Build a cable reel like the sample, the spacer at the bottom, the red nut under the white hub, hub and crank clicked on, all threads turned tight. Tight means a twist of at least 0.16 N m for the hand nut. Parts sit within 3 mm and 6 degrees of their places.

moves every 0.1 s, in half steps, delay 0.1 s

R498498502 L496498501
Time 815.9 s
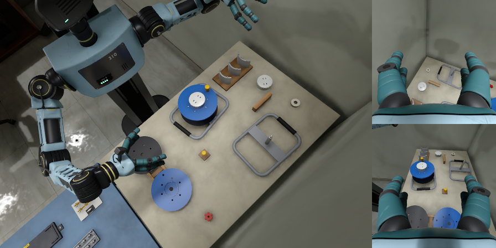C568 R444683303563548562571499429112t519434631i519566631m481566631r481434631e351698296 L538645400580537452453489412112t519566631i519434631m481434631r481566631e496689467

R498496502 L496494501
R496488501e502488500 L498486502e500488500
R496476501e500476500 L498476502e500476500
R496464501e500464500 L496464501e500464500
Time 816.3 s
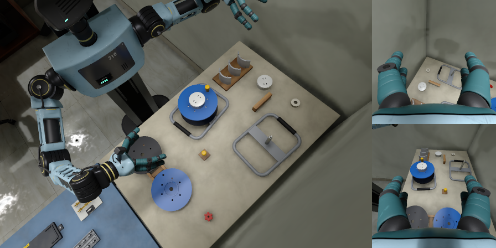C568 R444681303563548562571499429112t519434631i519566631m481566631r481434631e351697296 L538644400580537452453489412112t519566631i519434631m481434631r481566631e496688467

R498452502e502454498 L496452501e502452500
R498444500e504450499 L496442501e504444499
R498444500e504450499 L496444499e502446498
R496448499e502452500 L496448499e500450500
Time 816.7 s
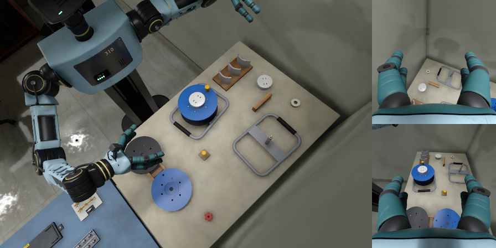C568 R444673303563548562571499429112t519434631i519566631m481566631r481434631e351690296 L538635400580537452453489412112t519566631i519434631m481434631r481566631e497681467

R496448501e502450500 L498448500e500448500
R496450501e500450500 L498450502e500450500
R498450502e502450500 L496448501e500450500
R498448502e502450500 L496448501e500448500
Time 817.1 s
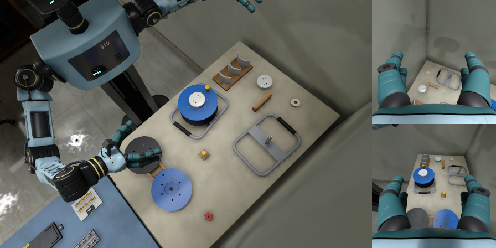C568 R444664303563548562571499429112t519434631i519566631m481566631r481434631e351681296 L538626400580537452453489412112t519566631i519434631m481434631r481566631e497671466

R498450502e502450500 L496448501e500450500
R496450501e500450500 L496448501e500450500
R496448501e500450500 L496446501e500448500
R496450501e500450500 L496450501e500450500
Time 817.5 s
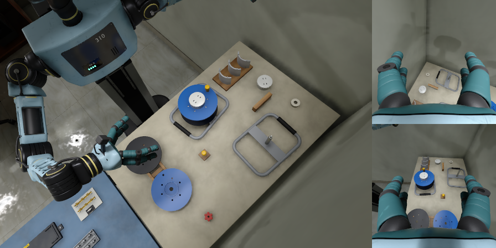C568 R444655303563548562571499429112t519434631i519566631m481566631r481434631e351672296 L538617400580537452453489412112t519566631i519434631m481434631r481566631e497663466

R496450501e502450500 L496450501e500450500
R498450500e502450500 L498450502e500452500
R498450500e502450500 L498450502e500450500
R498450502e502450500 L498450502e500450500
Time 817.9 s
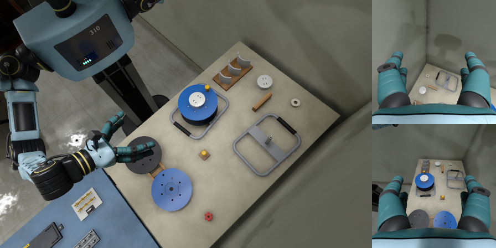C568 R444647303563548562571499429112t519434631i519566631m481566631r481434631e351663296 L538609400580537452453489412112t519566631i519434631m481434631r481566631e497654466

R496450501e500450500 L496448501e500448500
R496450501e500450500 L496448501e500450500
R496452501e500452500 L496450501e500452500
R496456501e500456502 L496456499e498456500
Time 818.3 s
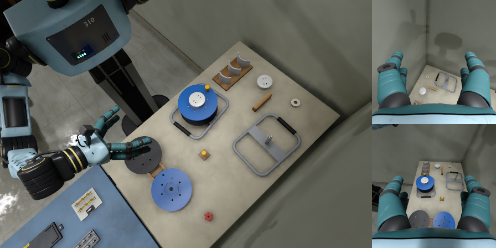C568 R444637303563548562571499429112t519434631i519566631m481566631r481434631e351654296 L538599400580537452453489412112t519566631i519434631m481434631r481566631e497645466

R496466501e498462502 L496466499e496466501
R496478501e500474502 L496478501
L496490501
hold
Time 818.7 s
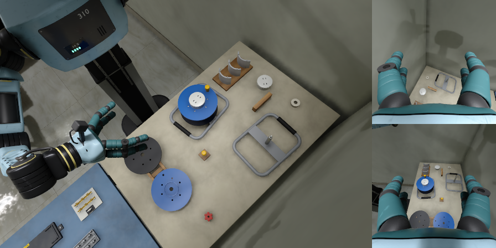C568 R444632303563548562571499429112t519434631i519566631m481566631r481434631e351647296 L538594400580537452453489412112t519566631i519434631m481434631r481566631e496639467

hold
R498498500
B506506494
B516517485
B526528475
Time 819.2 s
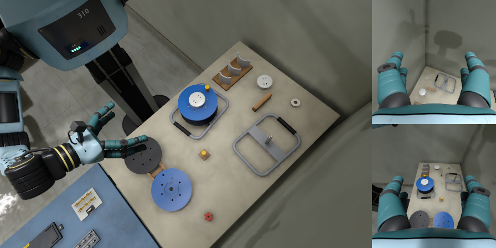C568 R443631302564547561570498428112t519434631i519566631m481566631r481434631e351647296 L538593398579536451452489413112t519566631i519434631m481434631r481566631e498638466

B533536468
B537540464
B537539464
B533535468
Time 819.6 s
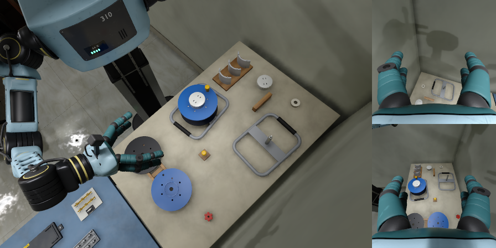C568 R456632292569548554562499422112t519434631i519566631m481566631r481434631e361647296 L561595379574537444444489418112t519566631i519434631m481434631r481566631e522638452

B525527476
B515516485
hold
hold
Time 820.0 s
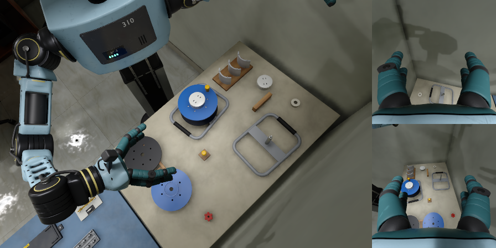C568 R462632285572548550557499418112t519434631i519566631m481566631r481434631e368647296 L572595365570537439438489422112t519566631i519434631m481434631r481566631e541638438

hold
hold
hold
hold
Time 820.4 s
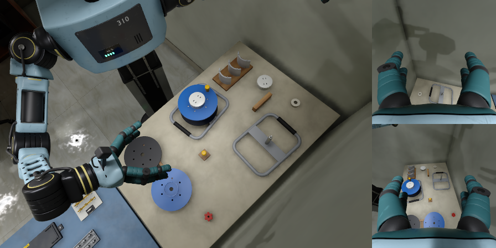C568 R460631286572548550557498418112t519434631i519566631m481566631r481434631e368647296 L569594366570537439439489422112t519566631i519434631m481434631r481566631e541638438

hold
hold
hold
hold
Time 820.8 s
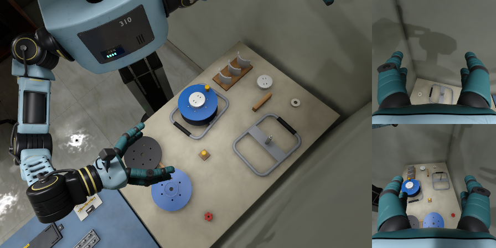C568 R461632286572548550557499418112t519434631i519566631m481566631r481434631e368647296 L571594365570537439439489422112t519566631i519434631m481434631r481566631e541638438

hold
hold
L498500500
L493504495497504504500
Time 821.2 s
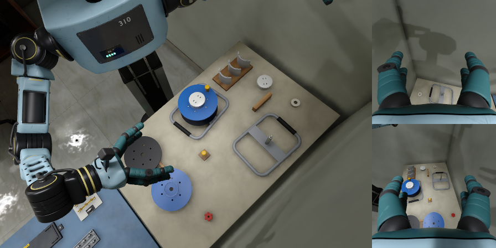C568 R461632286572548550557499418112t519434631i519566631m481566631r481434631e369647296 L571594365570537439439489422112t519566631i519434631m481434631r481566631e541638438

L485512481491510513500
L475524463485516524500
L462536444478524541500e495510505
L446546429471530558500e495518505
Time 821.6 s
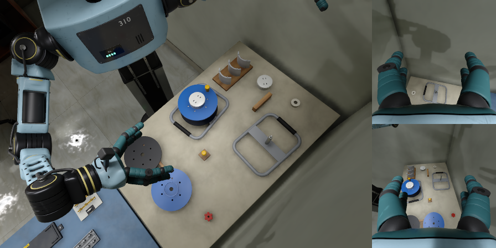C568 R461632286572548550557499418112t519434631i519566631m481566631r481434631e368647296 L568597361563540433435478427112t519566631i519434631m481434631r481566631e541639438

L428552419463536576500e491522506
L408552415457538598500e489530506
L393542421453538621500e484534507
L385526431452538648500e482538509
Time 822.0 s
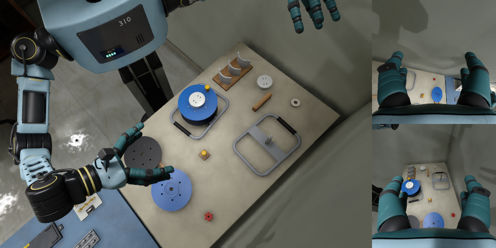C568 R461632286572548550557499418112t519434631i519566631m481566631r481434631e368647296 L554607346525544414444434450112t519566631i519434631m481434631r481566631e540643439

L388500446455534673500e479540512
L409472462461530696500e477540514
L449450480467528716500e473542515
L503440494474526735500e468542518
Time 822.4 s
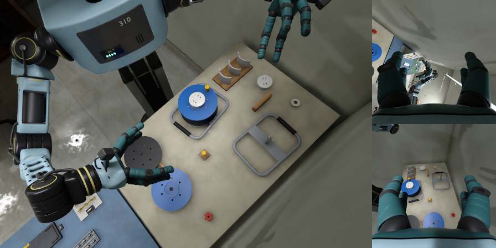C568 R461632286572548550557499418112t519434631i519566631m481566631r481434631e368647296 L535605336472515405531408476112t519566631i519434631m481434631r481566631e536649441

L566448504481526749500e464544520
L629480508487526760500e462542519
L679536512488526768500e457542520
L707606515485522772500e455540522
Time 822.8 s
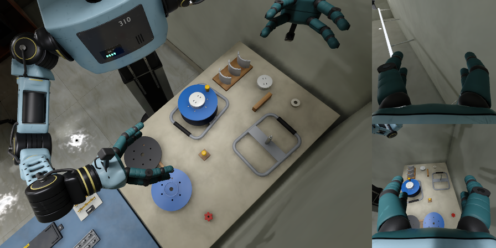C568 R461632286572548550557499418112t519434631i519566631m481566631r481434631e369647296 L548597336480459411593522469112t519566631i519434631m481434631r481566631e530656445

L706684519483516772500
L675752523480508767500
L626808534479494761500
L574828551486474734500e448534517
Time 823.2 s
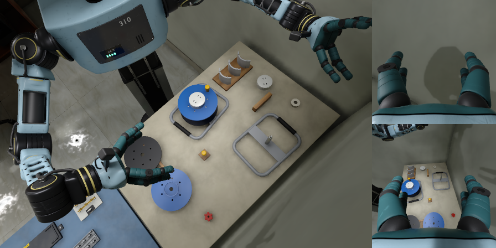C568 R461632286572548550557499418112t519434631i519566631m481566631r481434631e369647296 L581623338536465414489590458112t519566631i519434631m481434631r481566631e523662449

L536802570504454684500e448540504
L513750584521446634500e452546493
L497704591530444599500e456546486
L483668590529448581500
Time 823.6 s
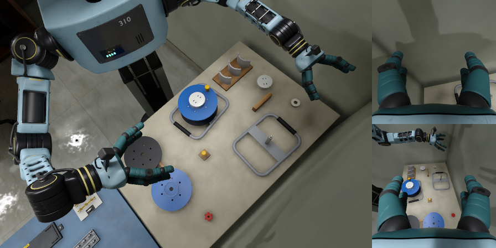C568 R461632286572548550557499418112t519434631i519566631m481566631r481434631e369647296 L593682351563533430422521441112t519566631i519434631m481434631r481566631e513668451

L470640584528452566500
L463612575524458555500
L464588562522464545500
L467564547516472536500
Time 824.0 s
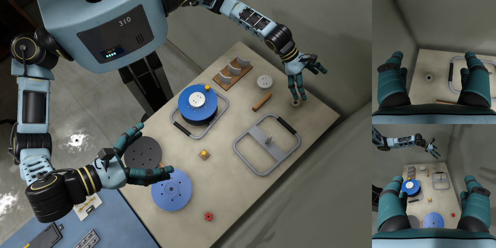C568 R461632286572548550557499418112t519434631i519566631m481566631r481434631e369647296 L588707366558567454437503423112t519566631i519434631m481434631r481566631e506675449

L476542532512482525500e490514486
L484522517508490514500e496510489
hold
hold
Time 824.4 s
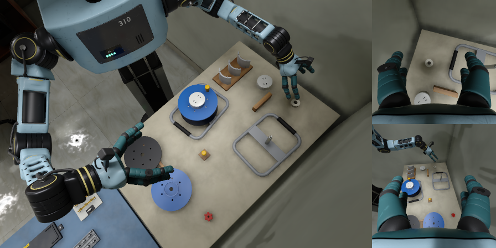C568 R461632286572548550557499418112t519434631i519566631m481566631r481434631e369647296 L584715371553577465445500417112t519566631i519434631m481434631r481566631e504677447

hold
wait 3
L497496504
hold
hold
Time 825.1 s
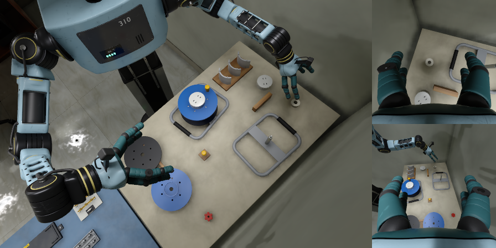C568 R461632286572548550557499418112t519434631i519566631m481566631r481434631e369647296 L584715371553578466445500416112t519566631i519434631m481434631r481566631e504677447

hold
L502522502t500494500i500506500m500506500r500494500
L507548505t500488500i500512500m500512500r500488500
L515578509t500488500i500512500m500512500r500488500
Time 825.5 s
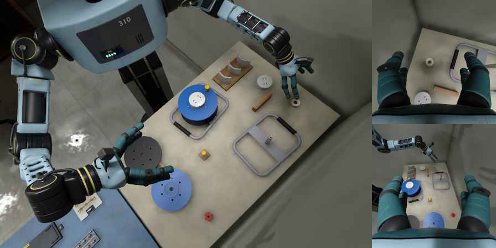C568 R461632286572548550557499418112t519434631i519566631m481566631r481434631e369647296 L584716371552578466445500416112t519565631i519435631m481435631r481565631e504678447

L519598510t500489500i500511500m500511500r500489500
L519602510t500489500i500511500m500511500r500489500e502512480
L515592509t500489500i500511500m500511500r500489500
L511568508t500489500i500511500m500511500r500489500
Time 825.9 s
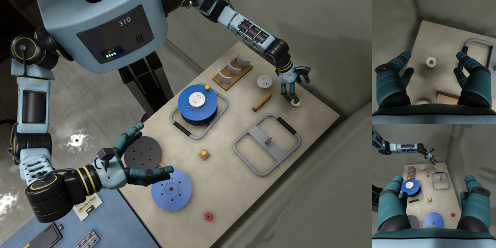C568 R461632286572548550557499418112t519434631i519566631m481566631r481434631e369647296 L588734373552578466445500416082t519548631i519450631m481450631r481549631e503680444

L507546507t500490500i500511500m500511500r500489500
L503524505t500496500i500504500m500504500r500496500
L499510504t500496500i500504500m500504500r500496500
Lt500497499i500504499m500504499r500496499
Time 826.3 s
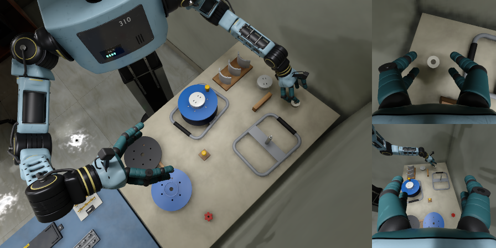C568 R461632286572548550557499418112t519434631i519566631m481566631r481434631e369647296 L590742374552578466445500416062t519538631i519460631m481460631r481540632e504681441

Lt500485497i500522496m500522496r500478496
Lt500495499i500508499m500508499r500492499
Lt500503500i500498500m500498500r500502500
hold
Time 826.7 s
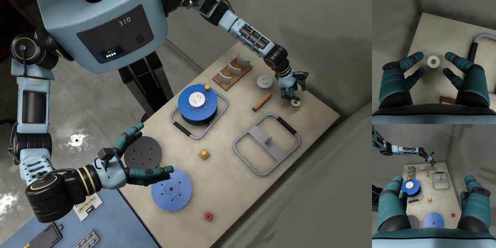C568 R461632286572548550557499418112t519434631i519566631m481566631r481434631e369647296 L589742374553578466445500416040t519529630i519473630m481473630r481527630e504681441

Lt500505501i500493501m500493501
hold
hold
hold
L507514495
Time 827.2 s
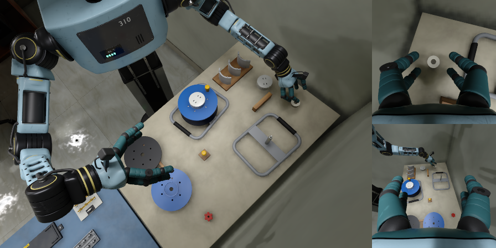C568 R461632286572548550557499418112t519434631i519566631m481566631r481434631e369647296 L589742374553578466445500416056t519536631i519464631m481464631r481536631e504681441

L516532491
L523548488
L525554486498500500500
L521552488
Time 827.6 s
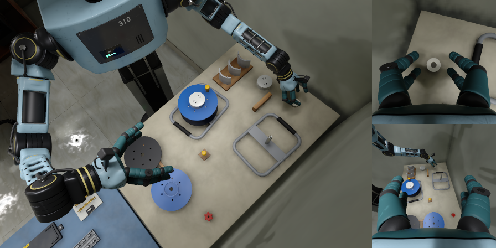C568 R461632286572548550557499418112t519434631i519566631m481566631r481434631e369647296 L593748372552578465445500416056t519536631i519464631m481464631r481536631e506682438

L514544492
L507534495
L503526496
L500516500
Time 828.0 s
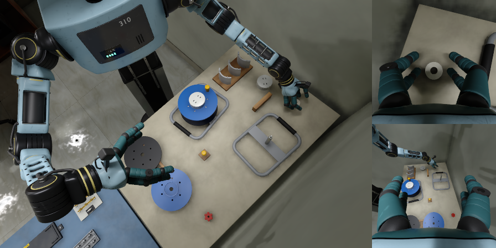C568 R461632286572548550557499418112t519434631i519566631m481566631r481434631e369647296 L596756370552578465445499416056t519536631i519464631m481464631r481536631e509683431

hold
hold
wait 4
Lt500488500i500512500m500512500r500488500
hold
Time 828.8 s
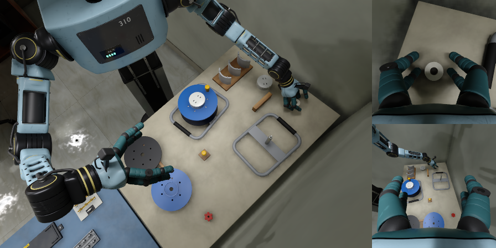C568 R461632286572548550557499418112t519434631i519566631m481566631r481434631e369647296 L596758370553578465445499416056t519536631i519464631m481464631r481536631e509684430

Lt500488500i500512500m500512500r500488500
Lt500498499i500504499m500504499r500497499
Lt500493498i500511497m500511497r500490497
Lt500489496i500517494m500518494r500482494
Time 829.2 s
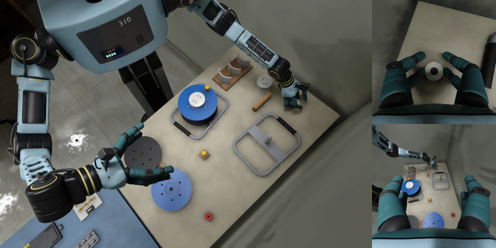C568 R461632286572548550557499418112t519434631i519566631m481566631r481434631e369647296 L596758370552578465445499416032t519524631i519476631m481475631r481526631e509684430

Lt500486496i500521493m500523492r500477493
Lr500478493
Li500507497
Lt500511504i500484506m500503501r500497501
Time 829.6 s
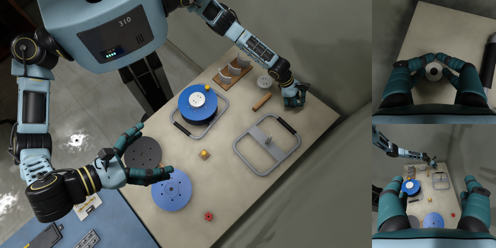C568 R461632286572548550557499418112t519434631i519566631m481566631r481434631e369647296 L596758370552578465445499416000t519510627i519495625m481476631r481524630e509684430

hold
Lr500496501
Lm500505500r500495500
Lm500506499r500494500
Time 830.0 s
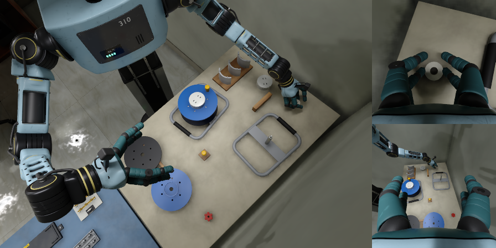C568 R461632286572548550557499418112t519434631i519566631m481566631r481434631e369647296 L596757370553578465445499416025t519521631i519480631m481475632r481525632e509684430

Lr500493499
Lm500507498
L500502500m500508498r500492498
hold
Lm500509497r500491497
hold
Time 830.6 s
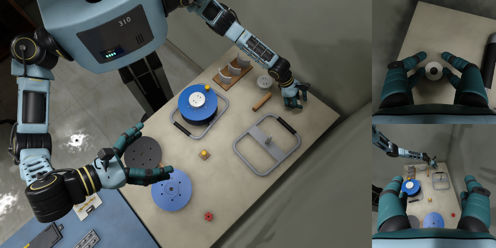C568 R461632286572548550557499418112t519434631i519566631m481566631r481434631e369647296 L596758370552578465445499416027t519522631i519478631m481475632r481524632e510684430

Lm500510497r500491497
Lr500490497
Lm500511497
Lr500489497
L498496500m500512497
L496476497r500488497
L492454490500502500500m500513497
L478436467500506500500r500487497e495496517
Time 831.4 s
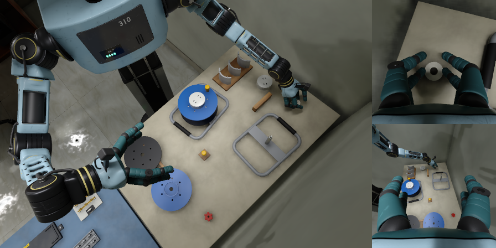C568 R461632286572548550557499418112t519434631i519566631m481566631r481434631e369647296 L596757370552578465445499416027t519522631i519478631m481476631r481524631e509684430

L463432438500510500500m500514496e495500505
L446432408500514500500r500486496e494506489
L435434390500516500500m500515496e493512474
L429434381500518500500r500485496e495514464
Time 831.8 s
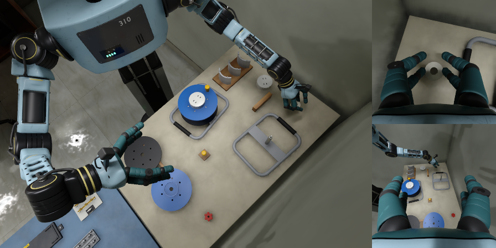C568 R461632286572548550557499418112t519434631i519566631m481566631r481434631e369647296 L590746360550578463441500419027t519522631i519478631m481476631r481524632e508684432

L427434378498520500500m500516496e500514455
L429436381498520500500e503512450
L434438388498518500500r500484495e506508444
L441446403500516500500m500517495
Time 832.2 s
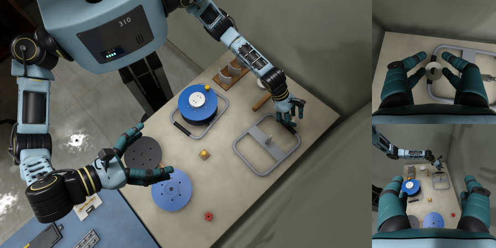C568 R461632286572548550557499418112t519434631i519566631m481566631r481434631e369647296 L578734339546578457432500426027t519522631i519478631m481476632r481524632e507686425

L450456419500514500500r500483495
L464466440500510500500m500518495
L473476458m500518494r500482494
L484486479498504502500
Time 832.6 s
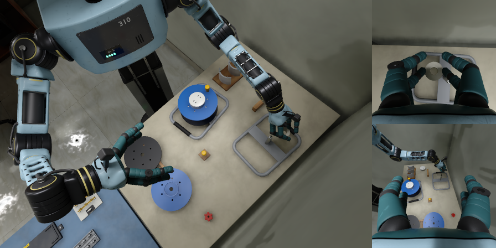C568 R461632286572548550557499418112t519434631i519566631m481566631r481434631e368647296 L569726323543578454426500432027t519522631i519478631m481476632r481524632e508687416

Lm500519494r500481494
hold
hold
Lm500520493r500480493
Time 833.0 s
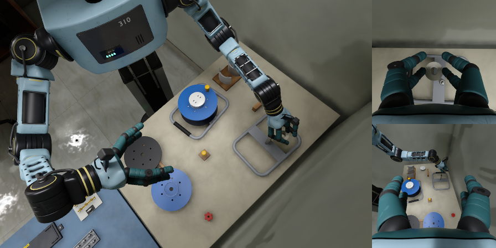C568 R461632286572548550557499418112t519434631i519566631m481566631r481434631e368647296 L567725320542578452425499434027t519522631i519478631m481476632r481524632e508687414

hold
Lr500479493
Lm500521492
hold
Lr500478493
Lm500522492
Lr500477492
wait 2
L478500506m500523491r500476491
L458502508
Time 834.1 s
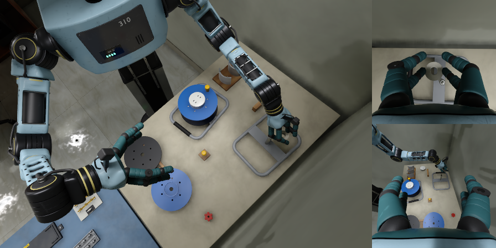C568 R461632286572548550557499418112t519434631i519566631m481566631r481434631e368647296 L567725320541578452425499434027t519522631i519478631m481477632r481524632e508687414

L447510510r500475491
L449516511m500524491
L466526508
L483532505502500498500m500524490r500474490
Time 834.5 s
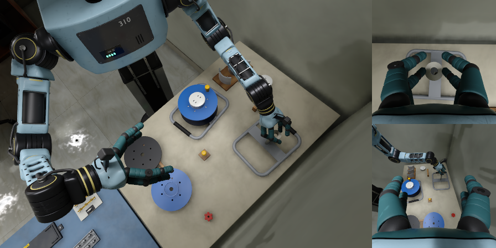C568 R461632286572548550557499418112t519434631i519566631m481566631r481434631e368647296 L559726322542577452425499434027t519522631i519478631m481477631r481524632e503689417

L494530501m500525490e498500498
L498524502
L500518502r500473490
L499520504
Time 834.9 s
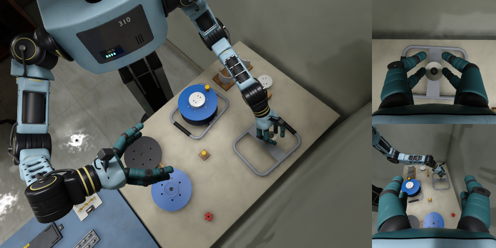C568 R461632286572548550557499418112t519434631i519566631m481566631r481434631e368647296 L557731322542578453425500433027t519522631i519478631m481477631r481524632e502689418

L498530502r500472489
L498546502m500526489
L500564502
L500576502r500471488
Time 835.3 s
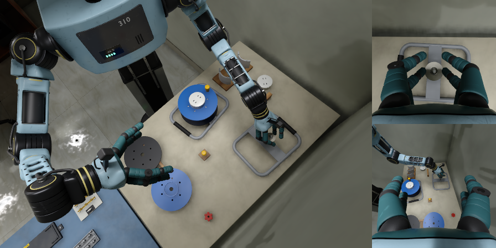C568 R461632286572548550557499418112t519434631i519566631m481566631r481434631e368647296 L557737322542578453425500434027t519522631i519478631m481477631r481524632e501690417

L500570502m500527489
L499558504
L499542504r500470488
L499532504
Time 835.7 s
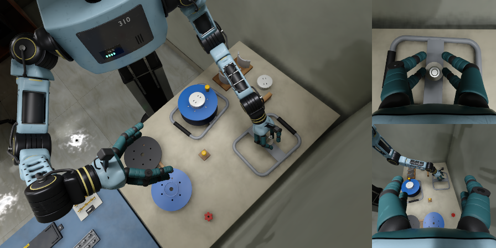C568 R461632286572548550557499418112t519434631i519566631m481566631r481434631e368647296 L557749322542578453425500434027t519522631i519478631m481477631r481524632e499690414

L500518502m500528488r500469487
hold
hold
hold
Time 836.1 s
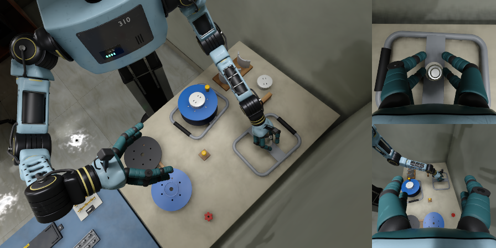C568 R461632286572548550557499418112t519434631i519566631m481566631r481434631e368647296 L557754322542578453425500434027t519522631i519478631m481477631r481524632e499691413

Lm500529488r500468486
Lt500511500i500494500m500507497r500489496
Li500493501m500492501r500508501
Lt500511500i500493500m500492501r500509501
Lt500506500i500493500m500491501r500509501
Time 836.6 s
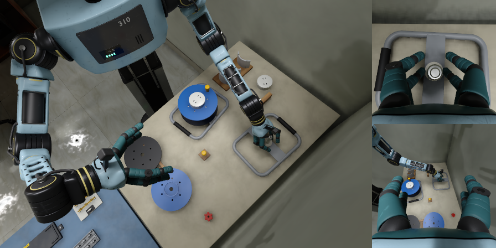C568 R461632286572548550557499418112t519434631i519566631m481566631r481434631e368647296 L557754322542578453425500433041t519531631i519474631m481474631r481526632e499691413

Lt500504500i500493500m500492500r500508500
L498498502i500493500r500505499
Lm500496499
hold
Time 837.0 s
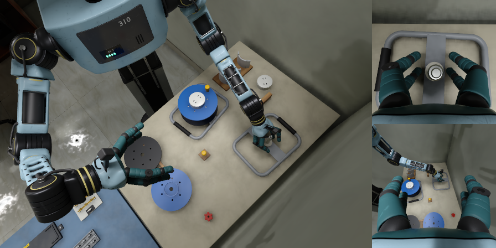C568 R461632286572548550557499418112t519434631i519566631m481566631r481434631e368647296 L557754322542578453425500433053t519535631i519466631m481465632r481535632e499691413

Lm500499499
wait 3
R503498505506504499500
R508496510516508499500
R517492516529514497500
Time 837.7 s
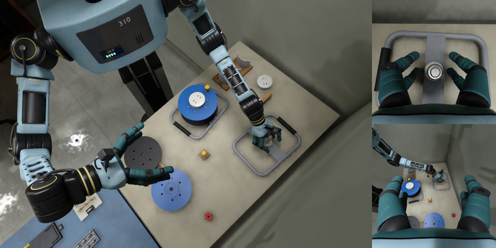C568 R462632286573547550556500417112t519434631i519566631m481566631r481434631e368647296 L557754322542578453425500434055t519536631i519465631m481464631r481536631e499691413

R527488519541518498500
R535484521557524499500
R538478524574528498500e499534514
R539472522592530499500e494542519
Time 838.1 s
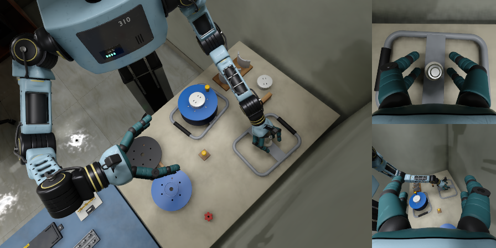C568 R467629289579532552546524414112t519434631i519566631m481566631r481434631e369651297 L557754322542578453425500434055t519536631i519465631m481464631r481536631e499691413

R537468519608530500500e494548523
R535464511626528501500e494554529
R528462501642524501500
R521464486659518500500
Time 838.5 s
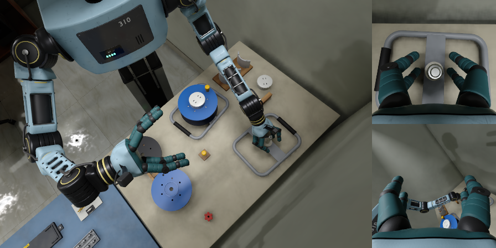C568 R474623292589499546532575442112t519434631i519566631m481566631r481434631e368658301 L557754322542578453425500434055t519536631i519465631m481464631r481536631e499691413

R510470471673510498500
R501484453684502494500
R489504439696494488500e489566559
R479530427703488481500e489566567
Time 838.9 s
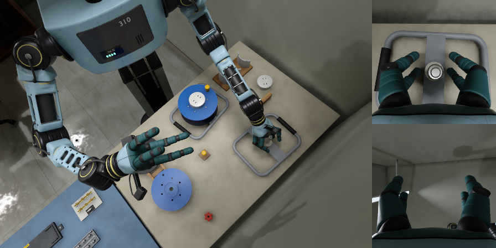C568 R477617287591465523530593522112t519434631i519566631m481566631r481434631e366668308 L557754322542578453425500434055t519536631i519465631m481464631r481536631e499691413

R468558421707484472500e486564573
R460588421709484460500
R453618428709488450500e483552578
R448646443706494443500e481546580
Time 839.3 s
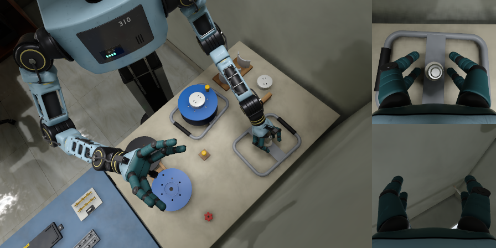C568 R471628270583455467530486594112t519434631i519566631m481566631r481434631e363679320 L557754322542578453425500434055t519536631i519465631m481464631r481536631e499691413

R444666465699504438500e481540580
R439680490692514435500e481534580
R436688516681526437500e481528578
R435686543670536441500e482520576
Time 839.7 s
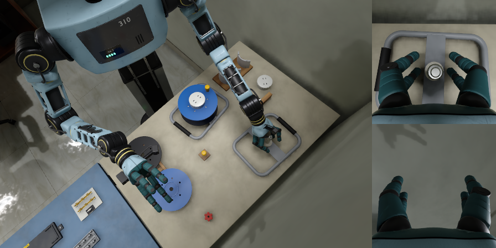C568 R461658263571493430505401515112t519434631i519566631m481566631r481434631e358686334 L557754322542578453425500434055t519536631i519465631m481464631r481536631e499691413

R434676567657544446500e483516570
R435660585643552454500e483510566
R435642596629556463500e485508560
R438620600613556471500e488504555
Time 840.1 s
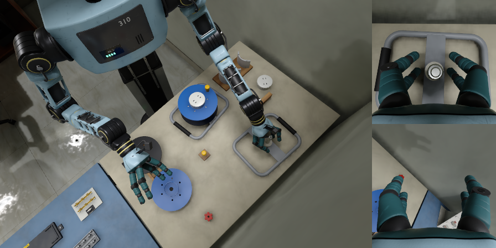C568 R449689275557541429466433434112t519434631i519566631m481566631r481434631e354690347 L557754322542578453425500434055t519536631i519465631m481464631r481536631e499691413

R445600599599552480500e489502547
R450580594584548487500e491500539
R456562581569540493500e492500531
R465544567552534496500e496500524
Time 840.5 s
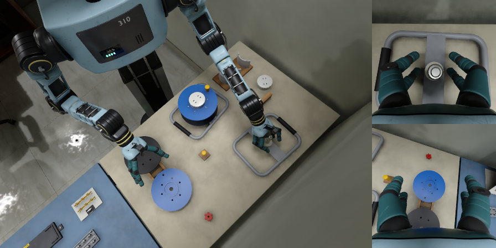C568 R440707292545572447437483424112t519434631i519566631m481566631r481434631e352690357 L557754322542578453425500434055t519536631i519465631m481464631r481536631e499691413

R474530550537524499500e499500516
R484518532522514500500e500500508
hold
R497502506504502501500
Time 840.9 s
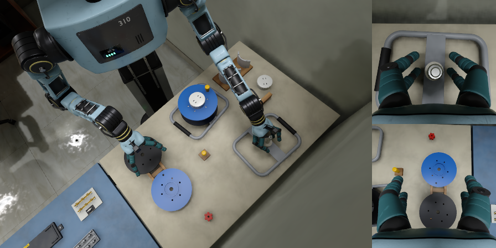C568 R436713300540581457427500432112t519434631i519566631m481566631r481434631e350690361 L557754322542578453425500434055t519536631i519465631m481464631r481536631e499691413

hold
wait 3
R497498504
hold
hold
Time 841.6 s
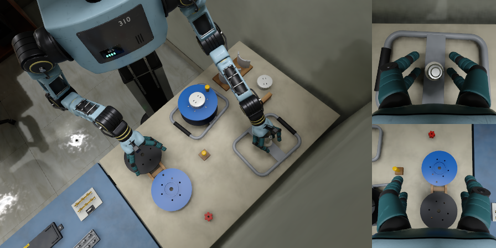C568 R436713300539582458427500432112t519434631i519566631m481566631r481434631e351690361 L557754322542578453425500434055t519536631i519465631m481464631r481536631e499691413

hold
R484508501500486500500t500507500i500493500m500493500r500507500 L495478505t500502500i500497500m500498500r500502500e505496515
R468520498500470500500t500512500i500488500m500488500r500512500 L488454512
R448534496500448500500t500512500i500488500m500488500r500512500 L472430529t500502500
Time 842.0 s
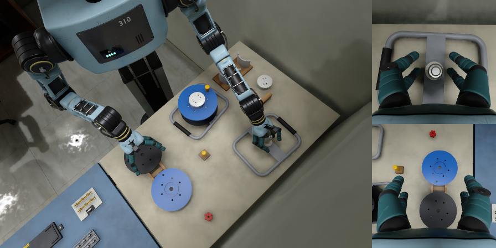C568 R434714301541582460430500429109t519438631i519563631m481563631r481437631e349689360 L557752323542578453425500433057t519536631i519464631m481464631r481536631e499691414

R430544495500428500500t500511500i500489500m500489500r500511500 L455420544i500499500
R413554496500410498500t500511500i500489500m500489500r500511500 L444422550500504500500
R402560492500398498500t500511500i500489500m500489500r500511500 L438436545500508500500
R397562487500392498500t500511500i500489500m500489500r500511500 L429460529500518502500e489488559
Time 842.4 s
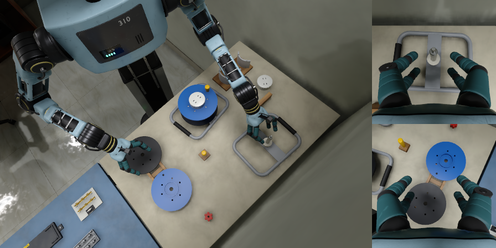C568 R423723301554582482469500405081t519452631i519549632m481549631r481451632e331678353 L549739330542578452424500434060t519538631i519462631m481462631r481537631e496690424

R398560481501392496500t500500499i500499500m500499500r500501500 L420480513500528502500e496486552
R408554483501400496500t500510499i500485499m500485499r500515499 L397494505502540502500e502482551
R419548489503410496500t500503500i500496500m500496500r500504500 L377500503502550500500e505478550
R436540494502426498500 L357502503502558500500e509476547
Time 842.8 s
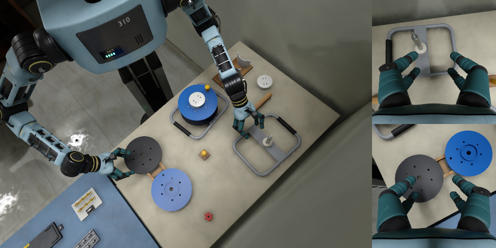C568 R405733299555582518531500405062t519461631i519539632m481539631r481461631e321664339 L534735332532578446414500449060t519538631i519462631m481462631r481537631e494688434

R449532499502442498500i500501500m500501500r500499500 L349500504502562502500e515478539
R462524499500456500500 L345500503502562502500e519480528
R471518501500468500500 L345502503502564502500
R486510501500480500500 L345502501502564502500
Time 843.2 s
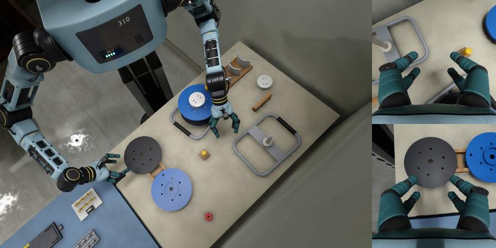C568 R396739298547581536562500421060t519462631i519538631m481538631r481462631e325666334 L507735332511579440401501483060t519538631i519462631m481462631r481537631e496684441

R494504501 L345502501502564502500
L345500501502564502500
R500500502500500502500 L345500501502564502500
L345500501504564501500
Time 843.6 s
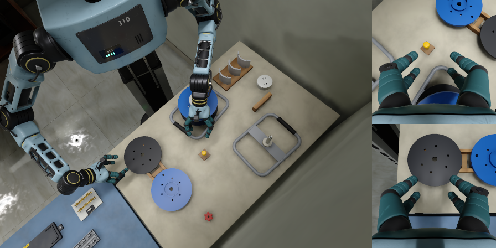C568 R395740298544581539567500425060t519462631i519538631m481538631r481462631e326667332 L479735332488580441402501521060t519538631i519462631m481462631r481537631e498684441

L347502502504564501500e505522444
L353506501502562502500e497524438
L362510500502558502500e492524437
L382514502502550502500e485522440
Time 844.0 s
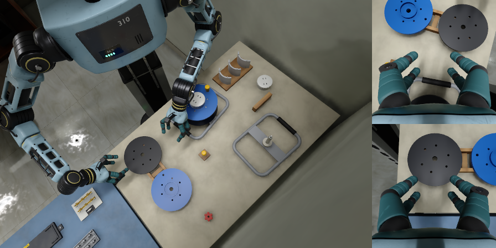C568 R395740298544581539566500425060t519462631i519538631m481538631r481462631e327667332 L452736332468581451417501555060t519538631i519462631m481462631r481537631e498687432

L404516502500540500500e483518448
L433518501500528500500
L455518502500520500500
L477512502
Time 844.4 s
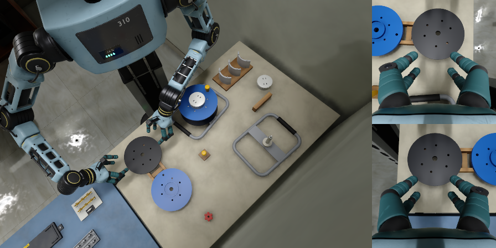C568 R395740298544581539566500425060t519462631i519538631m481538631r481462631e326667332 L435739332458581459431501572060t519538631i519462631m481462631r481537631e495691423

L491506502
hold
hold
hold
hold
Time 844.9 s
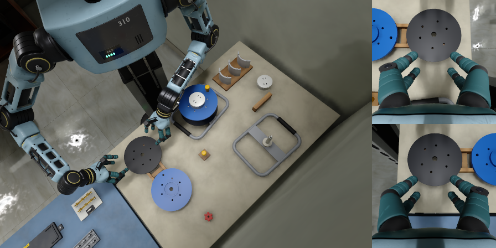C568 R395740298544581539566500425060t519462631i519538631m481538631r481462631e326667332 L433740332457581461433500575060t519538631i519462631m481462631r481537631e494691421

hold
R502498502
L503498505
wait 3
L500500502
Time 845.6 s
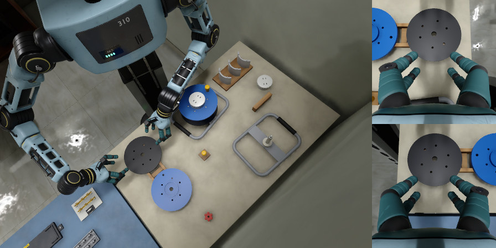C568 R395740298544581539566500425060t519462631i519538631m481538631r481462631e326667332 L434740333457581461433500575060t519538631i519462631m481462631r481537631e494691421

hold
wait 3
R509516508 L496516497
R514532511 L492532490
R520548514 L487548485500500502500
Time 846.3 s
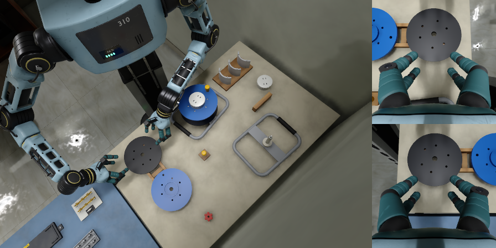C568 R395741299544581539566500425060t519462631i519538631m481538631r481462631e327667332 L433741332457581461433500575060t519538631i519462631m481462631r481537631e494691421

R519554516 L485554485
R517554516 L486552487
R512546510 L490544490
R509536508 L493534497
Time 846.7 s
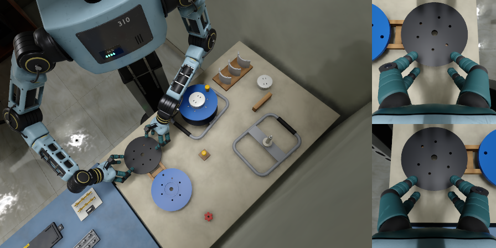C568 R398750301544581539566500425060t519462631i519538631m481538631r481462631e331672333 L431750329456581461434499575060t519538631i519462631m481462631r481537631e491692417

R505526507 L496526499
R503516507 L498516502
hold
hold
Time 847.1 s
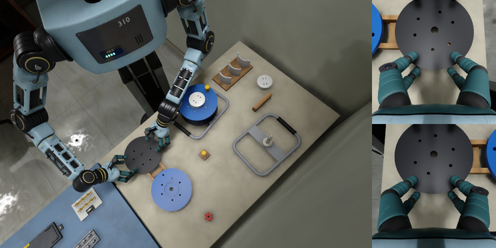C568 R399756302544581539566500425060t519462631i519538631m481538631r481462631e334675334 L429756328456581461433500575060t519538631i519462631m481462631r481537631e489693415

hold
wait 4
R503498505 L500498500
R507498507 L496498497
R510498510 L493500495
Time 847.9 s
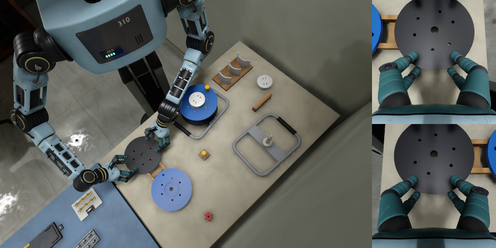C568 R399756302544581539566500425060t519462631i519538631m481538631r481462631e334675334 L429756328456581461433500575060t519538631i519462631m481462631r481537631e489693415

R512500510 L491500492
R512500512 L489498492
R512500512 L489498492
hold
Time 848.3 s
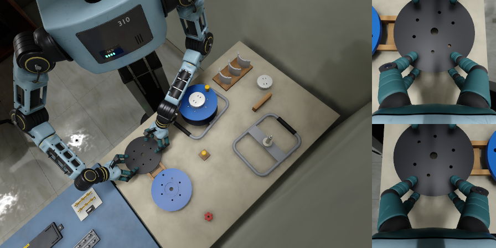C568 R400756302543582538566500425060t519462631i519538631m481539631r481461631e334675334 L429756328456581462434499575060t519538631i519462631m481462631r481538631e488693414

Rm500499500
Rr500501500 Lm500500501
Lr500499500
hold
Rm500498500
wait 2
R510482512r500502501 L493480495
R512464512 L497462493
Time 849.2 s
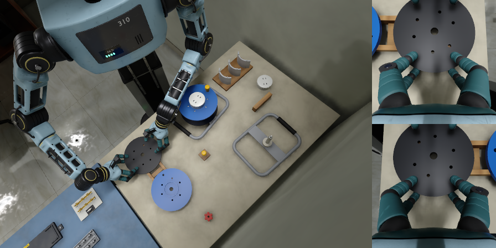C568 R400756302543582538566500425060t519462631i519538631m481538631r481461631e334675334 L428756327457582462434500575060t519538631i519462631m481462631r481539631e487693414

R522448512502502498500 L508444491497504504500m500501501r500498501
R534442513502506498500m500498501 L523440488497506504500
R551444512502512500500 L544444484497510506500
R565450510502514500500r500503501 L561452479497514507500
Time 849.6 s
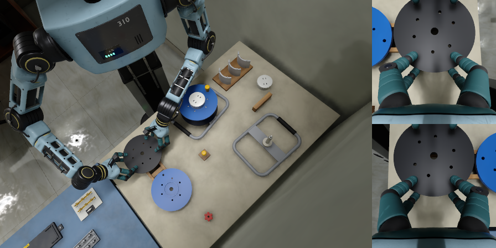C568 R403747302543582537564500424060t519462631i519538631m481539631r481461631e331672334 L432747327456582463436500576060t519538631i519462631m481462631r481539631e490693415

R575454510502516500500 L574456477497518507500
R579456511502518500500 L578460476497518507500m500501500
R577458513502518500500r500502500 L576462476497518506500
R573460512500518500500m500496501 L567464478497518506500
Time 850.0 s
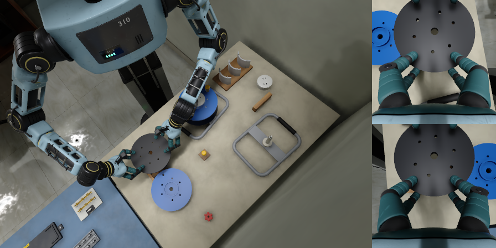C568 R414739302545583532556502417060t519462631i519538631m481539631r481462632e333673332 L446741323450580468444498583060t519538631i519462631m481462632r481538631e502690412

R565466510500516500500 L559468481497516506500
R557472511500512500500m500496500 L548474485497512506500
R545480511502508498500m500496500 L533480486497508506500m500501500
R533484510502506498500 L520484490499506504500
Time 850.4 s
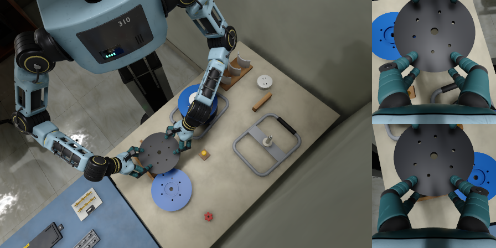C568 R424733303546584528548502413060t519462631i519538631m481539632r481462631e336675331 L457736321446579472452498588060t519538631i519462631m481462631r481539631e510687409

R523490508m500496500r500502500
L497494495r500497501
L493496497497500504500
Rm500495500
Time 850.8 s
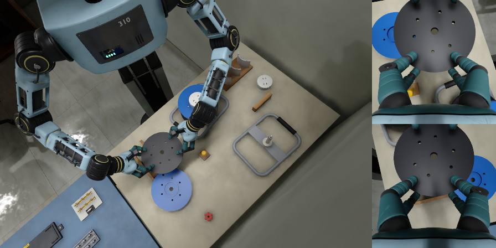C568 R426732302546584527546503411060t519462631i519538631m481539631r481462631e338676331 L460734320445579473454497589060t519538631i519462631m481462631r481539631e512685408

hold
L490498498r500496500 B501500501
B505504509
B514510525
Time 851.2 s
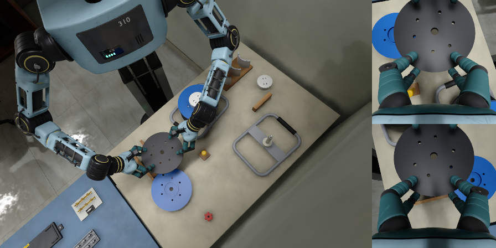C568 R427732302546584527547503412060t519462631i519538631m481538631r481462631e338676330 L460734320444579473454498589060t519538631i519462631m481462631r481539632e512685408

B523517542
Lr500496500 B530523555
Rr500503500 B534526562
B536527565
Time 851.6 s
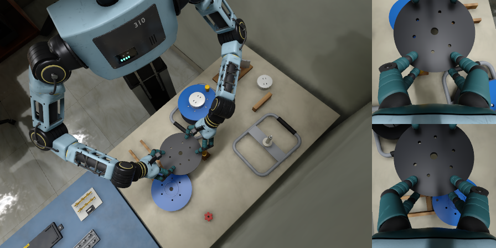C568 R452732298542584533558503419060t519462631i519538631m481538631r481462631e357676316 L483734320449579466442498581060t519538631i519462631m481462631r481538631e521685414

B534526562
Lr500496500 B529523554
B522517541
B513510525
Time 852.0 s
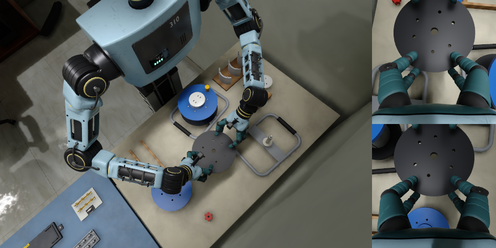C568 R487732298535584540572503430060t519462631i519538631m481538631r481462631e390676299 L513735325455578457429497570060t519538631i519462631m481462631r481538631e534685424

Rm500495499
hold
hold
hold
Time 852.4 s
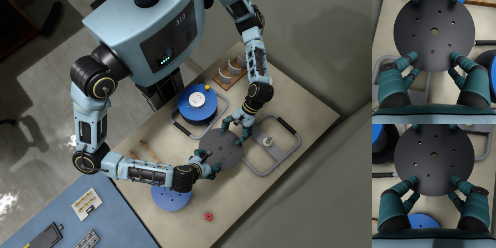C568 R491732299535584541574503432060t519462631i519538631m481538630r481462631e398676295 L516734327457579456427498568060t519538631i519462631m481462631r481538631e536685428

hold
Rm500495501 Lm500501500
hold
Rm500494501
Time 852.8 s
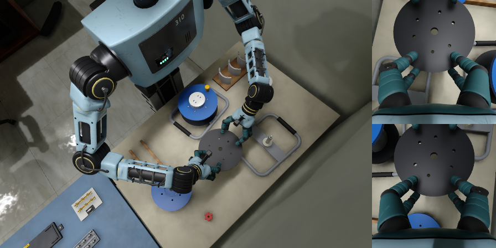C568 R491732299534584541574503432060t519462631i519538631m481538630r481462631e399676295 L517734326457579456427497568060t519538631i519462631m481462631r481538631e536685427

hold
hold
hold
hold
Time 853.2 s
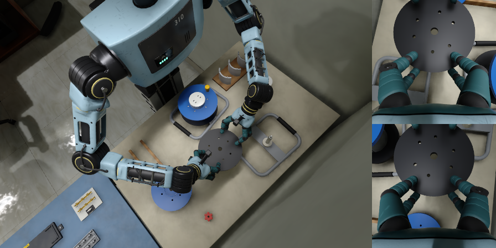C568 R491732299535584541574503432060t519462631i519538631m481538631r481462631e398676295 L516734327457579456427498568060t519538631i519462631m481462631r481538631e536685427

R510484512 L497482495
R513468515r500503501 L502464498
R527454517501500496500 L516452501498500500500
R541452520503502496500 L532450502498502500500
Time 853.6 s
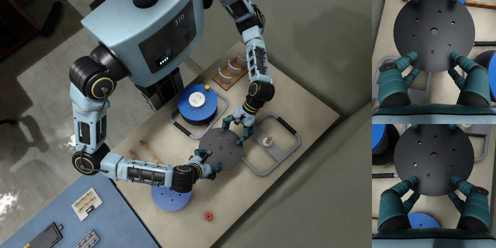C568 R492729299535584541574503432060t519462631i519538631m481538631r481462631e399676295 L518731327457579456427498568060t519538631i519462631m481462631r481538631e537685428

R559458523 L552456506
R570468528503504496500r500504500 L564466508498504502500
R580478529503504496500 L573476510498504500500m500502500r500497500
R584484530503504496500 L577482511498504500500
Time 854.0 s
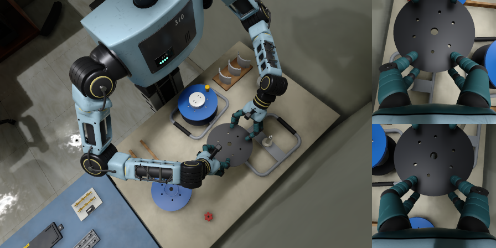C568 R502722302536584541572502431060t519462631i519538631m481538631r481462631e405677294 L528724329456579457428498569060t519538631i519462631m481462631r481538631e542682429

R584490530503504496500 L577488513498504498500
R584494530501504494500 L577492513498504500500
R584496530501506494500 L577496513498504500500
R584500530 L577498511500504498500
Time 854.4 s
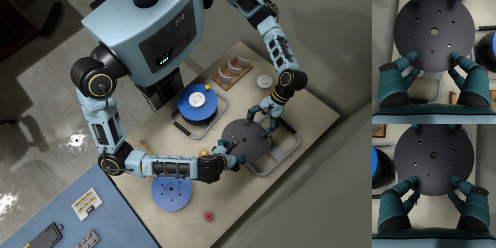C568 R516721305538583540570502429060t519462631i519538631m481538631r481462631e418680295 L543722332456580458430499572060t519538631i519462631m481462631r481538631e547678429

R584502530503504494500 L577500511500504498500
R582504530503504494500 L575504510500504498500
R580506529501506494500 L571508511498504498500
R574510528 L565510510
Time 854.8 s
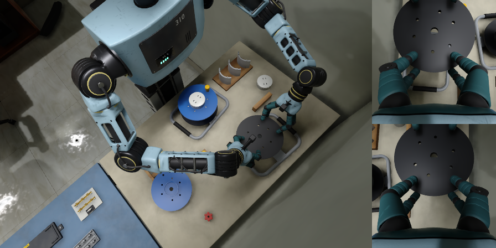C568 R528721308540582540568502427060t519462631i519538631m481538631r481462631e430681297 L556723334456581460432499573060t519538631i519462631m481462631r481538631e551675427

R563516524501504496500r500504500 L553516508498502500500r500496501
R549520520r500504499 L538520503498502500500
R532522516 L523522498
R520518512 L509518496
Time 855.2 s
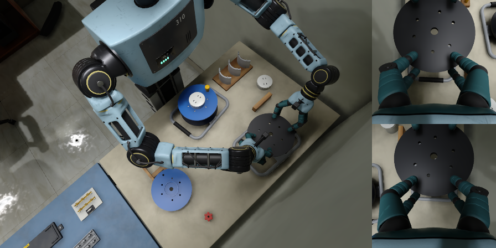C568 R540725311542582539567501425060t519462631i519538631m481538631r481462631e440681300 L568726336456581461434500575060t519538631i519462631m481462631r481538631e553673424

R510510510 L499512496m500502501
hold
L491500494
Lr500496500
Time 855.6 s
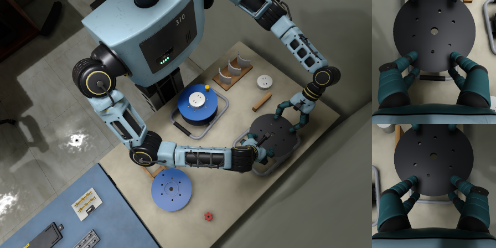C568 R542727312543582538566501425060t519462631i519538631m481538631r481462630e442681302 L570728337456581461434500575060t519538631i519462631m481462631r481538631e553674423

hold
Rr500504501
hold
R502498509
Rm500495500 Lm500501500
R502498509503500496500
Lm500502499
hold
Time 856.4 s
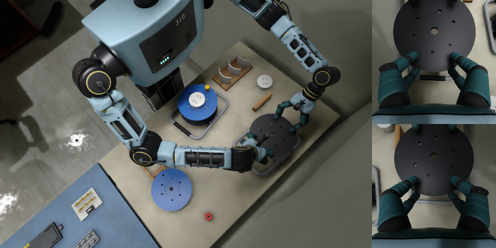C568 R542727312543582538566501425060t519462631i519538631m481538631r481462631e442681302 L570728337456581461434500575060t519538631i519462631m481462632r481538631e553674423

hold
R503506507503500494500 L489500492500500498500r500496500
R501514506505500493500 L487504491503500494500
R501520506 L487512491
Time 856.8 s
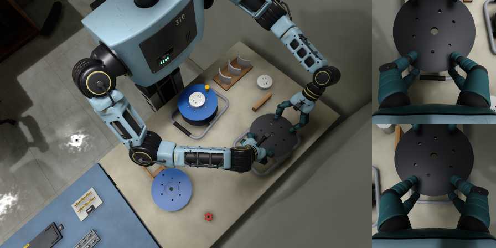C568 R542727312543581539566500425060t519462631i519538631m481538631r481462631e442681302 L570729337456581462434500575060t519538631i519462631m481462631r481538631e553673423

R501524506r500504500 L487520491
R503524507 L489524492r500496499
R502522509 L489524492
R502518509 L489520494m500502501
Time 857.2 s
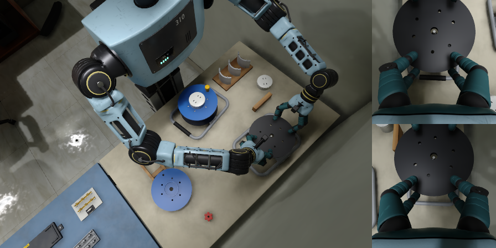C568 R541731312545580540566500425060t519462631i519538631m481538631r481462631e441682303 L570732336458583463434500575060t519538631i519462631m481462631r481538631e553674422

R504514509 L489516494r500496500
R504514509 L489514494
R504514509 L489514494
R504520509 L491520494r500497501
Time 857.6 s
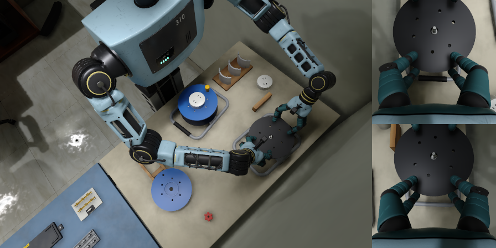C568 R541735312545580540566500425060t519462631i519538631m481538631r481462631e441682304 L570735336459583463434500575060t519538631i519462631m481461631r481538630e552675421

R504526509 L491528494m500503500
R504536509 L489538492
R504546509 L489546492
R504548509 L489550492m500503500r500496501
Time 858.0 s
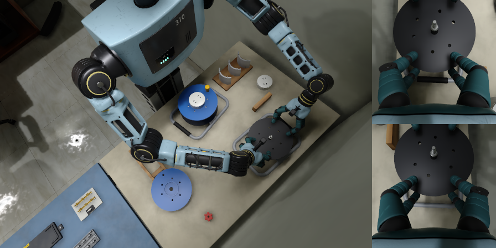C568 R541740312545580540566500425060t519462631i519538631m481538631r481462631e442683305 L570740336458583463434500575060t519538631i519462631m481462631r481538631e551676419

R504546511 L489548494
R504538511m500494500 L487542491
R504530511 L487534493
R504522509 L489526492
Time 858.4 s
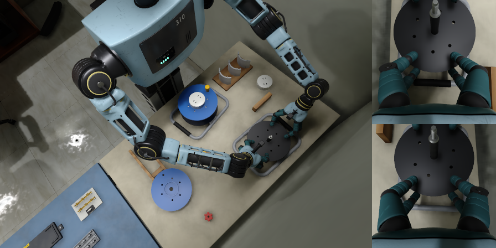C568 R541749312545580540566500425060t519462631i519538631m481538631r481462631e445683307 L570749336458583463434500575060t519538631i519462631m481462631r481539631e549677415

R506518509 L489520492
R506510509
Lr500495500
hold
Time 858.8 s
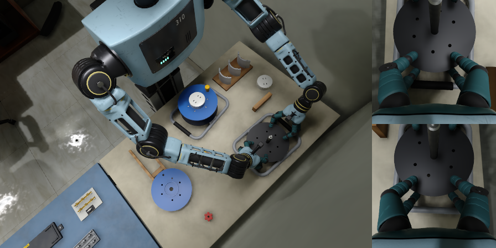C568 R541753312545580540566500425060t519462631i519538631m481538631r481462631e446682308 L570753336458583463434500575060t519538631i519462631m481462631r481539631e549677413

Rr500504500 Lm500502500
Lr500495500
R502498509 L491500494t500494500i500506500m500507500r500492500
R494498501 L502498502t500488500i500512500m500512500r500487500
R483492491 L512492512t500488500i500512500r500488500
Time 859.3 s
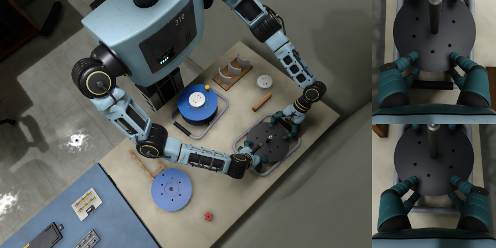C568 R541752312545580540566500425060t519462631i519538631m481538631r481462631e446682308 L570753336458583463434500575055t519535631i519464631m481463631r481538631e549677413

R480474486m500494500 L517468517t500488500i500512500m500512500r500488500
R477452483502502498500r500501500 L515446519t500495500i500507500m500512500r500488500
R466432485502514500500m500503500r500498500 L510440514t500495500i500506500m500505500r500495500
R448418484500532500500m500505500r500497500 L504450511t500496500i500505500m500505500r500494500
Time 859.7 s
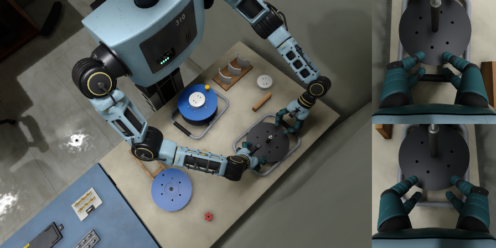C568 R538747309546579540565500424060t519462631i519538631m481533631r481465631e442683306 L573747339458583462434501575030t519523631i519477631m481476631r481525631e550677416

R424414484500560502500 L501468504t500499500i500503499m500502499r500497499
R403412484500582502500 Lt500494498i500510497m500510497r500489497
R393414484502596502500 Lt500497500i500505499m500504499r500495499
R391414483502598502500 Lt500492498i500512497m500511497r500488497
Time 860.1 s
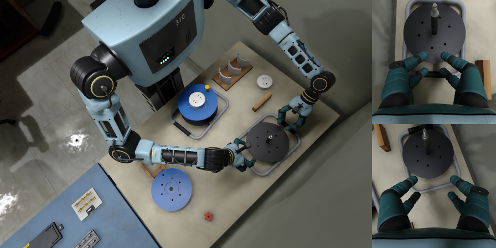C568 R525732306556580520533500406060t519462631i519538631m481537631r481463631e421687306 L573742340458583462434501575019t519518630i519483630m481482630r481518630e551675419

R401422483502594502500 Lt500502501i500496501m500498501r500503501
R414430484499584504500 Lm500497502
R430444485499570504500 Li500493502r500506502
R441456487500556502500 Lm500497501
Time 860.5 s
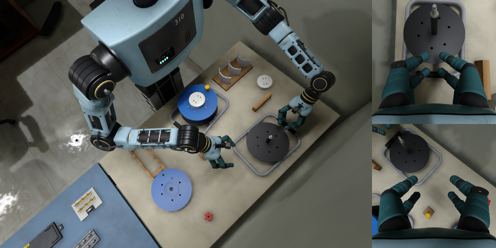C568 R508719303557581489479502402060t519462631i519538631m481538631r481462631e403689317 L573742340458583462434501575019t519518631i519483630m481483630r481517630e551675419

R455468489500542502500
R467476494500530502500
R480486496500518502500
hold
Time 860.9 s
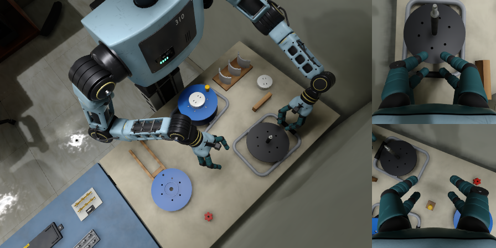C568 R501713301553582477458502409060t519462631i519538631m481538631r481462631e399689325 L573742340458583462434501575022t519519631i519481631m481481631r481519631e551675419

hold
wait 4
R496500499 L496498499
hold
hold
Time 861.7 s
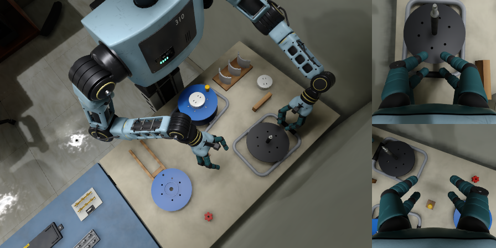C568 R500713300551582475454501411060t519462631i519538631m481538631r481462631e399689326 L573742340458583462434501575022t519519631i519481631m481481631r481519631e551675419

L498498502
hold
B500499501
B497491508
B491478519
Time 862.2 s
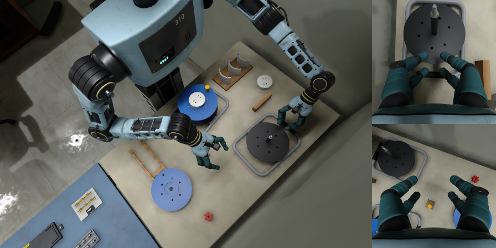C568 R500713300551582475454501411060t519462631i519538631m481538631r481462631e399689326 L573742340458583462434501575022t519519631i519481631m481481631r481519631e551675419

B486464531
B484455539
B483452542
B484456538
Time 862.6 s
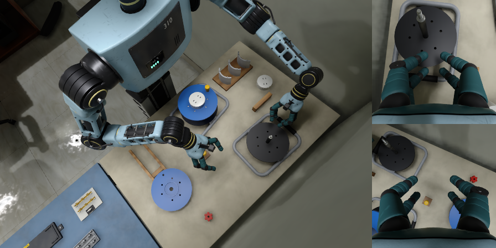C568 R494713299553582479462501407060t519462631i519538631m481538631r481462631e390689315 L564742344461583459428501569022t519519631i519481631m481481631r481519631e535676422

B487466529
B493481516
hold
hold
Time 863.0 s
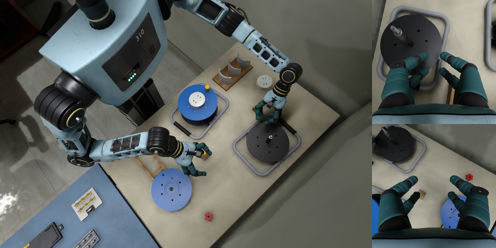C568 R486713295556582485471502404060t519462631i519538631m481538631r481462631e384689304 L551741346466583456422501562022t519519631i519481631m481481631r481519631e517675422

hold
hold
hold
hold
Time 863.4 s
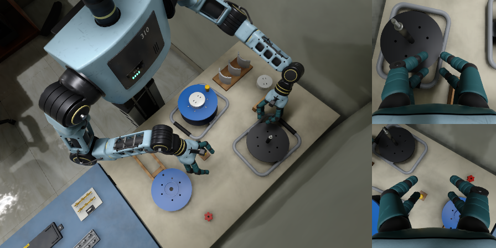C568 R488713296555582484470501404060t519462631i519538631m481538631r481462631e384689304 L553742348465582456422500562022t519519631i519481631m481481631r481519631e518675422

R498500500
hold
hold
hold
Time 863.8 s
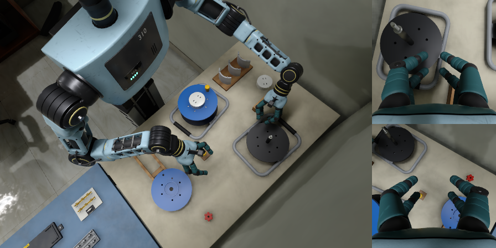C568 R488713296555582484470501404060t519462631i519538631m481538631r481462631e384689304 L553742347465583456422501562022t519519631i519481631m481481631r481519631e517675422

hold
hold
L508480512502498500500
L519458526504496501500
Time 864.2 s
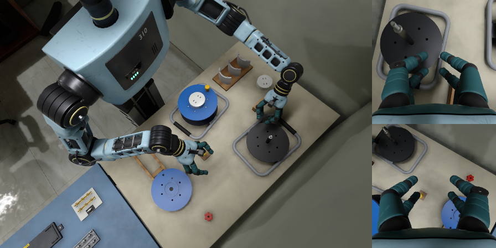C568 R488713296555582484470501404060t519462631i519538631m481538631r481462631e384689304 L553742347465583456422501562022t519519631i519481631m481481631r481519631e517675422

L531432551508490501500
L531416573514480503500
L512414600525464507500
L486424619537450509500
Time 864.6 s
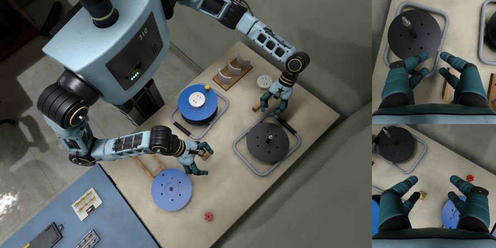C568 R488713296555582484471501404060t519462631i519538631m481538631r481462631e384689304 L558732355468584457418498557022t519519631i519481631m481481631r481519631e519672429

L457444632545436509500
L434464636549426507500
L417482635548420505500
L413492626544420502500
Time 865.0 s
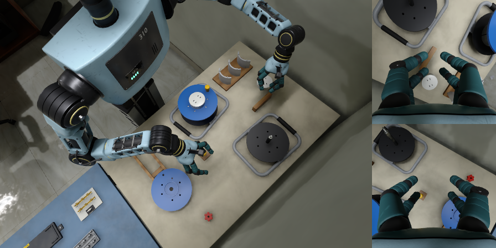C568 R488713296555582484471501404060t519462631i519538631m481538631r481462631e384689304 L553721377478593469404484522022t519519631i519481631m481481631r481519631e515662452

L423498597535434500500e498344573
L437500563525454499500e543306518
L448504539516468499500e567310470
L456504537514470499500e553346455
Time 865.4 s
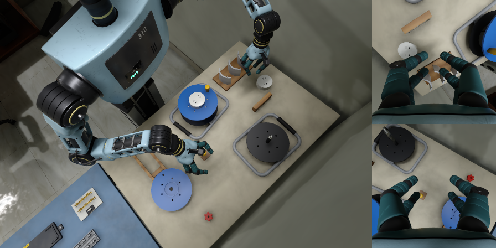C568 R488713296555582484471501404060t519462631i519538631m481538631r481462631e384690304 L541721396489598483404486477022t519519631i519481631m481481631r481519631e514635466

L456504537512470500500
L454506540513468498500
L430518548517460495500
L406532547520452492500
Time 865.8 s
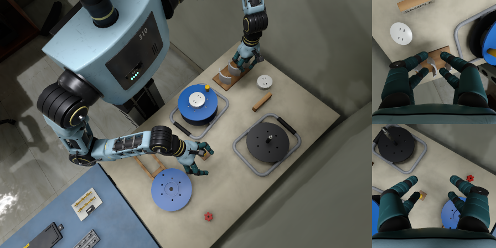C568 R488713296555582484470501404060t519462631i519538631m481538631r481462631e384689304 L534722403493599490410489459022t519519631i519481631m481481631r481519631e521613460

L399542526516458493500
L412544502509470494500
L435538488505484495500
L456528488503490496500
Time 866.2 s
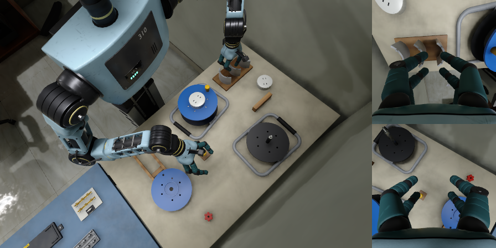C568 R488713296555582484470501404060t519462631i519538631m481538631r481462631e384689304 L518729408499600499422498437022t519519631i519481631m481481631r481519631e519620463

L475514491502496498500
hold
hold
L496500499
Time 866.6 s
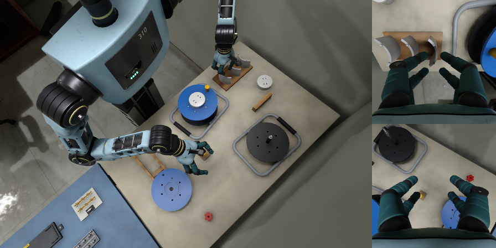C568 R488713296555582484470501404060t519462631i519538631m481538631r481462631e384689304 L513732407500600500425500434022t519519631i519481631m481481631r481519631e515630466

hold
hold
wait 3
L496518499
L494536501
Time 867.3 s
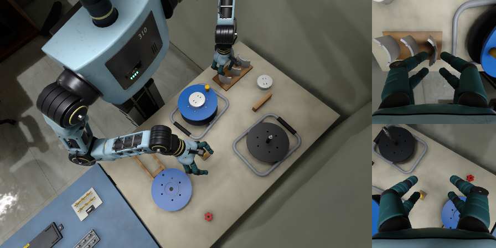C568 R488713296555582484470501404060t519462631i519538631m481538631r481462631e384689304 L512733407500600500425500434022t519519631i519481631m481481631r481519631e515630466

L494550501
L494552501
L494548499
L496542499
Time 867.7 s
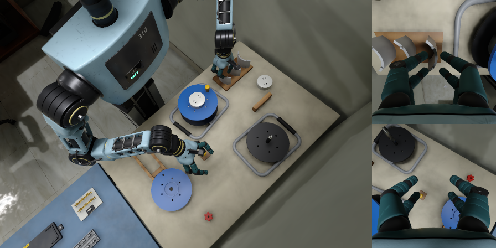C568 R488713296555582484470501404060t519462631i519538631m481538631r481462631e384689304 L512740407500600500425500434022t519519631i519481631m481481631r481519631e509640468

L496534499
L498526500
L498516500
hold
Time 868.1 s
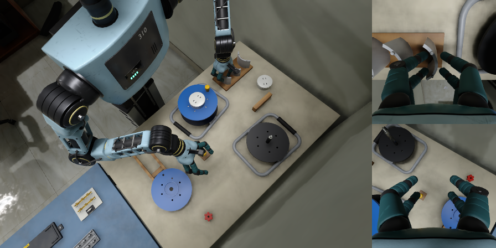C568 R488713296555582484470501404060t519462631i519538631m481538631r481462631e384689304 L512747407500600500425500434022t519519631i519481631m481481631r481519631e505648468

hold
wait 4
Lt500495500i500505500m500505500r500495500
hold
Lt500495500i500505500r500495500
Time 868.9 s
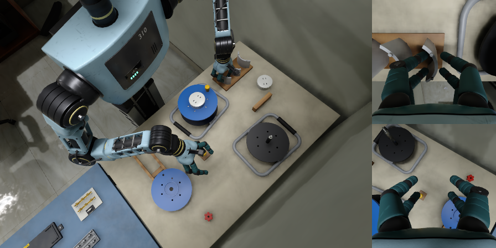C568 R488713296555582484470501404060t519462631i519538631m481538631r481462631e384689304 L512748407500600500425500434021t519518631i519482631m481482631r481518631e505649468

Lt500495500i500505500m500505500r500495500
Lt500495500i500505500m500505500r500495500
Lt500495500i500505500r500495500
Lt500495500i500505500m500505500r500495500
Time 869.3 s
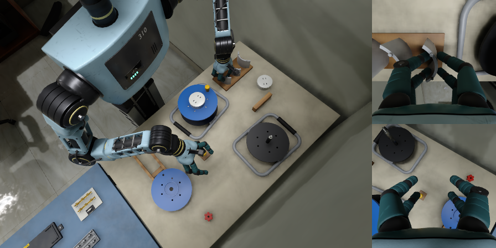C568 R488713296555582484470501404060t519462631i519538631m481538631r481462631e384689304 L512748407500600500425500434008t519512631i519488631m481488631r481512631e505649468

Lt500501500i500501500m500501500r500497500
Lt500495497i500509496m500508496r500492496
Lt500489494i500517491m500516491r500484491
Lt500485493i500523488m500522488r500478488
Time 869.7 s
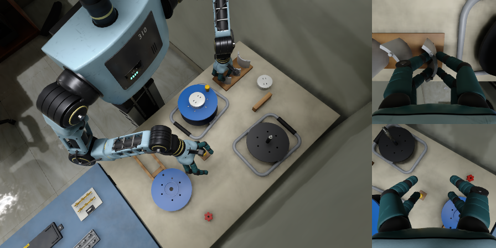C568 R488713296555582484470501404060t519462631i519538631m481538631r481462631e384689304 L511748407500600500425500434004t519510631i519490631m481490631r481509631e505649468

hold
Lr500480489
Li500521489
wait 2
L498484498498502500500
L501470494499506496500
L508466479494516489500
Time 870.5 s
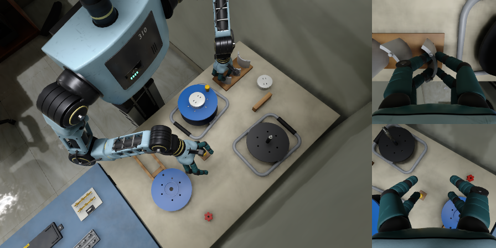C568 R488713296555582484470501404060t519462631i519538631m481538631r481462631e384689304 L512748407500600500425500434002t519509630i519491631m481491630r481509630e505648468

L518474461492530478500
L526480440488546467500
L533482425487556459500
L539482410492568458500
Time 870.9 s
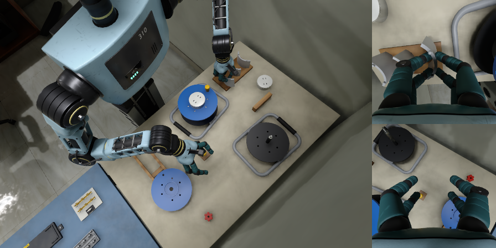C568 R488713296555582484470501404060t519462631i519538631m481538631r481462631e384689304 L515743401511599495415506447001t519509630i519491631m481491630r481508630e506647468

L548480397496576457500
L555478382503586462500
L563476373510592467500
L566474366518596479500
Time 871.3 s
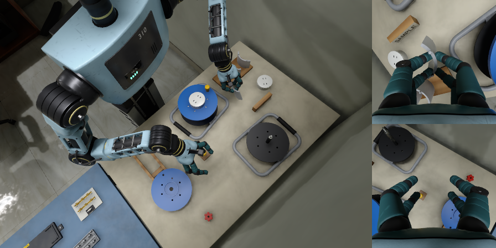C568 R488713296555582484470501404060t519462631i519538631m481538631r481462631e384689304 L523739383530594482405528488001t519509630i519491631m481491630r481508630e503659464

L568472366526596491500
L563474373532590502500
L556474384534584513500
L550478398535574521500
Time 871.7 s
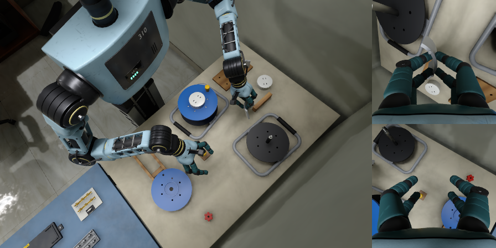C568 R488713296555582484470501404060t519462631i519538631m481538631r481462631e384689304 L535736360526595480417532545001t519509630i519491631m481491630r481508630e511670446

L544484409534566525500
L535500423528552522500
L528516436519540518500
L520526459510522510500
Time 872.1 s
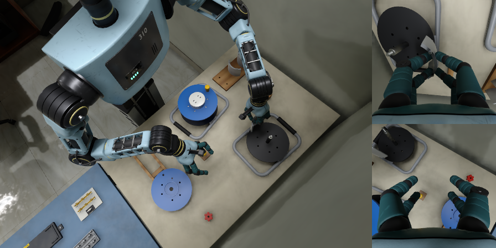C568 R488713296555582484470501404060t519462631i519538631m481538631r481462631e384689304 L543734344506600494441509580001t519509630i519491631m481491630r481508630e521672421

L512528478
L505520493
hold
hold
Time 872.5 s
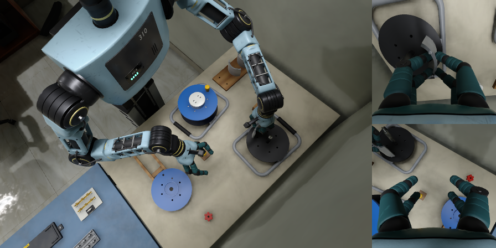C568 R488713296555582484470501404060t519462631i519538631m481538631r481462631e384689304 L546738338501600498449502586001t519509630i519491631m481491630r481508630e522672411

hold
L498498502500502500500
hold
Li501521488r501481490
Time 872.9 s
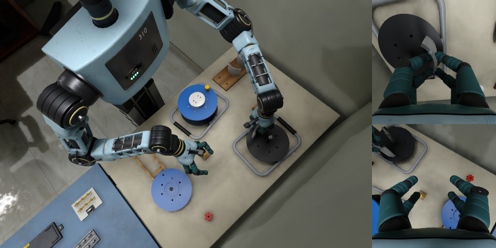C568 R488713296555582484470501404060t519462631i519538631m481538631r481462631e384689304 L546739338501600498449502586001t519509630i519491631m481491630r481508630e521672411

hold
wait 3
L508498491503506496500
L519496483503512494500
L524496478503516493500
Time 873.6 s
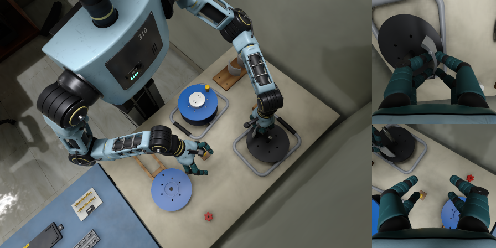C568 R488713296555582484470501404060t519462631i519538631m481538631r481462631e384689304 L547739338502600499450502587001t519509630i519491631m481491630r481508630e522672410

L522496480503516494500
L513502486503512496500
L505504493
L500510500500502498500
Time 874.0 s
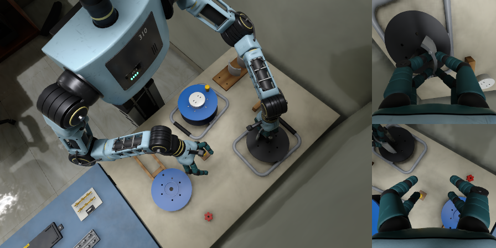C568 R488713296555582484470501404060t519462631i519538631m481538631r481462631e384689304 L551739334505600501458501591001t519509630i519491631m481491630r481508630e522670405

L498510502
L498508502
hold
hold
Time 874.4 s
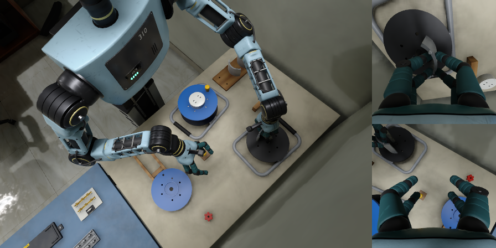C568 R488713296555582484470501404060t519462631i519538631m481538631r481462631e384689304 L551740334505600501459501591001t519509630i519491631m481491630r481508630e522671404

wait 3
Lt499494498i501511495m501510496r501490496
Lt500500499i500501500m500501500r500501500
Lt500502500i500498500m500498500r500502500
Lt500504500i500496500m500496500r500504500
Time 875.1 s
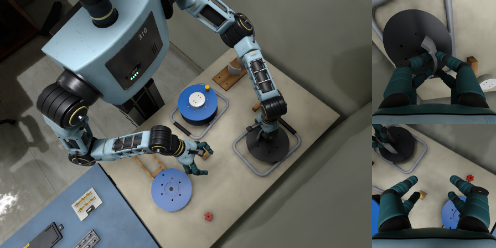C568 R488713296555582484470501404060t519462631i519538631m481538631r481462631e384689304 L551740334505600501459502591004t519510630i519490631m481490631r481510631e522671404

Lt500507500i500492500m500492500r500507500
Lt500508500i500492500m500491500r500508500
Lt500505500i500494500m500495500r500506500
Lt499502501i500498500r500503500
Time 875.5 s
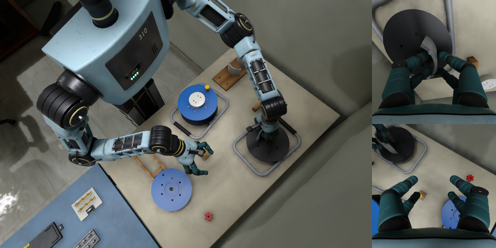C568 R488713296555582484470501404060t519462631i519538631m481538631r481462631e384689304 L551741334505600501459501591018t519517630i519483631m481483631r481517631e522671404

hold
hold
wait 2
L498476502t500501500i500499500m500499500r500501500
L498456502
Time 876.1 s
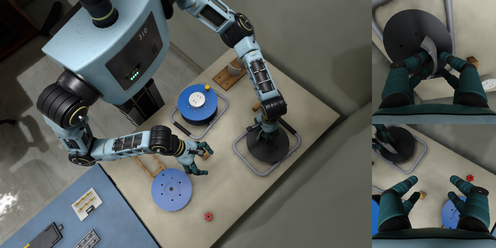C568 R488713296555582484470501404060t519462631i519538631m481538631r481462631e384689304 L551741334505600501459501591020t518518631i519482631m481482631r481518631e522671404

L497444507496496497500
L495448517495490495500
L487464538490478490500
L478482561483464484500e494506595
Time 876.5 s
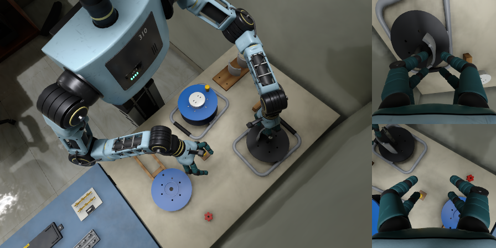C568 R488713296555582484471502404060t519462631i519538631m481538631r481462631e384689304 L551732335508600499456505589022t518519631i519481631m481481631r481519631e523670408

L467494589477446479500
L458498612474432479500
L453500628469422482500
L450500633466420485500
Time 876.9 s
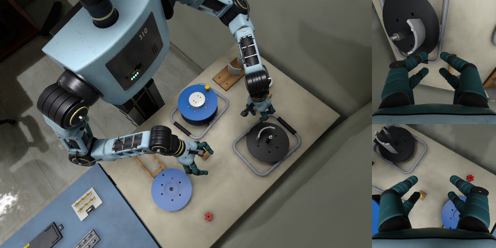C568 R488713296555582484471502404060t519462631i519538631m481538631r481462631e384689304 L546730351522597489430523568022t518519631i519481631m481481631r481519631e521671428

L450500637467418492500
L449500639469416500500
L449500641475416512500
L449500639482416521500
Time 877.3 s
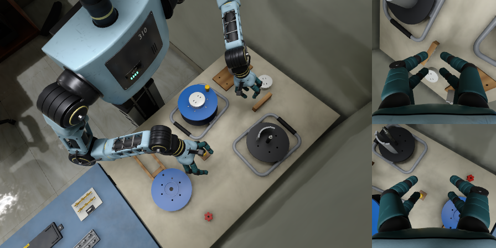C568 R488713296555582484471501404060t519462631i519538631m481538631r481462631e384689304 L538730375532593484408535520022t518519631i519481631m481481631r481519631e512662455

L452500635490416529500
L455500630498418534500
L461500619501424537500
L465502607503430535500
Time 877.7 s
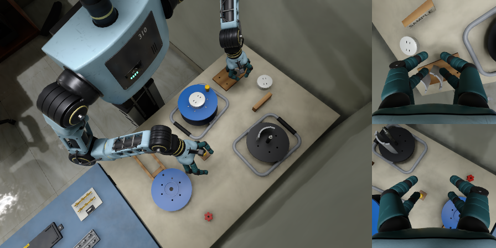C568 R488713296555582484471501404060t519462631i519538631m481538631r481462631e384689304 L529730399522597492406519471022t518519631i519481631m481481631r481519631e513637467

L471506590506442532500e517412487
L476508575505452527500
L482510554504466521500
L487510536503478515500
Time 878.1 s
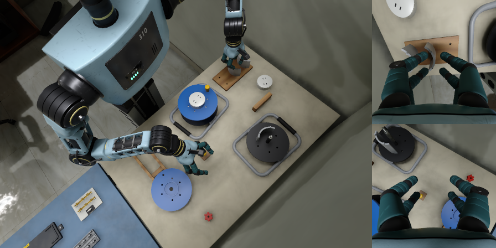C568 R488713296555582484470501404060t519462631i519538631m481538631r481462631e384690304 L524732414505600499420504441022t518519631i519481631m481481631r481519631e517619464

L492506519502488509500
L497502507
hold
L498498500500500500500
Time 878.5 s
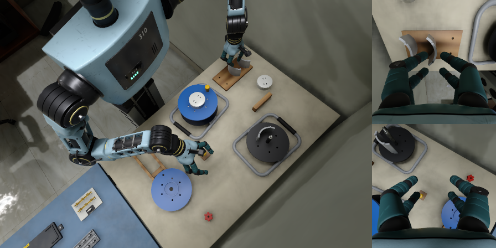C568 R488713296555582484470501404060t519462631i519538631m481538631r481462631e384690304 L523733418500600500424500435022t518519631i519481631m481481631r481519631e517617464

hold
hold
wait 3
L498518498
L498538498500498500500
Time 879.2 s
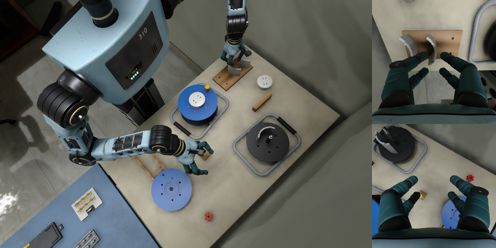C568 R488713296555582484470501404060t519462631i519538631m481538631r481462631e384690304 L524733418500600500424500435022t518519631i519481631m481481631r481519631e517617464

L498550498
L498552498500498500500
L498546500
L496540497
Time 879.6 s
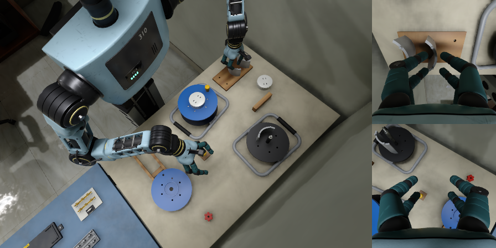C568 R488713296555582484470501404060t519462631i519538631m481538631r481462631e384690304 L524741418499600500425500434022t518519631i519481631m481481631r481519631e516627466

L496534499
L496528499
L496516499
hold
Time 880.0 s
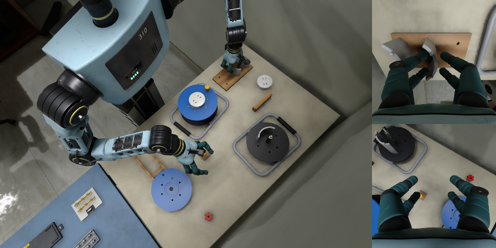C568 R488713296555582484470501404060t519462631i519538631m481538631r481462631e384690304 L524747418499600500425500434022t518519631i519481631m481481631r481519631e513635467

L498500500
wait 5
Lt500494500i500505500m500504500r500496500
hold
Lr500496500
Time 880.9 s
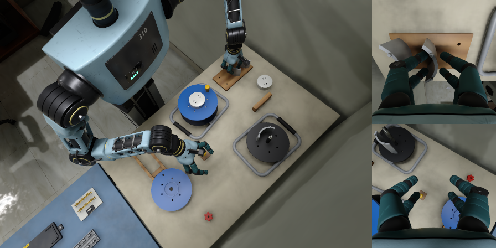C568 R488713296555582484470501404060t519462631i519538631m481538631r481462631e384690304 L524748418500600500425500434021t518518631i519482631m481481631r481519631e513636467

Lt500494499i500505500m500504500r500496500
Lt500494500i500505500m500504500r500496500
Li500505500r500496500
Li500505500m500504500r500496500
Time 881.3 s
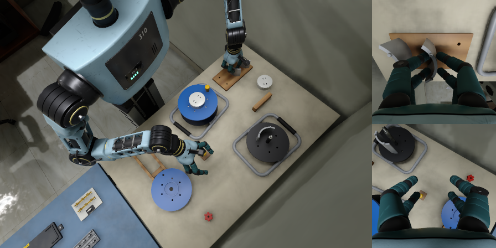C568 R488713296555582484470501404060t519462631i519538631m481538631r481462631e384690304 L524748418500600500425500434007t518511631i519488631m481486631r481514631e513636467

Lt500501500i500499500m500504501r500496501
Li500499499m500504500r500496500
Lm500499500r500495500
Lt500494498i500508498m500505498r500495498
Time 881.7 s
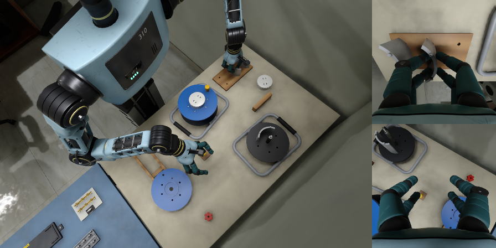C568 R488713296555582484470501404060t519462631i519538631m481538631r481462631e384690304 L524748418500600500425500434007t518511632i519488632m481489632r481510632e513636467

Lt500488495i500516493m500514493r500487493
Lt500485493i500522490m500521490r500482490
Lt500489495i500517492m500516492r500485492
Lr500486493
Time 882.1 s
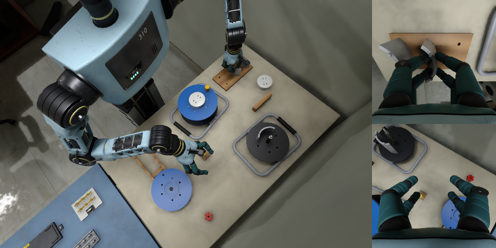C568 R488713296555582484470501404060t519462631i519538631m481538631r481462631e384690304 L524748418500600500425500434002t518508631i519490631m481490631r481508631e513636467

Lm500515493
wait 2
L498482498500502498500
L501468492499506496500
L508464479498524487500
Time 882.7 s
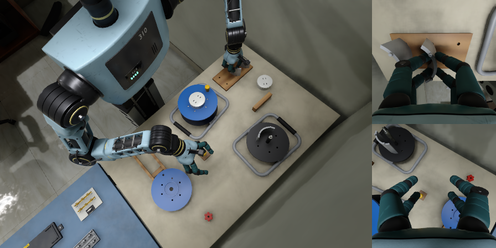C568 R488713296555582484470501404060t519462631i519538631m481538631r481462631e384690304 L524747417500600500424500435002t518508631i519490631m481490631r481508631e513636467

L517470463498544479500
L525476446500564469500
L531478435503578462500t500488495i500519491m500517492r500484492
L535478425507588461500t500487493i500521489m500519490r500482490
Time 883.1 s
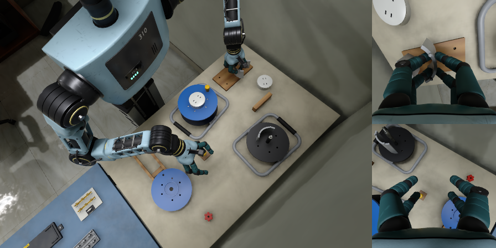C568 R488713296555582484470501404060t519462631i519538631m481538631r481462631e384690304 L527742410513599497410511459002t518508631i519490631m481490631r481508631e514634467

L540476420511594461500t500485493i500523488m500521489r500480489
L545472413517600465500
L548472407522606470500t500486493
L551470404527612477500
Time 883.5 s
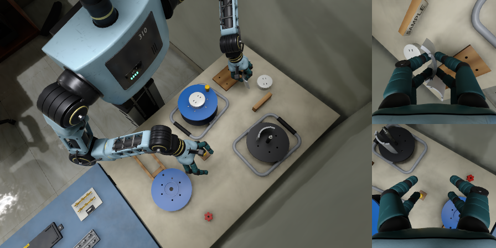C568 R488713296555582484470501404060t519462631i519538631m481538631r481462631e384690304 L535738396532594491407533516002t519508631i519490631m481490631r481508630e512644466

L551470402530614483500
L554468400532614490500
L553468402535614497500
L550470406536610505500
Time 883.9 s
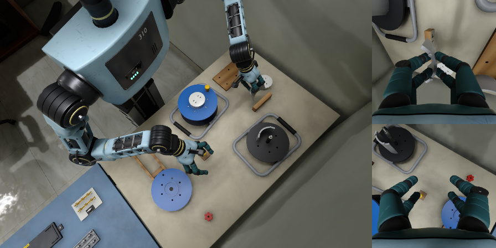C568 R488713296555582484470501404060t519462631i519538631m481538631r481462631e384690304 L545733378532594486444531577002t519508631i519490631m481490631r481508630e514655459

L548470409534604513500
L545472415533598518500
L541472422530592522500
L535476431524580523500
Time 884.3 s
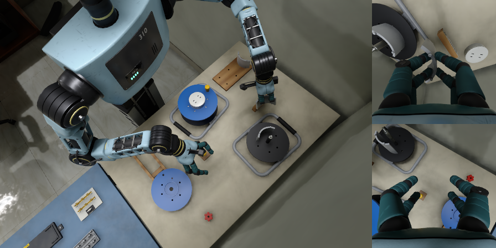C568 R488713296555582484470501404060t519462631i519538631m481538631r481462631e384690304 L554728363516598491500509600002t519508631i519490631m481490631r481508630e522662443

L529480442518568522500
L520484459513550519500
L513488474508534514500
L505492487505520507500i500524487r500481490
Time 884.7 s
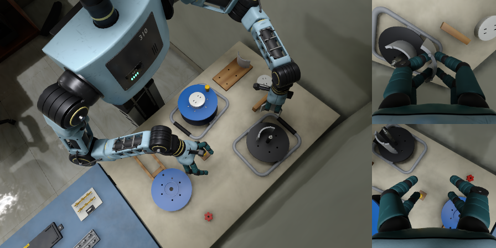C568 R488713296555582484470501404060t519462631i519538631m481538631r481462631e384690304 L559725353500600499538501593002t519508631i519490631m481490631r481508630e528662425

L501496494
hold
hold
hold
R498504500 L498504502
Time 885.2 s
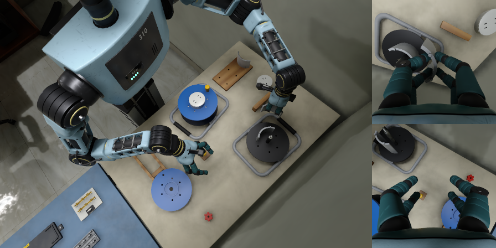C568 R488713296555582484470501404060t519462631i519538631m481538631r481462631e384690304 L559725352498600500543500590002t519508631i519490631m481490631r481508630e529662421

R498516500e502516500 L498516502e502514500
R498534502e502534500 L498534502e502532498
R498552502e500548500 L498550500e500548498
R498560500e500552500 L500558500e498554498
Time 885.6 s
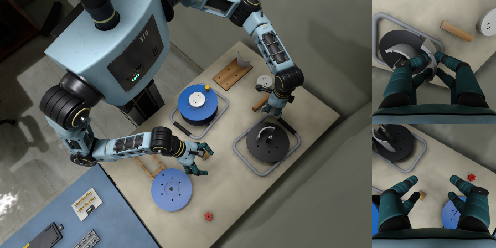C568 R488717296555582484470501404060t519462631i519538631m481538631r481462631e384692304 L559729352499600500543500590002t519508631i519490631m481490631r481508630e529664422

R498558500e500552500 L498558500e498554498
R498550500e502552500 L498550502e500552500
R498538502e504552499 L498538502e502548500
Re505536497
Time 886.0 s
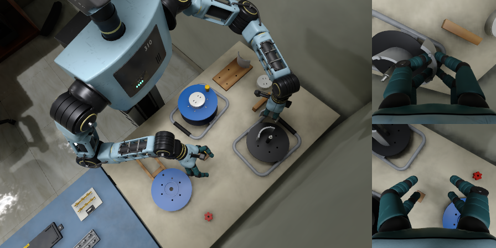C568 R488726296555582484470501404060t519462631i519538631m481538631r481462631e383701304 L559738352498600500543500590002t519508631i519490631m481490631r481508630e529674421

hold
hold
hold
L498476498500502500500
L499450494500506500500
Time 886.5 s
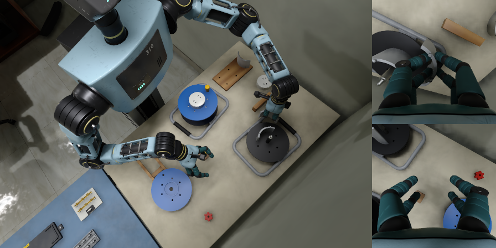C568 R488729296555582484470501404060t519462631i519538631m481538631r481462631e384705304 L559740352499600500543500590002t519508631i519490631m481490631r481508630e529678422

L505422487500516500500
L511406476500530500500
L523412453500556500500i501524486m501521489r501482490
L533428431500580500500
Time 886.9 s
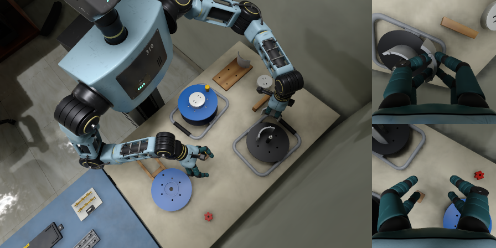C568 R488729296555582484470501404060t519462631i519538631m481538631r481462631e384705304 L560731351499600500549501587002t519508631i519490631m481490631r481508630e531674421

L541458414500600500500
L546480407498610500500
L543504412498606500500
L537518424498592498500
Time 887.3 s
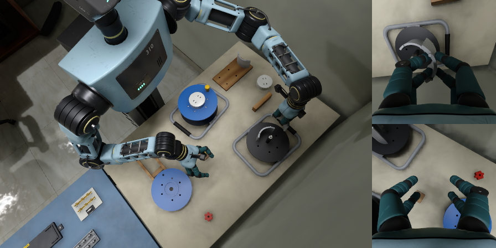C568 R488729296555582484470501404060t519462631i519538631m481538631r481462631e384705304 L566720338498600501584502554001t519508631i519491631m481490631r481508630e534668404

L527540444498568498500
L515558464496546497500
L501572482496526497500
L491578492499512496500
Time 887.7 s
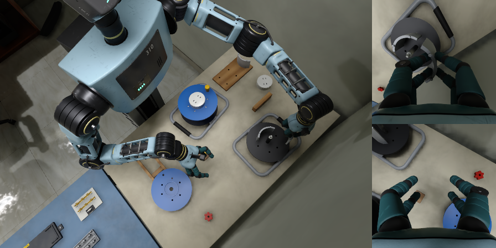C568 R488729296555582484470501404060t519462631i519538631m481538631r481462631e384705304 L573726325497600501600503501001t519508631i519491631m481490631r481508630e531664387

L486566499
L486548501498502498500i501525486m501520490r501482491
L489526502i501525486m501520490r501482491
Lt499486493i501525485m501520489r501482490
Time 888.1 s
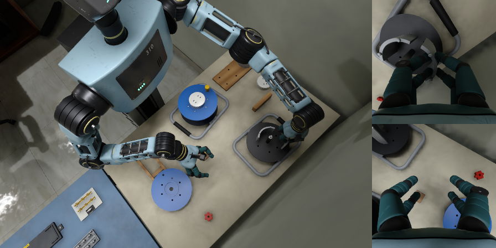C568 R488729296555582484470501404060t519462631i519538631m481538631r481462631e384705304 L571738323498600500600502495001t519508631i519491631m481490631r481508630e528668384

Li501525485m501520489r501482490
Li501525485m501520489r501482490
Li501524486m501520490r501482491
Li501524486m501520490r501482491
Li501524486m501520490r501482491
L497500504i501524486m501520490r501482491
Li501525486m501520490r501482491
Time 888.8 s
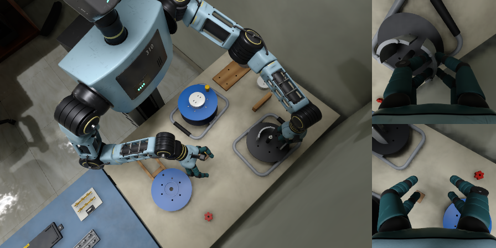C568 R488729296555582484470501404060t519462631i519538631m481538631r481462631e384705304 L571739323498600500600502495002t518508631i519491630m481490631r481508631e528669385

Li501525486m501520490r501482491
Li501525486m501520490r501482491
Li501525486m501520490r501482491
Li501525486m501520490r501482491
Li501525486m501520490r501482491
Li501525486m501520490r501482491
Li501525486m501520490r501482491
Li501525486m501520490r501482491
Li501525486m501520490r501482491
Li501525486m501520490r501482491
Li501525486m501520490r501482491
Li501525486m501520490r501482491
Li501525485m501520489r501482490
L489498502i501525485m501520489r501482490
L478500500502500498500i501525485m501520490r501482491
L471502501i501525485m501520490r501482491
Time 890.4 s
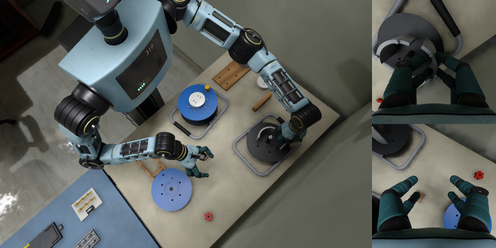C568 R488729296555582484470501404060t519462631i519538631m481538631r481462631e384705304 L571739323498600500600502495001t518508631i519491630m481490630r481508630e528669385

L471504501i501525485m501520490r501482491
L480506500i501525485m501520490r501482491
L488508500i501525485m501520490r501482491
L496508501i501525485m501520490r501482491
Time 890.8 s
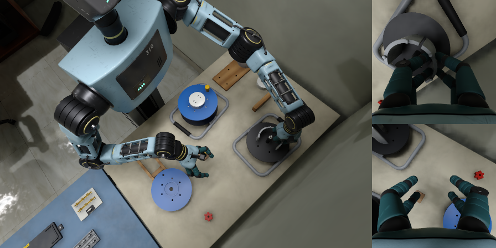C568 R488729296555582484470501404060t519462631i519538631m481538631r481462631e384705304 L566740323499600501600501495001t518508631i519491630m481490631r481508631e528671388

L498510502i501525485m501520490r501482491
L498508502i501525485m501520490r501482491
Li501525485m501520490r501482491
Li501525485m501520490r501482491
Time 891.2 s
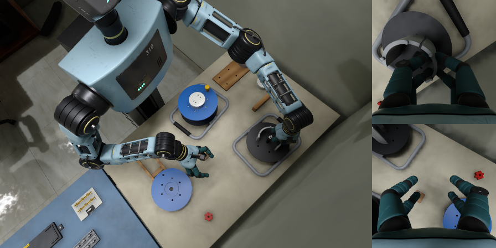C568 R488729296555582484470501404060t519462631i519538631m481538631r481462631e384705304 L566742323499600501600501495001t518508631i519491630m481490631r481508631e528672387

Li501525485m501520490r501482491
Li501525485m501520490r501482491
Li501525485m501520490r501482491
Lt500493497i501513494m501510496r501491496
Lt500499500i500499500m500499500r500501500
Lt500502500i500498500m500498500r500502500
Lt500504500i500496500m500496500r500504500
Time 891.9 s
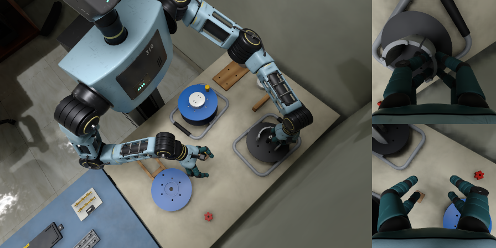C568 R488729296555582484470501404060t519462631i519538631m481538631r481462631e384705304 L566742323499600501600501495004t518509631i519489631m481489631r481509631e527672387

Lt500508500i500493500m500493500r500508500
Lt500509500i500492500m500492500r500508500
Lt500506500i500495500m500496500r500506500
Lt500502500i500498500
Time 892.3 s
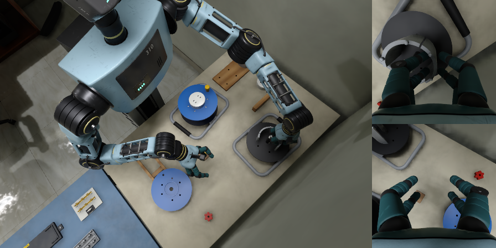C568 R488729296555582484470501404060t519462631i519538631m481538631r481462631e384705304 L566742323499600501600501495019t518517631i519482631m481482631r481516631e527672387

hold
hold
L498474502t500501500i500499500m500499500r500501500
L501446504500498500500
L510416510498494498500e525470527
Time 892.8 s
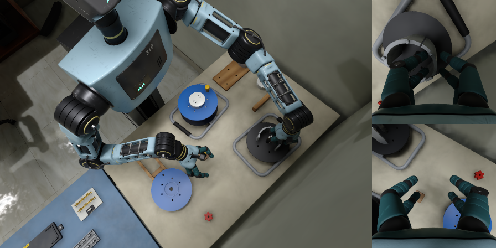C568 R488729296555582484470501404060t519462631i519538631m481538631r481462631e384705304 L566740323499600501600501495021t518519631i519481631m481482631r481518631e528672387

L523398521497488495500
L538384536495480493500
L549376552491468492500
L545382572490448488500
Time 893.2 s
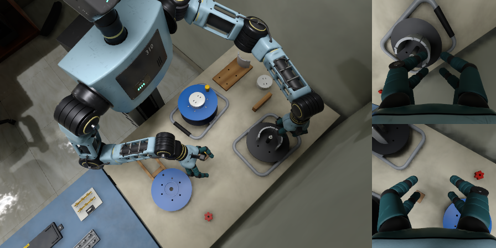C568 R488729296555582484471502404060t519462631i519538631m481538631r481462631e384705304 L571722327503600499600497504023t518519631i519481631m481481631r481519631e533666394

L534396590487428485500
L515422603483408484500
L498446609476396485500
L483468613474390487500
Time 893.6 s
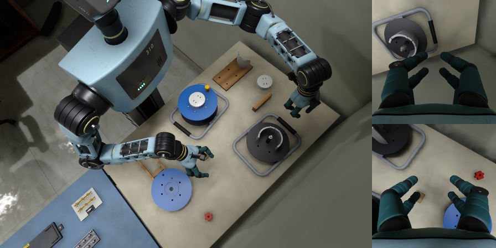C568 R488729296555582484471502404060t519462631i519538631m481538631r481462631e384705304 L577705342514599493587491548023t518519631i519481631m481481631r481519631e537663412

L473482613470388488500
L467492612467388490500e463488633
L465498611463386493500
L462500615462384499500
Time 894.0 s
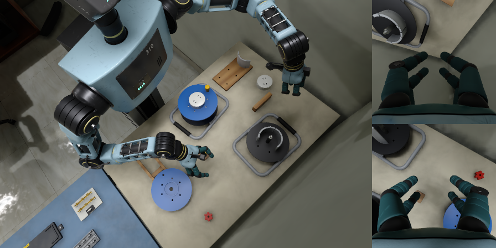C568 R488729296555582484471501404060t519462631i519538631m481538631r481462631e384705304 L573702362529595488537500593023t518519631i519481631m481481631r481519631e532664436

L462500617458382504500
L461500619459382511500
L462498617461382515500
L462498615463382522500
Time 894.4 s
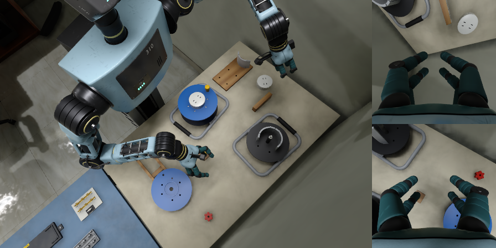C568 R488729296555582484471501404060t519462631i519538631m481538631r481462631e384705304 L567702383536593488467524591023t518519631i519481631m481481631r481519631e522652458

L462498613467382524500
L463498611470384527500e431386532
L463502609476386530500e432412526
L461510607480386529500
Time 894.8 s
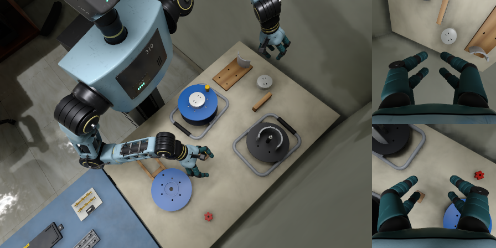C568 R488729296555582484470501404060t519462631i519538631m481538631r481462631e384705304 L561702402529595493414529541023t518519631i519481631m481481631r481519631e510629469

L456522604484386530500
L443544597490390529500
L433566585493396527500
L425588565496414524500
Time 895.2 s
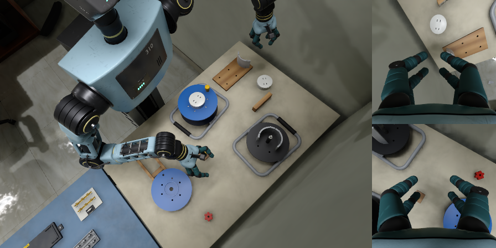C568 R488729296555582484471501404060t519462631i519538631m481538631r481462631e384705304 L553708421514599499405513473023t518519631i519481631m481481631r481519631e500618471

L424600545498434520500
L430598525499456516500
L441586511500472510500
L457564504499484506500
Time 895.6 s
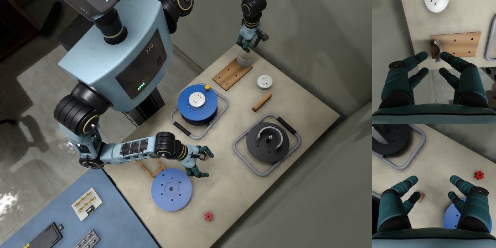C568 R488729296555582484470501404060t519462631i519538631m481538631r481462631e384705304 L540725429502600500421502438023t518519631i519481631m481481631r481519631e501618471

L469542500499490504500
L482522501
hold
hold
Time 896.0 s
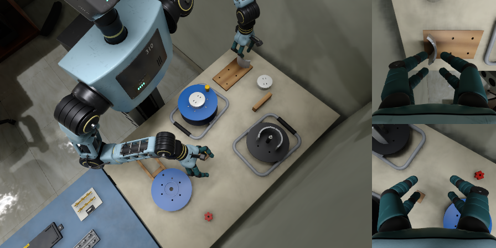C568 R488729296555582484470501404060t519462631i519538631m481538631r481462631e384705304 L535733429500600500425500434023t518519631i519481631m481481631r481519631e504622471

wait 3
L498498498
hold
hold
L496498497
hold
hold
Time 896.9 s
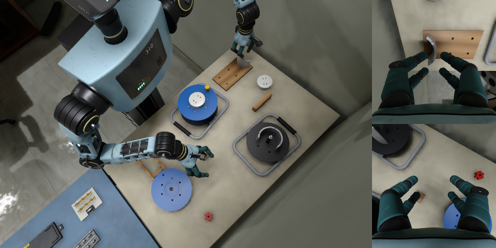C568 R488729296555582484470501404060t519462631i519538631m481538631r481462631e384705304 L535733429500600500425500434023t518519631i519481631m481481631r481519631e504622471

hold
L498498500
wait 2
L498518498
L500536498
L500550498
L500552498
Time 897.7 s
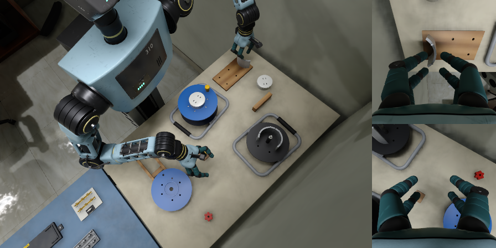C568 R488729296555582484470501404060t519462631i519538631m481538631r481462631e384705304 L536736428500600500425500434023t518519631i519481631m481481631r481519631e506624470

L500546498
L498540500
L496532499
L496528499
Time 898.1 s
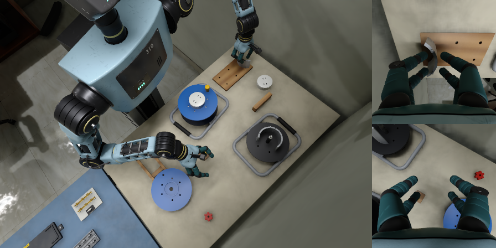C568 R488729296555582484470501404060t519462631i519538631m481538631r481462631e384705304 L536744428500600500425500434023t518519631i519481631m481481631r481519631e509631470

hold
hold
L498500500
hold
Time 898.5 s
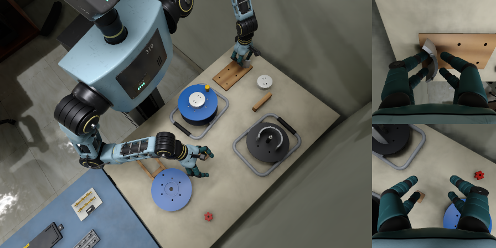C568 R488729296555582484470501404060t519462631i519538631m481538631r481462631e384705304 L536748428500600500425500434023t518519631i519481631m481481631r481519631e511634469

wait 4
Lt500495500i500505500m500505500r500495500
hold
Lt500495500
Lt500495500i500505500m500505500r500495500
Lt500495500i500505500m500505500r500495500
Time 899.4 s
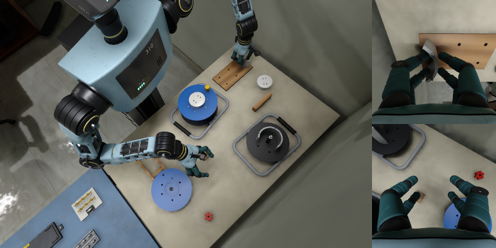C568 R488729296555582484470501404060t519462631i519538631m481538631r481462631e384705304 L536748428500600500425500434014t518515631i519485631m481485631r481515631e511634469

Lt500495500m500505500
Lt500495500i500505500m500505500r500495500
Lt501500500i500502500m500502500r500495500
Lt500497498i500505498m500505498r500495498
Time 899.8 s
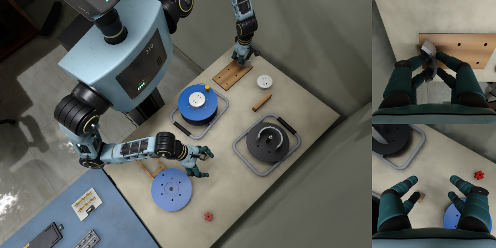C568 R488729296555582484470501404060t519462631i519538631m481538631r481462631e384705304 L536748428500600500425500434005t518510632i519489631m481489632r481510631e511634469

Lt500491496i500513494m500514494r500488494
Lt500485493i500521489m500521489r500480489
Lt500485493i500521488m500522488r500479488
Lt500487493
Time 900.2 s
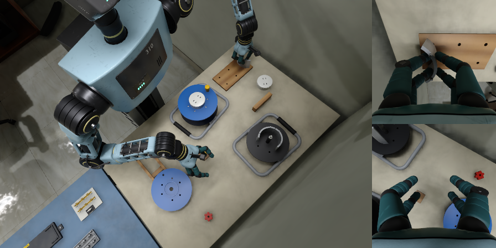C568 R488729296555582484470501404060t519462631i519538631m481538631r481462631e384705304 L536748428500600500425500434002t519508630i519490631m481491631r481509631e511634469

Li500521489
hold
hold
L498478498
L503454496
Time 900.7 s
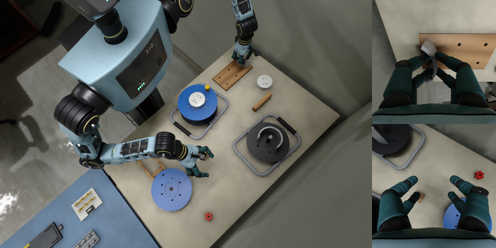C568 R488729296555582484470501404060t519462631i519538631m481538631r481462631e384705304 L536748428500600500425500434002t519508630i519491630m481491631r481508630e511634469

L516424493501498496500
L531402488501498494500
L546384484501498492500
L553372479502498490500
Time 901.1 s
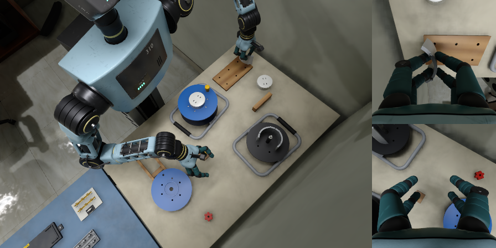C568 R488729296555582484470501404060t519462631i519538631m481538631r481462631e384705304 L539737427502600500425502433002t519508630i519491630m481491631r481508630e507627470

L553370465498498487500
L553376447497498485500e478488508
L547392421494496480500
L542412396490494478500
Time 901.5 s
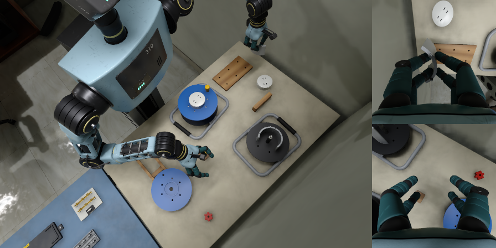C568 R488729296555582484470501404060t519462631i519538631m481538631r481462631e384705304 L549715422509600500427507432002t519508630i519491630m481491631r481508630e502619471

L534440376484492475500
L526464362482492474500
L518482353481492474500
L512492350482492478500
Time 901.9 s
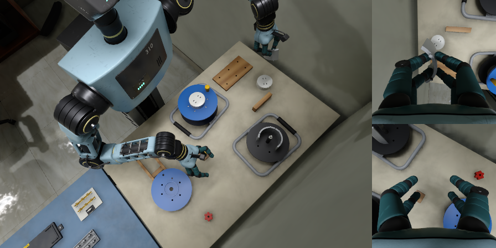C568 R488729296555582484470501404060t519462631i519538631m481538631r481462631e384705304 L555703405521598495430511429002t519508630i519491630m481491631r481508630e508628470

L511496347483492483500
L511498347486490489500
L511498347491490496500t499488495i501521489m501521488r501480489e570634365
L509498345495490503500e564602345
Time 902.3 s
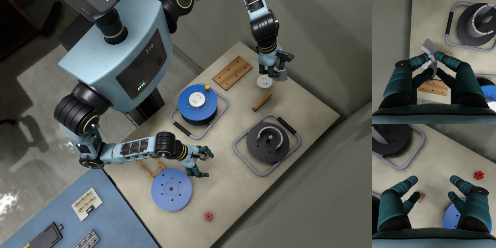C568 R488729296555582484470501404060t519462631i519538631m481538631r481462631e384705304 L559702375533593486436511424002t519508630i519490630m481491631r481508630e523653457

L509496345500492510500
L509498345503492517500
L507502347506492523500
L502510348509492526500
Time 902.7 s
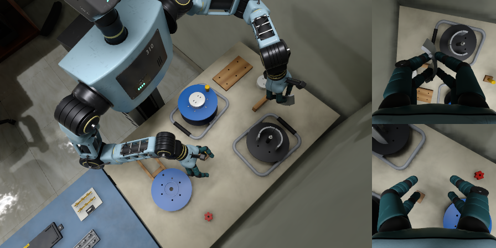C568 R488729296555582484470501404060t519462631i519538631m481538631r481462631e384706304 L561702349528595487440507421002t519508630i519491630m481491631r481508630e533668429

L491528354511492527500
L479548364512492525500
L460574387511494518500
L447594415510496514500
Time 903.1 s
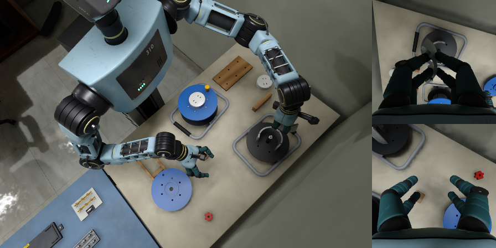C568 R488729296555582484470501404060t519462631i519538631m481538631r481462631e384705304 L560707323511599495443502418002t519508630i519491630m481491631r481508630e533669397

L438608441508498510500
L440612462507498507500e459526449
L453604481e469526470
L472590495502500502500
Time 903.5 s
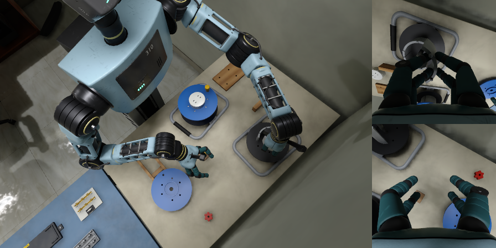C568 R488729296555582484470501404060t519462631i519538631m481538631r481462631e384705304 L551724310503600502445503417002t519508630i519491630m481491631r481508630e525672382

L489568506
L498546510500500500500
L500526510
hold
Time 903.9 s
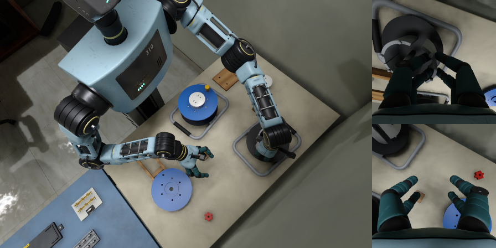C568 R488729296555582484470501404060t519462631i519538631m481538631r481462631e384705304 L548738310501600503445504417002t519508630i519491630m481491631r481508630e522675380

hold
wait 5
L499498504
hold
hold
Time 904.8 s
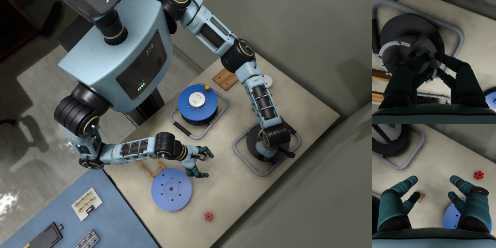C568 R488729296555582484470501404060t519462631i519538631m481538631r481462631e384705304 L548739311502600503445504416002t519508630i519491630m481491631r481508630e521676381

hold
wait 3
L502500513
L506502523498498500500i501521489m501521488r501480489
L507504528
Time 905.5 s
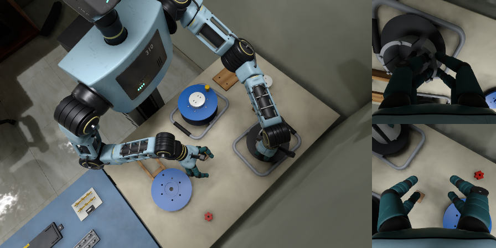C568 R488729296555582484470502404060t519462631i519538631m481538631r481462631e384705304 L548739311502600503445504416002t519508630i519491630m481491631r481508630e522676381

L506506523
L504508513
L501508506i501521489m501521488r501480489
L500510502i501521489m501521488r501480489
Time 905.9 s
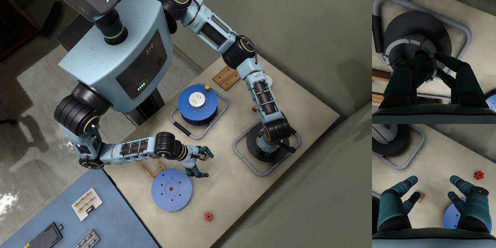C568 R488729296555582484470501404060t519462631i519538631m481538631r481462631e384705304 L549741315502600502446503416002t519508630i519491630m481491631r481509630e523677385

L498510502i501521489m501521488r501480489
Li501521489m501521488r501480489
Li501521489m501521488r501480489
Li501521489m501521488r501480489
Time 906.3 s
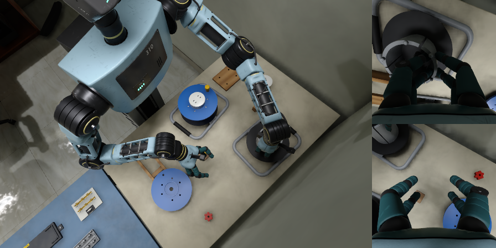C568 R488729296555582484470501404060t519462631i519538631m481538631r481462631e384705304 L549742315502600503446503416002t519508630i519491630m481491631r481509630e523678385

Li501521489m501521488r501480489
Li501521489m501521488r501480489
Lt499491496i501516492m501517491r501484492
Lt500497499i500506498m500506498r500495498
Lt500501500i500499500m500499500r500501500
Lt500503500i500497500m500497500r500503500
L500500502t500505500i500495500m500495500r500505500
Lt500508500i500492500m500492500r500508500
hold
Li500496500m500496500r500504500
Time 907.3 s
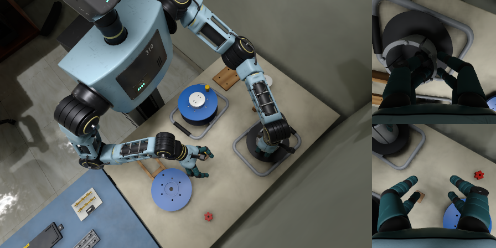C568 R488729296555582484470501404060t519462631i519538631m481538631r481462631e384705304 L549743315502600503446503416013t519514631i519485631m481486631r481514631e522678385

Li500499500
hold
hold
L498476502
L497452504498502500500
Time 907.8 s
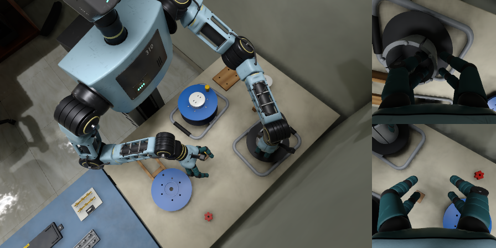C568 R488729296555582484470501404060t519462631i519538631m481538631r481462631e384705304 L549743315502600503446503416021t519518631i519482631m481482631r481518631e522678385

L495422507495508495500
L489404514492516490500
L484394521485530483500e534486568
L476398532478542477500
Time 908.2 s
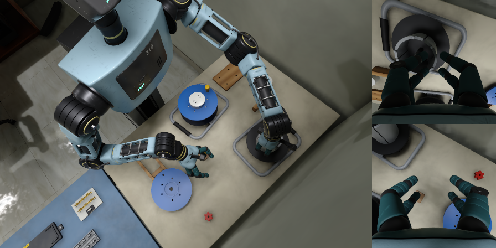C568 R488729296555582484471502404060t519462631i519538631m481538631r481462631e384705304 L549731316505600499442502418021t519518631i519482631m481482631r481518631e526677390

L472424540470552474500
L470454541466556473500
L470486541462558474500
L470506541459556478500
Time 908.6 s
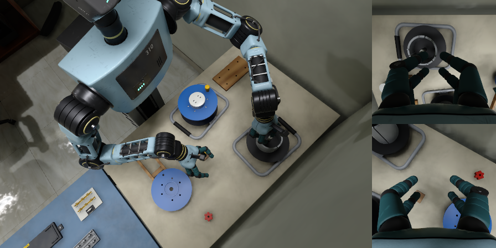C568 R488729296555582484471502404060t519462631i519538631m481538631r481462631e384705304 L545717321517596479422501438021t519518631i519482631m481482631r481518631e531676408

L470520539461552482500
L473528534464548487500
L479528526471538490500
L486522518479526494500
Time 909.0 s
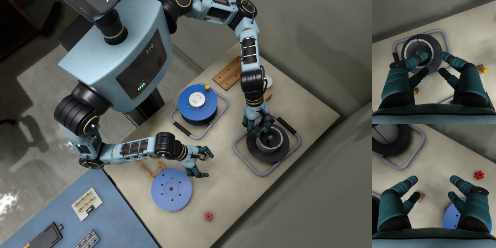C568 R488729296555582484471501404060t519462631i519538631m481538631r481462631e384705304 L540719327517586452406500466021t519518631i519482631m481482631r481518631e528677429

L492512509
hold
L498502502498502500500
hold
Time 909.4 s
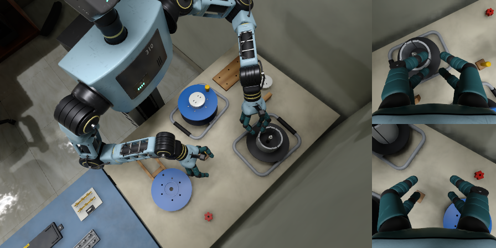C568 R488729296555582484470501404060t519462631i519538631m481538631r481462631e384705304 L539722329514581443403500477021t519518631i519482631m481482631r481518631e526676437

hold
hold
L498498500e487520495
Le467548492
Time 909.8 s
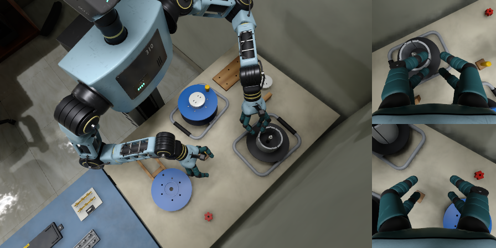C568 R488729296555582484470501404060t519462631i519538631m481538631r481462631e384705304 L539722329513580442403500477021t519518631i519482631m481482631r481518631e526676437

L496498499e447572488
Le435582479
Le424584471
Le416584462
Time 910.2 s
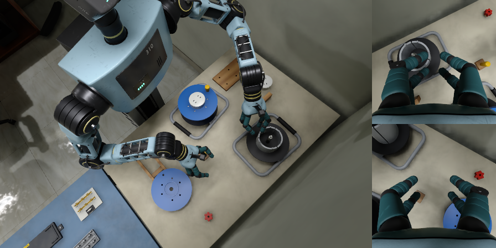C568 R488729296555582484470501404060t519462631i519538631m481538631r481462631e384705304 L539722329513580442403499478021t519518631i519482631m481482631r481518631e518686435

Le408580450
Le404572439
Le425550447
L498502502
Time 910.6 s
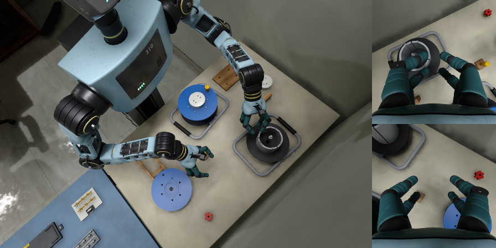C568 R488729296555582484470501404060t519462631i519538631m481538631r481462631e384705304 L539722329512580442403499478021t519518631i519482631m481482631r481518631e503700428

hold
hold
hold
hold
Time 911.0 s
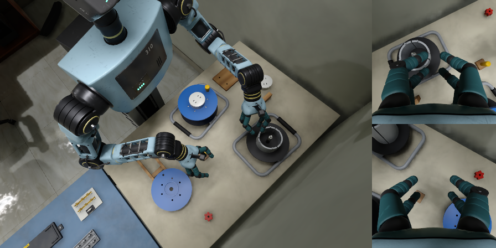C568 R488729296555582484470501404060t519462631i519538631m481538631r481462631e384705304 L539722329513581442403499477021t519518631i519482631m481482631r481518631e497704424

B500501502
B500510511
B499525525
B498538539
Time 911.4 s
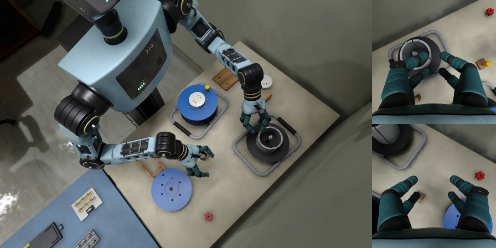C568 R488729296555582485471502404060t519462631i519538631m481538631r481462631e386705304 L539722330514581442403500476021t519518631i519482631m481482631r481518631e497704427

B498544546
B498543545
L496498499 B499534535
B499518519
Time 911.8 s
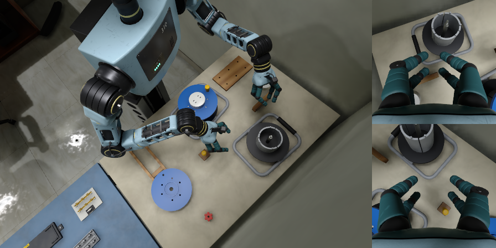C568 R507729320556582491483501402060t519462631i519538631m481538631r481462631e404705316 L553722359520580444406499465021t519518631i519482631m481482631r481518631e499703451

hold
hold
hold
hold
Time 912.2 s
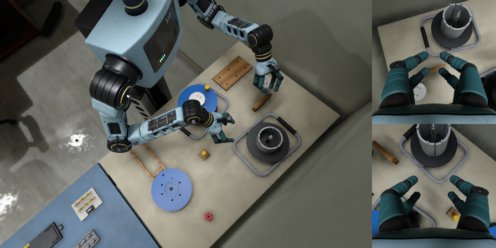C568 R512729328557582494487502401060t519462631i519538631m481538631r481462631e408705318 L556722370523581446408500461021t519518631i519482631m481482631r481518631e499704457

hold
hold
hold
hold
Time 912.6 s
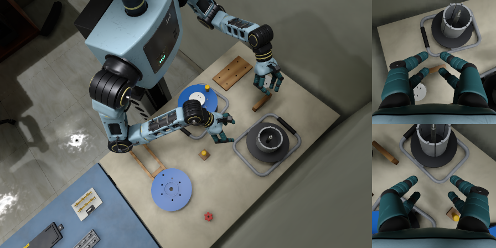C568 R512729329557582494487501401060t519462631i519538631m481538631r481462631e409705319 L557722371523580445408499461021t519518631i519482631m481482631r481518631e499704457

hold
hold
hold
R494500480499502504500i500499500m500499500r500501500
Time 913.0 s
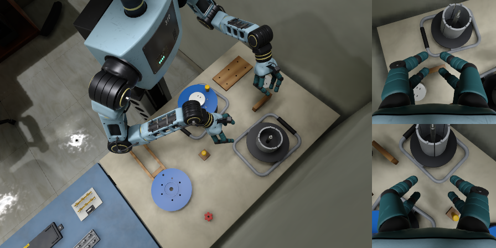C568 R512729329557582494487501401060t519462631i519538631m481538631r481462631e409705319 L556722370523581445408500461021t519518631i519482631m481482631r481518631e499704457

R486504457500502508500t500509499i500486498m500486498r500514498
R476508422501504514500t500503500i500497500m500497500r500502500
R466512398503506519500t500513498i500481497m500481497r500519497
R454512379504508523500t500498500i500504500m500504500r500496500e486476446
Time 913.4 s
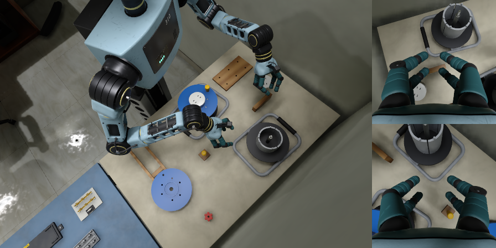C568 R511729324554584494487501401051t519466631i519532631m481532631r481468631e408704316 L557722370523580445408500461021t519518631i519482631m481482631r481518631e499704457

R443514373503508525500e480472443
R428514374503510529500m500510501r500490501e475468448
R416516382504510531500
R399516397504510531500
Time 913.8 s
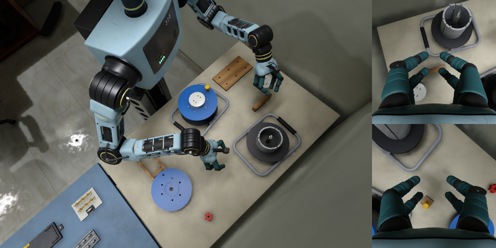C568 R501733300540591494481501402051t519466631i519533631m481533630r481467630e404700307 L556722370523581445408500461021t519518631i519482631m481482631r481518631e499704457

R387518411504510531500
R373518427506510532500
R366518442506510532500
R365516460505508529500
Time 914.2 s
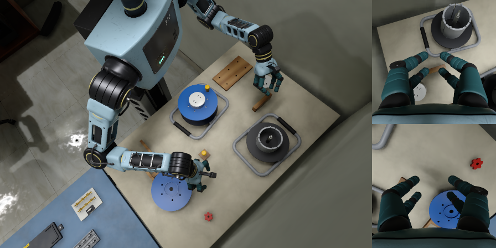C568 R481736283522597496475501403053t519465631i519534631m481535631r481465631e395693303 L556722370523581445408500461021t519518631i519482631m481482631r481518631e499703457

R371516473505508527500
R387514485504506523500
R406510492503506519500
R431508497501504514500
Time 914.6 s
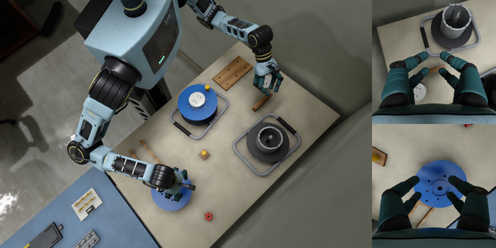C568 R458739277507600499471501404053t519465631i519534631m481535631r481465631e384687307 L556722370523581445408500461021t519518631i519482631m481482631r481518631e499703457

R451506499502504511500
R473504501
hold
R495498503
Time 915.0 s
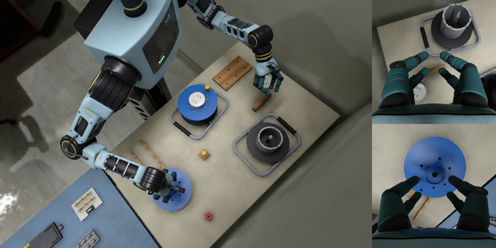C568 R449740277501600500469500405053t519465631i519534631m481535631r481465631e379685310 L556722370523581445408500461021t519518631i519482631m481482631r481518631e499703457

hold
hold
hold
hold
R500500502
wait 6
R500522500e501500496
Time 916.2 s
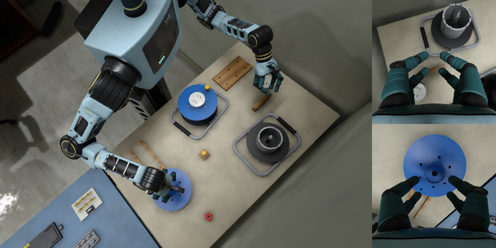C568 R448740277500600500468500405053t519465631i519534631m481535631r481465631e379685310 L556722370523581445408500461021t519518631i519482631m481482631r481518631e499703457

R502546498e505504495
R502564498
R502566498
R502556500
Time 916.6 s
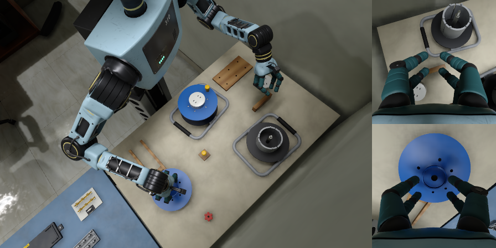C568 R449748276500600500468500405053t519465631i519534631m481535631r481465631e380686309 L556722370523581445408500461021t519518631i519482631m481482631r481518631e499704457

R500540500
R500522502
hold
hold
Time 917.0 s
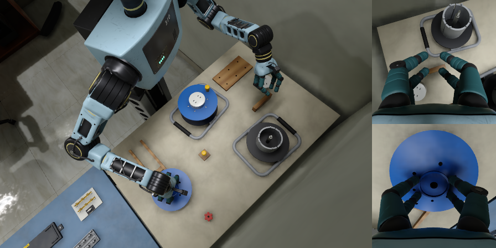C568 R449755276500600500468500405053t519465631i519534631m481535631r481465631e382687310 L556722370523581445408500461021t519518631i519482631m481482631r481518631e500704457

R498500502
hold
hold
hold
Ri500501500
hold
Ri500501500
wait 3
R500504502
R500506502
R498498502t500499501m500500501
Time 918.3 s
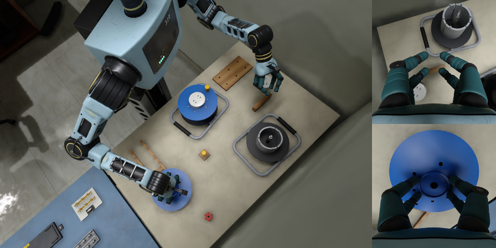C568 R449755276500600500468500405054t519465631i519535631m481535631r481465631e382687310 L556722370523581445408500461021t519518631i519482631m481482631r481518631e499704457

Ri500500501
hold
R500500502
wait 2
Rt500505499i500495499m500495499r500505500
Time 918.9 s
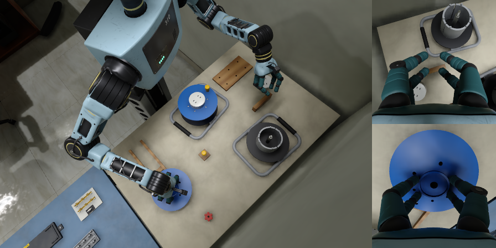C568 R449755276500600500468500405055t519465632i519536632m481535632r481465631e382687310 L556722370523581445408500461021t519518631i519482631m481482631r481518631e500704457

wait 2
Rt500501500i500499500m500499500r500501500
Rt500506499i500491499m500491499r500509499
hold
Ri500490499
Ri500492499
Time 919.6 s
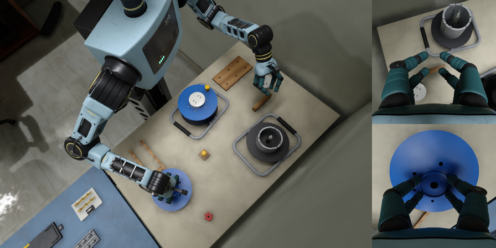C568 R449755276500600500468500405047t519469631i519532631m481531631r481469631e382687310 L556722370523581445408500461021t519518631i519482631m481482631r481518631e499704457

Rt500506500i500491499m500491499r500509499
Rt500506499i500490498m500490498r500510498
Rt500507499i500489498m500489498r500511498
Rt500507499i500488498m500488498r500512498
R500500502t500508498i500487497m500487497r500513497
R502482500t500509498i500485496m500485496r500514496
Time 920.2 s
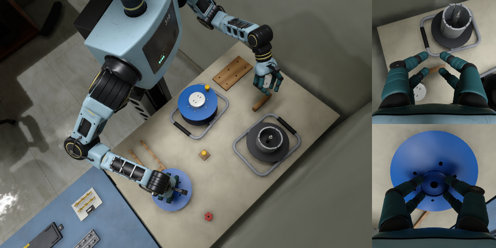C568 R449755276500600500468500405038t519474630i519528631m481527631r481474631e382687310 L556722370523581445408500461021t519518631i519482631m481482631r481518631e499704457

R508458500500494500500t500510498i500484496m500484496r500516496
R532432492500480500500i500483495m500483495r500517495
R559416487500464500500t500511497i500481495m500481494r500518494
R583410483500450500500t500512497i500480494m500480494r500520494
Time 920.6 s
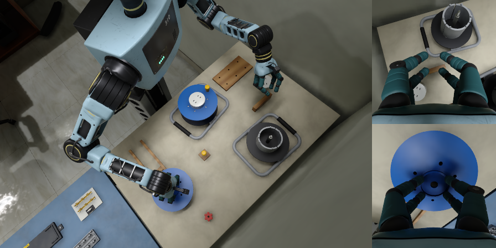C568 R452747275500600500475500403038t519474630i519528631m481527631r481474631e382687308 L556722370523581445408500461021t519518631i519482631m481482631r481518631e500704457

R595410481500440500500t499513496i500479493m500479493r500521493
R606418490500430500500t499514496i500477493m500477493r500522493
R612426499500422500500t499515496i500476492m500476492r500524492
R615442514500414500500t499515495i500475491m500475491r500525491
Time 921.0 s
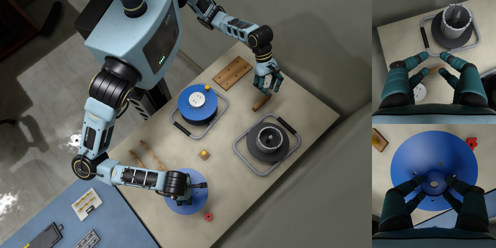C568 R470732272499600500513500401037t519474630i519527631m481527631r481474631e394684292 L557722370523581446408500460021t519518631i519482631m481482631r481518631e499704457

R619456529500406498500t499516495i500474491m500474491r500526491
R620474545502402498500t499517495i500472491m500472490r500527490
R617486561502398498500t499518494i500471489m500471489r500529489
R610494576502398498500
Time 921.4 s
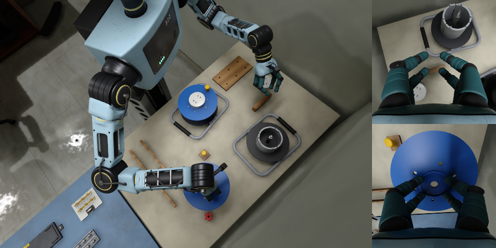C568 R488726276499600500559501419037t519474630i519527631m481527631r481474631e413682281 L556722370523581446408500460021t519518631i519482631m481482631r481518631e499704457

R601496590500398498500
R589496602501404496500
R575496608501412496500
R558496601500426498500e574500518
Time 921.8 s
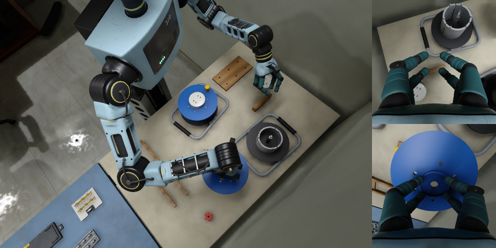C568 R507725290499600500595501468037t519474630i519527631m481527631r481474631e433685283 L557722370523581446408500460021t519518631i519482631m481482631r481518631e499704457

R544498588502440498500e561492512
R530498567502456498500
R517498548502470498500
R509498528
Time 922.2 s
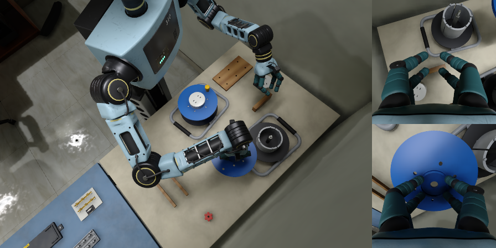C568 R516725307499600500600501510037t519474630i519527631m481527631r481474631e444685285 L557722370523581445408500460021t519518631i519482631m481482631r481518631e499704457

hold
hold
hold
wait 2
R498498500
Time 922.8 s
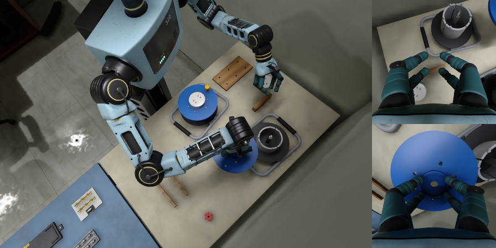C568 R517725309500600500599500514037t519474630i519527631m481527631r481474631e446685286 L557722370523581445408500461021t519518631i519482631m481482631r481518631e499704457

R496498499
hold
hold
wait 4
R519498510
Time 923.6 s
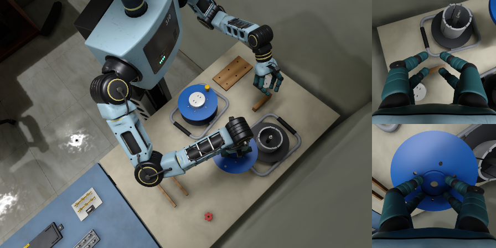C568 R517725309500600500599500514037t519474630i519527631m481527631r481474631e446685286 L556722370523581445408500461021t519518631i519482631m481482631r481518631e499704457

R543498518
R574498530
R593498538
R608498545
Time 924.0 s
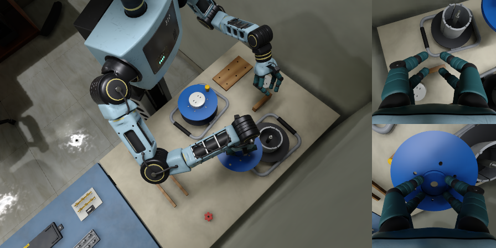C568 R524725311499600501599500514037t519474630i519527631m481527631r481474631e452685289 L556722370523581446408500460021t519518631i519482631m481482631r481518631e499704457

R611496546
R606496544
R594498540
R575500533
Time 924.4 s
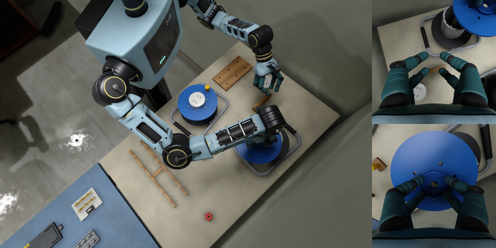C568 R543726319498600501599502514037t519474630i519527631m481527631r481474631e470680300 L557722370523581446408500460021t519518631i519482631m481482631r481518631e499704457

R556504525
R536516515
R519526508
R506528503
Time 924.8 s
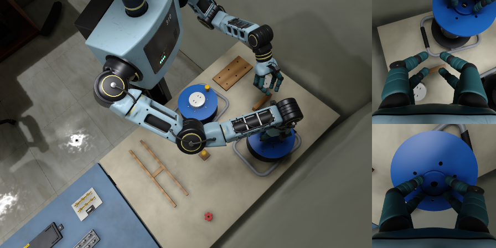C568 R555727324499600500599501514037t519474630i519527631m481527631r481474631e480675310 L557722370523581445408500460021t519518631i519482631m481482631r481518631e499704457

R500524502
R498514500
R498506500
hold
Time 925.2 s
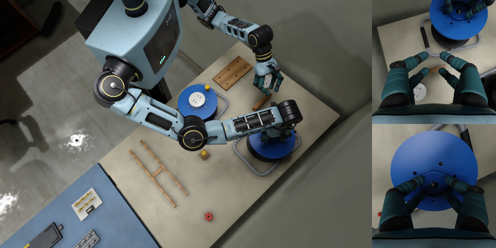C568 R556732324499600500599501514037t519474630i519527631m481527631r481474631e480675312 L557722370523581445408500461021t519518631i519482631m481482631r481518631e499704457

hold
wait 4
R494496499
hold
hold
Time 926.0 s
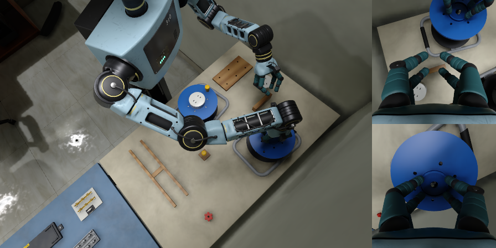C568 R556732324500600500599500514037t519474630i519527631m481527631r481474631e480675311 L557722370523581445408500461021t519518631i519482631m481482631r481518631e499704457

R498498502
hold
hold
hold
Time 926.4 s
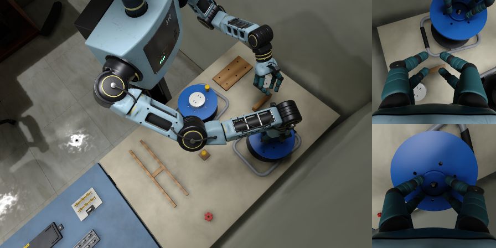C568 R556732324500600500599500514037t519474630i519527631m481527631r481474631e480675311 L557722370523581445408500461021t519518631i519482631m481482631r481518631e499704457

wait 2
R494502501
R492506500
R492508500
R494508501
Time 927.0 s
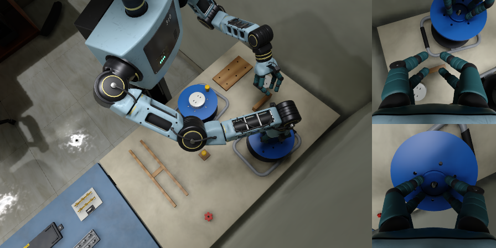C568 R555733324500600500599500514037t519474630i519527631m481527631r481474631e480676311 L557722370523581445408500461021t519518631i519482631m481482631r481518631e499704457

R496508501
R498506500
R498504500
hold
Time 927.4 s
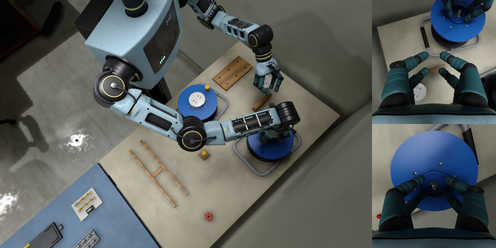C568 R555734324500600500599500514037t519474630i519527631m481527631r481474631e479677311 L557722370523581445408500461021t519518631i519482631m481482631r481518631e499704457

hold
R498500500500522500500
R498500500500544500500
R496500499500554500500
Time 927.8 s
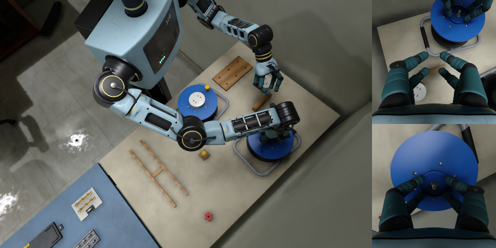C568 R555734324500600500600500507037t519474630i519527631m481527631r481474631e479677312 L556722370523581445408500461021t519518631i519482631m481482631r481518631e499704457

R496498499500546500500
R496498501500530500500
hold
hold
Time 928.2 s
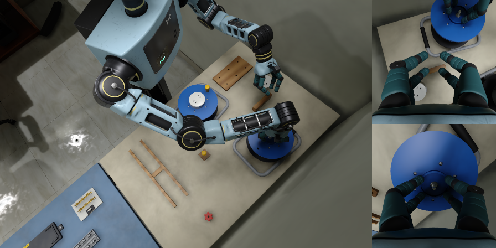C568 R555734324500600500598500481037t519474630i519527631m481527631r481474631e479678312 L557722370523581445408500461021t519518631i519482631m481482631r481518631e499704457

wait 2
R496500499t499516495i500474491m500474491r500525491
Rt499506499i500487497m500487497r500512497
Rt499494501i500503500m500503500r500496500
Rt499490500i500509500m500509500r500490500
Rt499488500i500510500m500511500r500489500
Rt500492500i500511500m500511500
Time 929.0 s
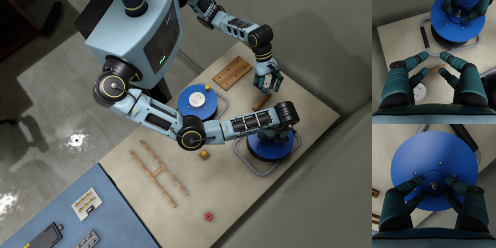C568 R555734324500600500598500481042t518470631i519529631m481528631r481472631e479678312 L557722370523581445408500461021t519518631i519482631m481482631r481518631e499704457

Rt500498500i500504500m500505500r500496500
Rm500501500r500499500
Ri500499500
Rm500499500
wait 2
R498476500t500511500i500488500m500488500r500511500
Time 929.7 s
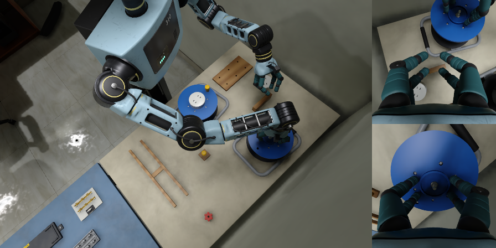C568 R555735324500600500598500481057t518464631i519537631m481537631r481463631e479678313 L557722370523581445408500461021t519518631i519482631m481482631r481518631e499704457

R496454499t500505500i500492500m500492500r500508500
R491442492497496495500i500496500m500496500r500504500
R481448484496492489500t500505500i500495500m500495500r500505500
R466466465492484478500i500492499m500492499r500508499e447524435
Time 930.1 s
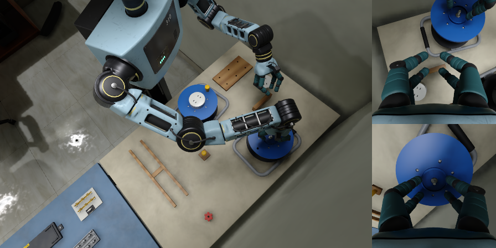C568 R555729324501600500598499481044t518470631i519530631m481529631r481470631e479677311 L557722370523581445408500461021t519518631i519482631m481482631r481518631e499704457

R449482448488474467500t500513497i500481495m500481495r500519495
R432496430483466462500t500503499i500496499m500496499r500505499
R420500420479460459500t500499501i500502501m500503501r500498501
R410502408474456465500
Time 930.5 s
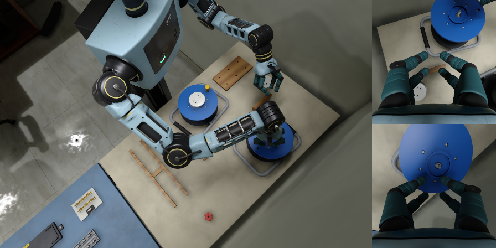C568 R548724316519598494598481495022t518479629i519518629m481518629r481483629e465683297 L557722370523580445408499461021t519518631i519482631m481482631r481518631e499704457

R403500398466452473500i500505502
R398500393462450487500r500497501
R399500389462450499500
R399504389464452509500
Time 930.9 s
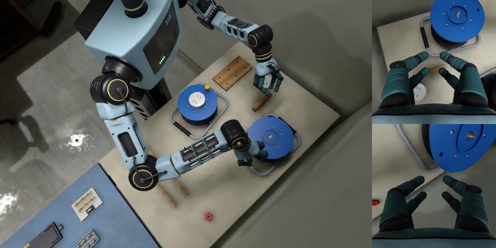C568 R532724298540591485590465528034t518475631i519524631m481525631r481476631e439682281 L556722370523581445408500461021t519518631i519482631m481482631r481518631e499704457

R399506387466452518500
R401516390472452527500
R403526390479454535500
R406540393491454539500
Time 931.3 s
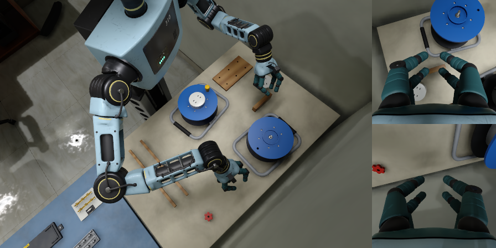C568 R514725278538590478579482559034t518475631i519525631m481525631r481475631e420668272 L556722370523581445408500461021t519518631i519482631m481482631r481518631e499704457

R412550396502454543500
R422556406512458543500
R432558418517462542500
R445552435518468536500
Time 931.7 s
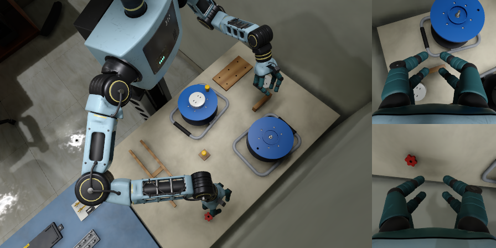C568 R498734259520597485561500579034t518475631i519525631m481525631r481475631e413661270 L556722370523581445408500461021t519518631i519482631m481482631r481518631e499704457

R456544451517474528500
R468532465514482521500
R478522477510488514500
hold
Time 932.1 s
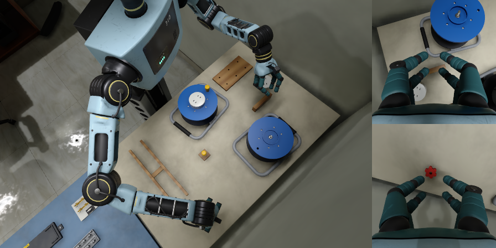C568 R490743249504600498547500588034t518475631i519525631m481525631r481475631e417664271 L556722370523581445408500461021t519518631i519482631m481482631r481518631e499704457

R494504497
hold
hold
hold
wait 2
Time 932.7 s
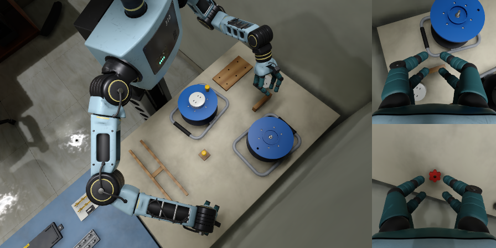C568 R488745247500600500544500590034t518475631i519525631m481525631r481475631e419665271 L556722370523581446408500461021t519518631i519482631m481482631r481518631e499704457

R501496504
R501496506
hold
hold
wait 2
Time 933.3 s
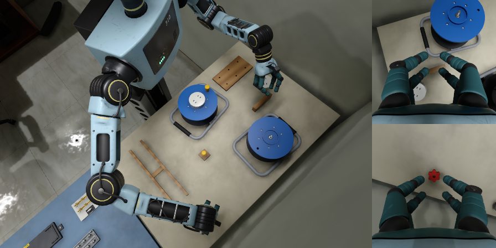C568 R488744248500600500544500590034t518475631i519525631m481525631r481475631e419665271 L556722370523581445408500461021t519518631i519482631m481482631r481518631e499704457

hold
R500498502
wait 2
R500524502
R500548502500502502500
R499566504
R502566502500504500500
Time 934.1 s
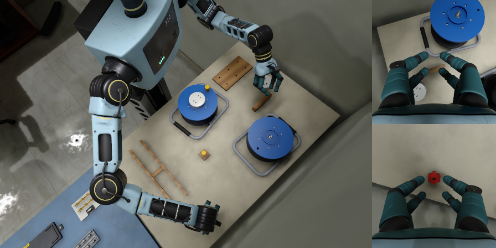C568 R488750248500600500545500589034t518475631i519525631m481525631r481475631e420667271 L556722370523581446408500461021t519518631i519482631m481482631r481518631e499704457

R499558504
R497542504
R497524504
hold
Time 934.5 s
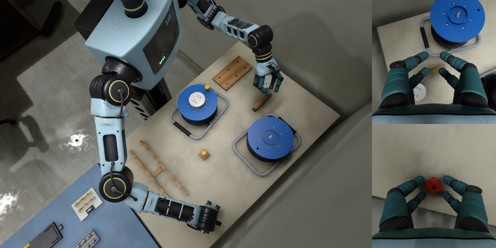C568 R489760248500600501546500589034t518475631i519525631m481525631r481475631e424672274 L556722370523581446408500461021t519518631i519482631m481482631r481518631e499704457

hold
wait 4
Rt500506500i500495500m500495500r500506500
hold
Rt500506500i500495500
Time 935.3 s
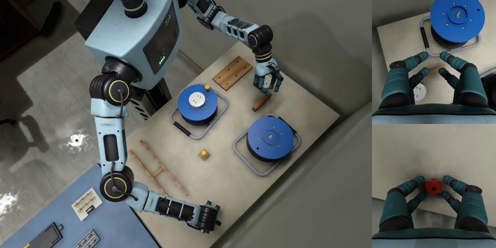C568 R489760248500600500546500589033t518476631i519524631m481525631r481476631e424673274 L556722370523581445408500461021t519518631i519482631m481482631r481518631e499704457

Rt500506500i500495500m500495500r500506500
Rt500506500i500495500m500495500r500506500
Rt500506500i500495500r500506500
Rt500506500i500495500m500495500r500506500
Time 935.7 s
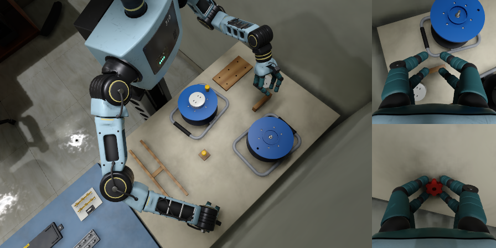C568 R489760248500600500546500589018t518484631i519518631m481519631r481483631e424673274 L556722370523581445408500461021t519518631i519482631m481482631r481518631e499704457

Rt500506500i500495500m500495500r500506500
Rt500506500i500494500m500495500r500506500
Rt500506500i500494500m500495500r500507500
Rt500505499i500494499m500495500r500507499
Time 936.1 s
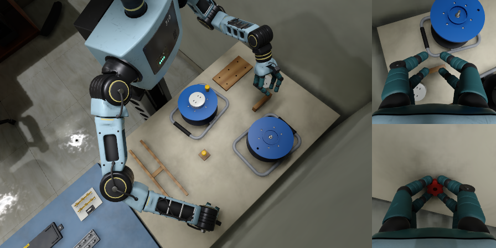C568 R489760248500600500546500589009t518490632i519514632m481515631r481487632e424673274 L556722370523581445408500461021t519518631i519482631m481482631r481518631e499704457

Rt500503499i500497499m500498499r500503499
Rt500506497i500490496m500492497r500507497
Rt500510495i500484493m500486494r500512494
Rt500512494i500482491m500483492r500515492
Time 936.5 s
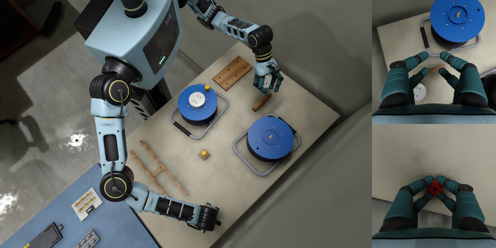C568 R489760248500600500546500589004t519492632i519512632m481513631r481492632e424673274 L556722370523581445408500461021t519518631i519482631m481482631r481518631e499704457

hold
Rm500485493
hold
hold
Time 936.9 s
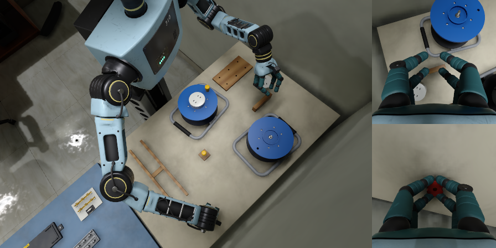C568 R489760248500600500546500589001t519494631i519511631m481511631r481493631e424673274 L556722370523581445408500461021t519518631i519482631m481482631r481518631e499704457

R499476504
R502452509496496497500e486472487
R514428523492486490500
R527414542483476483500
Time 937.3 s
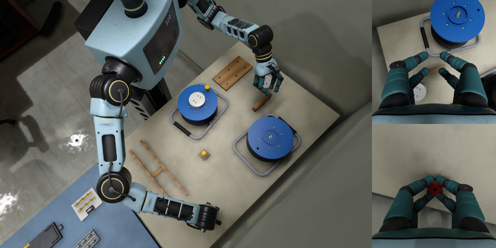C568 R489757248500600500546500589001t519494631i519511631m481511631r481493631e423671273 L556722370523581446408500461021t519518631i519482631m481482631r481518631e499704457

R539404562476466475500
R549398576469458472500
R559400588467450471500
R565408596468446476500
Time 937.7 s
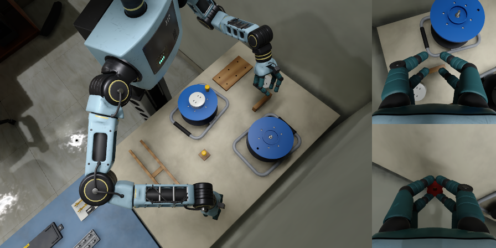C568 R497739259517597485526510596001t519494631i519511631m481511631r481493631e415662270 L556722370523581446408500461021t519518631i519482631m481482631r481518631e499704457

R572422603471442480500
R577436608472438487500
R582454613475436491500
R586468616478434496500
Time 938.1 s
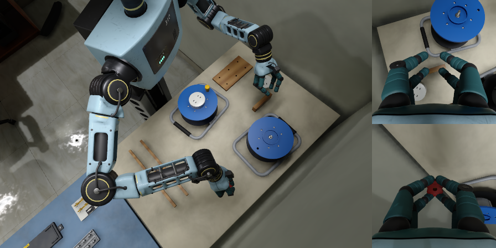C568 R508726274533592477497525597001t519494631i519511631m481511631r481493631e417662270 L556722370523581446408500461021t519518631i519482631m481482631r481518631e499704457

R587482618483432503500
R587494620486432508500
R587500620489432516500
R587506618490432522500
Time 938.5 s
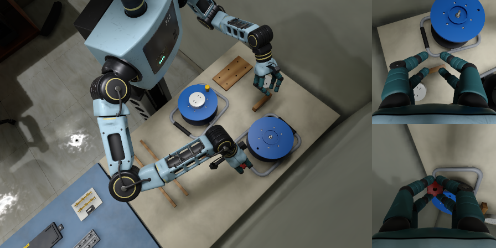C568 R526723297540590483454536582001t519494631i519511631m481511631r481493631e432671274 L556722370523581446408500460021t519518631i519482631m481482631r481518631e499704457

R586510614492434531500
R583512609493436535500
R575514600498440540500
R566514590500448541500t499510495i501483492m501485493r501513494
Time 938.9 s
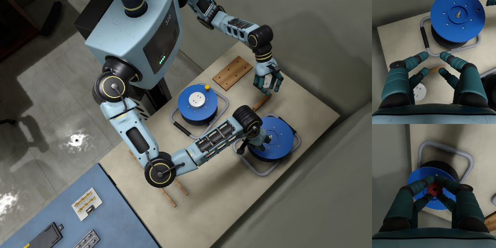C568 R541725317526596493420526554001t519494631i519511631m481511631r481493631e456675284 L557722370523581446408500460021t519518631i519482631m481482631r481518631e499704457

R553512573503456537500
R542510559504466531500
R529508540504476523500
R518504526503484515500
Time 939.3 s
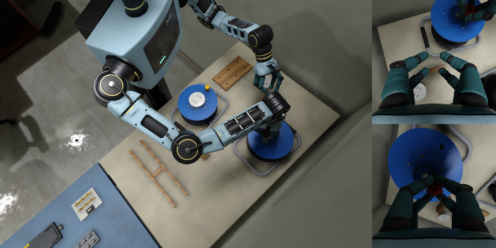C568 R551728330505600498405505531001t519493631i519511631m481511631r481493631e476672299 L557722370523581445408500460021t519518631i519482631m481482631r481518631e499704457

R508502514
R501500506502496502500
hold
hold
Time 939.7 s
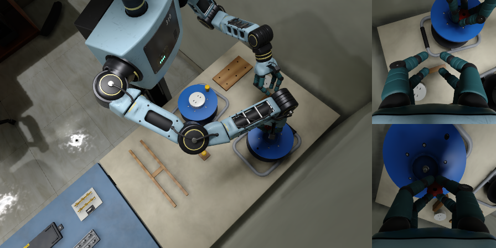C568 R553729332499600500403499526001t519493631i519511631m481511631r481493631e481670306 L557722370523581445408500461021t519518631i519482631m481482631r481518631e499704457

hold
hold
R498498500
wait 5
Ri501483491m501485493r501513493
R496500497i501483491m501485493r501513493
R494500497i501483492m501485493r501513494
Ri501483492m501486493r501513494
Ri501483492m501486493r501513494
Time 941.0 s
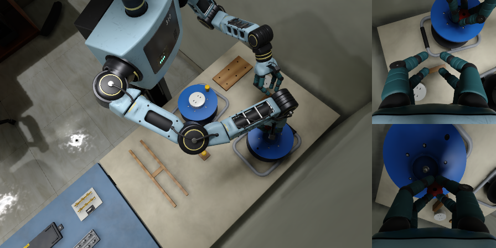C568 R553729332499600500403499526001t519493631i519511631m481511631r481493631e481670306 L557722370523581445408500461021t519518631i519482631m481482631r481518631e499704457

Ri501483492m501486493r501513494
Ri501483491m501486493r501513493
R498498498500498500500i501483492m501486494r501513494
R502500488500484500500i501483492m501486494r501513494
R506502477500466500500i501483492m501486494r501513494
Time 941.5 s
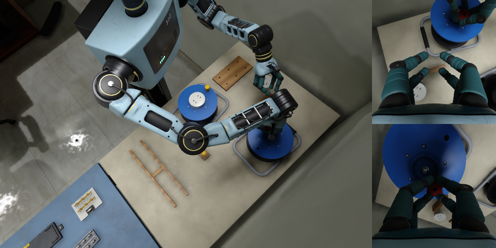C568 R552729332499600500403499525001t519493631i519511631m481510630r481492631e481670306 L557722370523581445408500461021t519518631i519482631m481482631r481518631e499704457

R508504467500452500500i501483492m501486493r501513494
R511504463500446500500i501483492m501486493r501513494
R508506469500452500500i501483492m501486493r501513494
R504510478500464500500i501483492m501486494r501513494
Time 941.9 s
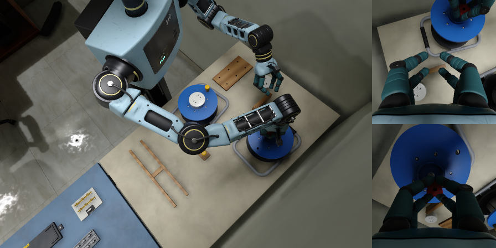C568 R554730327499600500400499501001t519493631i519511631m481510630r481492631e481668305 L557722370523581445408500461021t519518631i519482631m481482631r481518631e499704457

R500514488i501483492m501486494r502513494
R499514496i501483492m501486494r502513494
R498514498498498498500i502483492m502486494r502513494
R498516500i502483492m502486494r502513494
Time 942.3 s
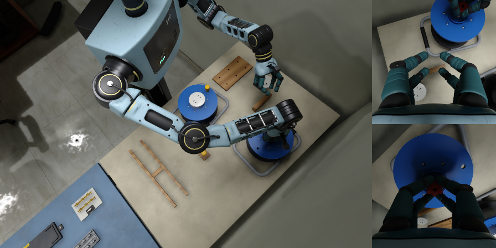C568 R555731324499600500401499485001t519494631i519511631m481510630r481492631e482668306 L556722370523581445408500461021t519518631i519482631m481482631r481518631e499704457

Ri502483492m502486494r502513494
Ri502482492m502486493r502513494
Rt499509496i502482492m502485493r502512495
Ri502482491m502485493r502512495
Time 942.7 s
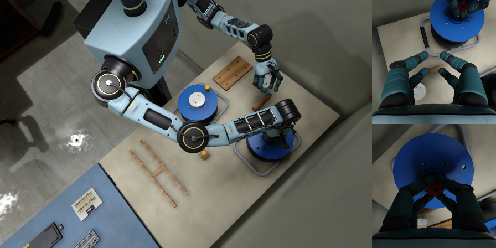C568 R555732324500600499401500484001t519494630i519511631m481511631r481493630e482668306 L556722371523580445408500461021t519518631i519482631m481482631r481518631e499704457

Ri502482491m502485493r502511495
Ri502482491m502485493r502511495
R498504500i502482491m502485493r502511495
R498498500i502482491m502485492r502511495
R500494500i502482491m502485492r502511495
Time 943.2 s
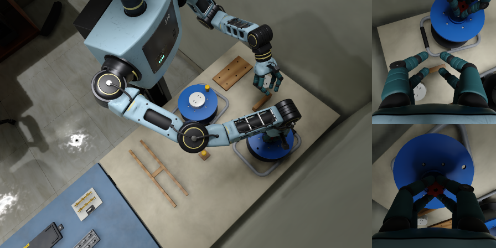C568 R555732324500600499401500484001t519494630i519511631m481511630r481493630e482668306 L556722371523580445408500461021t519518631i519482631m481482631r481518631e499704457

R502492500i502482491m502485493r502512495
R502492502i502482492m502485494r502512495
Ri502482492m502486494r502512495
Ri502482492m502486494r502513495
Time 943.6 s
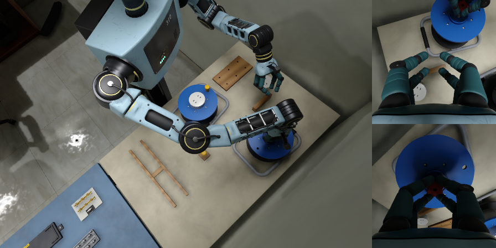C568 R556731324500600499401499484001t519494631i519511631m481510630r481492631e482668306 L557722370523581445408500461021t519518631i519482631m481482631r481518631e499704457

Ri502482491m502486493r502513494
Ri502482492m502486494r502513494
Ri502482492m502486494r502513494
R496502499502500500500i502482492m502486494r502513494
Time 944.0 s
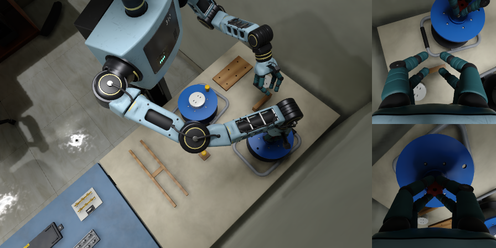C568 R556731324500600499401500484001t519494631i519511631m481510630r481492631e482667306 L557722370523581445408500461021t519518631i519482631m481482631r481518631e499704457

R496504501502500498500i502482492m502486494r502513494
R496506501i502482491m502486493r502513494
R496508499i502482491m502486493r502513494
R496508499i502482491m502486493r502513494
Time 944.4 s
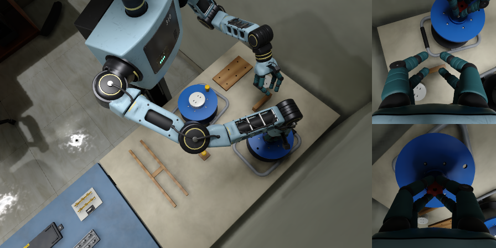C568 R556731325500600500401500484001t519494631i519511631m481510630r481492631e482668306 L557722370523581445408500461021t519518631i519482631m481482631r481518631e499704457

R496510499i502482492m502486494r502513494
R498508500i502482492m502486494r502513494
R498506500i502482492m502486494r502513494
R498504502i502482491m502486493r502513494
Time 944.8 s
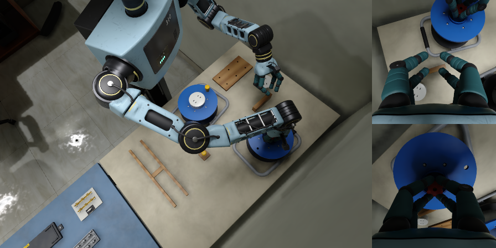C568 R556733324500600500401500485001t519494631i519511631m481510630r481492631e481668306 L557722370523581445408500461021t519518631i519482631m481482631r481518631e499704457

Ri502482491m502486493r502513494
Ri502482491m502486493r502513494
Ri502482491m502486494r502513494
Ri502482491m502486494r502513494
R498500502500508500500i502482491m502486494r502513494
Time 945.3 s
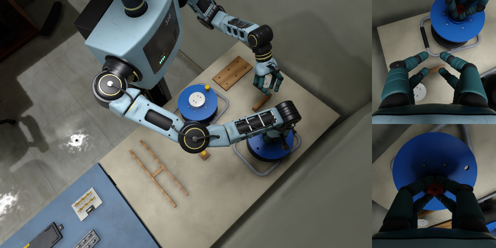C568 R556734324500600500401500485001t519493631i519511631m481510630r481492631e482669306 L556722370523581445408500461021t519518631i519482631m481482631r481518631e499704457

R498500500500546500500i502482491m502486494r502513494
R496500499500590500500i502482491m502486493r502513494
R496500499500620500500i502482491m502486493r502513494
R496500499500632500500i502482491m502486493r502513494e499506504
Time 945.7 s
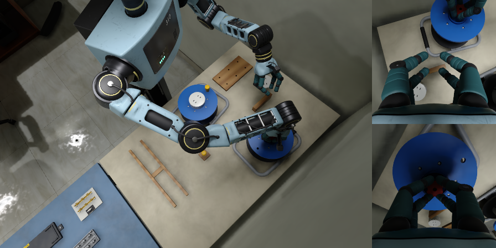C568 R556734324500600500400500508001t519493631i519510631m481511630r481492631e481669307 L556722370523581445408500461021t519518631i519482631m481482631r481518631e499704457

R496500499500634500500i502482491m502486493r502513494
R496500499500636500500i502483491m502486493r502513494
R494500499500636500500i502483491m502486493r502513494
R494500499500636500500i502483491m502486493r502513494
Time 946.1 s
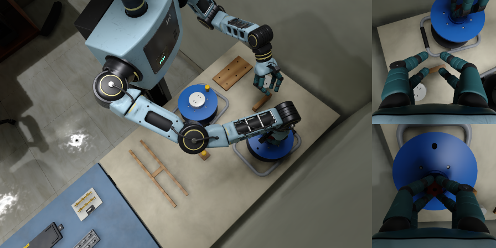C568 R556734324500600500447500584001t519493631i519510631m481510630r481492631e481671307 L556722370523581445408500461021t519518631i519482631m481482631r481518631e499704457

R494500501500636500500i502483492m502486494r502513494
R494500501500636500500i502483492m502486493r502513494
R494500501500634500500i502483492m502486493r502513494
R494500501500634500500i502483492m502486493r502513494
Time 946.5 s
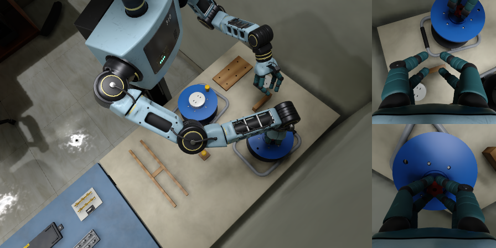C568 R555734324500600500527500596001t519493631i519510630m481511630r481492631e480674308 L557722370523581445408500461021t519518631i519482631m481482631r481518631e499704457

R494500501500634500500i502483492m502485493r502513494e499508508
R495500503500636500500i502483492m502485493r502513494
R495500503500636500500i502483492m502485493r502512494
R495500503500636500500i502483492m502485493r502512494
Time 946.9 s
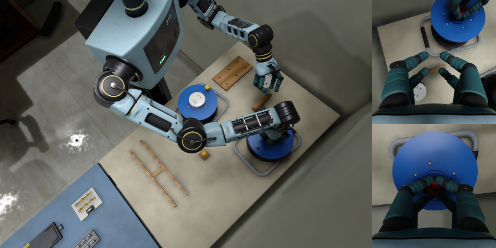C568 R555734324500600500589500545001t519493631i519510630m481511630r481493631e479676310 L557722370523581445408500461021t519518631i519482631m481482631r481518631e499704457

R495500503500634500500i502483492m502485493r502512494
R495500503500634500500i502483492m502485493r502512494
R497500504500634500500i502483492m502485493r502512494
R497500504500636500500i502483492m502485493r502512494
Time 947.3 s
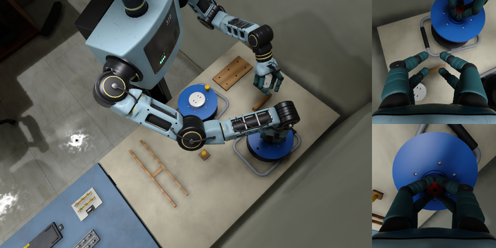C568 R555734325500600501594501465001t519493631i519510631m481511630r481493631e479678313 L557722370523581445408500461021t519518631i519482631m481482631r481518631e499704457

R497500504500636500500i502483492m502485493r502512494
R497500504498636500500i502483492m502485493r502512495
R498500502498634500500i502483492m502485493r502512495e501506516
R498500502498634500500i502483492m502485493r502512495
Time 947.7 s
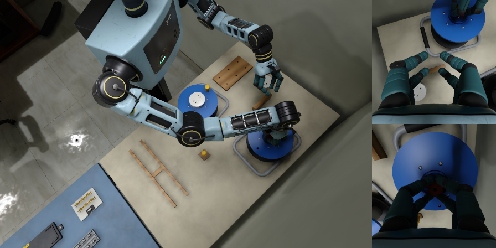C568 R555734325500600501537501407001t519493631i519510631m481511630r481493631e479680316 L557722370523581445408500461021t519518631i519482631m481482631r481518631e499704457

R498500502500634500500i502483492m502485493r502512494
R498500502500636500500i502483492m502485493r502512494
R498500502500636500500i502483492m502485493r502512494
R498500500498634500500t499510495i502483492m502485493r502512494
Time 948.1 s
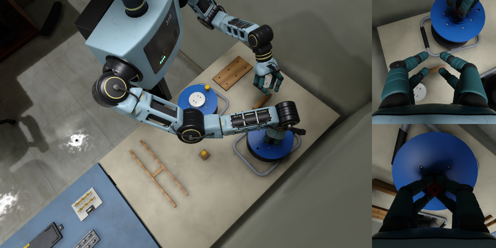C568 R556734325500600501456501410001t519493631i519510631m481511630r481493631e479682320 L557722370523581445408500461021t519518631i519482631m481482631r481518631e499704457

R498500500500634500500i502483492m502485493r502512494
R498500500500628502500i502483492m502485493r502512494
R498500502500590502500i502483492m502485493r502512494
Ri502483492m502485493r502512494
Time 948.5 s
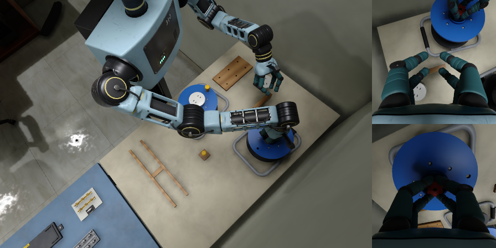C568 R556734324500600501405500468001t518493631i519510630m481511630r481493631e479683324 L556722370523581445408500461021t519518631i519482631m481482631r481518631e499704457

Ri502484492m502485493r502512494
Ri502484492m502485493r502512494
Ri502484492m502485493r502512494
Rt499508497i502487494m502488495r502509496
Rt500503499i501496499m501496499r501503499e501496492
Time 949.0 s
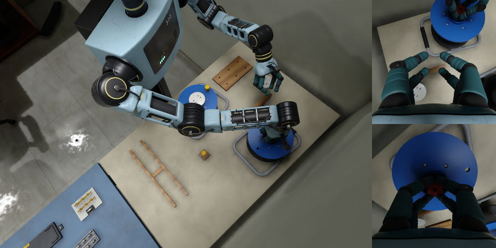C568 R556734324500600500402500480001t518493631i519510631m481511630r481493631e479683325 L557722370523581445408500461021t519518631i519482631m481482631r481518631e499704457

Rt500499500i500501500m500501500r500499500
Rt500497500i500503500m500503500r500497500
R498500502t500495500i500505500m500505500r500495500
Rt500487500i500511500m500512500r500487500
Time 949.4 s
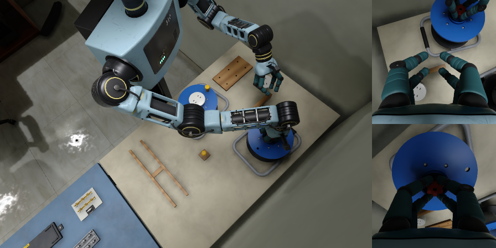C568 R556734324500600500402500479006t519491631i519512631m481513630r481491631e479683325 L557722370523581445408500461021t519518631i519482631m481482631r481518631e499704457

Rt500486500i500513500m500514500
Rt500487499i500513500m500512500r500489500
Rt500491500i500510500m500503500r500493500
Rt500498500i500499500m500496500r500498500
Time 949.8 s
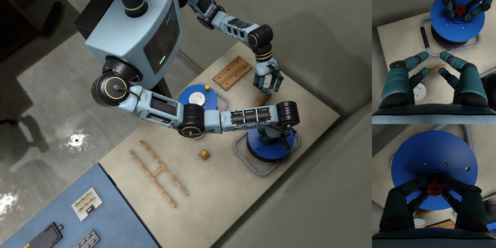C568 R556734325500600501402500479032t519476630i519525631m481526631r481479631e479683325 L556722370523581445408500461021t519518631i519482631m481482631r481518631e499704457

Rt500503500m500496500r500501500
Rm500496500
Rt500504500i500496500
Ri500494499m500494499r500506499
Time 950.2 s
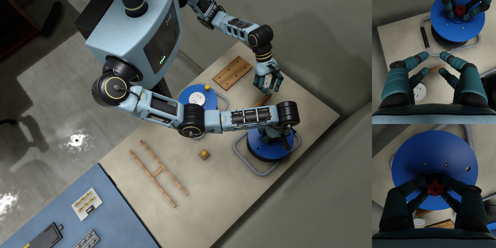C568 R556734325500600501402500479029t519478630i519523631m481522631r481479631e479683325 L557722370523581445408500461021t519518631i519482631m481482631r481518631e499704457

Rt500507498i500488496m500488496r500513496
Rt500510497i500484494m500483494r500517494
Rt500499501i500502501m500503501r500496501
Ri500507503r500490503
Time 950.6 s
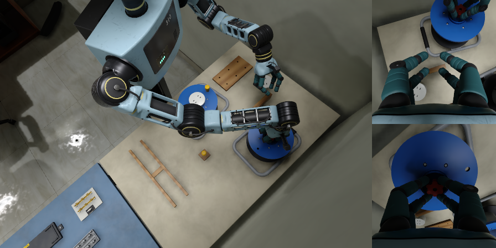C568 R556734324500600501402500479011t519485629i519512628m481512628r481491627e479683324 L557722370523581445408500461021t519518631i519482631m481482631r481518631e499704457

Rt500493503i500511504m500511504r500486504
R498496500t500497501i500509503m500506502r500493502
R496494499r500498500
R496486499i500500499m500499500
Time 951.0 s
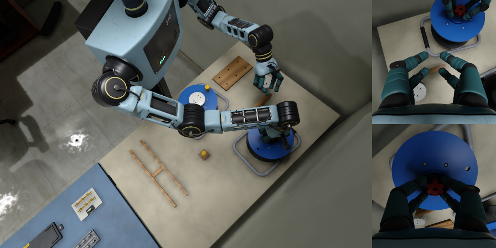C568 R556734325500600501402500479027t519479631i519523632m481521631r481479631e479683324 L557722370523581445408500461021t519518631i519482631m481482631r481518631e499704457

R496480499500492500500i500498499m500499500r500501500
R496480499500452498500i500497499
R494486499500406498500
R492494499500374500500
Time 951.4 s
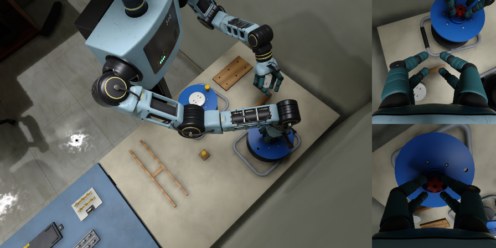C568 R556731325500600501407500463027t519479631i519522631m481520631r481479631e479683324 L557722370523581445408500461021t519518631i519482631m481482631r481518631e499704457

R494496499500362500500
R496498499500360500500
R498498500502358500500
R496500499502358500500e503484472
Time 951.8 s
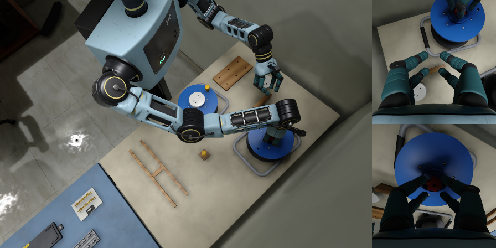C568 R555730325500600500465500406026t519479631i519521631m481520631r481479631e479682320 L557722370523581445408500461021t519518631i519482631m481482631r481518631e499704457

R496500499502358500500
R496498499502360498500t500501500
R498498500502360498500
R498498500500358500500
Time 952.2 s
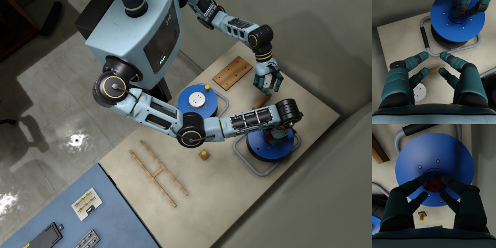C568 R555731324500600500549500413026t519479631i519521631m481520631r481479631e479680315 L557722370523581445408500461021t519518631i519482631m481482631r481518631e499704457

R498498500500358500500
R496500499500358500500
R496498499502358500500
R496498499502358500500
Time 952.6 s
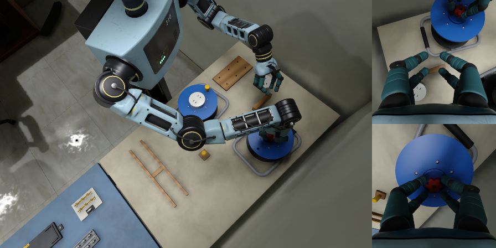C568 R555731325500600500598500482025t519480631i519521631m481520631r481479631e479677312 L557722370523581445408500461021t519518631i519482631m481482631r481518631e499704457

R498498500502360500500e505478485
R498498500500360500500
R496500499500358500500
R496498499500358500500
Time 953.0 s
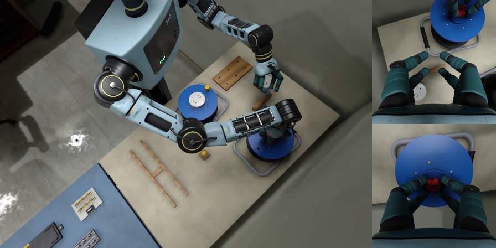C568 R555730324500600500577500563025t519480631i519521631m481520631r481479631e480675309 L557722370523581445408500461021t519518631i519482631m481482631r481518631e499704457

R496498499500358500500
R498498500500358500500
R498498500500358500500
R498498500502360500500
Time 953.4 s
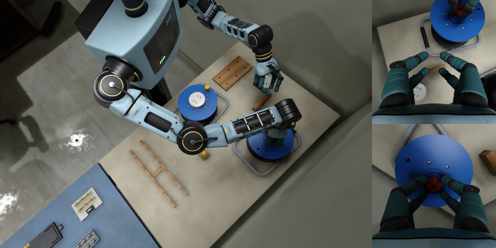C568 R555731324500600500501500600025t519480631i519521631m481520631r481479631e480672307 L557722370523581445408500461021t519518631i519482631m481482631r481518631e499704457

R498498500502368500500
R496502501500406500500
R496504501
R496512501
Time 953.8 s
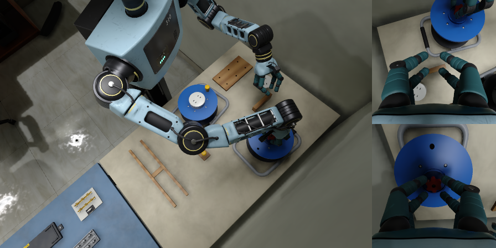C568 R555731324500600501435499576025t519480631i519521631m481520631r481479631e481670306 L557722370523581445408500461021t519518631i519482631m481482631r481518631e499704457

R498518500
R498514500
hold
hold
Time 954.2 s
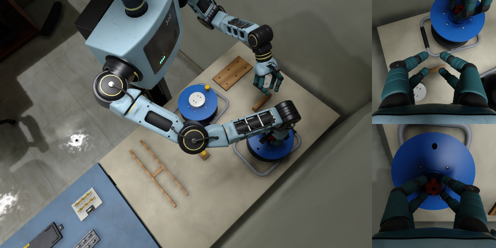C568 R555733324500600500433500574025t519480631i519521631m481520631r481479631e481671307 L557722370523581445408500461021t519518631i519482631m481482631r481518631e499704457

hold
Rt500506500i500495500m500495500r500505500
hold
Rt500506500i500495500m500495500r500505500
Rt500506500i500495500m500495500r500505500
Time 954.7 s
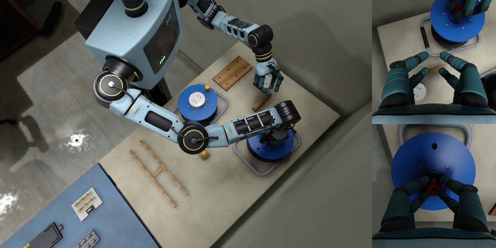C568 R555733324500600500433500575018t519484631i519518631m481517631r481482631e481671307 L557722370523581445408500461021t519518631i519482631m481482631r481518631e499704457

Rt500506500i500495500m500495500r500506500
Rt500506500i500495500m500495500r500506500
Rt500502500i500494500m500494500r500506500
Rt500501499i500494499m500494499r500507499
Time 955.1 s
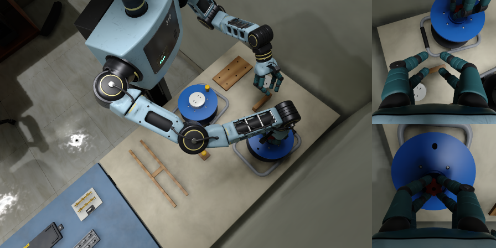C568 R555733324500600500433500575008t519489632i519513632m481512631r481487632e481671307 L557722370523581445408500461021t519518631i519482631m481482631r481518631e499704457

Ri500494499m500494499r500507499
Rm500499499r500502499
Rt500507498i500494498m500493497r500508497
Rt500511496i500488494m500487494r500514493
R498500502500508500500t500513495i500484492m500483492r500519491
R496498501500548500500t500511495i500485493m500484493r500516492
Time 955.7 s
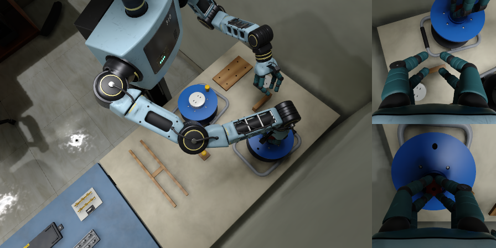C568 R555734324500600500434500575002t519491631i519509631m481509631r481491631e481671307 L557722370523581445408500461021t519518631i519482631m481482631r481518631e499704457

R496498501500594500500t500508497i500489495m500488495r500512495e501502504
R496498501500626500500t499509496i500488494m500486494r500514494
R496498501500638500500t499510496i500486494m500485493r500515493
R496498501500640500500t499511495i500484493m500483492r500517492
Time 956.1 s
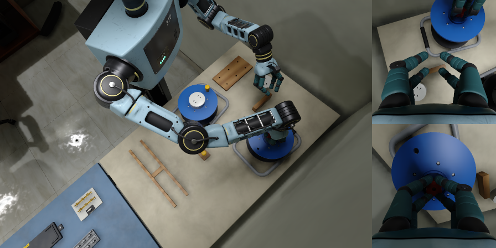C568 R555734324500600500484500599002t519491631i519509631m481509631r481491631e480672307 L557722370523581445408500461021t519518631i519482631m481482631r481518631e499704457

R496498501500642500500
R496498501500642500500i500485492
R496498501500642500500t500511495
R496498501500642500500
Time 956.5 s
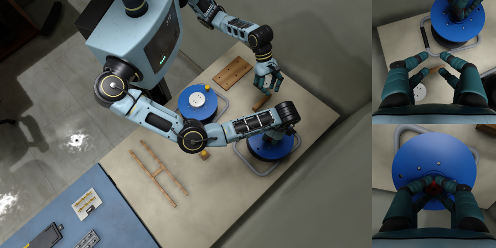C568 R555734324500600501565500576001t519491631i519508631m481509631r481491631e480674309 L557722370523581445408500461021t519518631i519482631m481482631r481518631e499704457

R496498501500642500500
R496498501500642500500e501508514
R496498501500642500500
R496498501500642500500
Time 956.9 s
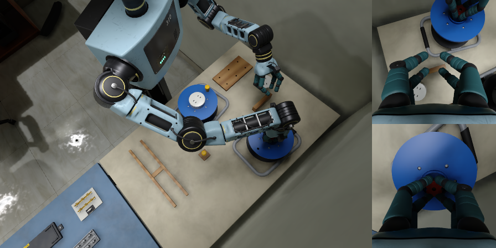C568 R555734324500600501600500499001t519491631i519509631m481509631r481491631e479677311 L557722370523581445408500461021t519518631i519482631m481482631r481518631e499704457

R496498501500642500500
R498498502500642500500
R498498502500642500500
R498498502500642500500
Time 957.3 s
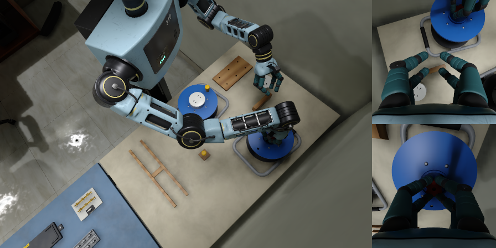C568 R555734324500600501564501423002t519491631i519509631m481509631r481492631e479679314 L557722370523581445408500461021t519518631i519482631m481482631r481518631e499704457

R498498502498642500500e501508516
R496498501498642500500
R496498501498642500500
R498498502500642500500
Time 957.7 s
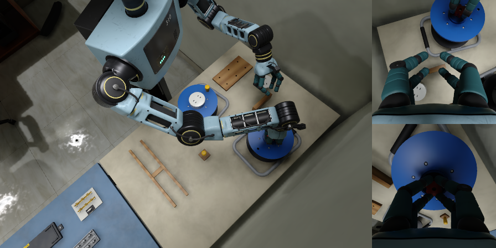C568 R555734324500600500482500402002t519491631i519509631m481509631r481492631e479681318 L557722370523581445408500461021t519518631i519482631m481482631r481518631e499704457

R496498501500642500500
R496498501500642500500
R496498501500634500500
R496498501500594502500
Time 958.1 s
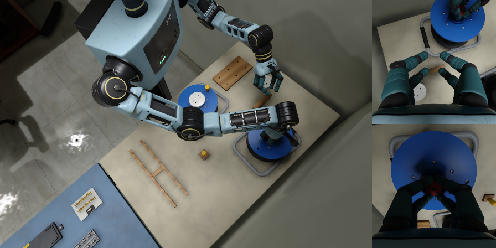C568 R555734324500600501413501450002t519491631i519509631m481509631r481492631e478683322 L557722370523581445408500461021t519518631i519482631m481482631r481518631e499704457

hold
R496498501498516500500
hold
hold
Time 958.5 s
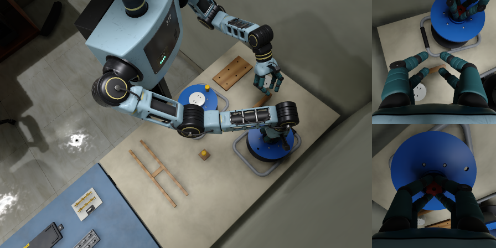C568 R555734324500600501402500480002t519491631i519509631m481509631r481492631e478684325 L557722370523581445408500461021t519518631i519482631m481482631r481518631e499704457

R496498501500498500500
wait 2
Rt499508497i500488495m500487494r500513494
Rt500503499i500496498m500495498r500504498
Rt500499500i500501500m500501500r500499500
Rt500497500i500503500m500503500r500497500
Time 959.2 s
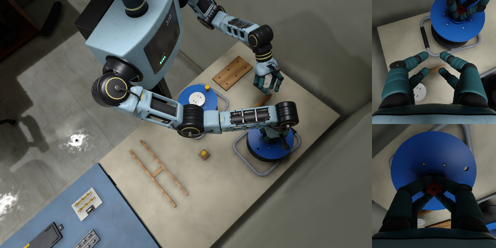C568 R555734324500600500402500479003t519490631i519509631m481509631r481490632e478684325 L557722370523581445408500461021t519518631i519482631m481482631r481518631e499704457

Rt500495500i500505500m500505500r500496500
Rt500489499i500513500m500512499r500488499
Rt499489499i500514500m500510500r500487499
Rt499490499i500515500m500507500r500490499
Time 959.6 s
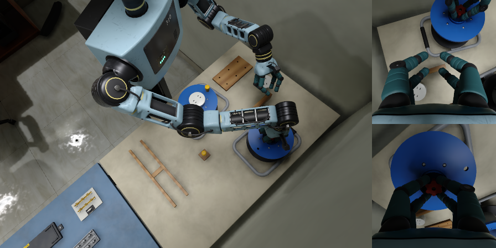C568 R555734324500600500402500479017t519483631i519515631m481516631r481484631e478684325 L557722370523581445408500461021t519518631i519482631m481482631r481518631e499704457

Rt499498500i500506500r500497500
Ri500499500r500501500
Rt500503501
Ri500496500
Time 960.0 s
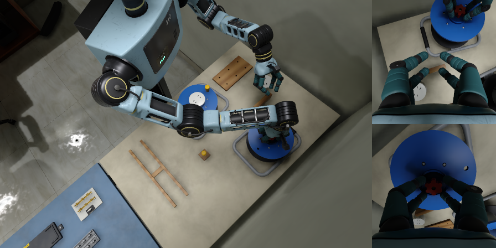C568 R555734325500600500402500479030t518478631i519524631m481521631r481478631e478684325 L557722370523581445408500461021t519518631i519482631m481482631r481518631e499704457

R498498500r500501500
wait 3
R498494500
R496486499e503494493
R496480499500492500500e504492489
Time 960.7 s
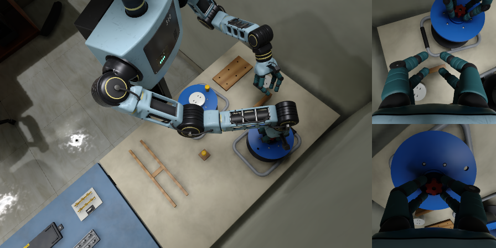C568 R555734324500600500402500479025t518480631i519521631m481521631r481479631e479684325 L557722370523581445408500461021t519518631i519482631m481482631r481518631e499704457

R496482499500452500500
R498488500500406500500
R498494500500374500500
R498496500500362500500
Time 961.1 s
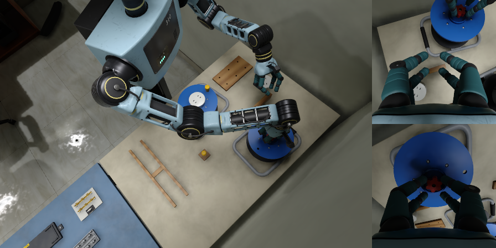C568 R555731325500600500411500455025t518480631i519520631m481521631r481479631e479683322 L557722370523581445408500461021t519518631i519482631m481482631r481518631e499704457

R496498499502360500500
R496498499502358500500
R496498497502358500500
R496498499502358498500e503484472
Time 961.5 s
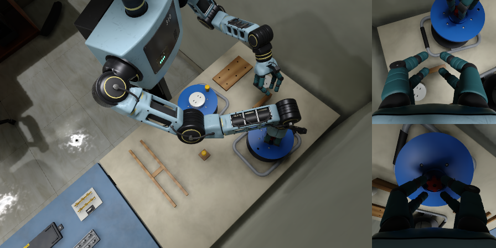C568 R555731325500600500475500403025t518480631i519520631m481521631r481479631e479681319 L557722370523581445408500461021t519518631i519482631m481482631r481518631e499704457

R498498500502358498500
R496500499502358500500
R496498499500358500500
R496498499500360500500
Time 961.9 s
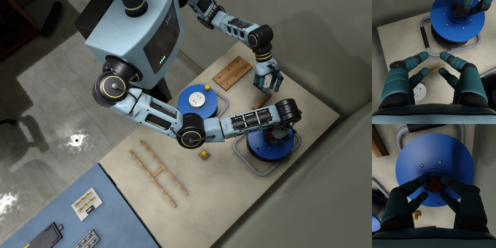C568 R555731325500600500559500419025t518480631i519520631m481521631r481479631e479679314 L557722370523581445408500461021t519518631i519482631m481482631r481518631e499704457

R498498500502360500500
R498498500502358500500
R498500500502358500500
R498498500500358500500
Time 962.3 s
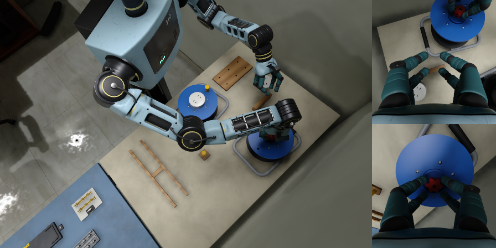C568 R555731325500600500600500493025t518480631i519520631m481521631r481479631e480676311 L557722370523581445408500461021t519518631i519482631m481482631r481518631e499704457

R496498499500360500500
R496498499500358500500
R496498499502358500500e505480485
R498500500502358500500
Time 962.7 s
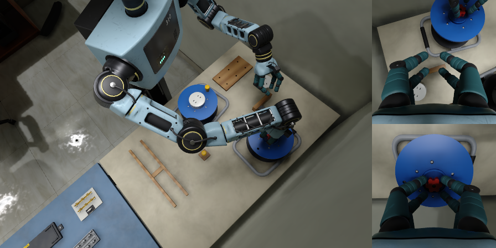C568 R555731324500600500577500564025t518480631i519520631m481521631r481479631e480674309 L557722370523581445408500461021t519518631i519482631m481482631r481518631e499704457

R498498500500360500500
R496498499500360500500
R496498501500358500500
R498500500500366500500
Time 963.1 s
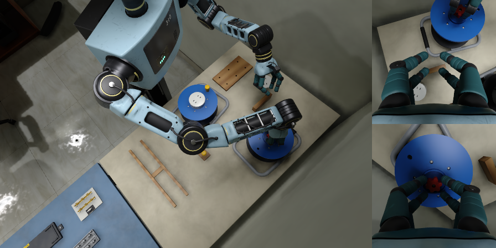C568 R555731324500600500501500600025t518480631i519520631m481521631r481479631e480671306 L557722370523581445408500461021t519518631i519482631m481482631r481518631e499704457

R498500500500406500500
R498502500
R496512501
R496518501
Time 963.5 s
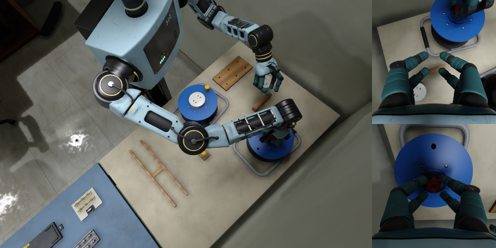C568 R555731324500600500434500575025t518480631i519520631m481521631r481479631e481670306 L557722370523581445408500461021t519518631i519482631m481482631r481518631e499704457

R496516499
R498506500
hold
hold
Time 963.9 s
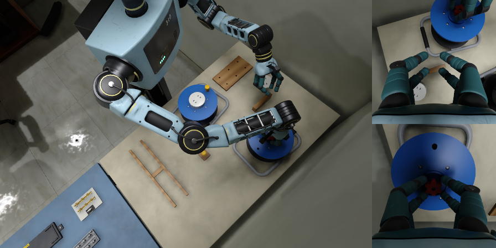C568 R555734324500600500433500574025t518480631i519520631m481521631r481479631e481671307 L557722370523581445408500461021t519518631i519482631m481482631r481518631e499704457

hold
Rt500506500i500496500m500495500r500504500
hold
Rt500506500i500496500m500495500r500504500
Rt500506500i500496501m500495500r500504501
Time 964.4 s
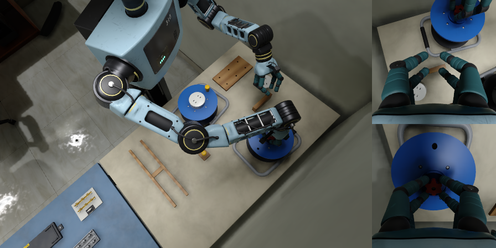C568 R555733324500600500433500575017t518484632i519518631m481517631r481482631e481671307 L557722370523581445408500461021t519518631i519482631m481482631r481518631e499704457

Rt500506500i500496501m500495500r500504501
Rt500506499i500496500m500495500r500505500
Rt500506500i500494500m500494500r500506500
Rt500501499i500494499m500494499r500507499
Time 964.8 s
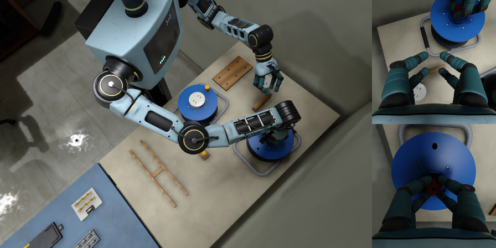C568 R555733324500600500433500575009t518489632i519514632m481513631r481486632e481671307 L557722370523581445408500461021t519518631i519482631m481482631r481518631e499704457

Ri500494499m500494499r500506499
Ri500494500m500499500r500506500
Rt500506498i500496498m500496498r500505498
Rt500510497i500491496m500490496r500511495
Rt500514495i500485492m500484492r500517491
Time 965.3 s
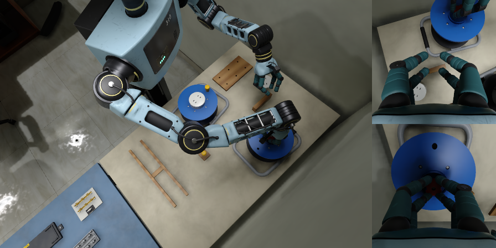C568 R555733324500600500433500575004t518489631i519510632m481510632r481489632e481671307 L557722370523581445408500461021t519518631i519482631m481482631r481518631e499704457

R496500501500498500500i500484492m500483492
R496498501500524500500
R496498501500572500500
R496498501500614500500
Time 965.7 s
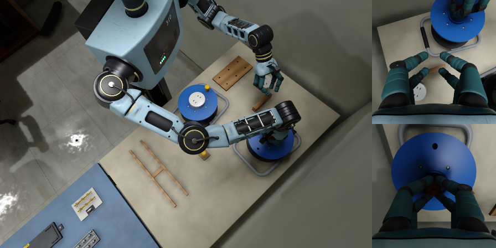C568 R555734324500600500436500577001t519492631i519509631m481509631r481491631e481671307 L557722370523581445408500461021t519518631i519482631m481482631r481518631e499704457

R496498501500634500500
R496498501500640500500e500506508
R496498501500642500500
R496498501500642500500
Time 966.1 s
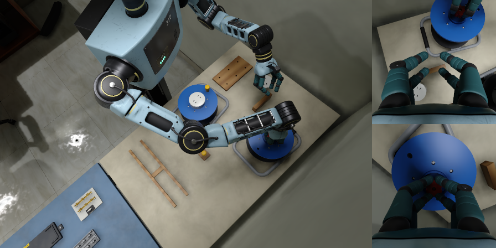C568 R555734324500600500504500600001t519492631i519509631m481509631r481491631e480673308 L557722370523581445408500461021t519518631i519482631m481482631r481518631e499704457

R496498501500642500500
R498498502500642500500
R498498502500642500500
R496498501500642500500
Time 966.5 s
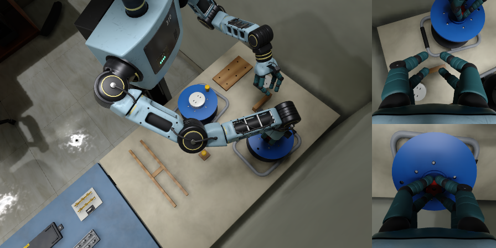C568 R555734324500600501572500569001t519492631i519509631m481509631r481491631e480675310 L557722370523581445408500461021t519518631i519482631m481482631r481518631e499704457

R498498502498642500500
R498498502498640500500
R496498501498640500500e499508514
R496498501500642500500
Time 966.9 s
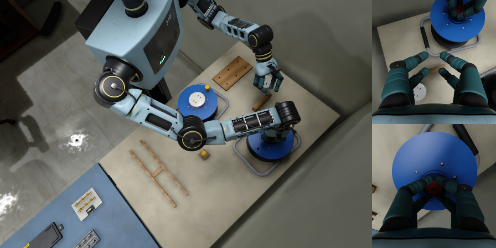C568 R555734324499600500598501479001t519492631i519509631m481509631r481491631e479677312 L557722370523581445408500461021t519518631i519482631m481482631r481518631e499704457

R498498502500642500500
R498498502498642500500
R496498501498642500500
R496498501498642500500
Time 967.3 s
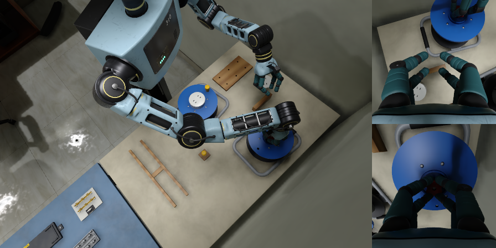C568 R555734324499600501547501412001t519492631i519509631m481509631r481491631e479679315 L557722370523581445408500461021t519518631i519482631m481482631r481518631e499704457

R496498501498642500500
R496498501498640500500e501506518
R496498501500640500500
R496498501500640500500
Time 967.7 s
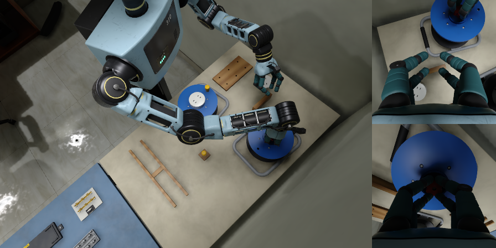C568 R555734324500600500462500407001t519492631i519510631m481509631r481491631e479682319 L557722370523581445408500461021t519518631i519482631m481482631r481518631e499704457

R496498501500642500500
R496498501500616500500
R496498501498570502500
hold
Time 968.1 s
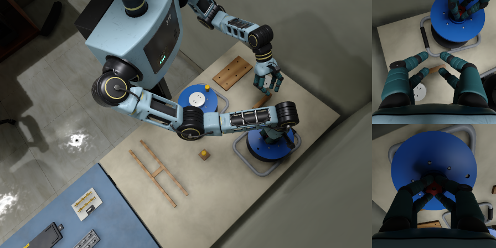C568 R555734324500600501406501465001t519492631i519510631m481509631r481491631e478683323 L557722370523581445408500461021t519518631i519482631m481482631r481518631e499704457

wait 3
Rt500505498i500492497m500492497r500508497
Rt500501500i500501500m500501500r500501500
Rt500498500i500502500m500502500r500498500
Rt500496500i500504500m500504500r500496500
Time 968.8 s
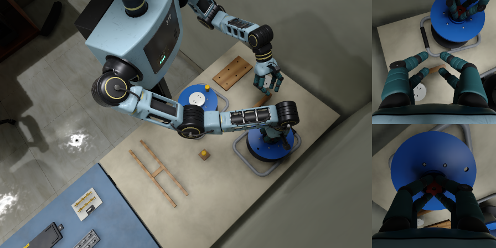C568 R555734324500600500403500478004t519491632i519511631m481510631r481490632e479683324 L557722370523581445408500461021t519518631i519482631m481482631r481518631e499704457

Rt500489499i500510499m500510499r500490499
Rt499487499i500513499m500510499r500489499
Rt499488499i500513500m500508500r500493500
R498498500500500498500i500506500
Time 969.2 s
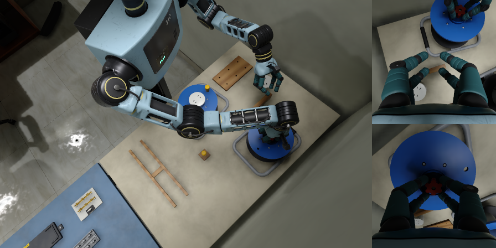C568 R555734324499600500403500477024t519480631i519520631m481518631r481481631e479683324 L557722370523581445408500461021t519518631i519482631m481482631r481518631e499704457

Rt500500501i500499500
Rt500503501
hold
R496496499t500502500
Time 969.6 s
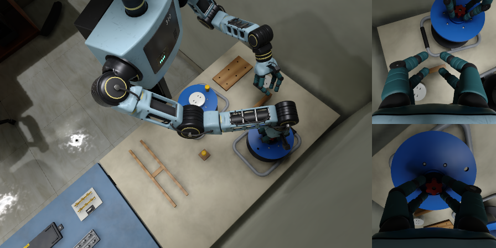C568 R555734324500600500403500477028t518478631i519522631m481521631r481479631e478683324 L557722370523581445408500461021t519518631i519482631m481482631r481518631e499704457

R498492502
R498484502
R498480500500474500500
R496484499500428500500
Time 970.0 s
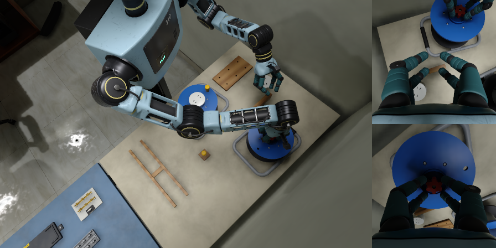C568 R555732325500600500403500476026t518479631i519521631m481521631r481479631e478683324 L557722370523581445408500461021t519518631i519482631m481482631r481518631e499704457

R496490499500386500500e505488472
R496494499502366500500
R496498497502360500500
R496498497502360500500
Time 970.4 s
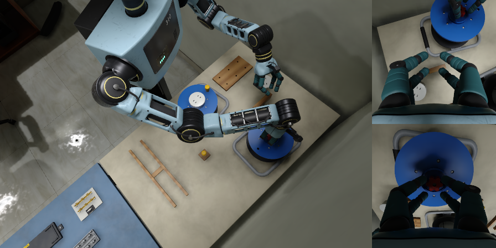C568 R555731325500600500438500421026t518479631i519521631m481521631r481479631e479682320 L557722370523581445408500461021t519518631i519482631m481482631r481518631e499704457

R498500500500358500500
R498498500500358498500
R498498500502358500500
R496498499502358500500
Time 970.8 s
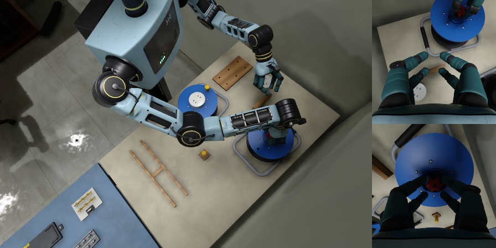C568 R555731325500600500521500402026t518479631i519521631m481521631r481479631e479680316 L557722370523581445408500461021t519518631i519482631m481482631r481518631e499704457

R496498499502360500500
R498498500502360498500e504482478
R496500499500358500500
R498498500500358500500
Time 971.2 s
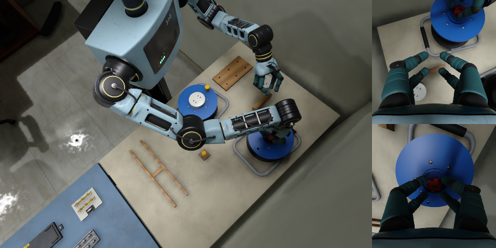C568 R555731325500600500588500453026t518479631i519521631m481521631r481479631e479678313 L557722370523581445408500461021t519518631i519482631m481482631r481518631e499704457

R496498499500358500500
R498498500502358500500
R496500499502358500500
R498498500500360500500
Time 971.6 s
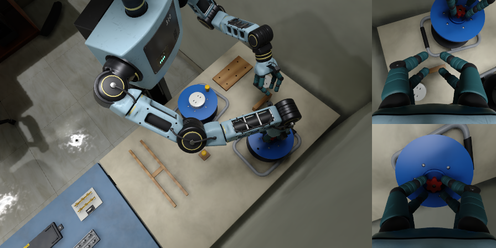C568 R555731325500600500593500538026t518479631i519521631m481521631r481479631e480675310 L557722370523581445408500461021t519518631i519482631m481482631r481518631e499704457

R496498499500360500500
R498498500500358500500
R498498500500358500500
R498498500500358500500
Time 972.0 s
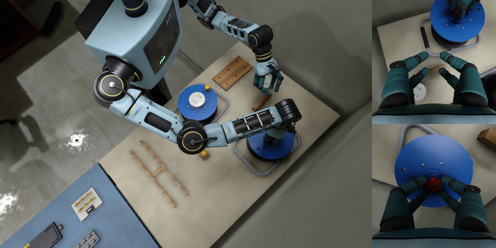C568 R555731324500600500531500595026t518479631i519521631m481521631r481479631e480673308 L557722370523581445408500461021t519518631i519482631m481482631r481518631e499704457

R496498499500358500500e506480489
R496498499500358500500
R496500499500384500500
R498502500502432500500
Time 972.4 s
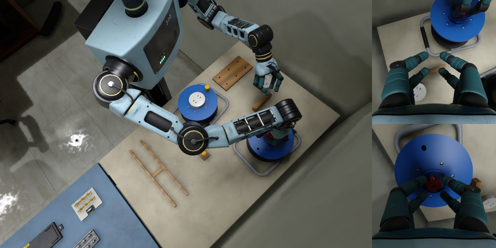C568 R555731324500600500447500585026t518479631i519521631m481521631r481479631e481670306 L557722370523581445408500461021t519518631i519482631m481482631r481518631e499704457

R498508502
R498516502500494500500
R496516501
R496510499
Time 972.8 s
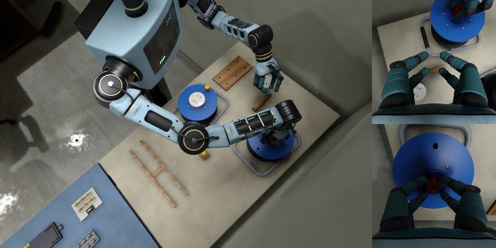C568 R555733324500600501432499573026t518479631i519521631m481521631r481479631e481669306 L557722370523581445408500461021t519518631i519482631m481482631r481518631e499704457

hold
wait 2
Rt500505500i500496501m500495500r500506500
hold
Rt500506500i500496500m500495500
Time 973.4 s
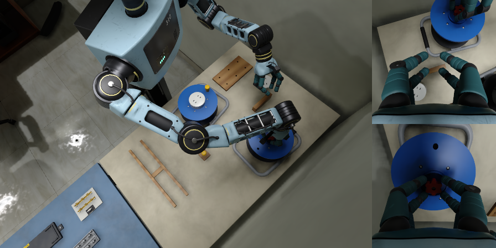C568 R555734324500600500432500573025t518480631i519521631m481520631r481480631e481670306 L557722370523581445408500461021t519518631i519482631m481482631r481518631e499704457

Rt500506500i500495500m500495500r500506500
Rt500506500i500494500m500495500r500506500
Rt500506500m500495500r500506500
Rt500506500i500495500m500494500r500506500
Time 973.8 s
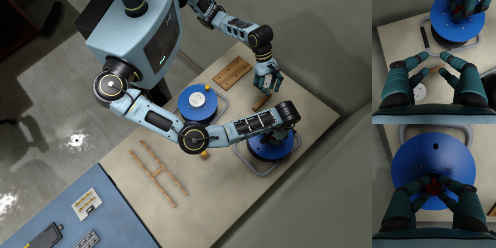C568 R555734324500600500432500573012t519487632i519515631m481515631r481487632e481670306 L557722370523581445408500461021t519518631i519482631m481482631r481518631e499704457

Ri500494500m500494500r500502500
Rt500501499m500493499r500501499
R496500501t500500499m500493499
Rt500506498i500495498m500495498r500507497
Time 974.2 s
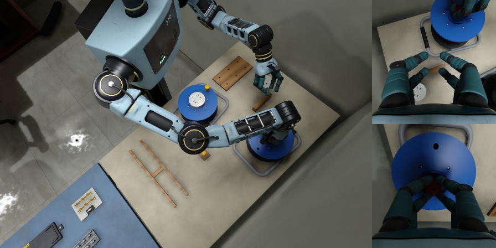C568 R555733324500600500432500573005t519490632i519511632m481510632r481489632e481670306 L557722370523581445408500461021t519518631i519482631m481482631r481518631e499704457

Rt500511496i500490495m500491495r500514494
Rt500514495i500486493m500487493r500519492
Rt500511495i500488494m500488494r500515493
R496498501500526500500t500511495i500486493m500486493r500516493
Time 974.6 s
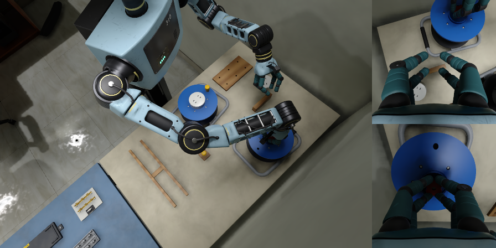C568 R555734324500600500432500573002t519492631i519509631m481509631r481490631e481670306 L557722370523581445408500461021t519518631i519482631m481482631r481518631e499704457

R496498501500572500500i500484492m500484492r500517492
R496498501500612500500t499512495
R496498501500634500500
R496498501500640500500
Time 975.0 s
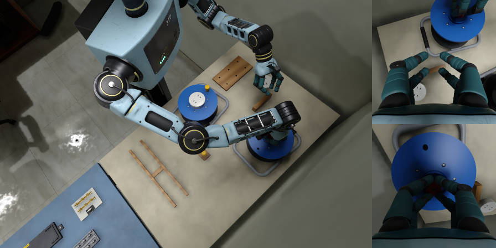C568 R555734324500600500461500592001t519492631i519509631m481509631r481491631e481671307 L557722370523581445408500461021t519518631i519482631m481482631r481518631e499704457

R498498502500642500500
R498498502500642500500
R496498501500642500500e500508510
R498498502500642500500
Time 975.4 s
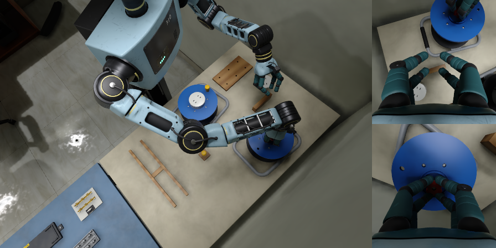C568 R555734324500600501545500590001t519492631i519509631m481509631r481491631e480674309 L557722370523581445408500461021t519518631i519482631m481482631r481518631e499704457

R498498502500642500500
R496498501500642500500
R498498502498640500500
R498500502498640500500
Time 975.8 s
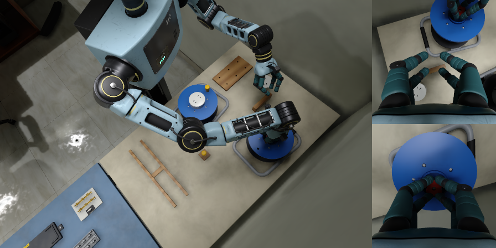C568 R555734324500600501597500523001t519492631i519509631m481509631r481491631e480676311 L557722370523581445408500461021t519518631i519482631m481482631r481518631e499704457

R498498502498642500500
R496498501500642500500e500510512
R498498502500642500500
R498498502500642500500
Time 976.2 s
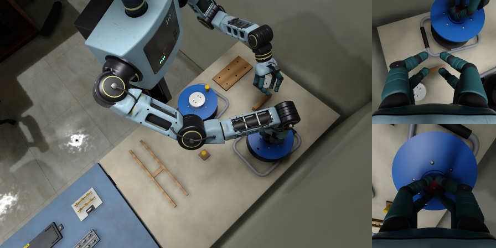C568 R555734324500600501581501441001t519492631i519509631m481509631r481491631e479678313 L557722370523581445408500461021t519518631i519482631m481482631r481518631e499704457

R496498501498642500500
R496498501498640500500
R496498501498640500500
R496498501500642500500
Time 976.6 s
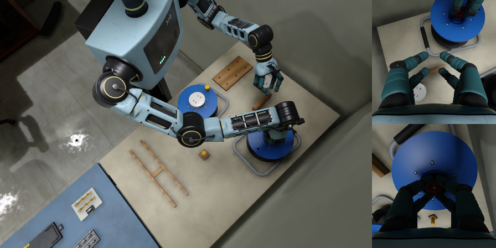C568 R555734324500600501507501400001t519493631i519510631m481509631r481492631e479680316 L557722370523581445408500461021t519518631i519482631m481482631r481518631e499704457

R496498501500642500500e503504519
R496498501500642500500
R496498501498640502500i501483491m501483491r501515493
R496498501500616502500
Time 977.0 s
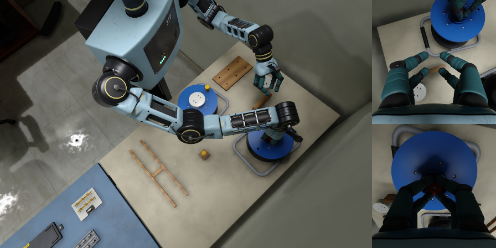C568 R555734324500600501428501430001t519492631i519510631m481509631r481492631e478682320 L557722370523581445408500461021t519518631i519482631m481482631r481518631e499704457

R496498501500570500500
hold
hold
hold
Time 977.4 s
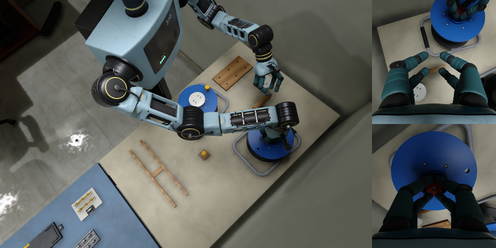C568 R555734324500600501403501474001t519492631i519509631m481509631r481491631e478683323 L557722370523581445408500461021t519518631i519482631m481482631r481518631e499704457

hold
Rt500506497i500491496m500491496r500508496
Rt500499500i500499500m500501500r500499500
Rt500498500i500502500m500502500r500498500
Rt500496500i500504500m500504500r500496500
Rt500489500i500510500m500510500r500490500
Rt499486499i500513499m500514499r500488499
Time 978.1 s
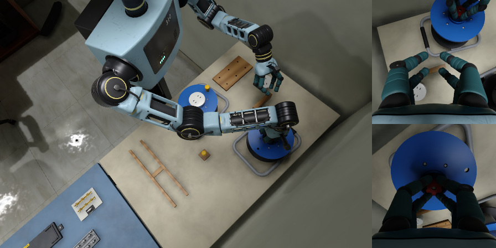C568 R555734324500600501403501475007t519489632i519512631m481511631r481488631e478683323 L557722370523581445408500461021t519518631i519482631m481482631r481518631e499704457

Rt499491499i500514499r500492499
Rt499497500m500504500r500497500
Rt500501500i500500501
Ri500496501m500498501
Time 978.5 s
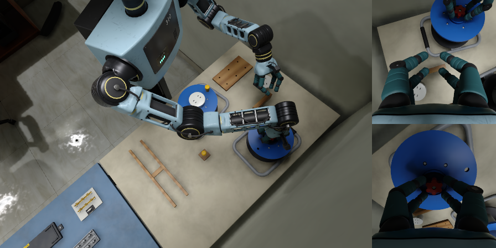C568 R555734325500600501403501475031t518478631i519526630m481523631r481479631e478683323 L557722370523581445408500461021t519518631i519482631m481482631r481518631e499704457

hold
Rm500499500
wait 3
R496496499
R496492499
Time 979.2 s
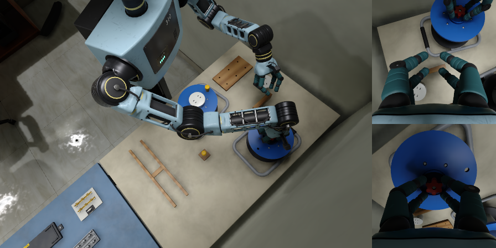C568 R555734324500600501403501475026t519479631i519521631m481521631r481479631e478683323 L557722370523581445408500461021t519518631i519482631m481482631r481518631e499704457

R496484499
R498480500500474500500
R498484500500430500500
R498490500500392500500
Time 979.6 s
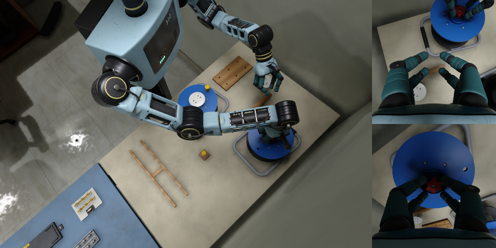C568 R555732324500600501404501471026t519479631i519521631m481521631r481479631e478683322 L557722370523581445408500461021t519518631i519482631m481482631r481518631e499704457

R496496499500372500500
R496498499500366500500e503486472
R496498499500364500500
R498498500500364500500
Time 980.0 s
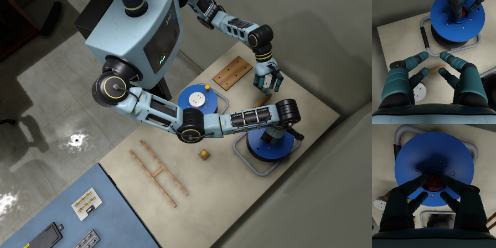C568 R555731325500600500447500415026t519479631i519521631m481521631r481479631e479681319 L557722370523581445408500461021t519518631i519482631m481482631r481518631e499704457

R498498500502364500500
R496498499502364500500
R496498499502364500500
R498498500502364498500
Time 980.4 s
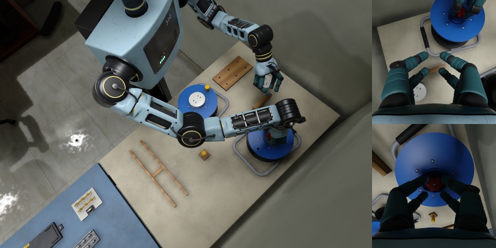C568 R555731324500600500527500404026t519479631i519521631m481521631r481479631e479679315 L557722370523581445408500461021t519518631i519482631m481482631r481518631e499704457

R498500500502366500500
R496500499502366500500
R496498499500364500500e506480481
R496498499500364498500
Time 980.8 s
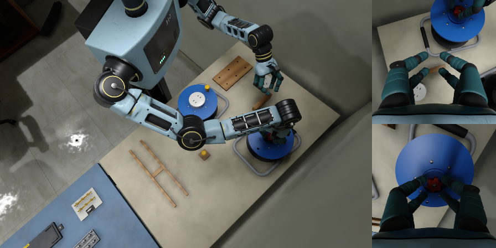C568 R555731324500600500589500455026t519479631i519521631m481521631r481479631e479677312 L557722370523581445408500461021t519518631i519482631m481482631r481518631e499704457

R498498500500364500500
R498498500502364500500
R498498500502364500500
R496498499500364500500
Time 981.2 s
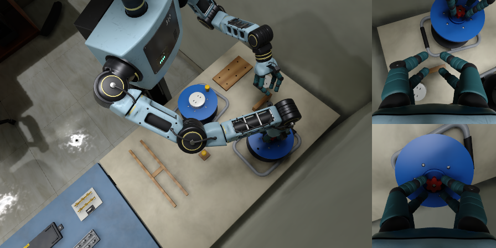C568 R555731324500600500593500537026t519479631i519521631m481521631r481479631e480674309 L557722370523581445408500461021t519518631i519482631m481482631r481518631e499704457

R496498499500364500500
R498500500500390500500
R498502500500434500500
R498508500
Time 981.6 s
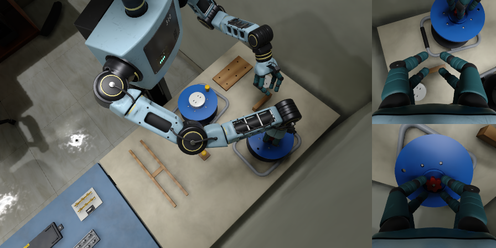C568 R555731324500600500538500592026t519479631i519521631m481521631r481479631e480672307 L557722370523581445408500461021t519518631i519482631m481482631r481518631e499704457

R496514501
R496516501
R496510499500500500500
R498504500
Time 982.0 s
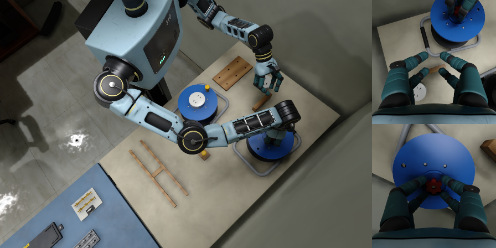C568 R555733324500600500527500596026t519479631i519521631m481521631r481479631e480673308 L557722370523581445408500461021t519518631i519482631m481482631r481518631e499704457

hold
hold
hold
Rt500505500i500494500m500495500r500506500
hold
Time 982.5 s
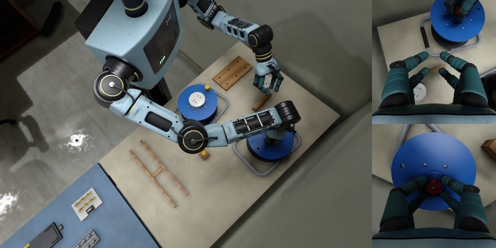C568 R555734324500600500527500596026t519479631i519521631m481521631r481479631e480673308 L557722370523581445408500461021t519518631i519482631m481482631r481518631e499704457

Rt500505500m500495500r500506500
Rt500505500i500494500m500495500r500506500
Rt500505500i500494500m500495500r500506500
Rt500505500m500495500r500506500
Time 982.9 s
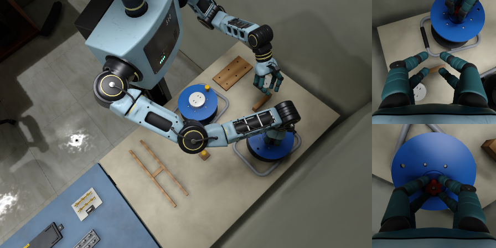C568 R555734324500600500527500596014t519485631i519515631m481516631r481485632e480673308 L557722370523581445408500461021t519518631i519482631m481482631r481518631e499704457

Rt500505500i500494500m500495500r500507500
Rt500505500i500494500m500494500r500502500
Rt500501500i500499500m500494500r500501499
Rm500493499
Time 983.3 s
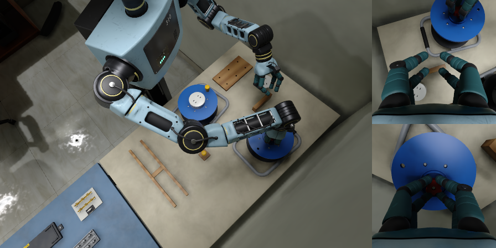C568 R555734324500600500527500596005t519490632i519510632m481512632r481489633e480673308 L557722370523581445408500461021t519518631i519482631m481482631r481518631e499704457

Rt500502499i500497498m500495499r500504498
Rt500508497i500488495m500492496r500513495
R496500499t500512495i500482492m500486493r500519492
Rt500513494i500482491m500485492r500519491
R496500501500524500500t500511495m500485492
R496500501500566500500i500482491
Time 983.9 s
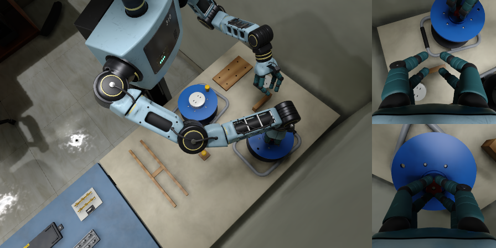C568 R555734324500600500527500596002t519491631i519509631m481508631r481490631e480673308 L557722370523581445408500461021t519518631i519482631m481482631r481518631e499704457

R496500501500602500500i500482492m500484492r500517492
R496500501500620500500t499511495i500482491m500483491r500518491
R496500501500626500500t499513494i500480490m500481490r500520490e500506510
R496500501500628500500t499514493i500478488m500479488r500522489
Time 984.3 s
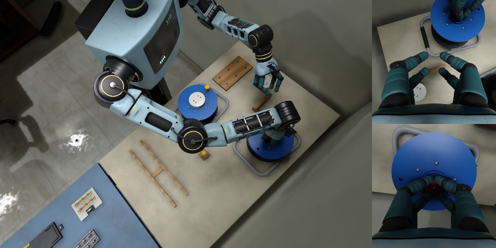C568 R555734324500600500570500571001t519491631i519508631m481509631r481491631e480674309 L557722370523581445408500461021t519518631i519482631m481482631r481518631e499704457

R496500501500628500500t499515493i500477487m500478488r500523488
R496500501500628500500r500522488
R498500502500628500500
R498500502500628500500
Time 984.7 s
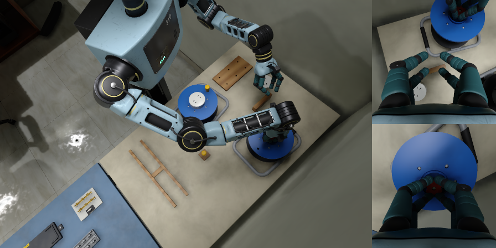C568 R555734324500600500600500501000t519492631i519508631m481509631r481492631e479676311 L557722370523581445408500461021t519518631i519482631m481482631r481518631e499703457

R496500501500628500500
R496500501500628500500
R496500501500628500500e500510512
R496500501498628500500
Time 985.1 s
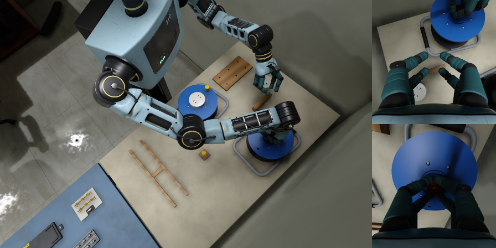C568 R555734324500600501571501430000t519492631i519508631m481509631r481492631e479678314 L557722370523581445408500461021t519518631i519482631m481482631r481518631e499703457

R496500501498614500500
R496500501500588500500
R496500501500566500500
R496500501500554500500
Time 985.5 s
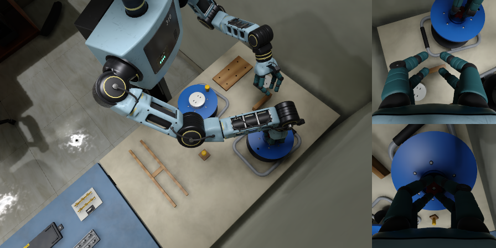C568 R555734324500600500509500400000t519492631i519508631m481509631r481492631e479680316 L557722370523581445408500461021t519518631i519482631m481482631r481518631e499704457

R496500501500550500500
R496500501500548500500
R496500501500542500500
R496500501500532500500i500478488m500476487r500520490
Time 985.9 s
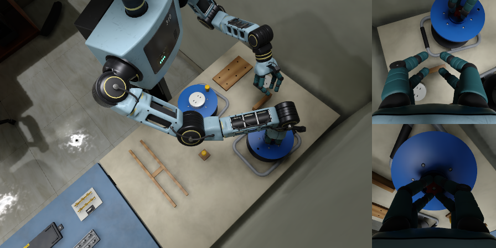C568 R555734324500600501478501403000t519491631i519507631m481510631r481493631e479681317 L557722370523581445408500461021t519518631i519482631m481482631r481518631e499704457

R496500501500524500500
R496500501500518500500
R496498499500494500500
hold
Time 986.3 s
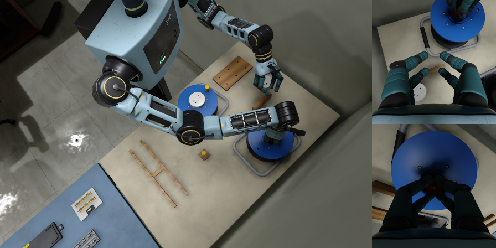C568 R555734324500600501462501407000t519491631i519507631m481510631r481494631e478681318 L557722370523581445408500461021t519518631i519482631m481482631r481518631e499704457

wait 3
Rt500509496i500486494m500485493r500512494
Rt500502499i500498499m500497499r500502499
Rt500498500i500502500m500502500r500498500
Rt500496500i500504500m500504500r500496500
Rt500493500i500509500m500508500r500491500
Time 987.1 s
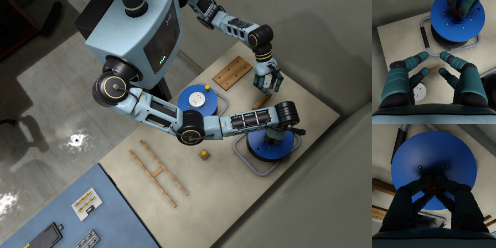C568 R555734324500600501467501406003t519490631i519509631m481511632r481491632e479681318 L557722370523581445408500461021t519518631i519482631m481482631r481518631e499704457

Rt499491499i500511499m500509499r500488499
Rt499494500i500512500m500506500r500488500
Rt499498500m500502500r500491499
Ri500504500r500498500
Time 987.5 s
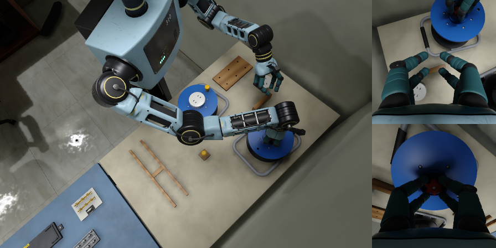C568 R555734324500600501467501406020t519481631i519518631m481519631r481482631e478681318 L557722370523581445408500461021t519518631i519482631m481482631r481518631e499704457

Rt500501500i500499500r500502500
Ri500497500
Rr500503500
R498496500
hold
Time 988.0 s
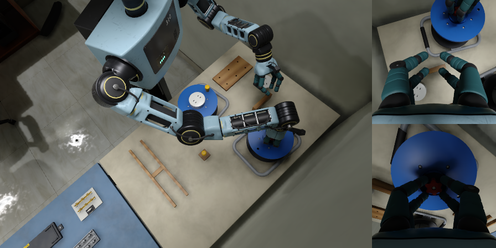C568 R555734324500600501467501406021t518482631i519519631m481519631r481481631e478681318 L557722370523581445408500461021t519518631i519482631m481482631r481518631e499704457

hold
hold
R496478501 L499508518500494500500t500510500i500490500m500490500r500510500
R496458499 L500522541500488500500t500522500i500478500m500478500r500522500
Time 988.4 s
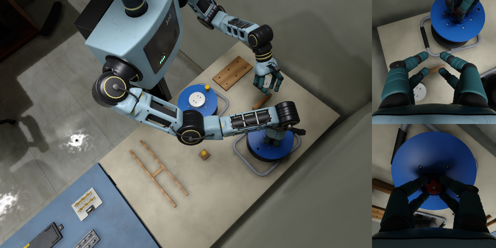C568 R555734324500600501467501406020t518482631i519518631m481519631r481482631e479681318 L557722370523581445408500461021t519518631i519482631m481482631r481518631e499704457

R487448491499502496500 L503538570502482500500t500532500i500468500m500467500r500533500
R477454483497502493500 L503550592502476500500i500474500
R456470463495504485500 L505558605502472500500
R435484443492504478500 L504558607502470500500
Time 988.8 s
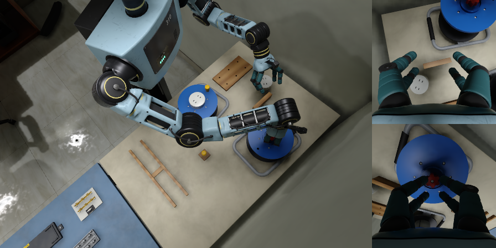C568 R554726323502600500466501406020t518482631i519518631m481519631r481482631e477682316 L558728381528581448412499452076t519547631i519455632m481455632r481545632e493703465

R413492422489506471500 L504552594504472501500
R397494409486506467500e362558425 L504544578504476501500
R390496402484508464500e345544426 L503532558504482501500
R388498402484508464500e336526432 L500522541502488498500
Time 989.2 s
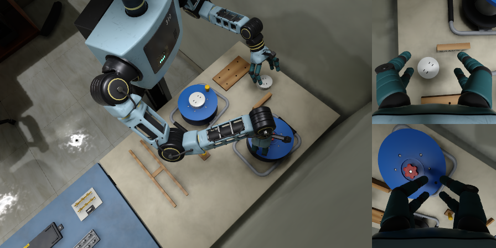C568 R541724311519598493463501407020t518482631i519518631m481519631r481482631e458693305 L559737398535581454422499438087t519552631i519449631m481448631r481552631e482701473

R396498407484506466500 L500512522
R404496415486506469500
R422496430487504473500
R437496443490504480500
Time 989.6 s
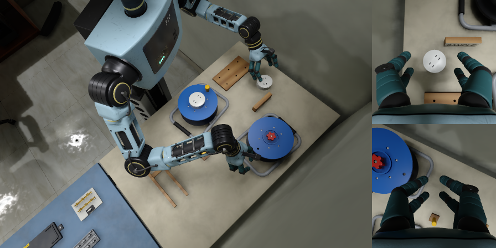C568 R523723294539590483459501409020t518482631i519518631m481519631r481482631e429696295 L560740404538582457425500434087t519552631i519449631m481448631r481552631e479701475

R453498459492504486500
R465498471494502489500 L498500502
R479498484
hold
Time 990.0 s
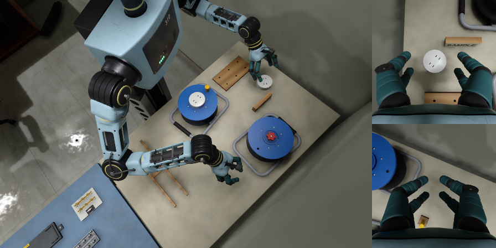C568 R514722286549585478457501410020t518482631i519518631m481519631r481482631e413693292 L560740404538582457425500434087t519552631i519449631m481448631r481552631e479701475

hold
hold
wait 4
R500500502
hold
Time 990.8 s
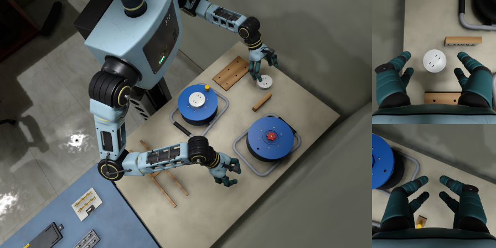C568 R513722285550584477457501410020t518482631i519518631m481519631r481482631e411693292 L560740404538582457425500434087t519552631i519449631m481448631r481552631e479701475

hold
hold
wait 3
L506516491
L512536482500500502500
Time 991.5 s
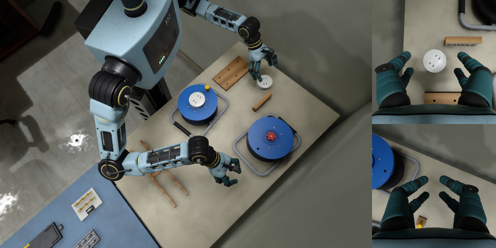C568 R513722285550584477457501410020t518482631i519518631m481519631r481482631e412693292 L560740404538582457425500434087t519552631i519449631m481448631r481552631e479701475

L517552477
L517556477
L511552484
L506546489
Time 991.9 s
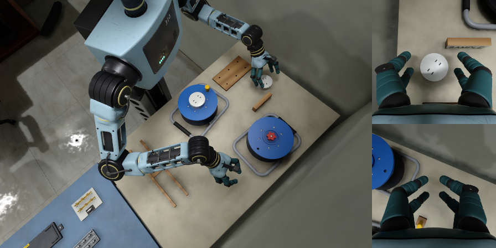C568 R513722285549584477457501410020t518482631i519518631m481519631r481482631e412693292 L563750400537582457425499434087t519552631i519449631m481448631r481552631e481703471

L503538494
L501530496
L500518500
L500508500
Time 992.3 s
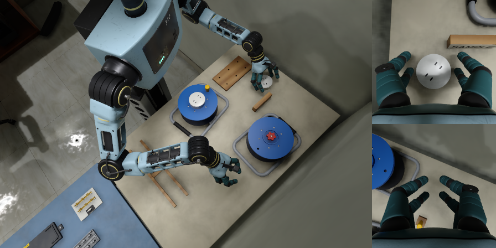C568 R513722285550584477457501410020t518482631i519518631m481519631r481482631e412693292 L563756398537582457425499434087t519552631i519449631m481448631r481552631e482704468

hold
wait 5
Lt500487500i500511500m500512500r500488500
hold
Lt500488500i500511500m500511500r500488500
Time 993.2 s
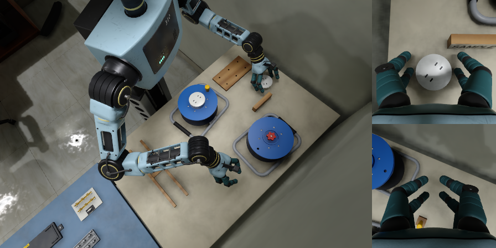C568 R513722285550584477457501410020t518482631i519518631m481519631r481482631e412693292 L564757398537582457425499434084t519550631i519450631m481450631r481550631e482704468

Li500504500m500504500r500495500
Lt500496500i500504500m500499500r500501500
Li500504500r500501500
Lt500492499i500512499m500513499r500487499
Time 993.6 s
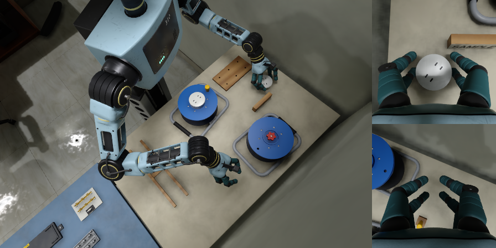C568 R513722285550584477457501410020t518482631i519518631m481519631r481482631e412693292 L564757398537582457425499434061t519537631i519460631m481457631r481543631e482704468

Lt500481496i500530493m500532494r500467494
Lt500471491i500544483m500549484r500451484
Lt500507501i500493501m500506500r500495500
Li500479504m500506500r500495500
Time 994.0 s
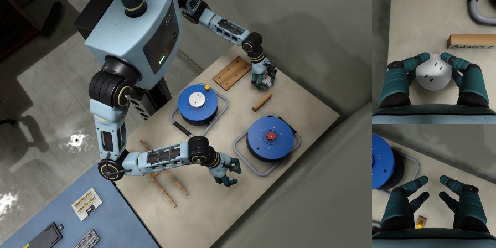C568 R513722285550584477457501410020t518482631i519518631m481519631r481482631e412693292 L564757398537582457425499434007t519515626i519492624m481459631r481540631e482704468

Lm500507500r500494500
Lt500508501m500509500r500492500
Lm500510499r500491499
Lm500511499r500490499
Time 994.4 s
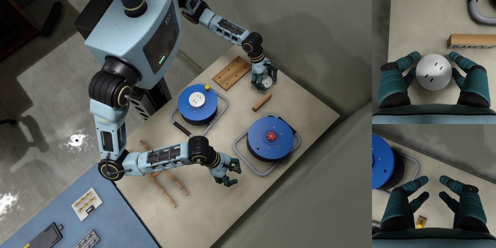C568 R513722285550584477457501410020t518482631i519518631m481519631r481482631e412693292 L564757398537582457425499434055t519536631i519465631m481459631r481541631e482704468

Lm500512499r500489499
Lm500512499r500487499
Lm500513499r500486499
Lm500514499r500485499
Lm500515499r500484499
L498486502m500516499r500483499
L498462500m500517499r500482499
L499430496m500518498
L498398489500504500500m500519498r500481498e522492512
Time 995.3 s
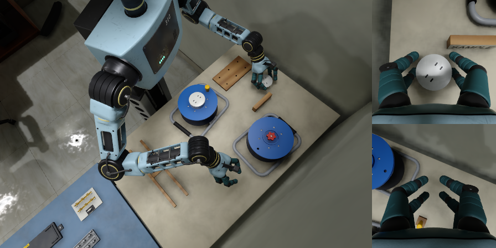C568 R513722285550584477457501410020t518482631i519518631m481519631r481482631e412693292 L564755398538582457425499434056t519536631i519464631m481459631r481541631e482704468

L497386475500510500500m500520498r500480498e538492505
L494388454500516500500m500521498r500479498
L492406423500528500500m500522497r500478497
L488426390500540500500m500523497
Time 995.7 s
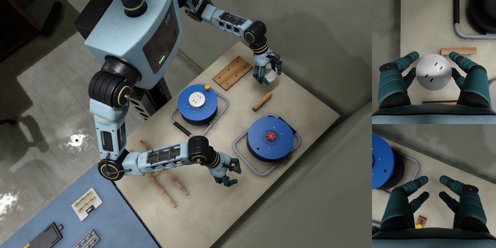C568 R513722285550584477457501410020t518482631i519518631m481519631r481482631e412693292 L563737394536582455422500437056t519536631i519464631m481459631r481541631e487703469

L487448365500548500500r500477497
L486468351500554500500m500524497r500476496
L485482344500556502500m500525496r500475496
L483490344498556502500m500526496
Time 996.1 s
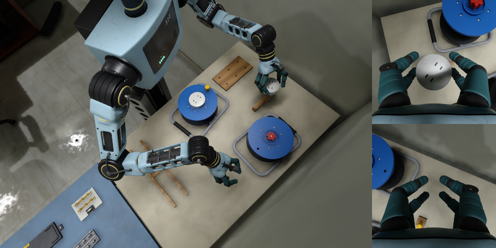C568 R513722285549584477457500410020t518482631i519518631m481519631r481482631e412693292 L561727376525582449410500456056t519536631i519464631m481459631r481541631e501703456

L485494344498556500500m500527496r500474496
L484496346498556500500r500473495
L484496357498552500500m500528495r500472495
L485496373498546500500m500529495r500471495
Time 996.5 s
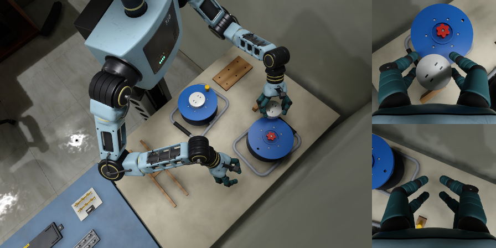C568 R513722285549584477457500410020t518482631i519518631m481519631r481482631e411693292 L558726344503583444400499493056t519536631i519464631m481459631r481541631e513699436

L487498398498536500500m500530494r500471494
L490502425498528498500r500470494
L492510454498518498500m500531494r500469493
L496520477m500532493r500468493
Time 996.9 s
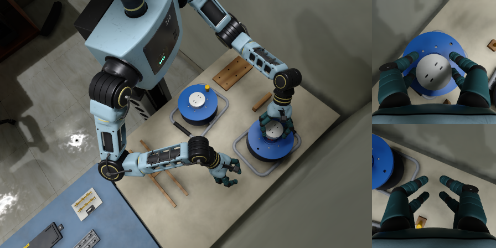C568 R513722284549584477457501410020t518482631i519518631m481519631r481482631e411693292 L556726324489583445402499517056t519536631i519464631m481460631r481540631e518690418

L499520494m500533493
L498512502498500500500r500467492
L497504504m500534492r500466492
Lm500535492
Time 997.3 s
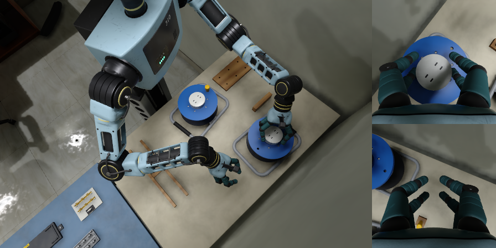C568 R513722285550584477457501410020t518482631i519518631m481519631r481482631e411693292 L555729321487582445402499521056t519536631i519464631m481460631r481540631e518688415

L500500502r500465491
Lm500536491r500464491
Lm500537491
Lm500538490r500463490
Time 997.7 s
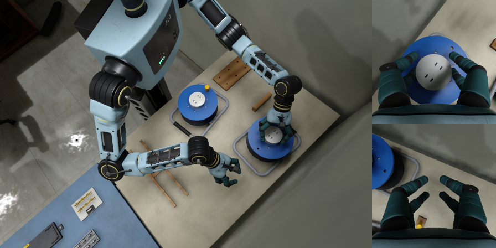C568 R513722285550584477457501410020t518482631i519518631m481519631r481482631e411693292 L555729321487582444402499521056t519536631i519464631m481460631r481540631e518688415

hold
Lm500539489r500462489
Lm500540489r500461489
hold
Lm500541488r500460488
Lm500542488
Lr500459488
Lm500543487
hold
Lm500544487r500458488
L499498504
Lr500457487
hold
Lr500456487
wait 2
L495500503
L491504502
L493508503
L495510503
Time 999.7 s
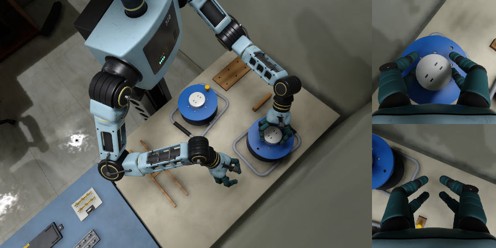C568 R513722285550584477457501410020t518482631i519518631m481519631r481482631e411693292 L555730321487582444402499521056t519536631i519464631m481460631r481540631e518688415

hold
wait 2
L499504504
L499508504
L497512504
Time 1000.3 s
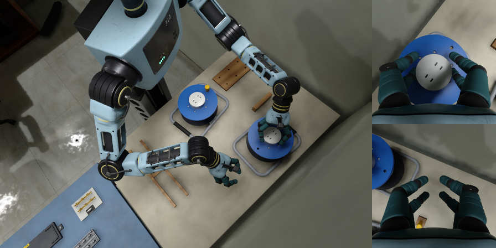C568 R513722285550584477457501410020t518482631i519518631m481519631r481482631e411693292 L554731321487582444402500521056t519536631i519464631m481460631r481540631e518689415

L500516502
L500520502
L500522502
L499522504
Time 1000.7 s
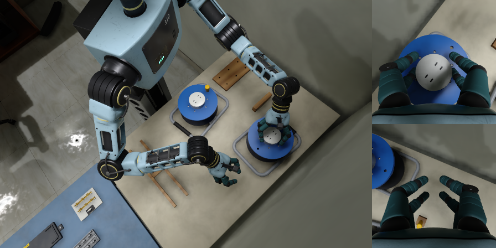C568 R513722285550584477457501410020t518482631i519518631m481519631r481482631e411693292 L554732321488582444402500521056t519536631i519464631m481460631r481540631e518688415

hold
hold
hold
L499512504
L499502504
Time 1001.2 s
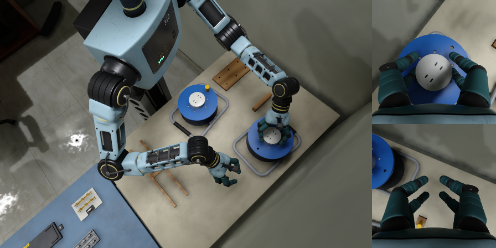C568 R513722285550584477457501410020t518482631i519518631m481519631r481482631e412693292 L554732321488582444402500521056t519536631i519464631m481460631r481540631e518688414

L500496502
L500490502
L497490504
L497490504
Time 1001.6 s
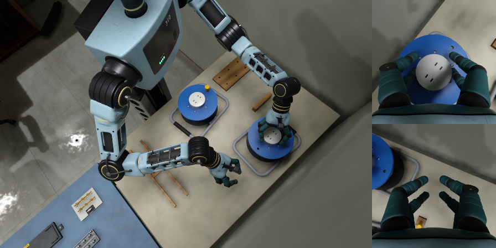C568 R513722284549584477457501410020t518482631i519518631m481519631r481482631e412693292 L555731321487582445402499521056t519536631i519464631m481460631r481540631e518689415

hold
hold
Lt500510500i500490500m500521498r500480498
Lt500519500i500486500m500486499r500516499
Li500487500m500482497r500519497
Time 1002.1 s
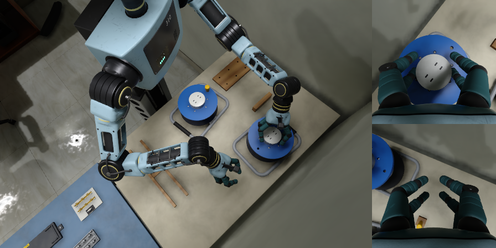C568 R513722285550584477457501410020t518482631i519518631m481519631r481482631e411693292 L555731321487582444402499521064t519541631i519460631m481459631r481540631e518689415

Li500490500m500481497r500519497
Lt500503500i500492500m500487498r500514498
Lm500497501r500503501
Li500497500m500503502r500497502
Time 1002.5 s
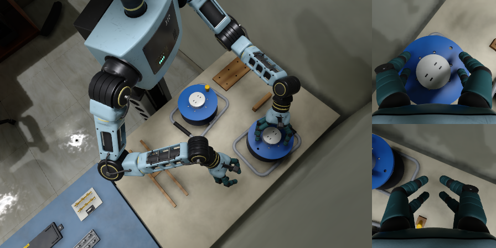C568 R513722285550584477457501410020t518482631i519518631m481519631r481482631e411693292 L554730321487582444402499521091t519554631i519448631m481441629r481560629e518689415

hold
Lr500496501
hold
Lm500501500
hold
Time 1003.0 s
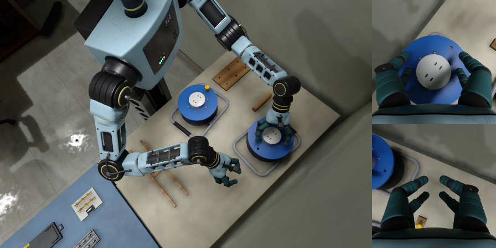C568 R513722285550584477457501410020t518482631i519518631m481519631r481482631e411693292 L554730321487582444402499521092t519554631i519446631m481445631r481555631e518689415

hold
R478500496500492500500t500494500i500506500m500506500r500493500 L499476504
R453500489498480500500 L499454506
R420500481498464500500r500494500 L502428521
R395500482500446498500 L505418540500496500500
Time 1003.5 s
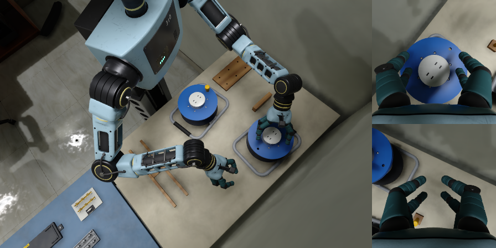C568 R509723283551584481464500407030t518477631i519523631m481523631r481477631e407691291 L555726321487582444402499521092t519554631i519446631m481445631r481555631e518689415

R384498500500428498500t500499500 L510426567500484500500
R385498527500414498500 L515444592500470500500
R404506557499408496500e419438529 L518466619502454502500
R428520580499410496500e455478532 L523482639502440502500
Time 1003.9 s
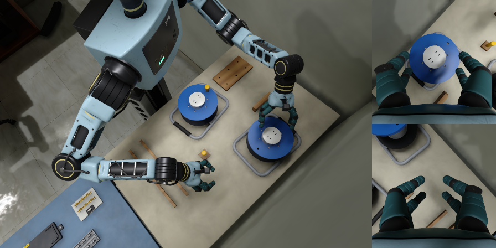C568 R488723285555583505508501400033t518476631i519524631m481524631r481475631e384673291 L557713333495582443400500509092t519554631i519446631m481445631r481555631e519691423

R458538594501420496500e487500514 L523492645502432500500
R481552598502430498500e514506488 L523496647502430500500
R497556591502446500500e530504471 L521498645504428501500
R504550576500460500500 L523498645504428503500
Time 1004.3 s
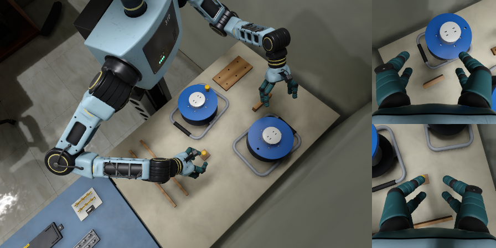C568 R482728299550582527548499412033t518475631i519524631m481524631r481475631e379671294 L561712355515582445403500474092t519554631i519446631m481445631r481555631e513699442

R504538556500472500500 L523498645504428503500
R503526539500482500500 L521496645504430501500
R500514522 L521496638504434501500e456504561
L519496624502438500500e462502550
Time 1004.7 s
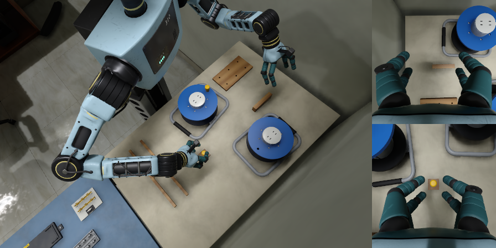C568 R482736311544582537565500424033t518475631i519524631m481524631r481475631e384672290 L567711384537583459427499432092t519554631i519446631m481445631r481555631e503702456

L517498603502448500500
R500500502 L513500582502460500500
L511500561504470501500
L508498546502476500500
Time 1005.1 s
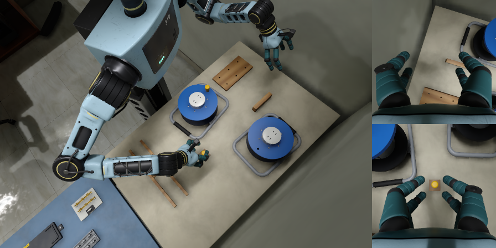C568 R482737311543582538566500425033t518475631i519524631m481524631r481475631e385673290 L570710401547583472450499414092t519554631i519446631m481445631r481555631e497703463

L503498529502484500500
hold
hold
L498500502
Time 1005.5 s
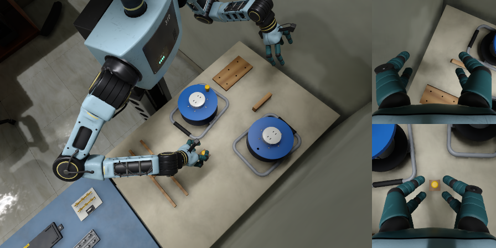C568 R482737311543582538566500425033t518475631i519524631m481524631r481475631e385673290 L571710406549584477458500409092t519554631i519446631m481445631r481555631e496703464

hold
hold
hold
L498500502
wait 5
R509516508500498500500
R518534514
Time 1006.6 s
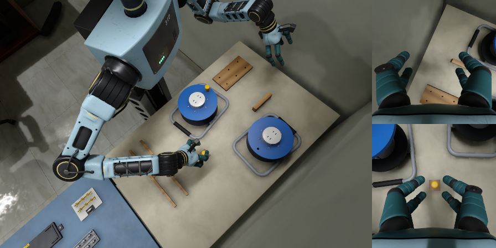C568 R483737311543582538566500425033t518475631i519524631m481524631r481475631e385673290 L571710406549584477458500409092t519554631i519446631m481445631r481555631e496703464

R525550519
R523554519
R517552517
R510544512500500500500
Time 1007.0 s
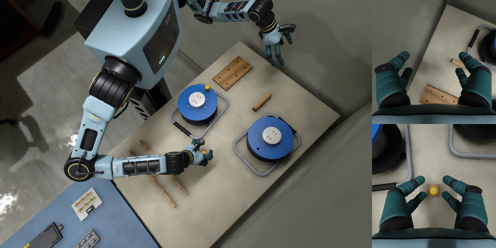C568 R487746314543582538567500425033t518475631i519524631m481524631r481475631e389679290 L571710406549584477458500409092t519554631i519446631m481445631r481555631e496703464

R504536509
R503528505
R501518504
hold
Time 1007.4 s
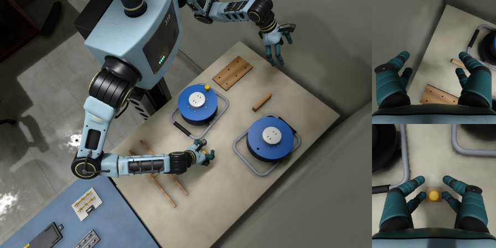C568 R488752315543582538567500425033t518475631i519524631m481524631r481475631e392684293 L571710406549584477458500409092t519554631i519446631m481445631r481555631e496703464

hold
R498500502
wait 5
Rm500497501r500503501
Rm500491498r500509498
hold
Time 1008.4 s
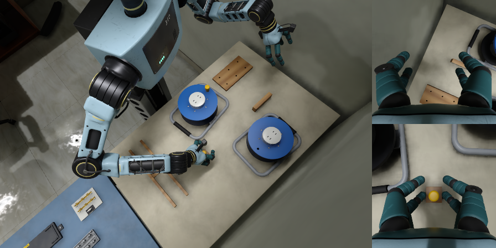C568 R488753316543582538566500425033t518475631i519524631m481524632r481476631e392684293 L571710406549584477458500409092t519554631i519446631m481445631r481555631e496703464

Rm500491498r500509498
Rm500491497r500509497
Rm500491497r500508497
Rr500508497
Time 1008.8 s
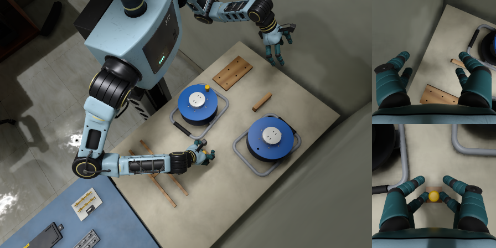C568 R488753316543582538566500425033t518475631i519524631m481517630r481483630e392684293 L571710406549584477458500409092t519554631i519446631m481445631r481555631e496703464

hold
hold
R502476500
R506452501500502500500
R524422501500512500500
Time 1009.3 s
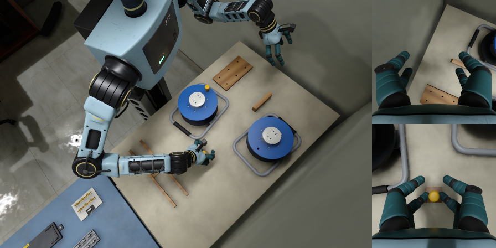C568 R488752316543582538566500425033t518475631i519524631m481516630r481484629e392684293 L571710406549584477458500409092t519554631i519446631m481445631r481555631e496703464

R547406501500522500500
R576396498500534500500
R596400500500544500500
R616424498500554498500
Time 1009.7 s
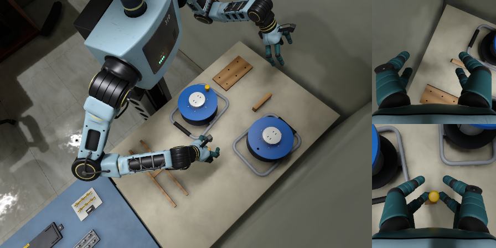C568 R496737315546582533558500418033t518475631i519524631m481516630r481484629e395684291 L571710406549584477458500409092t519554631i519446631m481445631r481555631e496703464

R631450498500560498500
R635474499500562498500
R630486502498560498500
R611494503498552498500 L498500502
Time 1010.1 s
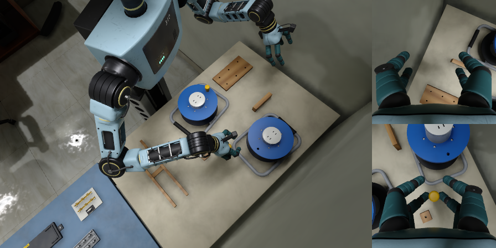C568 R515727314554582518531501405033t518475631i519524631m481516630r481484629e413697296 L571710406549584477458500409092t519554631i519446631m481445631r481555631e496703464

R591496503498542498500
R565498502498530500500
R543500500498520500500
R522502500498512500500
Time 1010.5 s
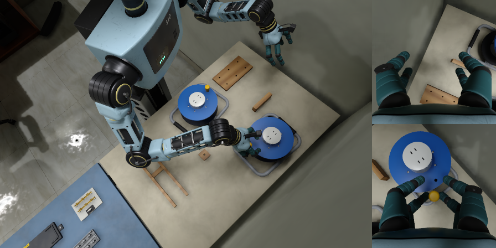C568 R536726314557582500499501400033t518475631i519524631m481516630r481484629e432702305 L571711406549584477458500409092t519554631i519446631m481445631r481555631e495703464

hold
R500500502500502498500
hold
hold
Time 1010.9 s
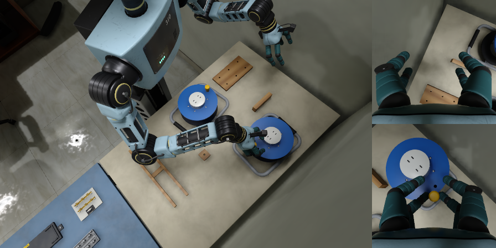C568 R539726314557582497494500400033t518475631i519524631m481516630r481484629e435703307 L571711406549584477458500409092t519554631i519446631m481445631r481555631e495703464

hold
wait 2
R511500496
R526504493
R530508491
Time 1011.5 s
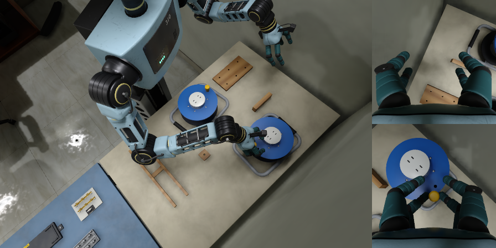C568 R540726313557582497494500400033t518475631i519524631m481516630r481484629e435703307 L571710406549584477458500409092t519554631i519446631m481445631r481555631e495703464

R525510495
R513506498
hold
hold
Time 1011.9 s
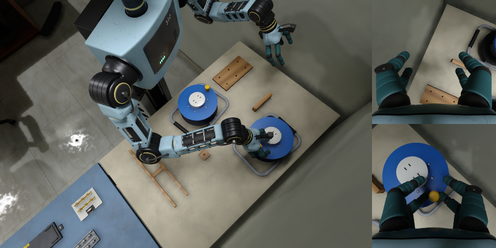C568 R545728312557582497494500400033t518475631i519524631m481516630r481484629e439702307 L571711406549584477458500409092t519554631i519446631m481445631r481555631e495703464

hold
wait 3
R500500500
R500502500
R500506500
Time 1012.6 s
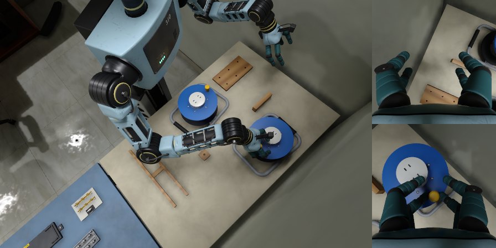C568 R545728312557582497494500400033t518475631i519524631m481516630r481484629e439702307 L571711406549584477458500409092t519554631i519446631m481445631r481555631e495703464

R500508502
R498508502
R498506502
R498504500
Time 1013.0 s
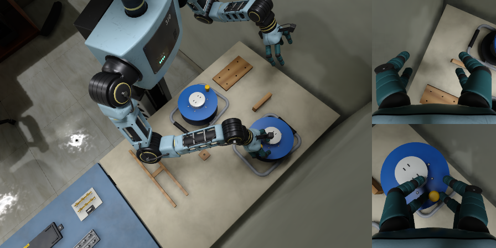C568 R545729312557582497494500400033t518475631i519524631m481516630r481484629e439703308 L571711406549584477458500409092t519554631i519446631m481445631r481555631e495703464

hold
hold
Rm500505500r500495500
Rm500504499r500496499
hold
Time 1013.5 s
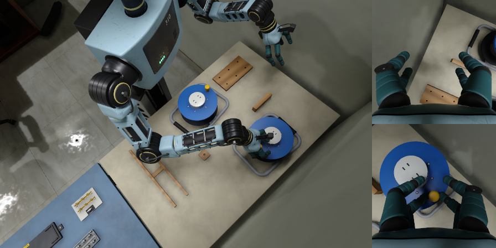C568 R545730312557582497494500400033t518475631i519524631m481517630r481483629e439703308 L571711406549584477458500409092t519554631i519446631m481445631r481555631e495703464

Rm500505500r500495500
Rm500505501r500495501
Rr500497502
Rm500502501
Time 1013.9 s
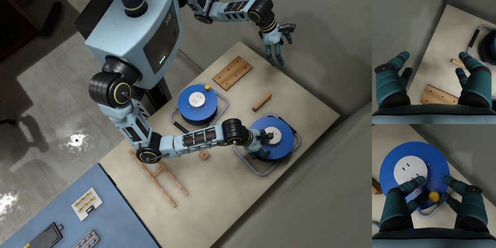C568 R545730312557582497494500400033t518475631i519524631m481523630r481477630e439703308 L571711406549584477458500409092t519554631i519446631m481445631r481555631e495703464

hold
Rm500500501r500500501
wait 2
R498484502
R498470502
R498462500
R498466500
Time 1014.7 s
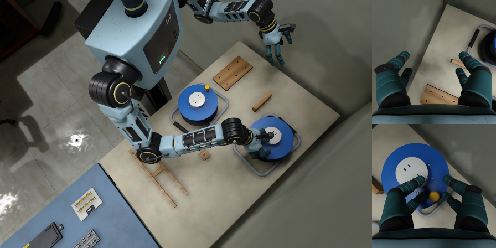C568 R545728312557582497494500400033t518475631i519524631m481524631r481476631e440702308 L571711406549584477458500409092t519554631i519446631m481445631r481555631e495703464

R498478500
hold
hold
hold
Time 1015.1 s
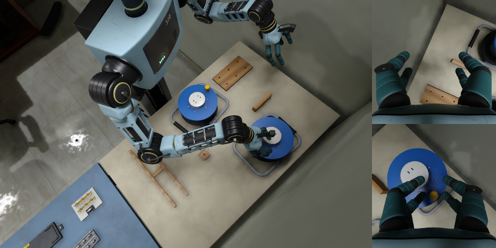C568 R545723312557582497494500400033t518475631i519524631m481524631r481476631e441702307 L571711406549584477458500409092t519554631i519446631m481445631r481555631e495703464

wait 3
Rm500497501r500503501
hold
Rm500496501r500504501
Rm500496501r500504501
Rm500495500r500505500
Rm500495500r500505500
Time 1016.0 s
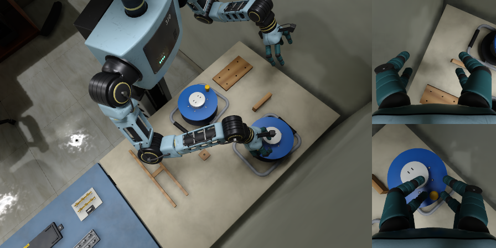C568 R545723312557582497494500400033t518475631i519524631m481520632r481480632e441702307 L571711406549584477458500409092t519554631i519446631m481445631r481555631e495703464

Rm500494499r500506499
Rm500494499r500506499
Rm500494499r500506499
Rm500495499r500505499
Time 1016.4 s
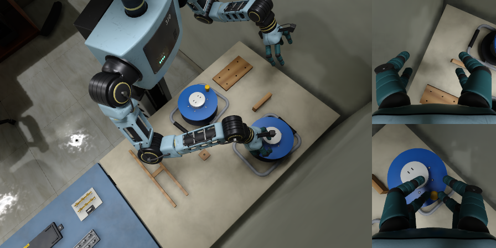C568 R545723312557582497494500400033t518475631i519524631m481514632r481486632e441702307 L571711406549584477458500409092t519554631i519446631m481445631r481555631e495703464

hold
hold
R496502501
R496508501
R496512501
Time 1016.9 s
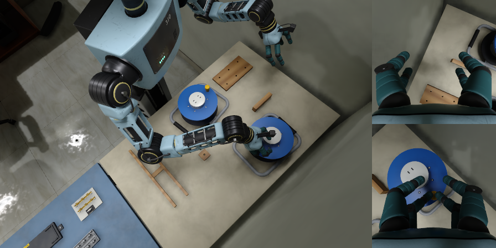C568 R545724312557582497494500400033t518475631i519524631m481510631r481490631e441702307 L571711406549584477458500409092t519554631i519446631m481445631r481555631e495703464

R498516500
R498518500
R498520500m500498500r500500501
Rm500497500
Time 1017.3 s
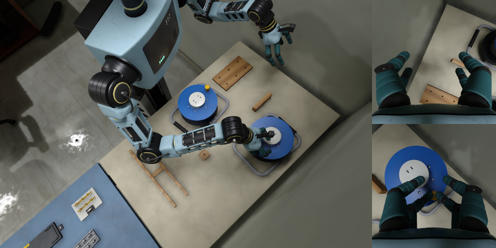C568 R545725312558582497494500400033t518475631i519524631m481511631r481491631e440702307 L571710406549584477458500409092t519554631i519446631m481445631r481555631e495703464

Rm500498500r500500501
R500516500
hold
hold
R500504500m500499500
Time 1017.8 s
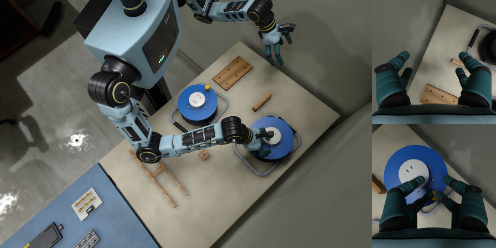C568 R545726312558582497494500400033t518475631i519524631m481511631r481491631e440702308 L570710406549584477458500409092t519554631i519446631m481445631r481555631e495703464

R500492500m500499500r500499500
R500492500t500498500i500502500m500502500r500498500
Rt500495500i500505500m500505500r500495500
Rt500497500i500503500
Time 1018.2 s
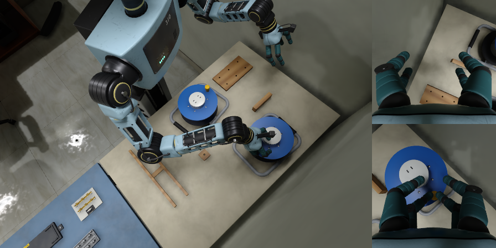C568 R545725312557582497494500400033t518475631i519524631m481511631r481491631e441702307 L571711406549584477458500409092t519554631i519446631m481445631r481555631e496703464

R496496501t500501500i500499500
Rt500503500r500497500
Rm500502500r500497500
Rm500510500r500489500
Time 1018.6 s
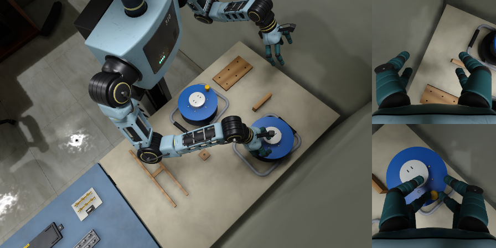C568 R545724312557582497494500400035t518474631i519526631m481516631r481486631e440702308 L571710406549584477458500409092t519554631i519446631m481445631r481555631e495703464

R498502500e501496492
R498512500r500491500
R498522500
R498526502
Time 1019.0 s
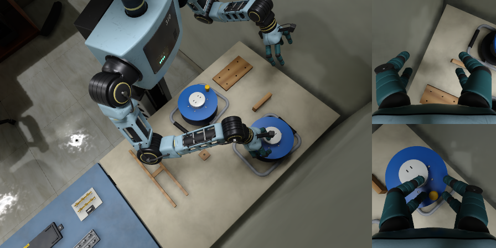C568 R545726312557582497494500400034t518475631i519525631m481525632r481476631e440702307 L571710406549584477458500409092t519554631i519446631m481445631r481555631e495703464

R498526502
hold
R498508500
hold
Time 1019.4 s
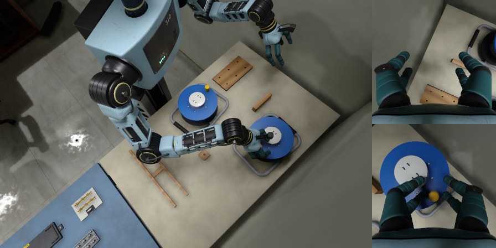C568 R545730312557582497494500400034t518475631i519525631m481525631r481475631e439702307 L571711406549584477458500409092t519554631i519446631m481445631r481555631e495703464

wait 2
Rm500497501r500503501
Rm500491498r500509498
hold
Rm500491498r500509498
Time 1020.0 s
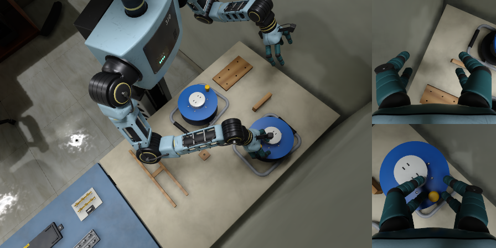C568 R545730312557582497494500400034t518475631i519525631m481521631r481479631e439702307 L571711406549584477458500409092t519554631i519446631m481445631r481555631e495703464

Rm500491497r500509497
Rm500491497r500508497
Rr500508497
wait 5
R496494501
R495490503
R496490501
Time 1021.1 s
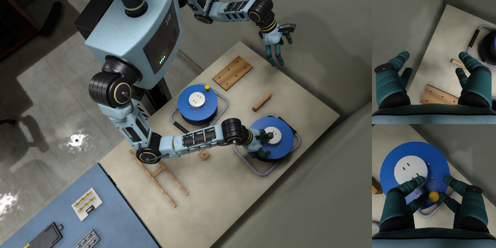C568 R545730313557582497494500400034t518475631i519525631m481516630r481483629e439703307 L571711406549584477458500409092t519554631i519446631m481445631r481555631e495703464

hold
hold
Rm500505500r500495500
R496496501m500504499r500496499
hold
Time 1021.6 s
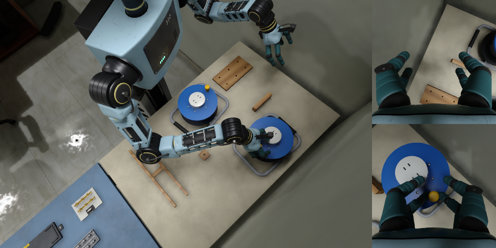C568 R545729313557582497494500400034t518475631i519525631m481516630r481483629e439703307 L571711406549584477458500409092t519554631i519446631m481445631r481555631e495703464

Rm500504499r500496499
Rm500505501r500496501
Rm500504502r500497502
Rm500502501r500499501
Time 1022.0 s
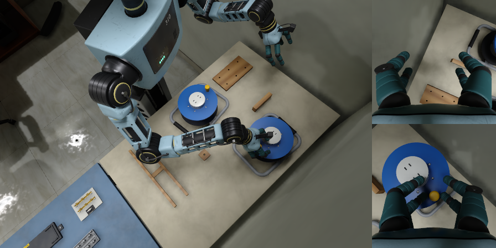C568 R545729313557582497494500400034t518475631i519525631m481522629r481478629e439702307 L571711406549584477458500409092t519554631i519446631m481445631r481555631e495703464

Rm500501501r500500501
Rr500500501
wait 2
R498480500t500489500i500511500m500512500r500488500
R494460501r500488500
R480440500
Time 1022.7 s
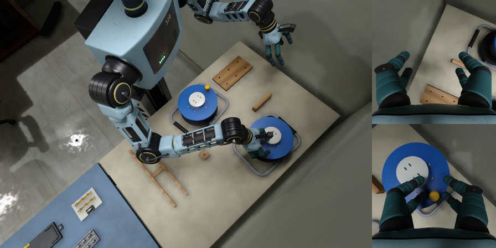C568 R545728313557582497494500400037t518473631i519526631m481526631r481475631e439702307 L571711406549584477458500409092t519554631i519446631m481445631r481555631e495703464

R463430503m500505500
R444422504
R434420506
R434426504
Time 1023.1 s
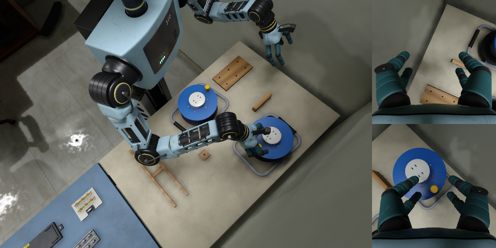C568 R539716313558582497494500400055t518464631i519535631m481536631r481465631e438702305 L571711406549584477458500409092t519554631i519446631m481445631r481555631e495703464

R442436503e485492481
R457452502
R469468502500500502500
R484482501
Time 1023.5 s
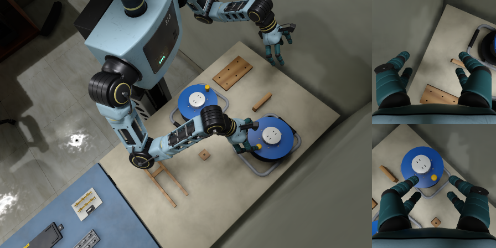C568 R529704314558581497494500400055t518464631i519535631m481536631r481465631e434701303 L571710406549584477458500409092t519554631i519446631m481445631r481555631e495703464

R492492500
R496496501
hold
hold
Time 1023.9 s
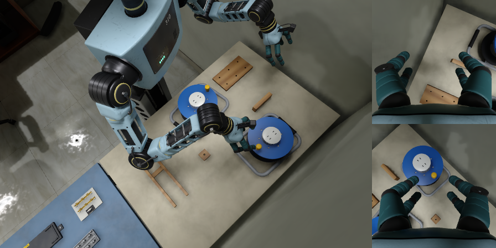C568 R527702314557582497494500400055t518464631i519535631m481536631r481465631e434701302 L571711406549584477458500409092t519554631i519446631m481445631r481555631e495703464

hold
hold
hold
hold
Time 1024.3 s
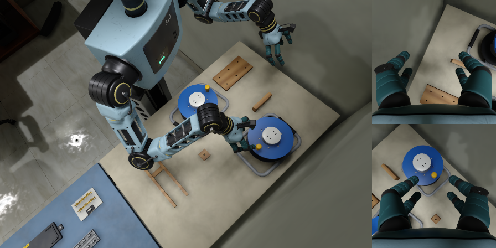C568 R527702314557582497494500400055t518464631i519535631m481536631r481465631e434701302 L571711406549584477458500409092t519554631i519446631m481445631r481555631e495703464

hold
hold
hold
hold
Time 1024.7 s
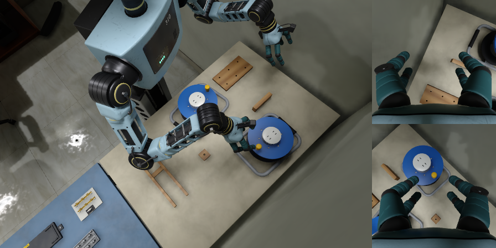C568 R527702314557582497494500400055t518464631i519535631m481536631r481465631e434701302 L571711406549584477458500409092t519554631i519446631m481445631r481555631e495703464

done
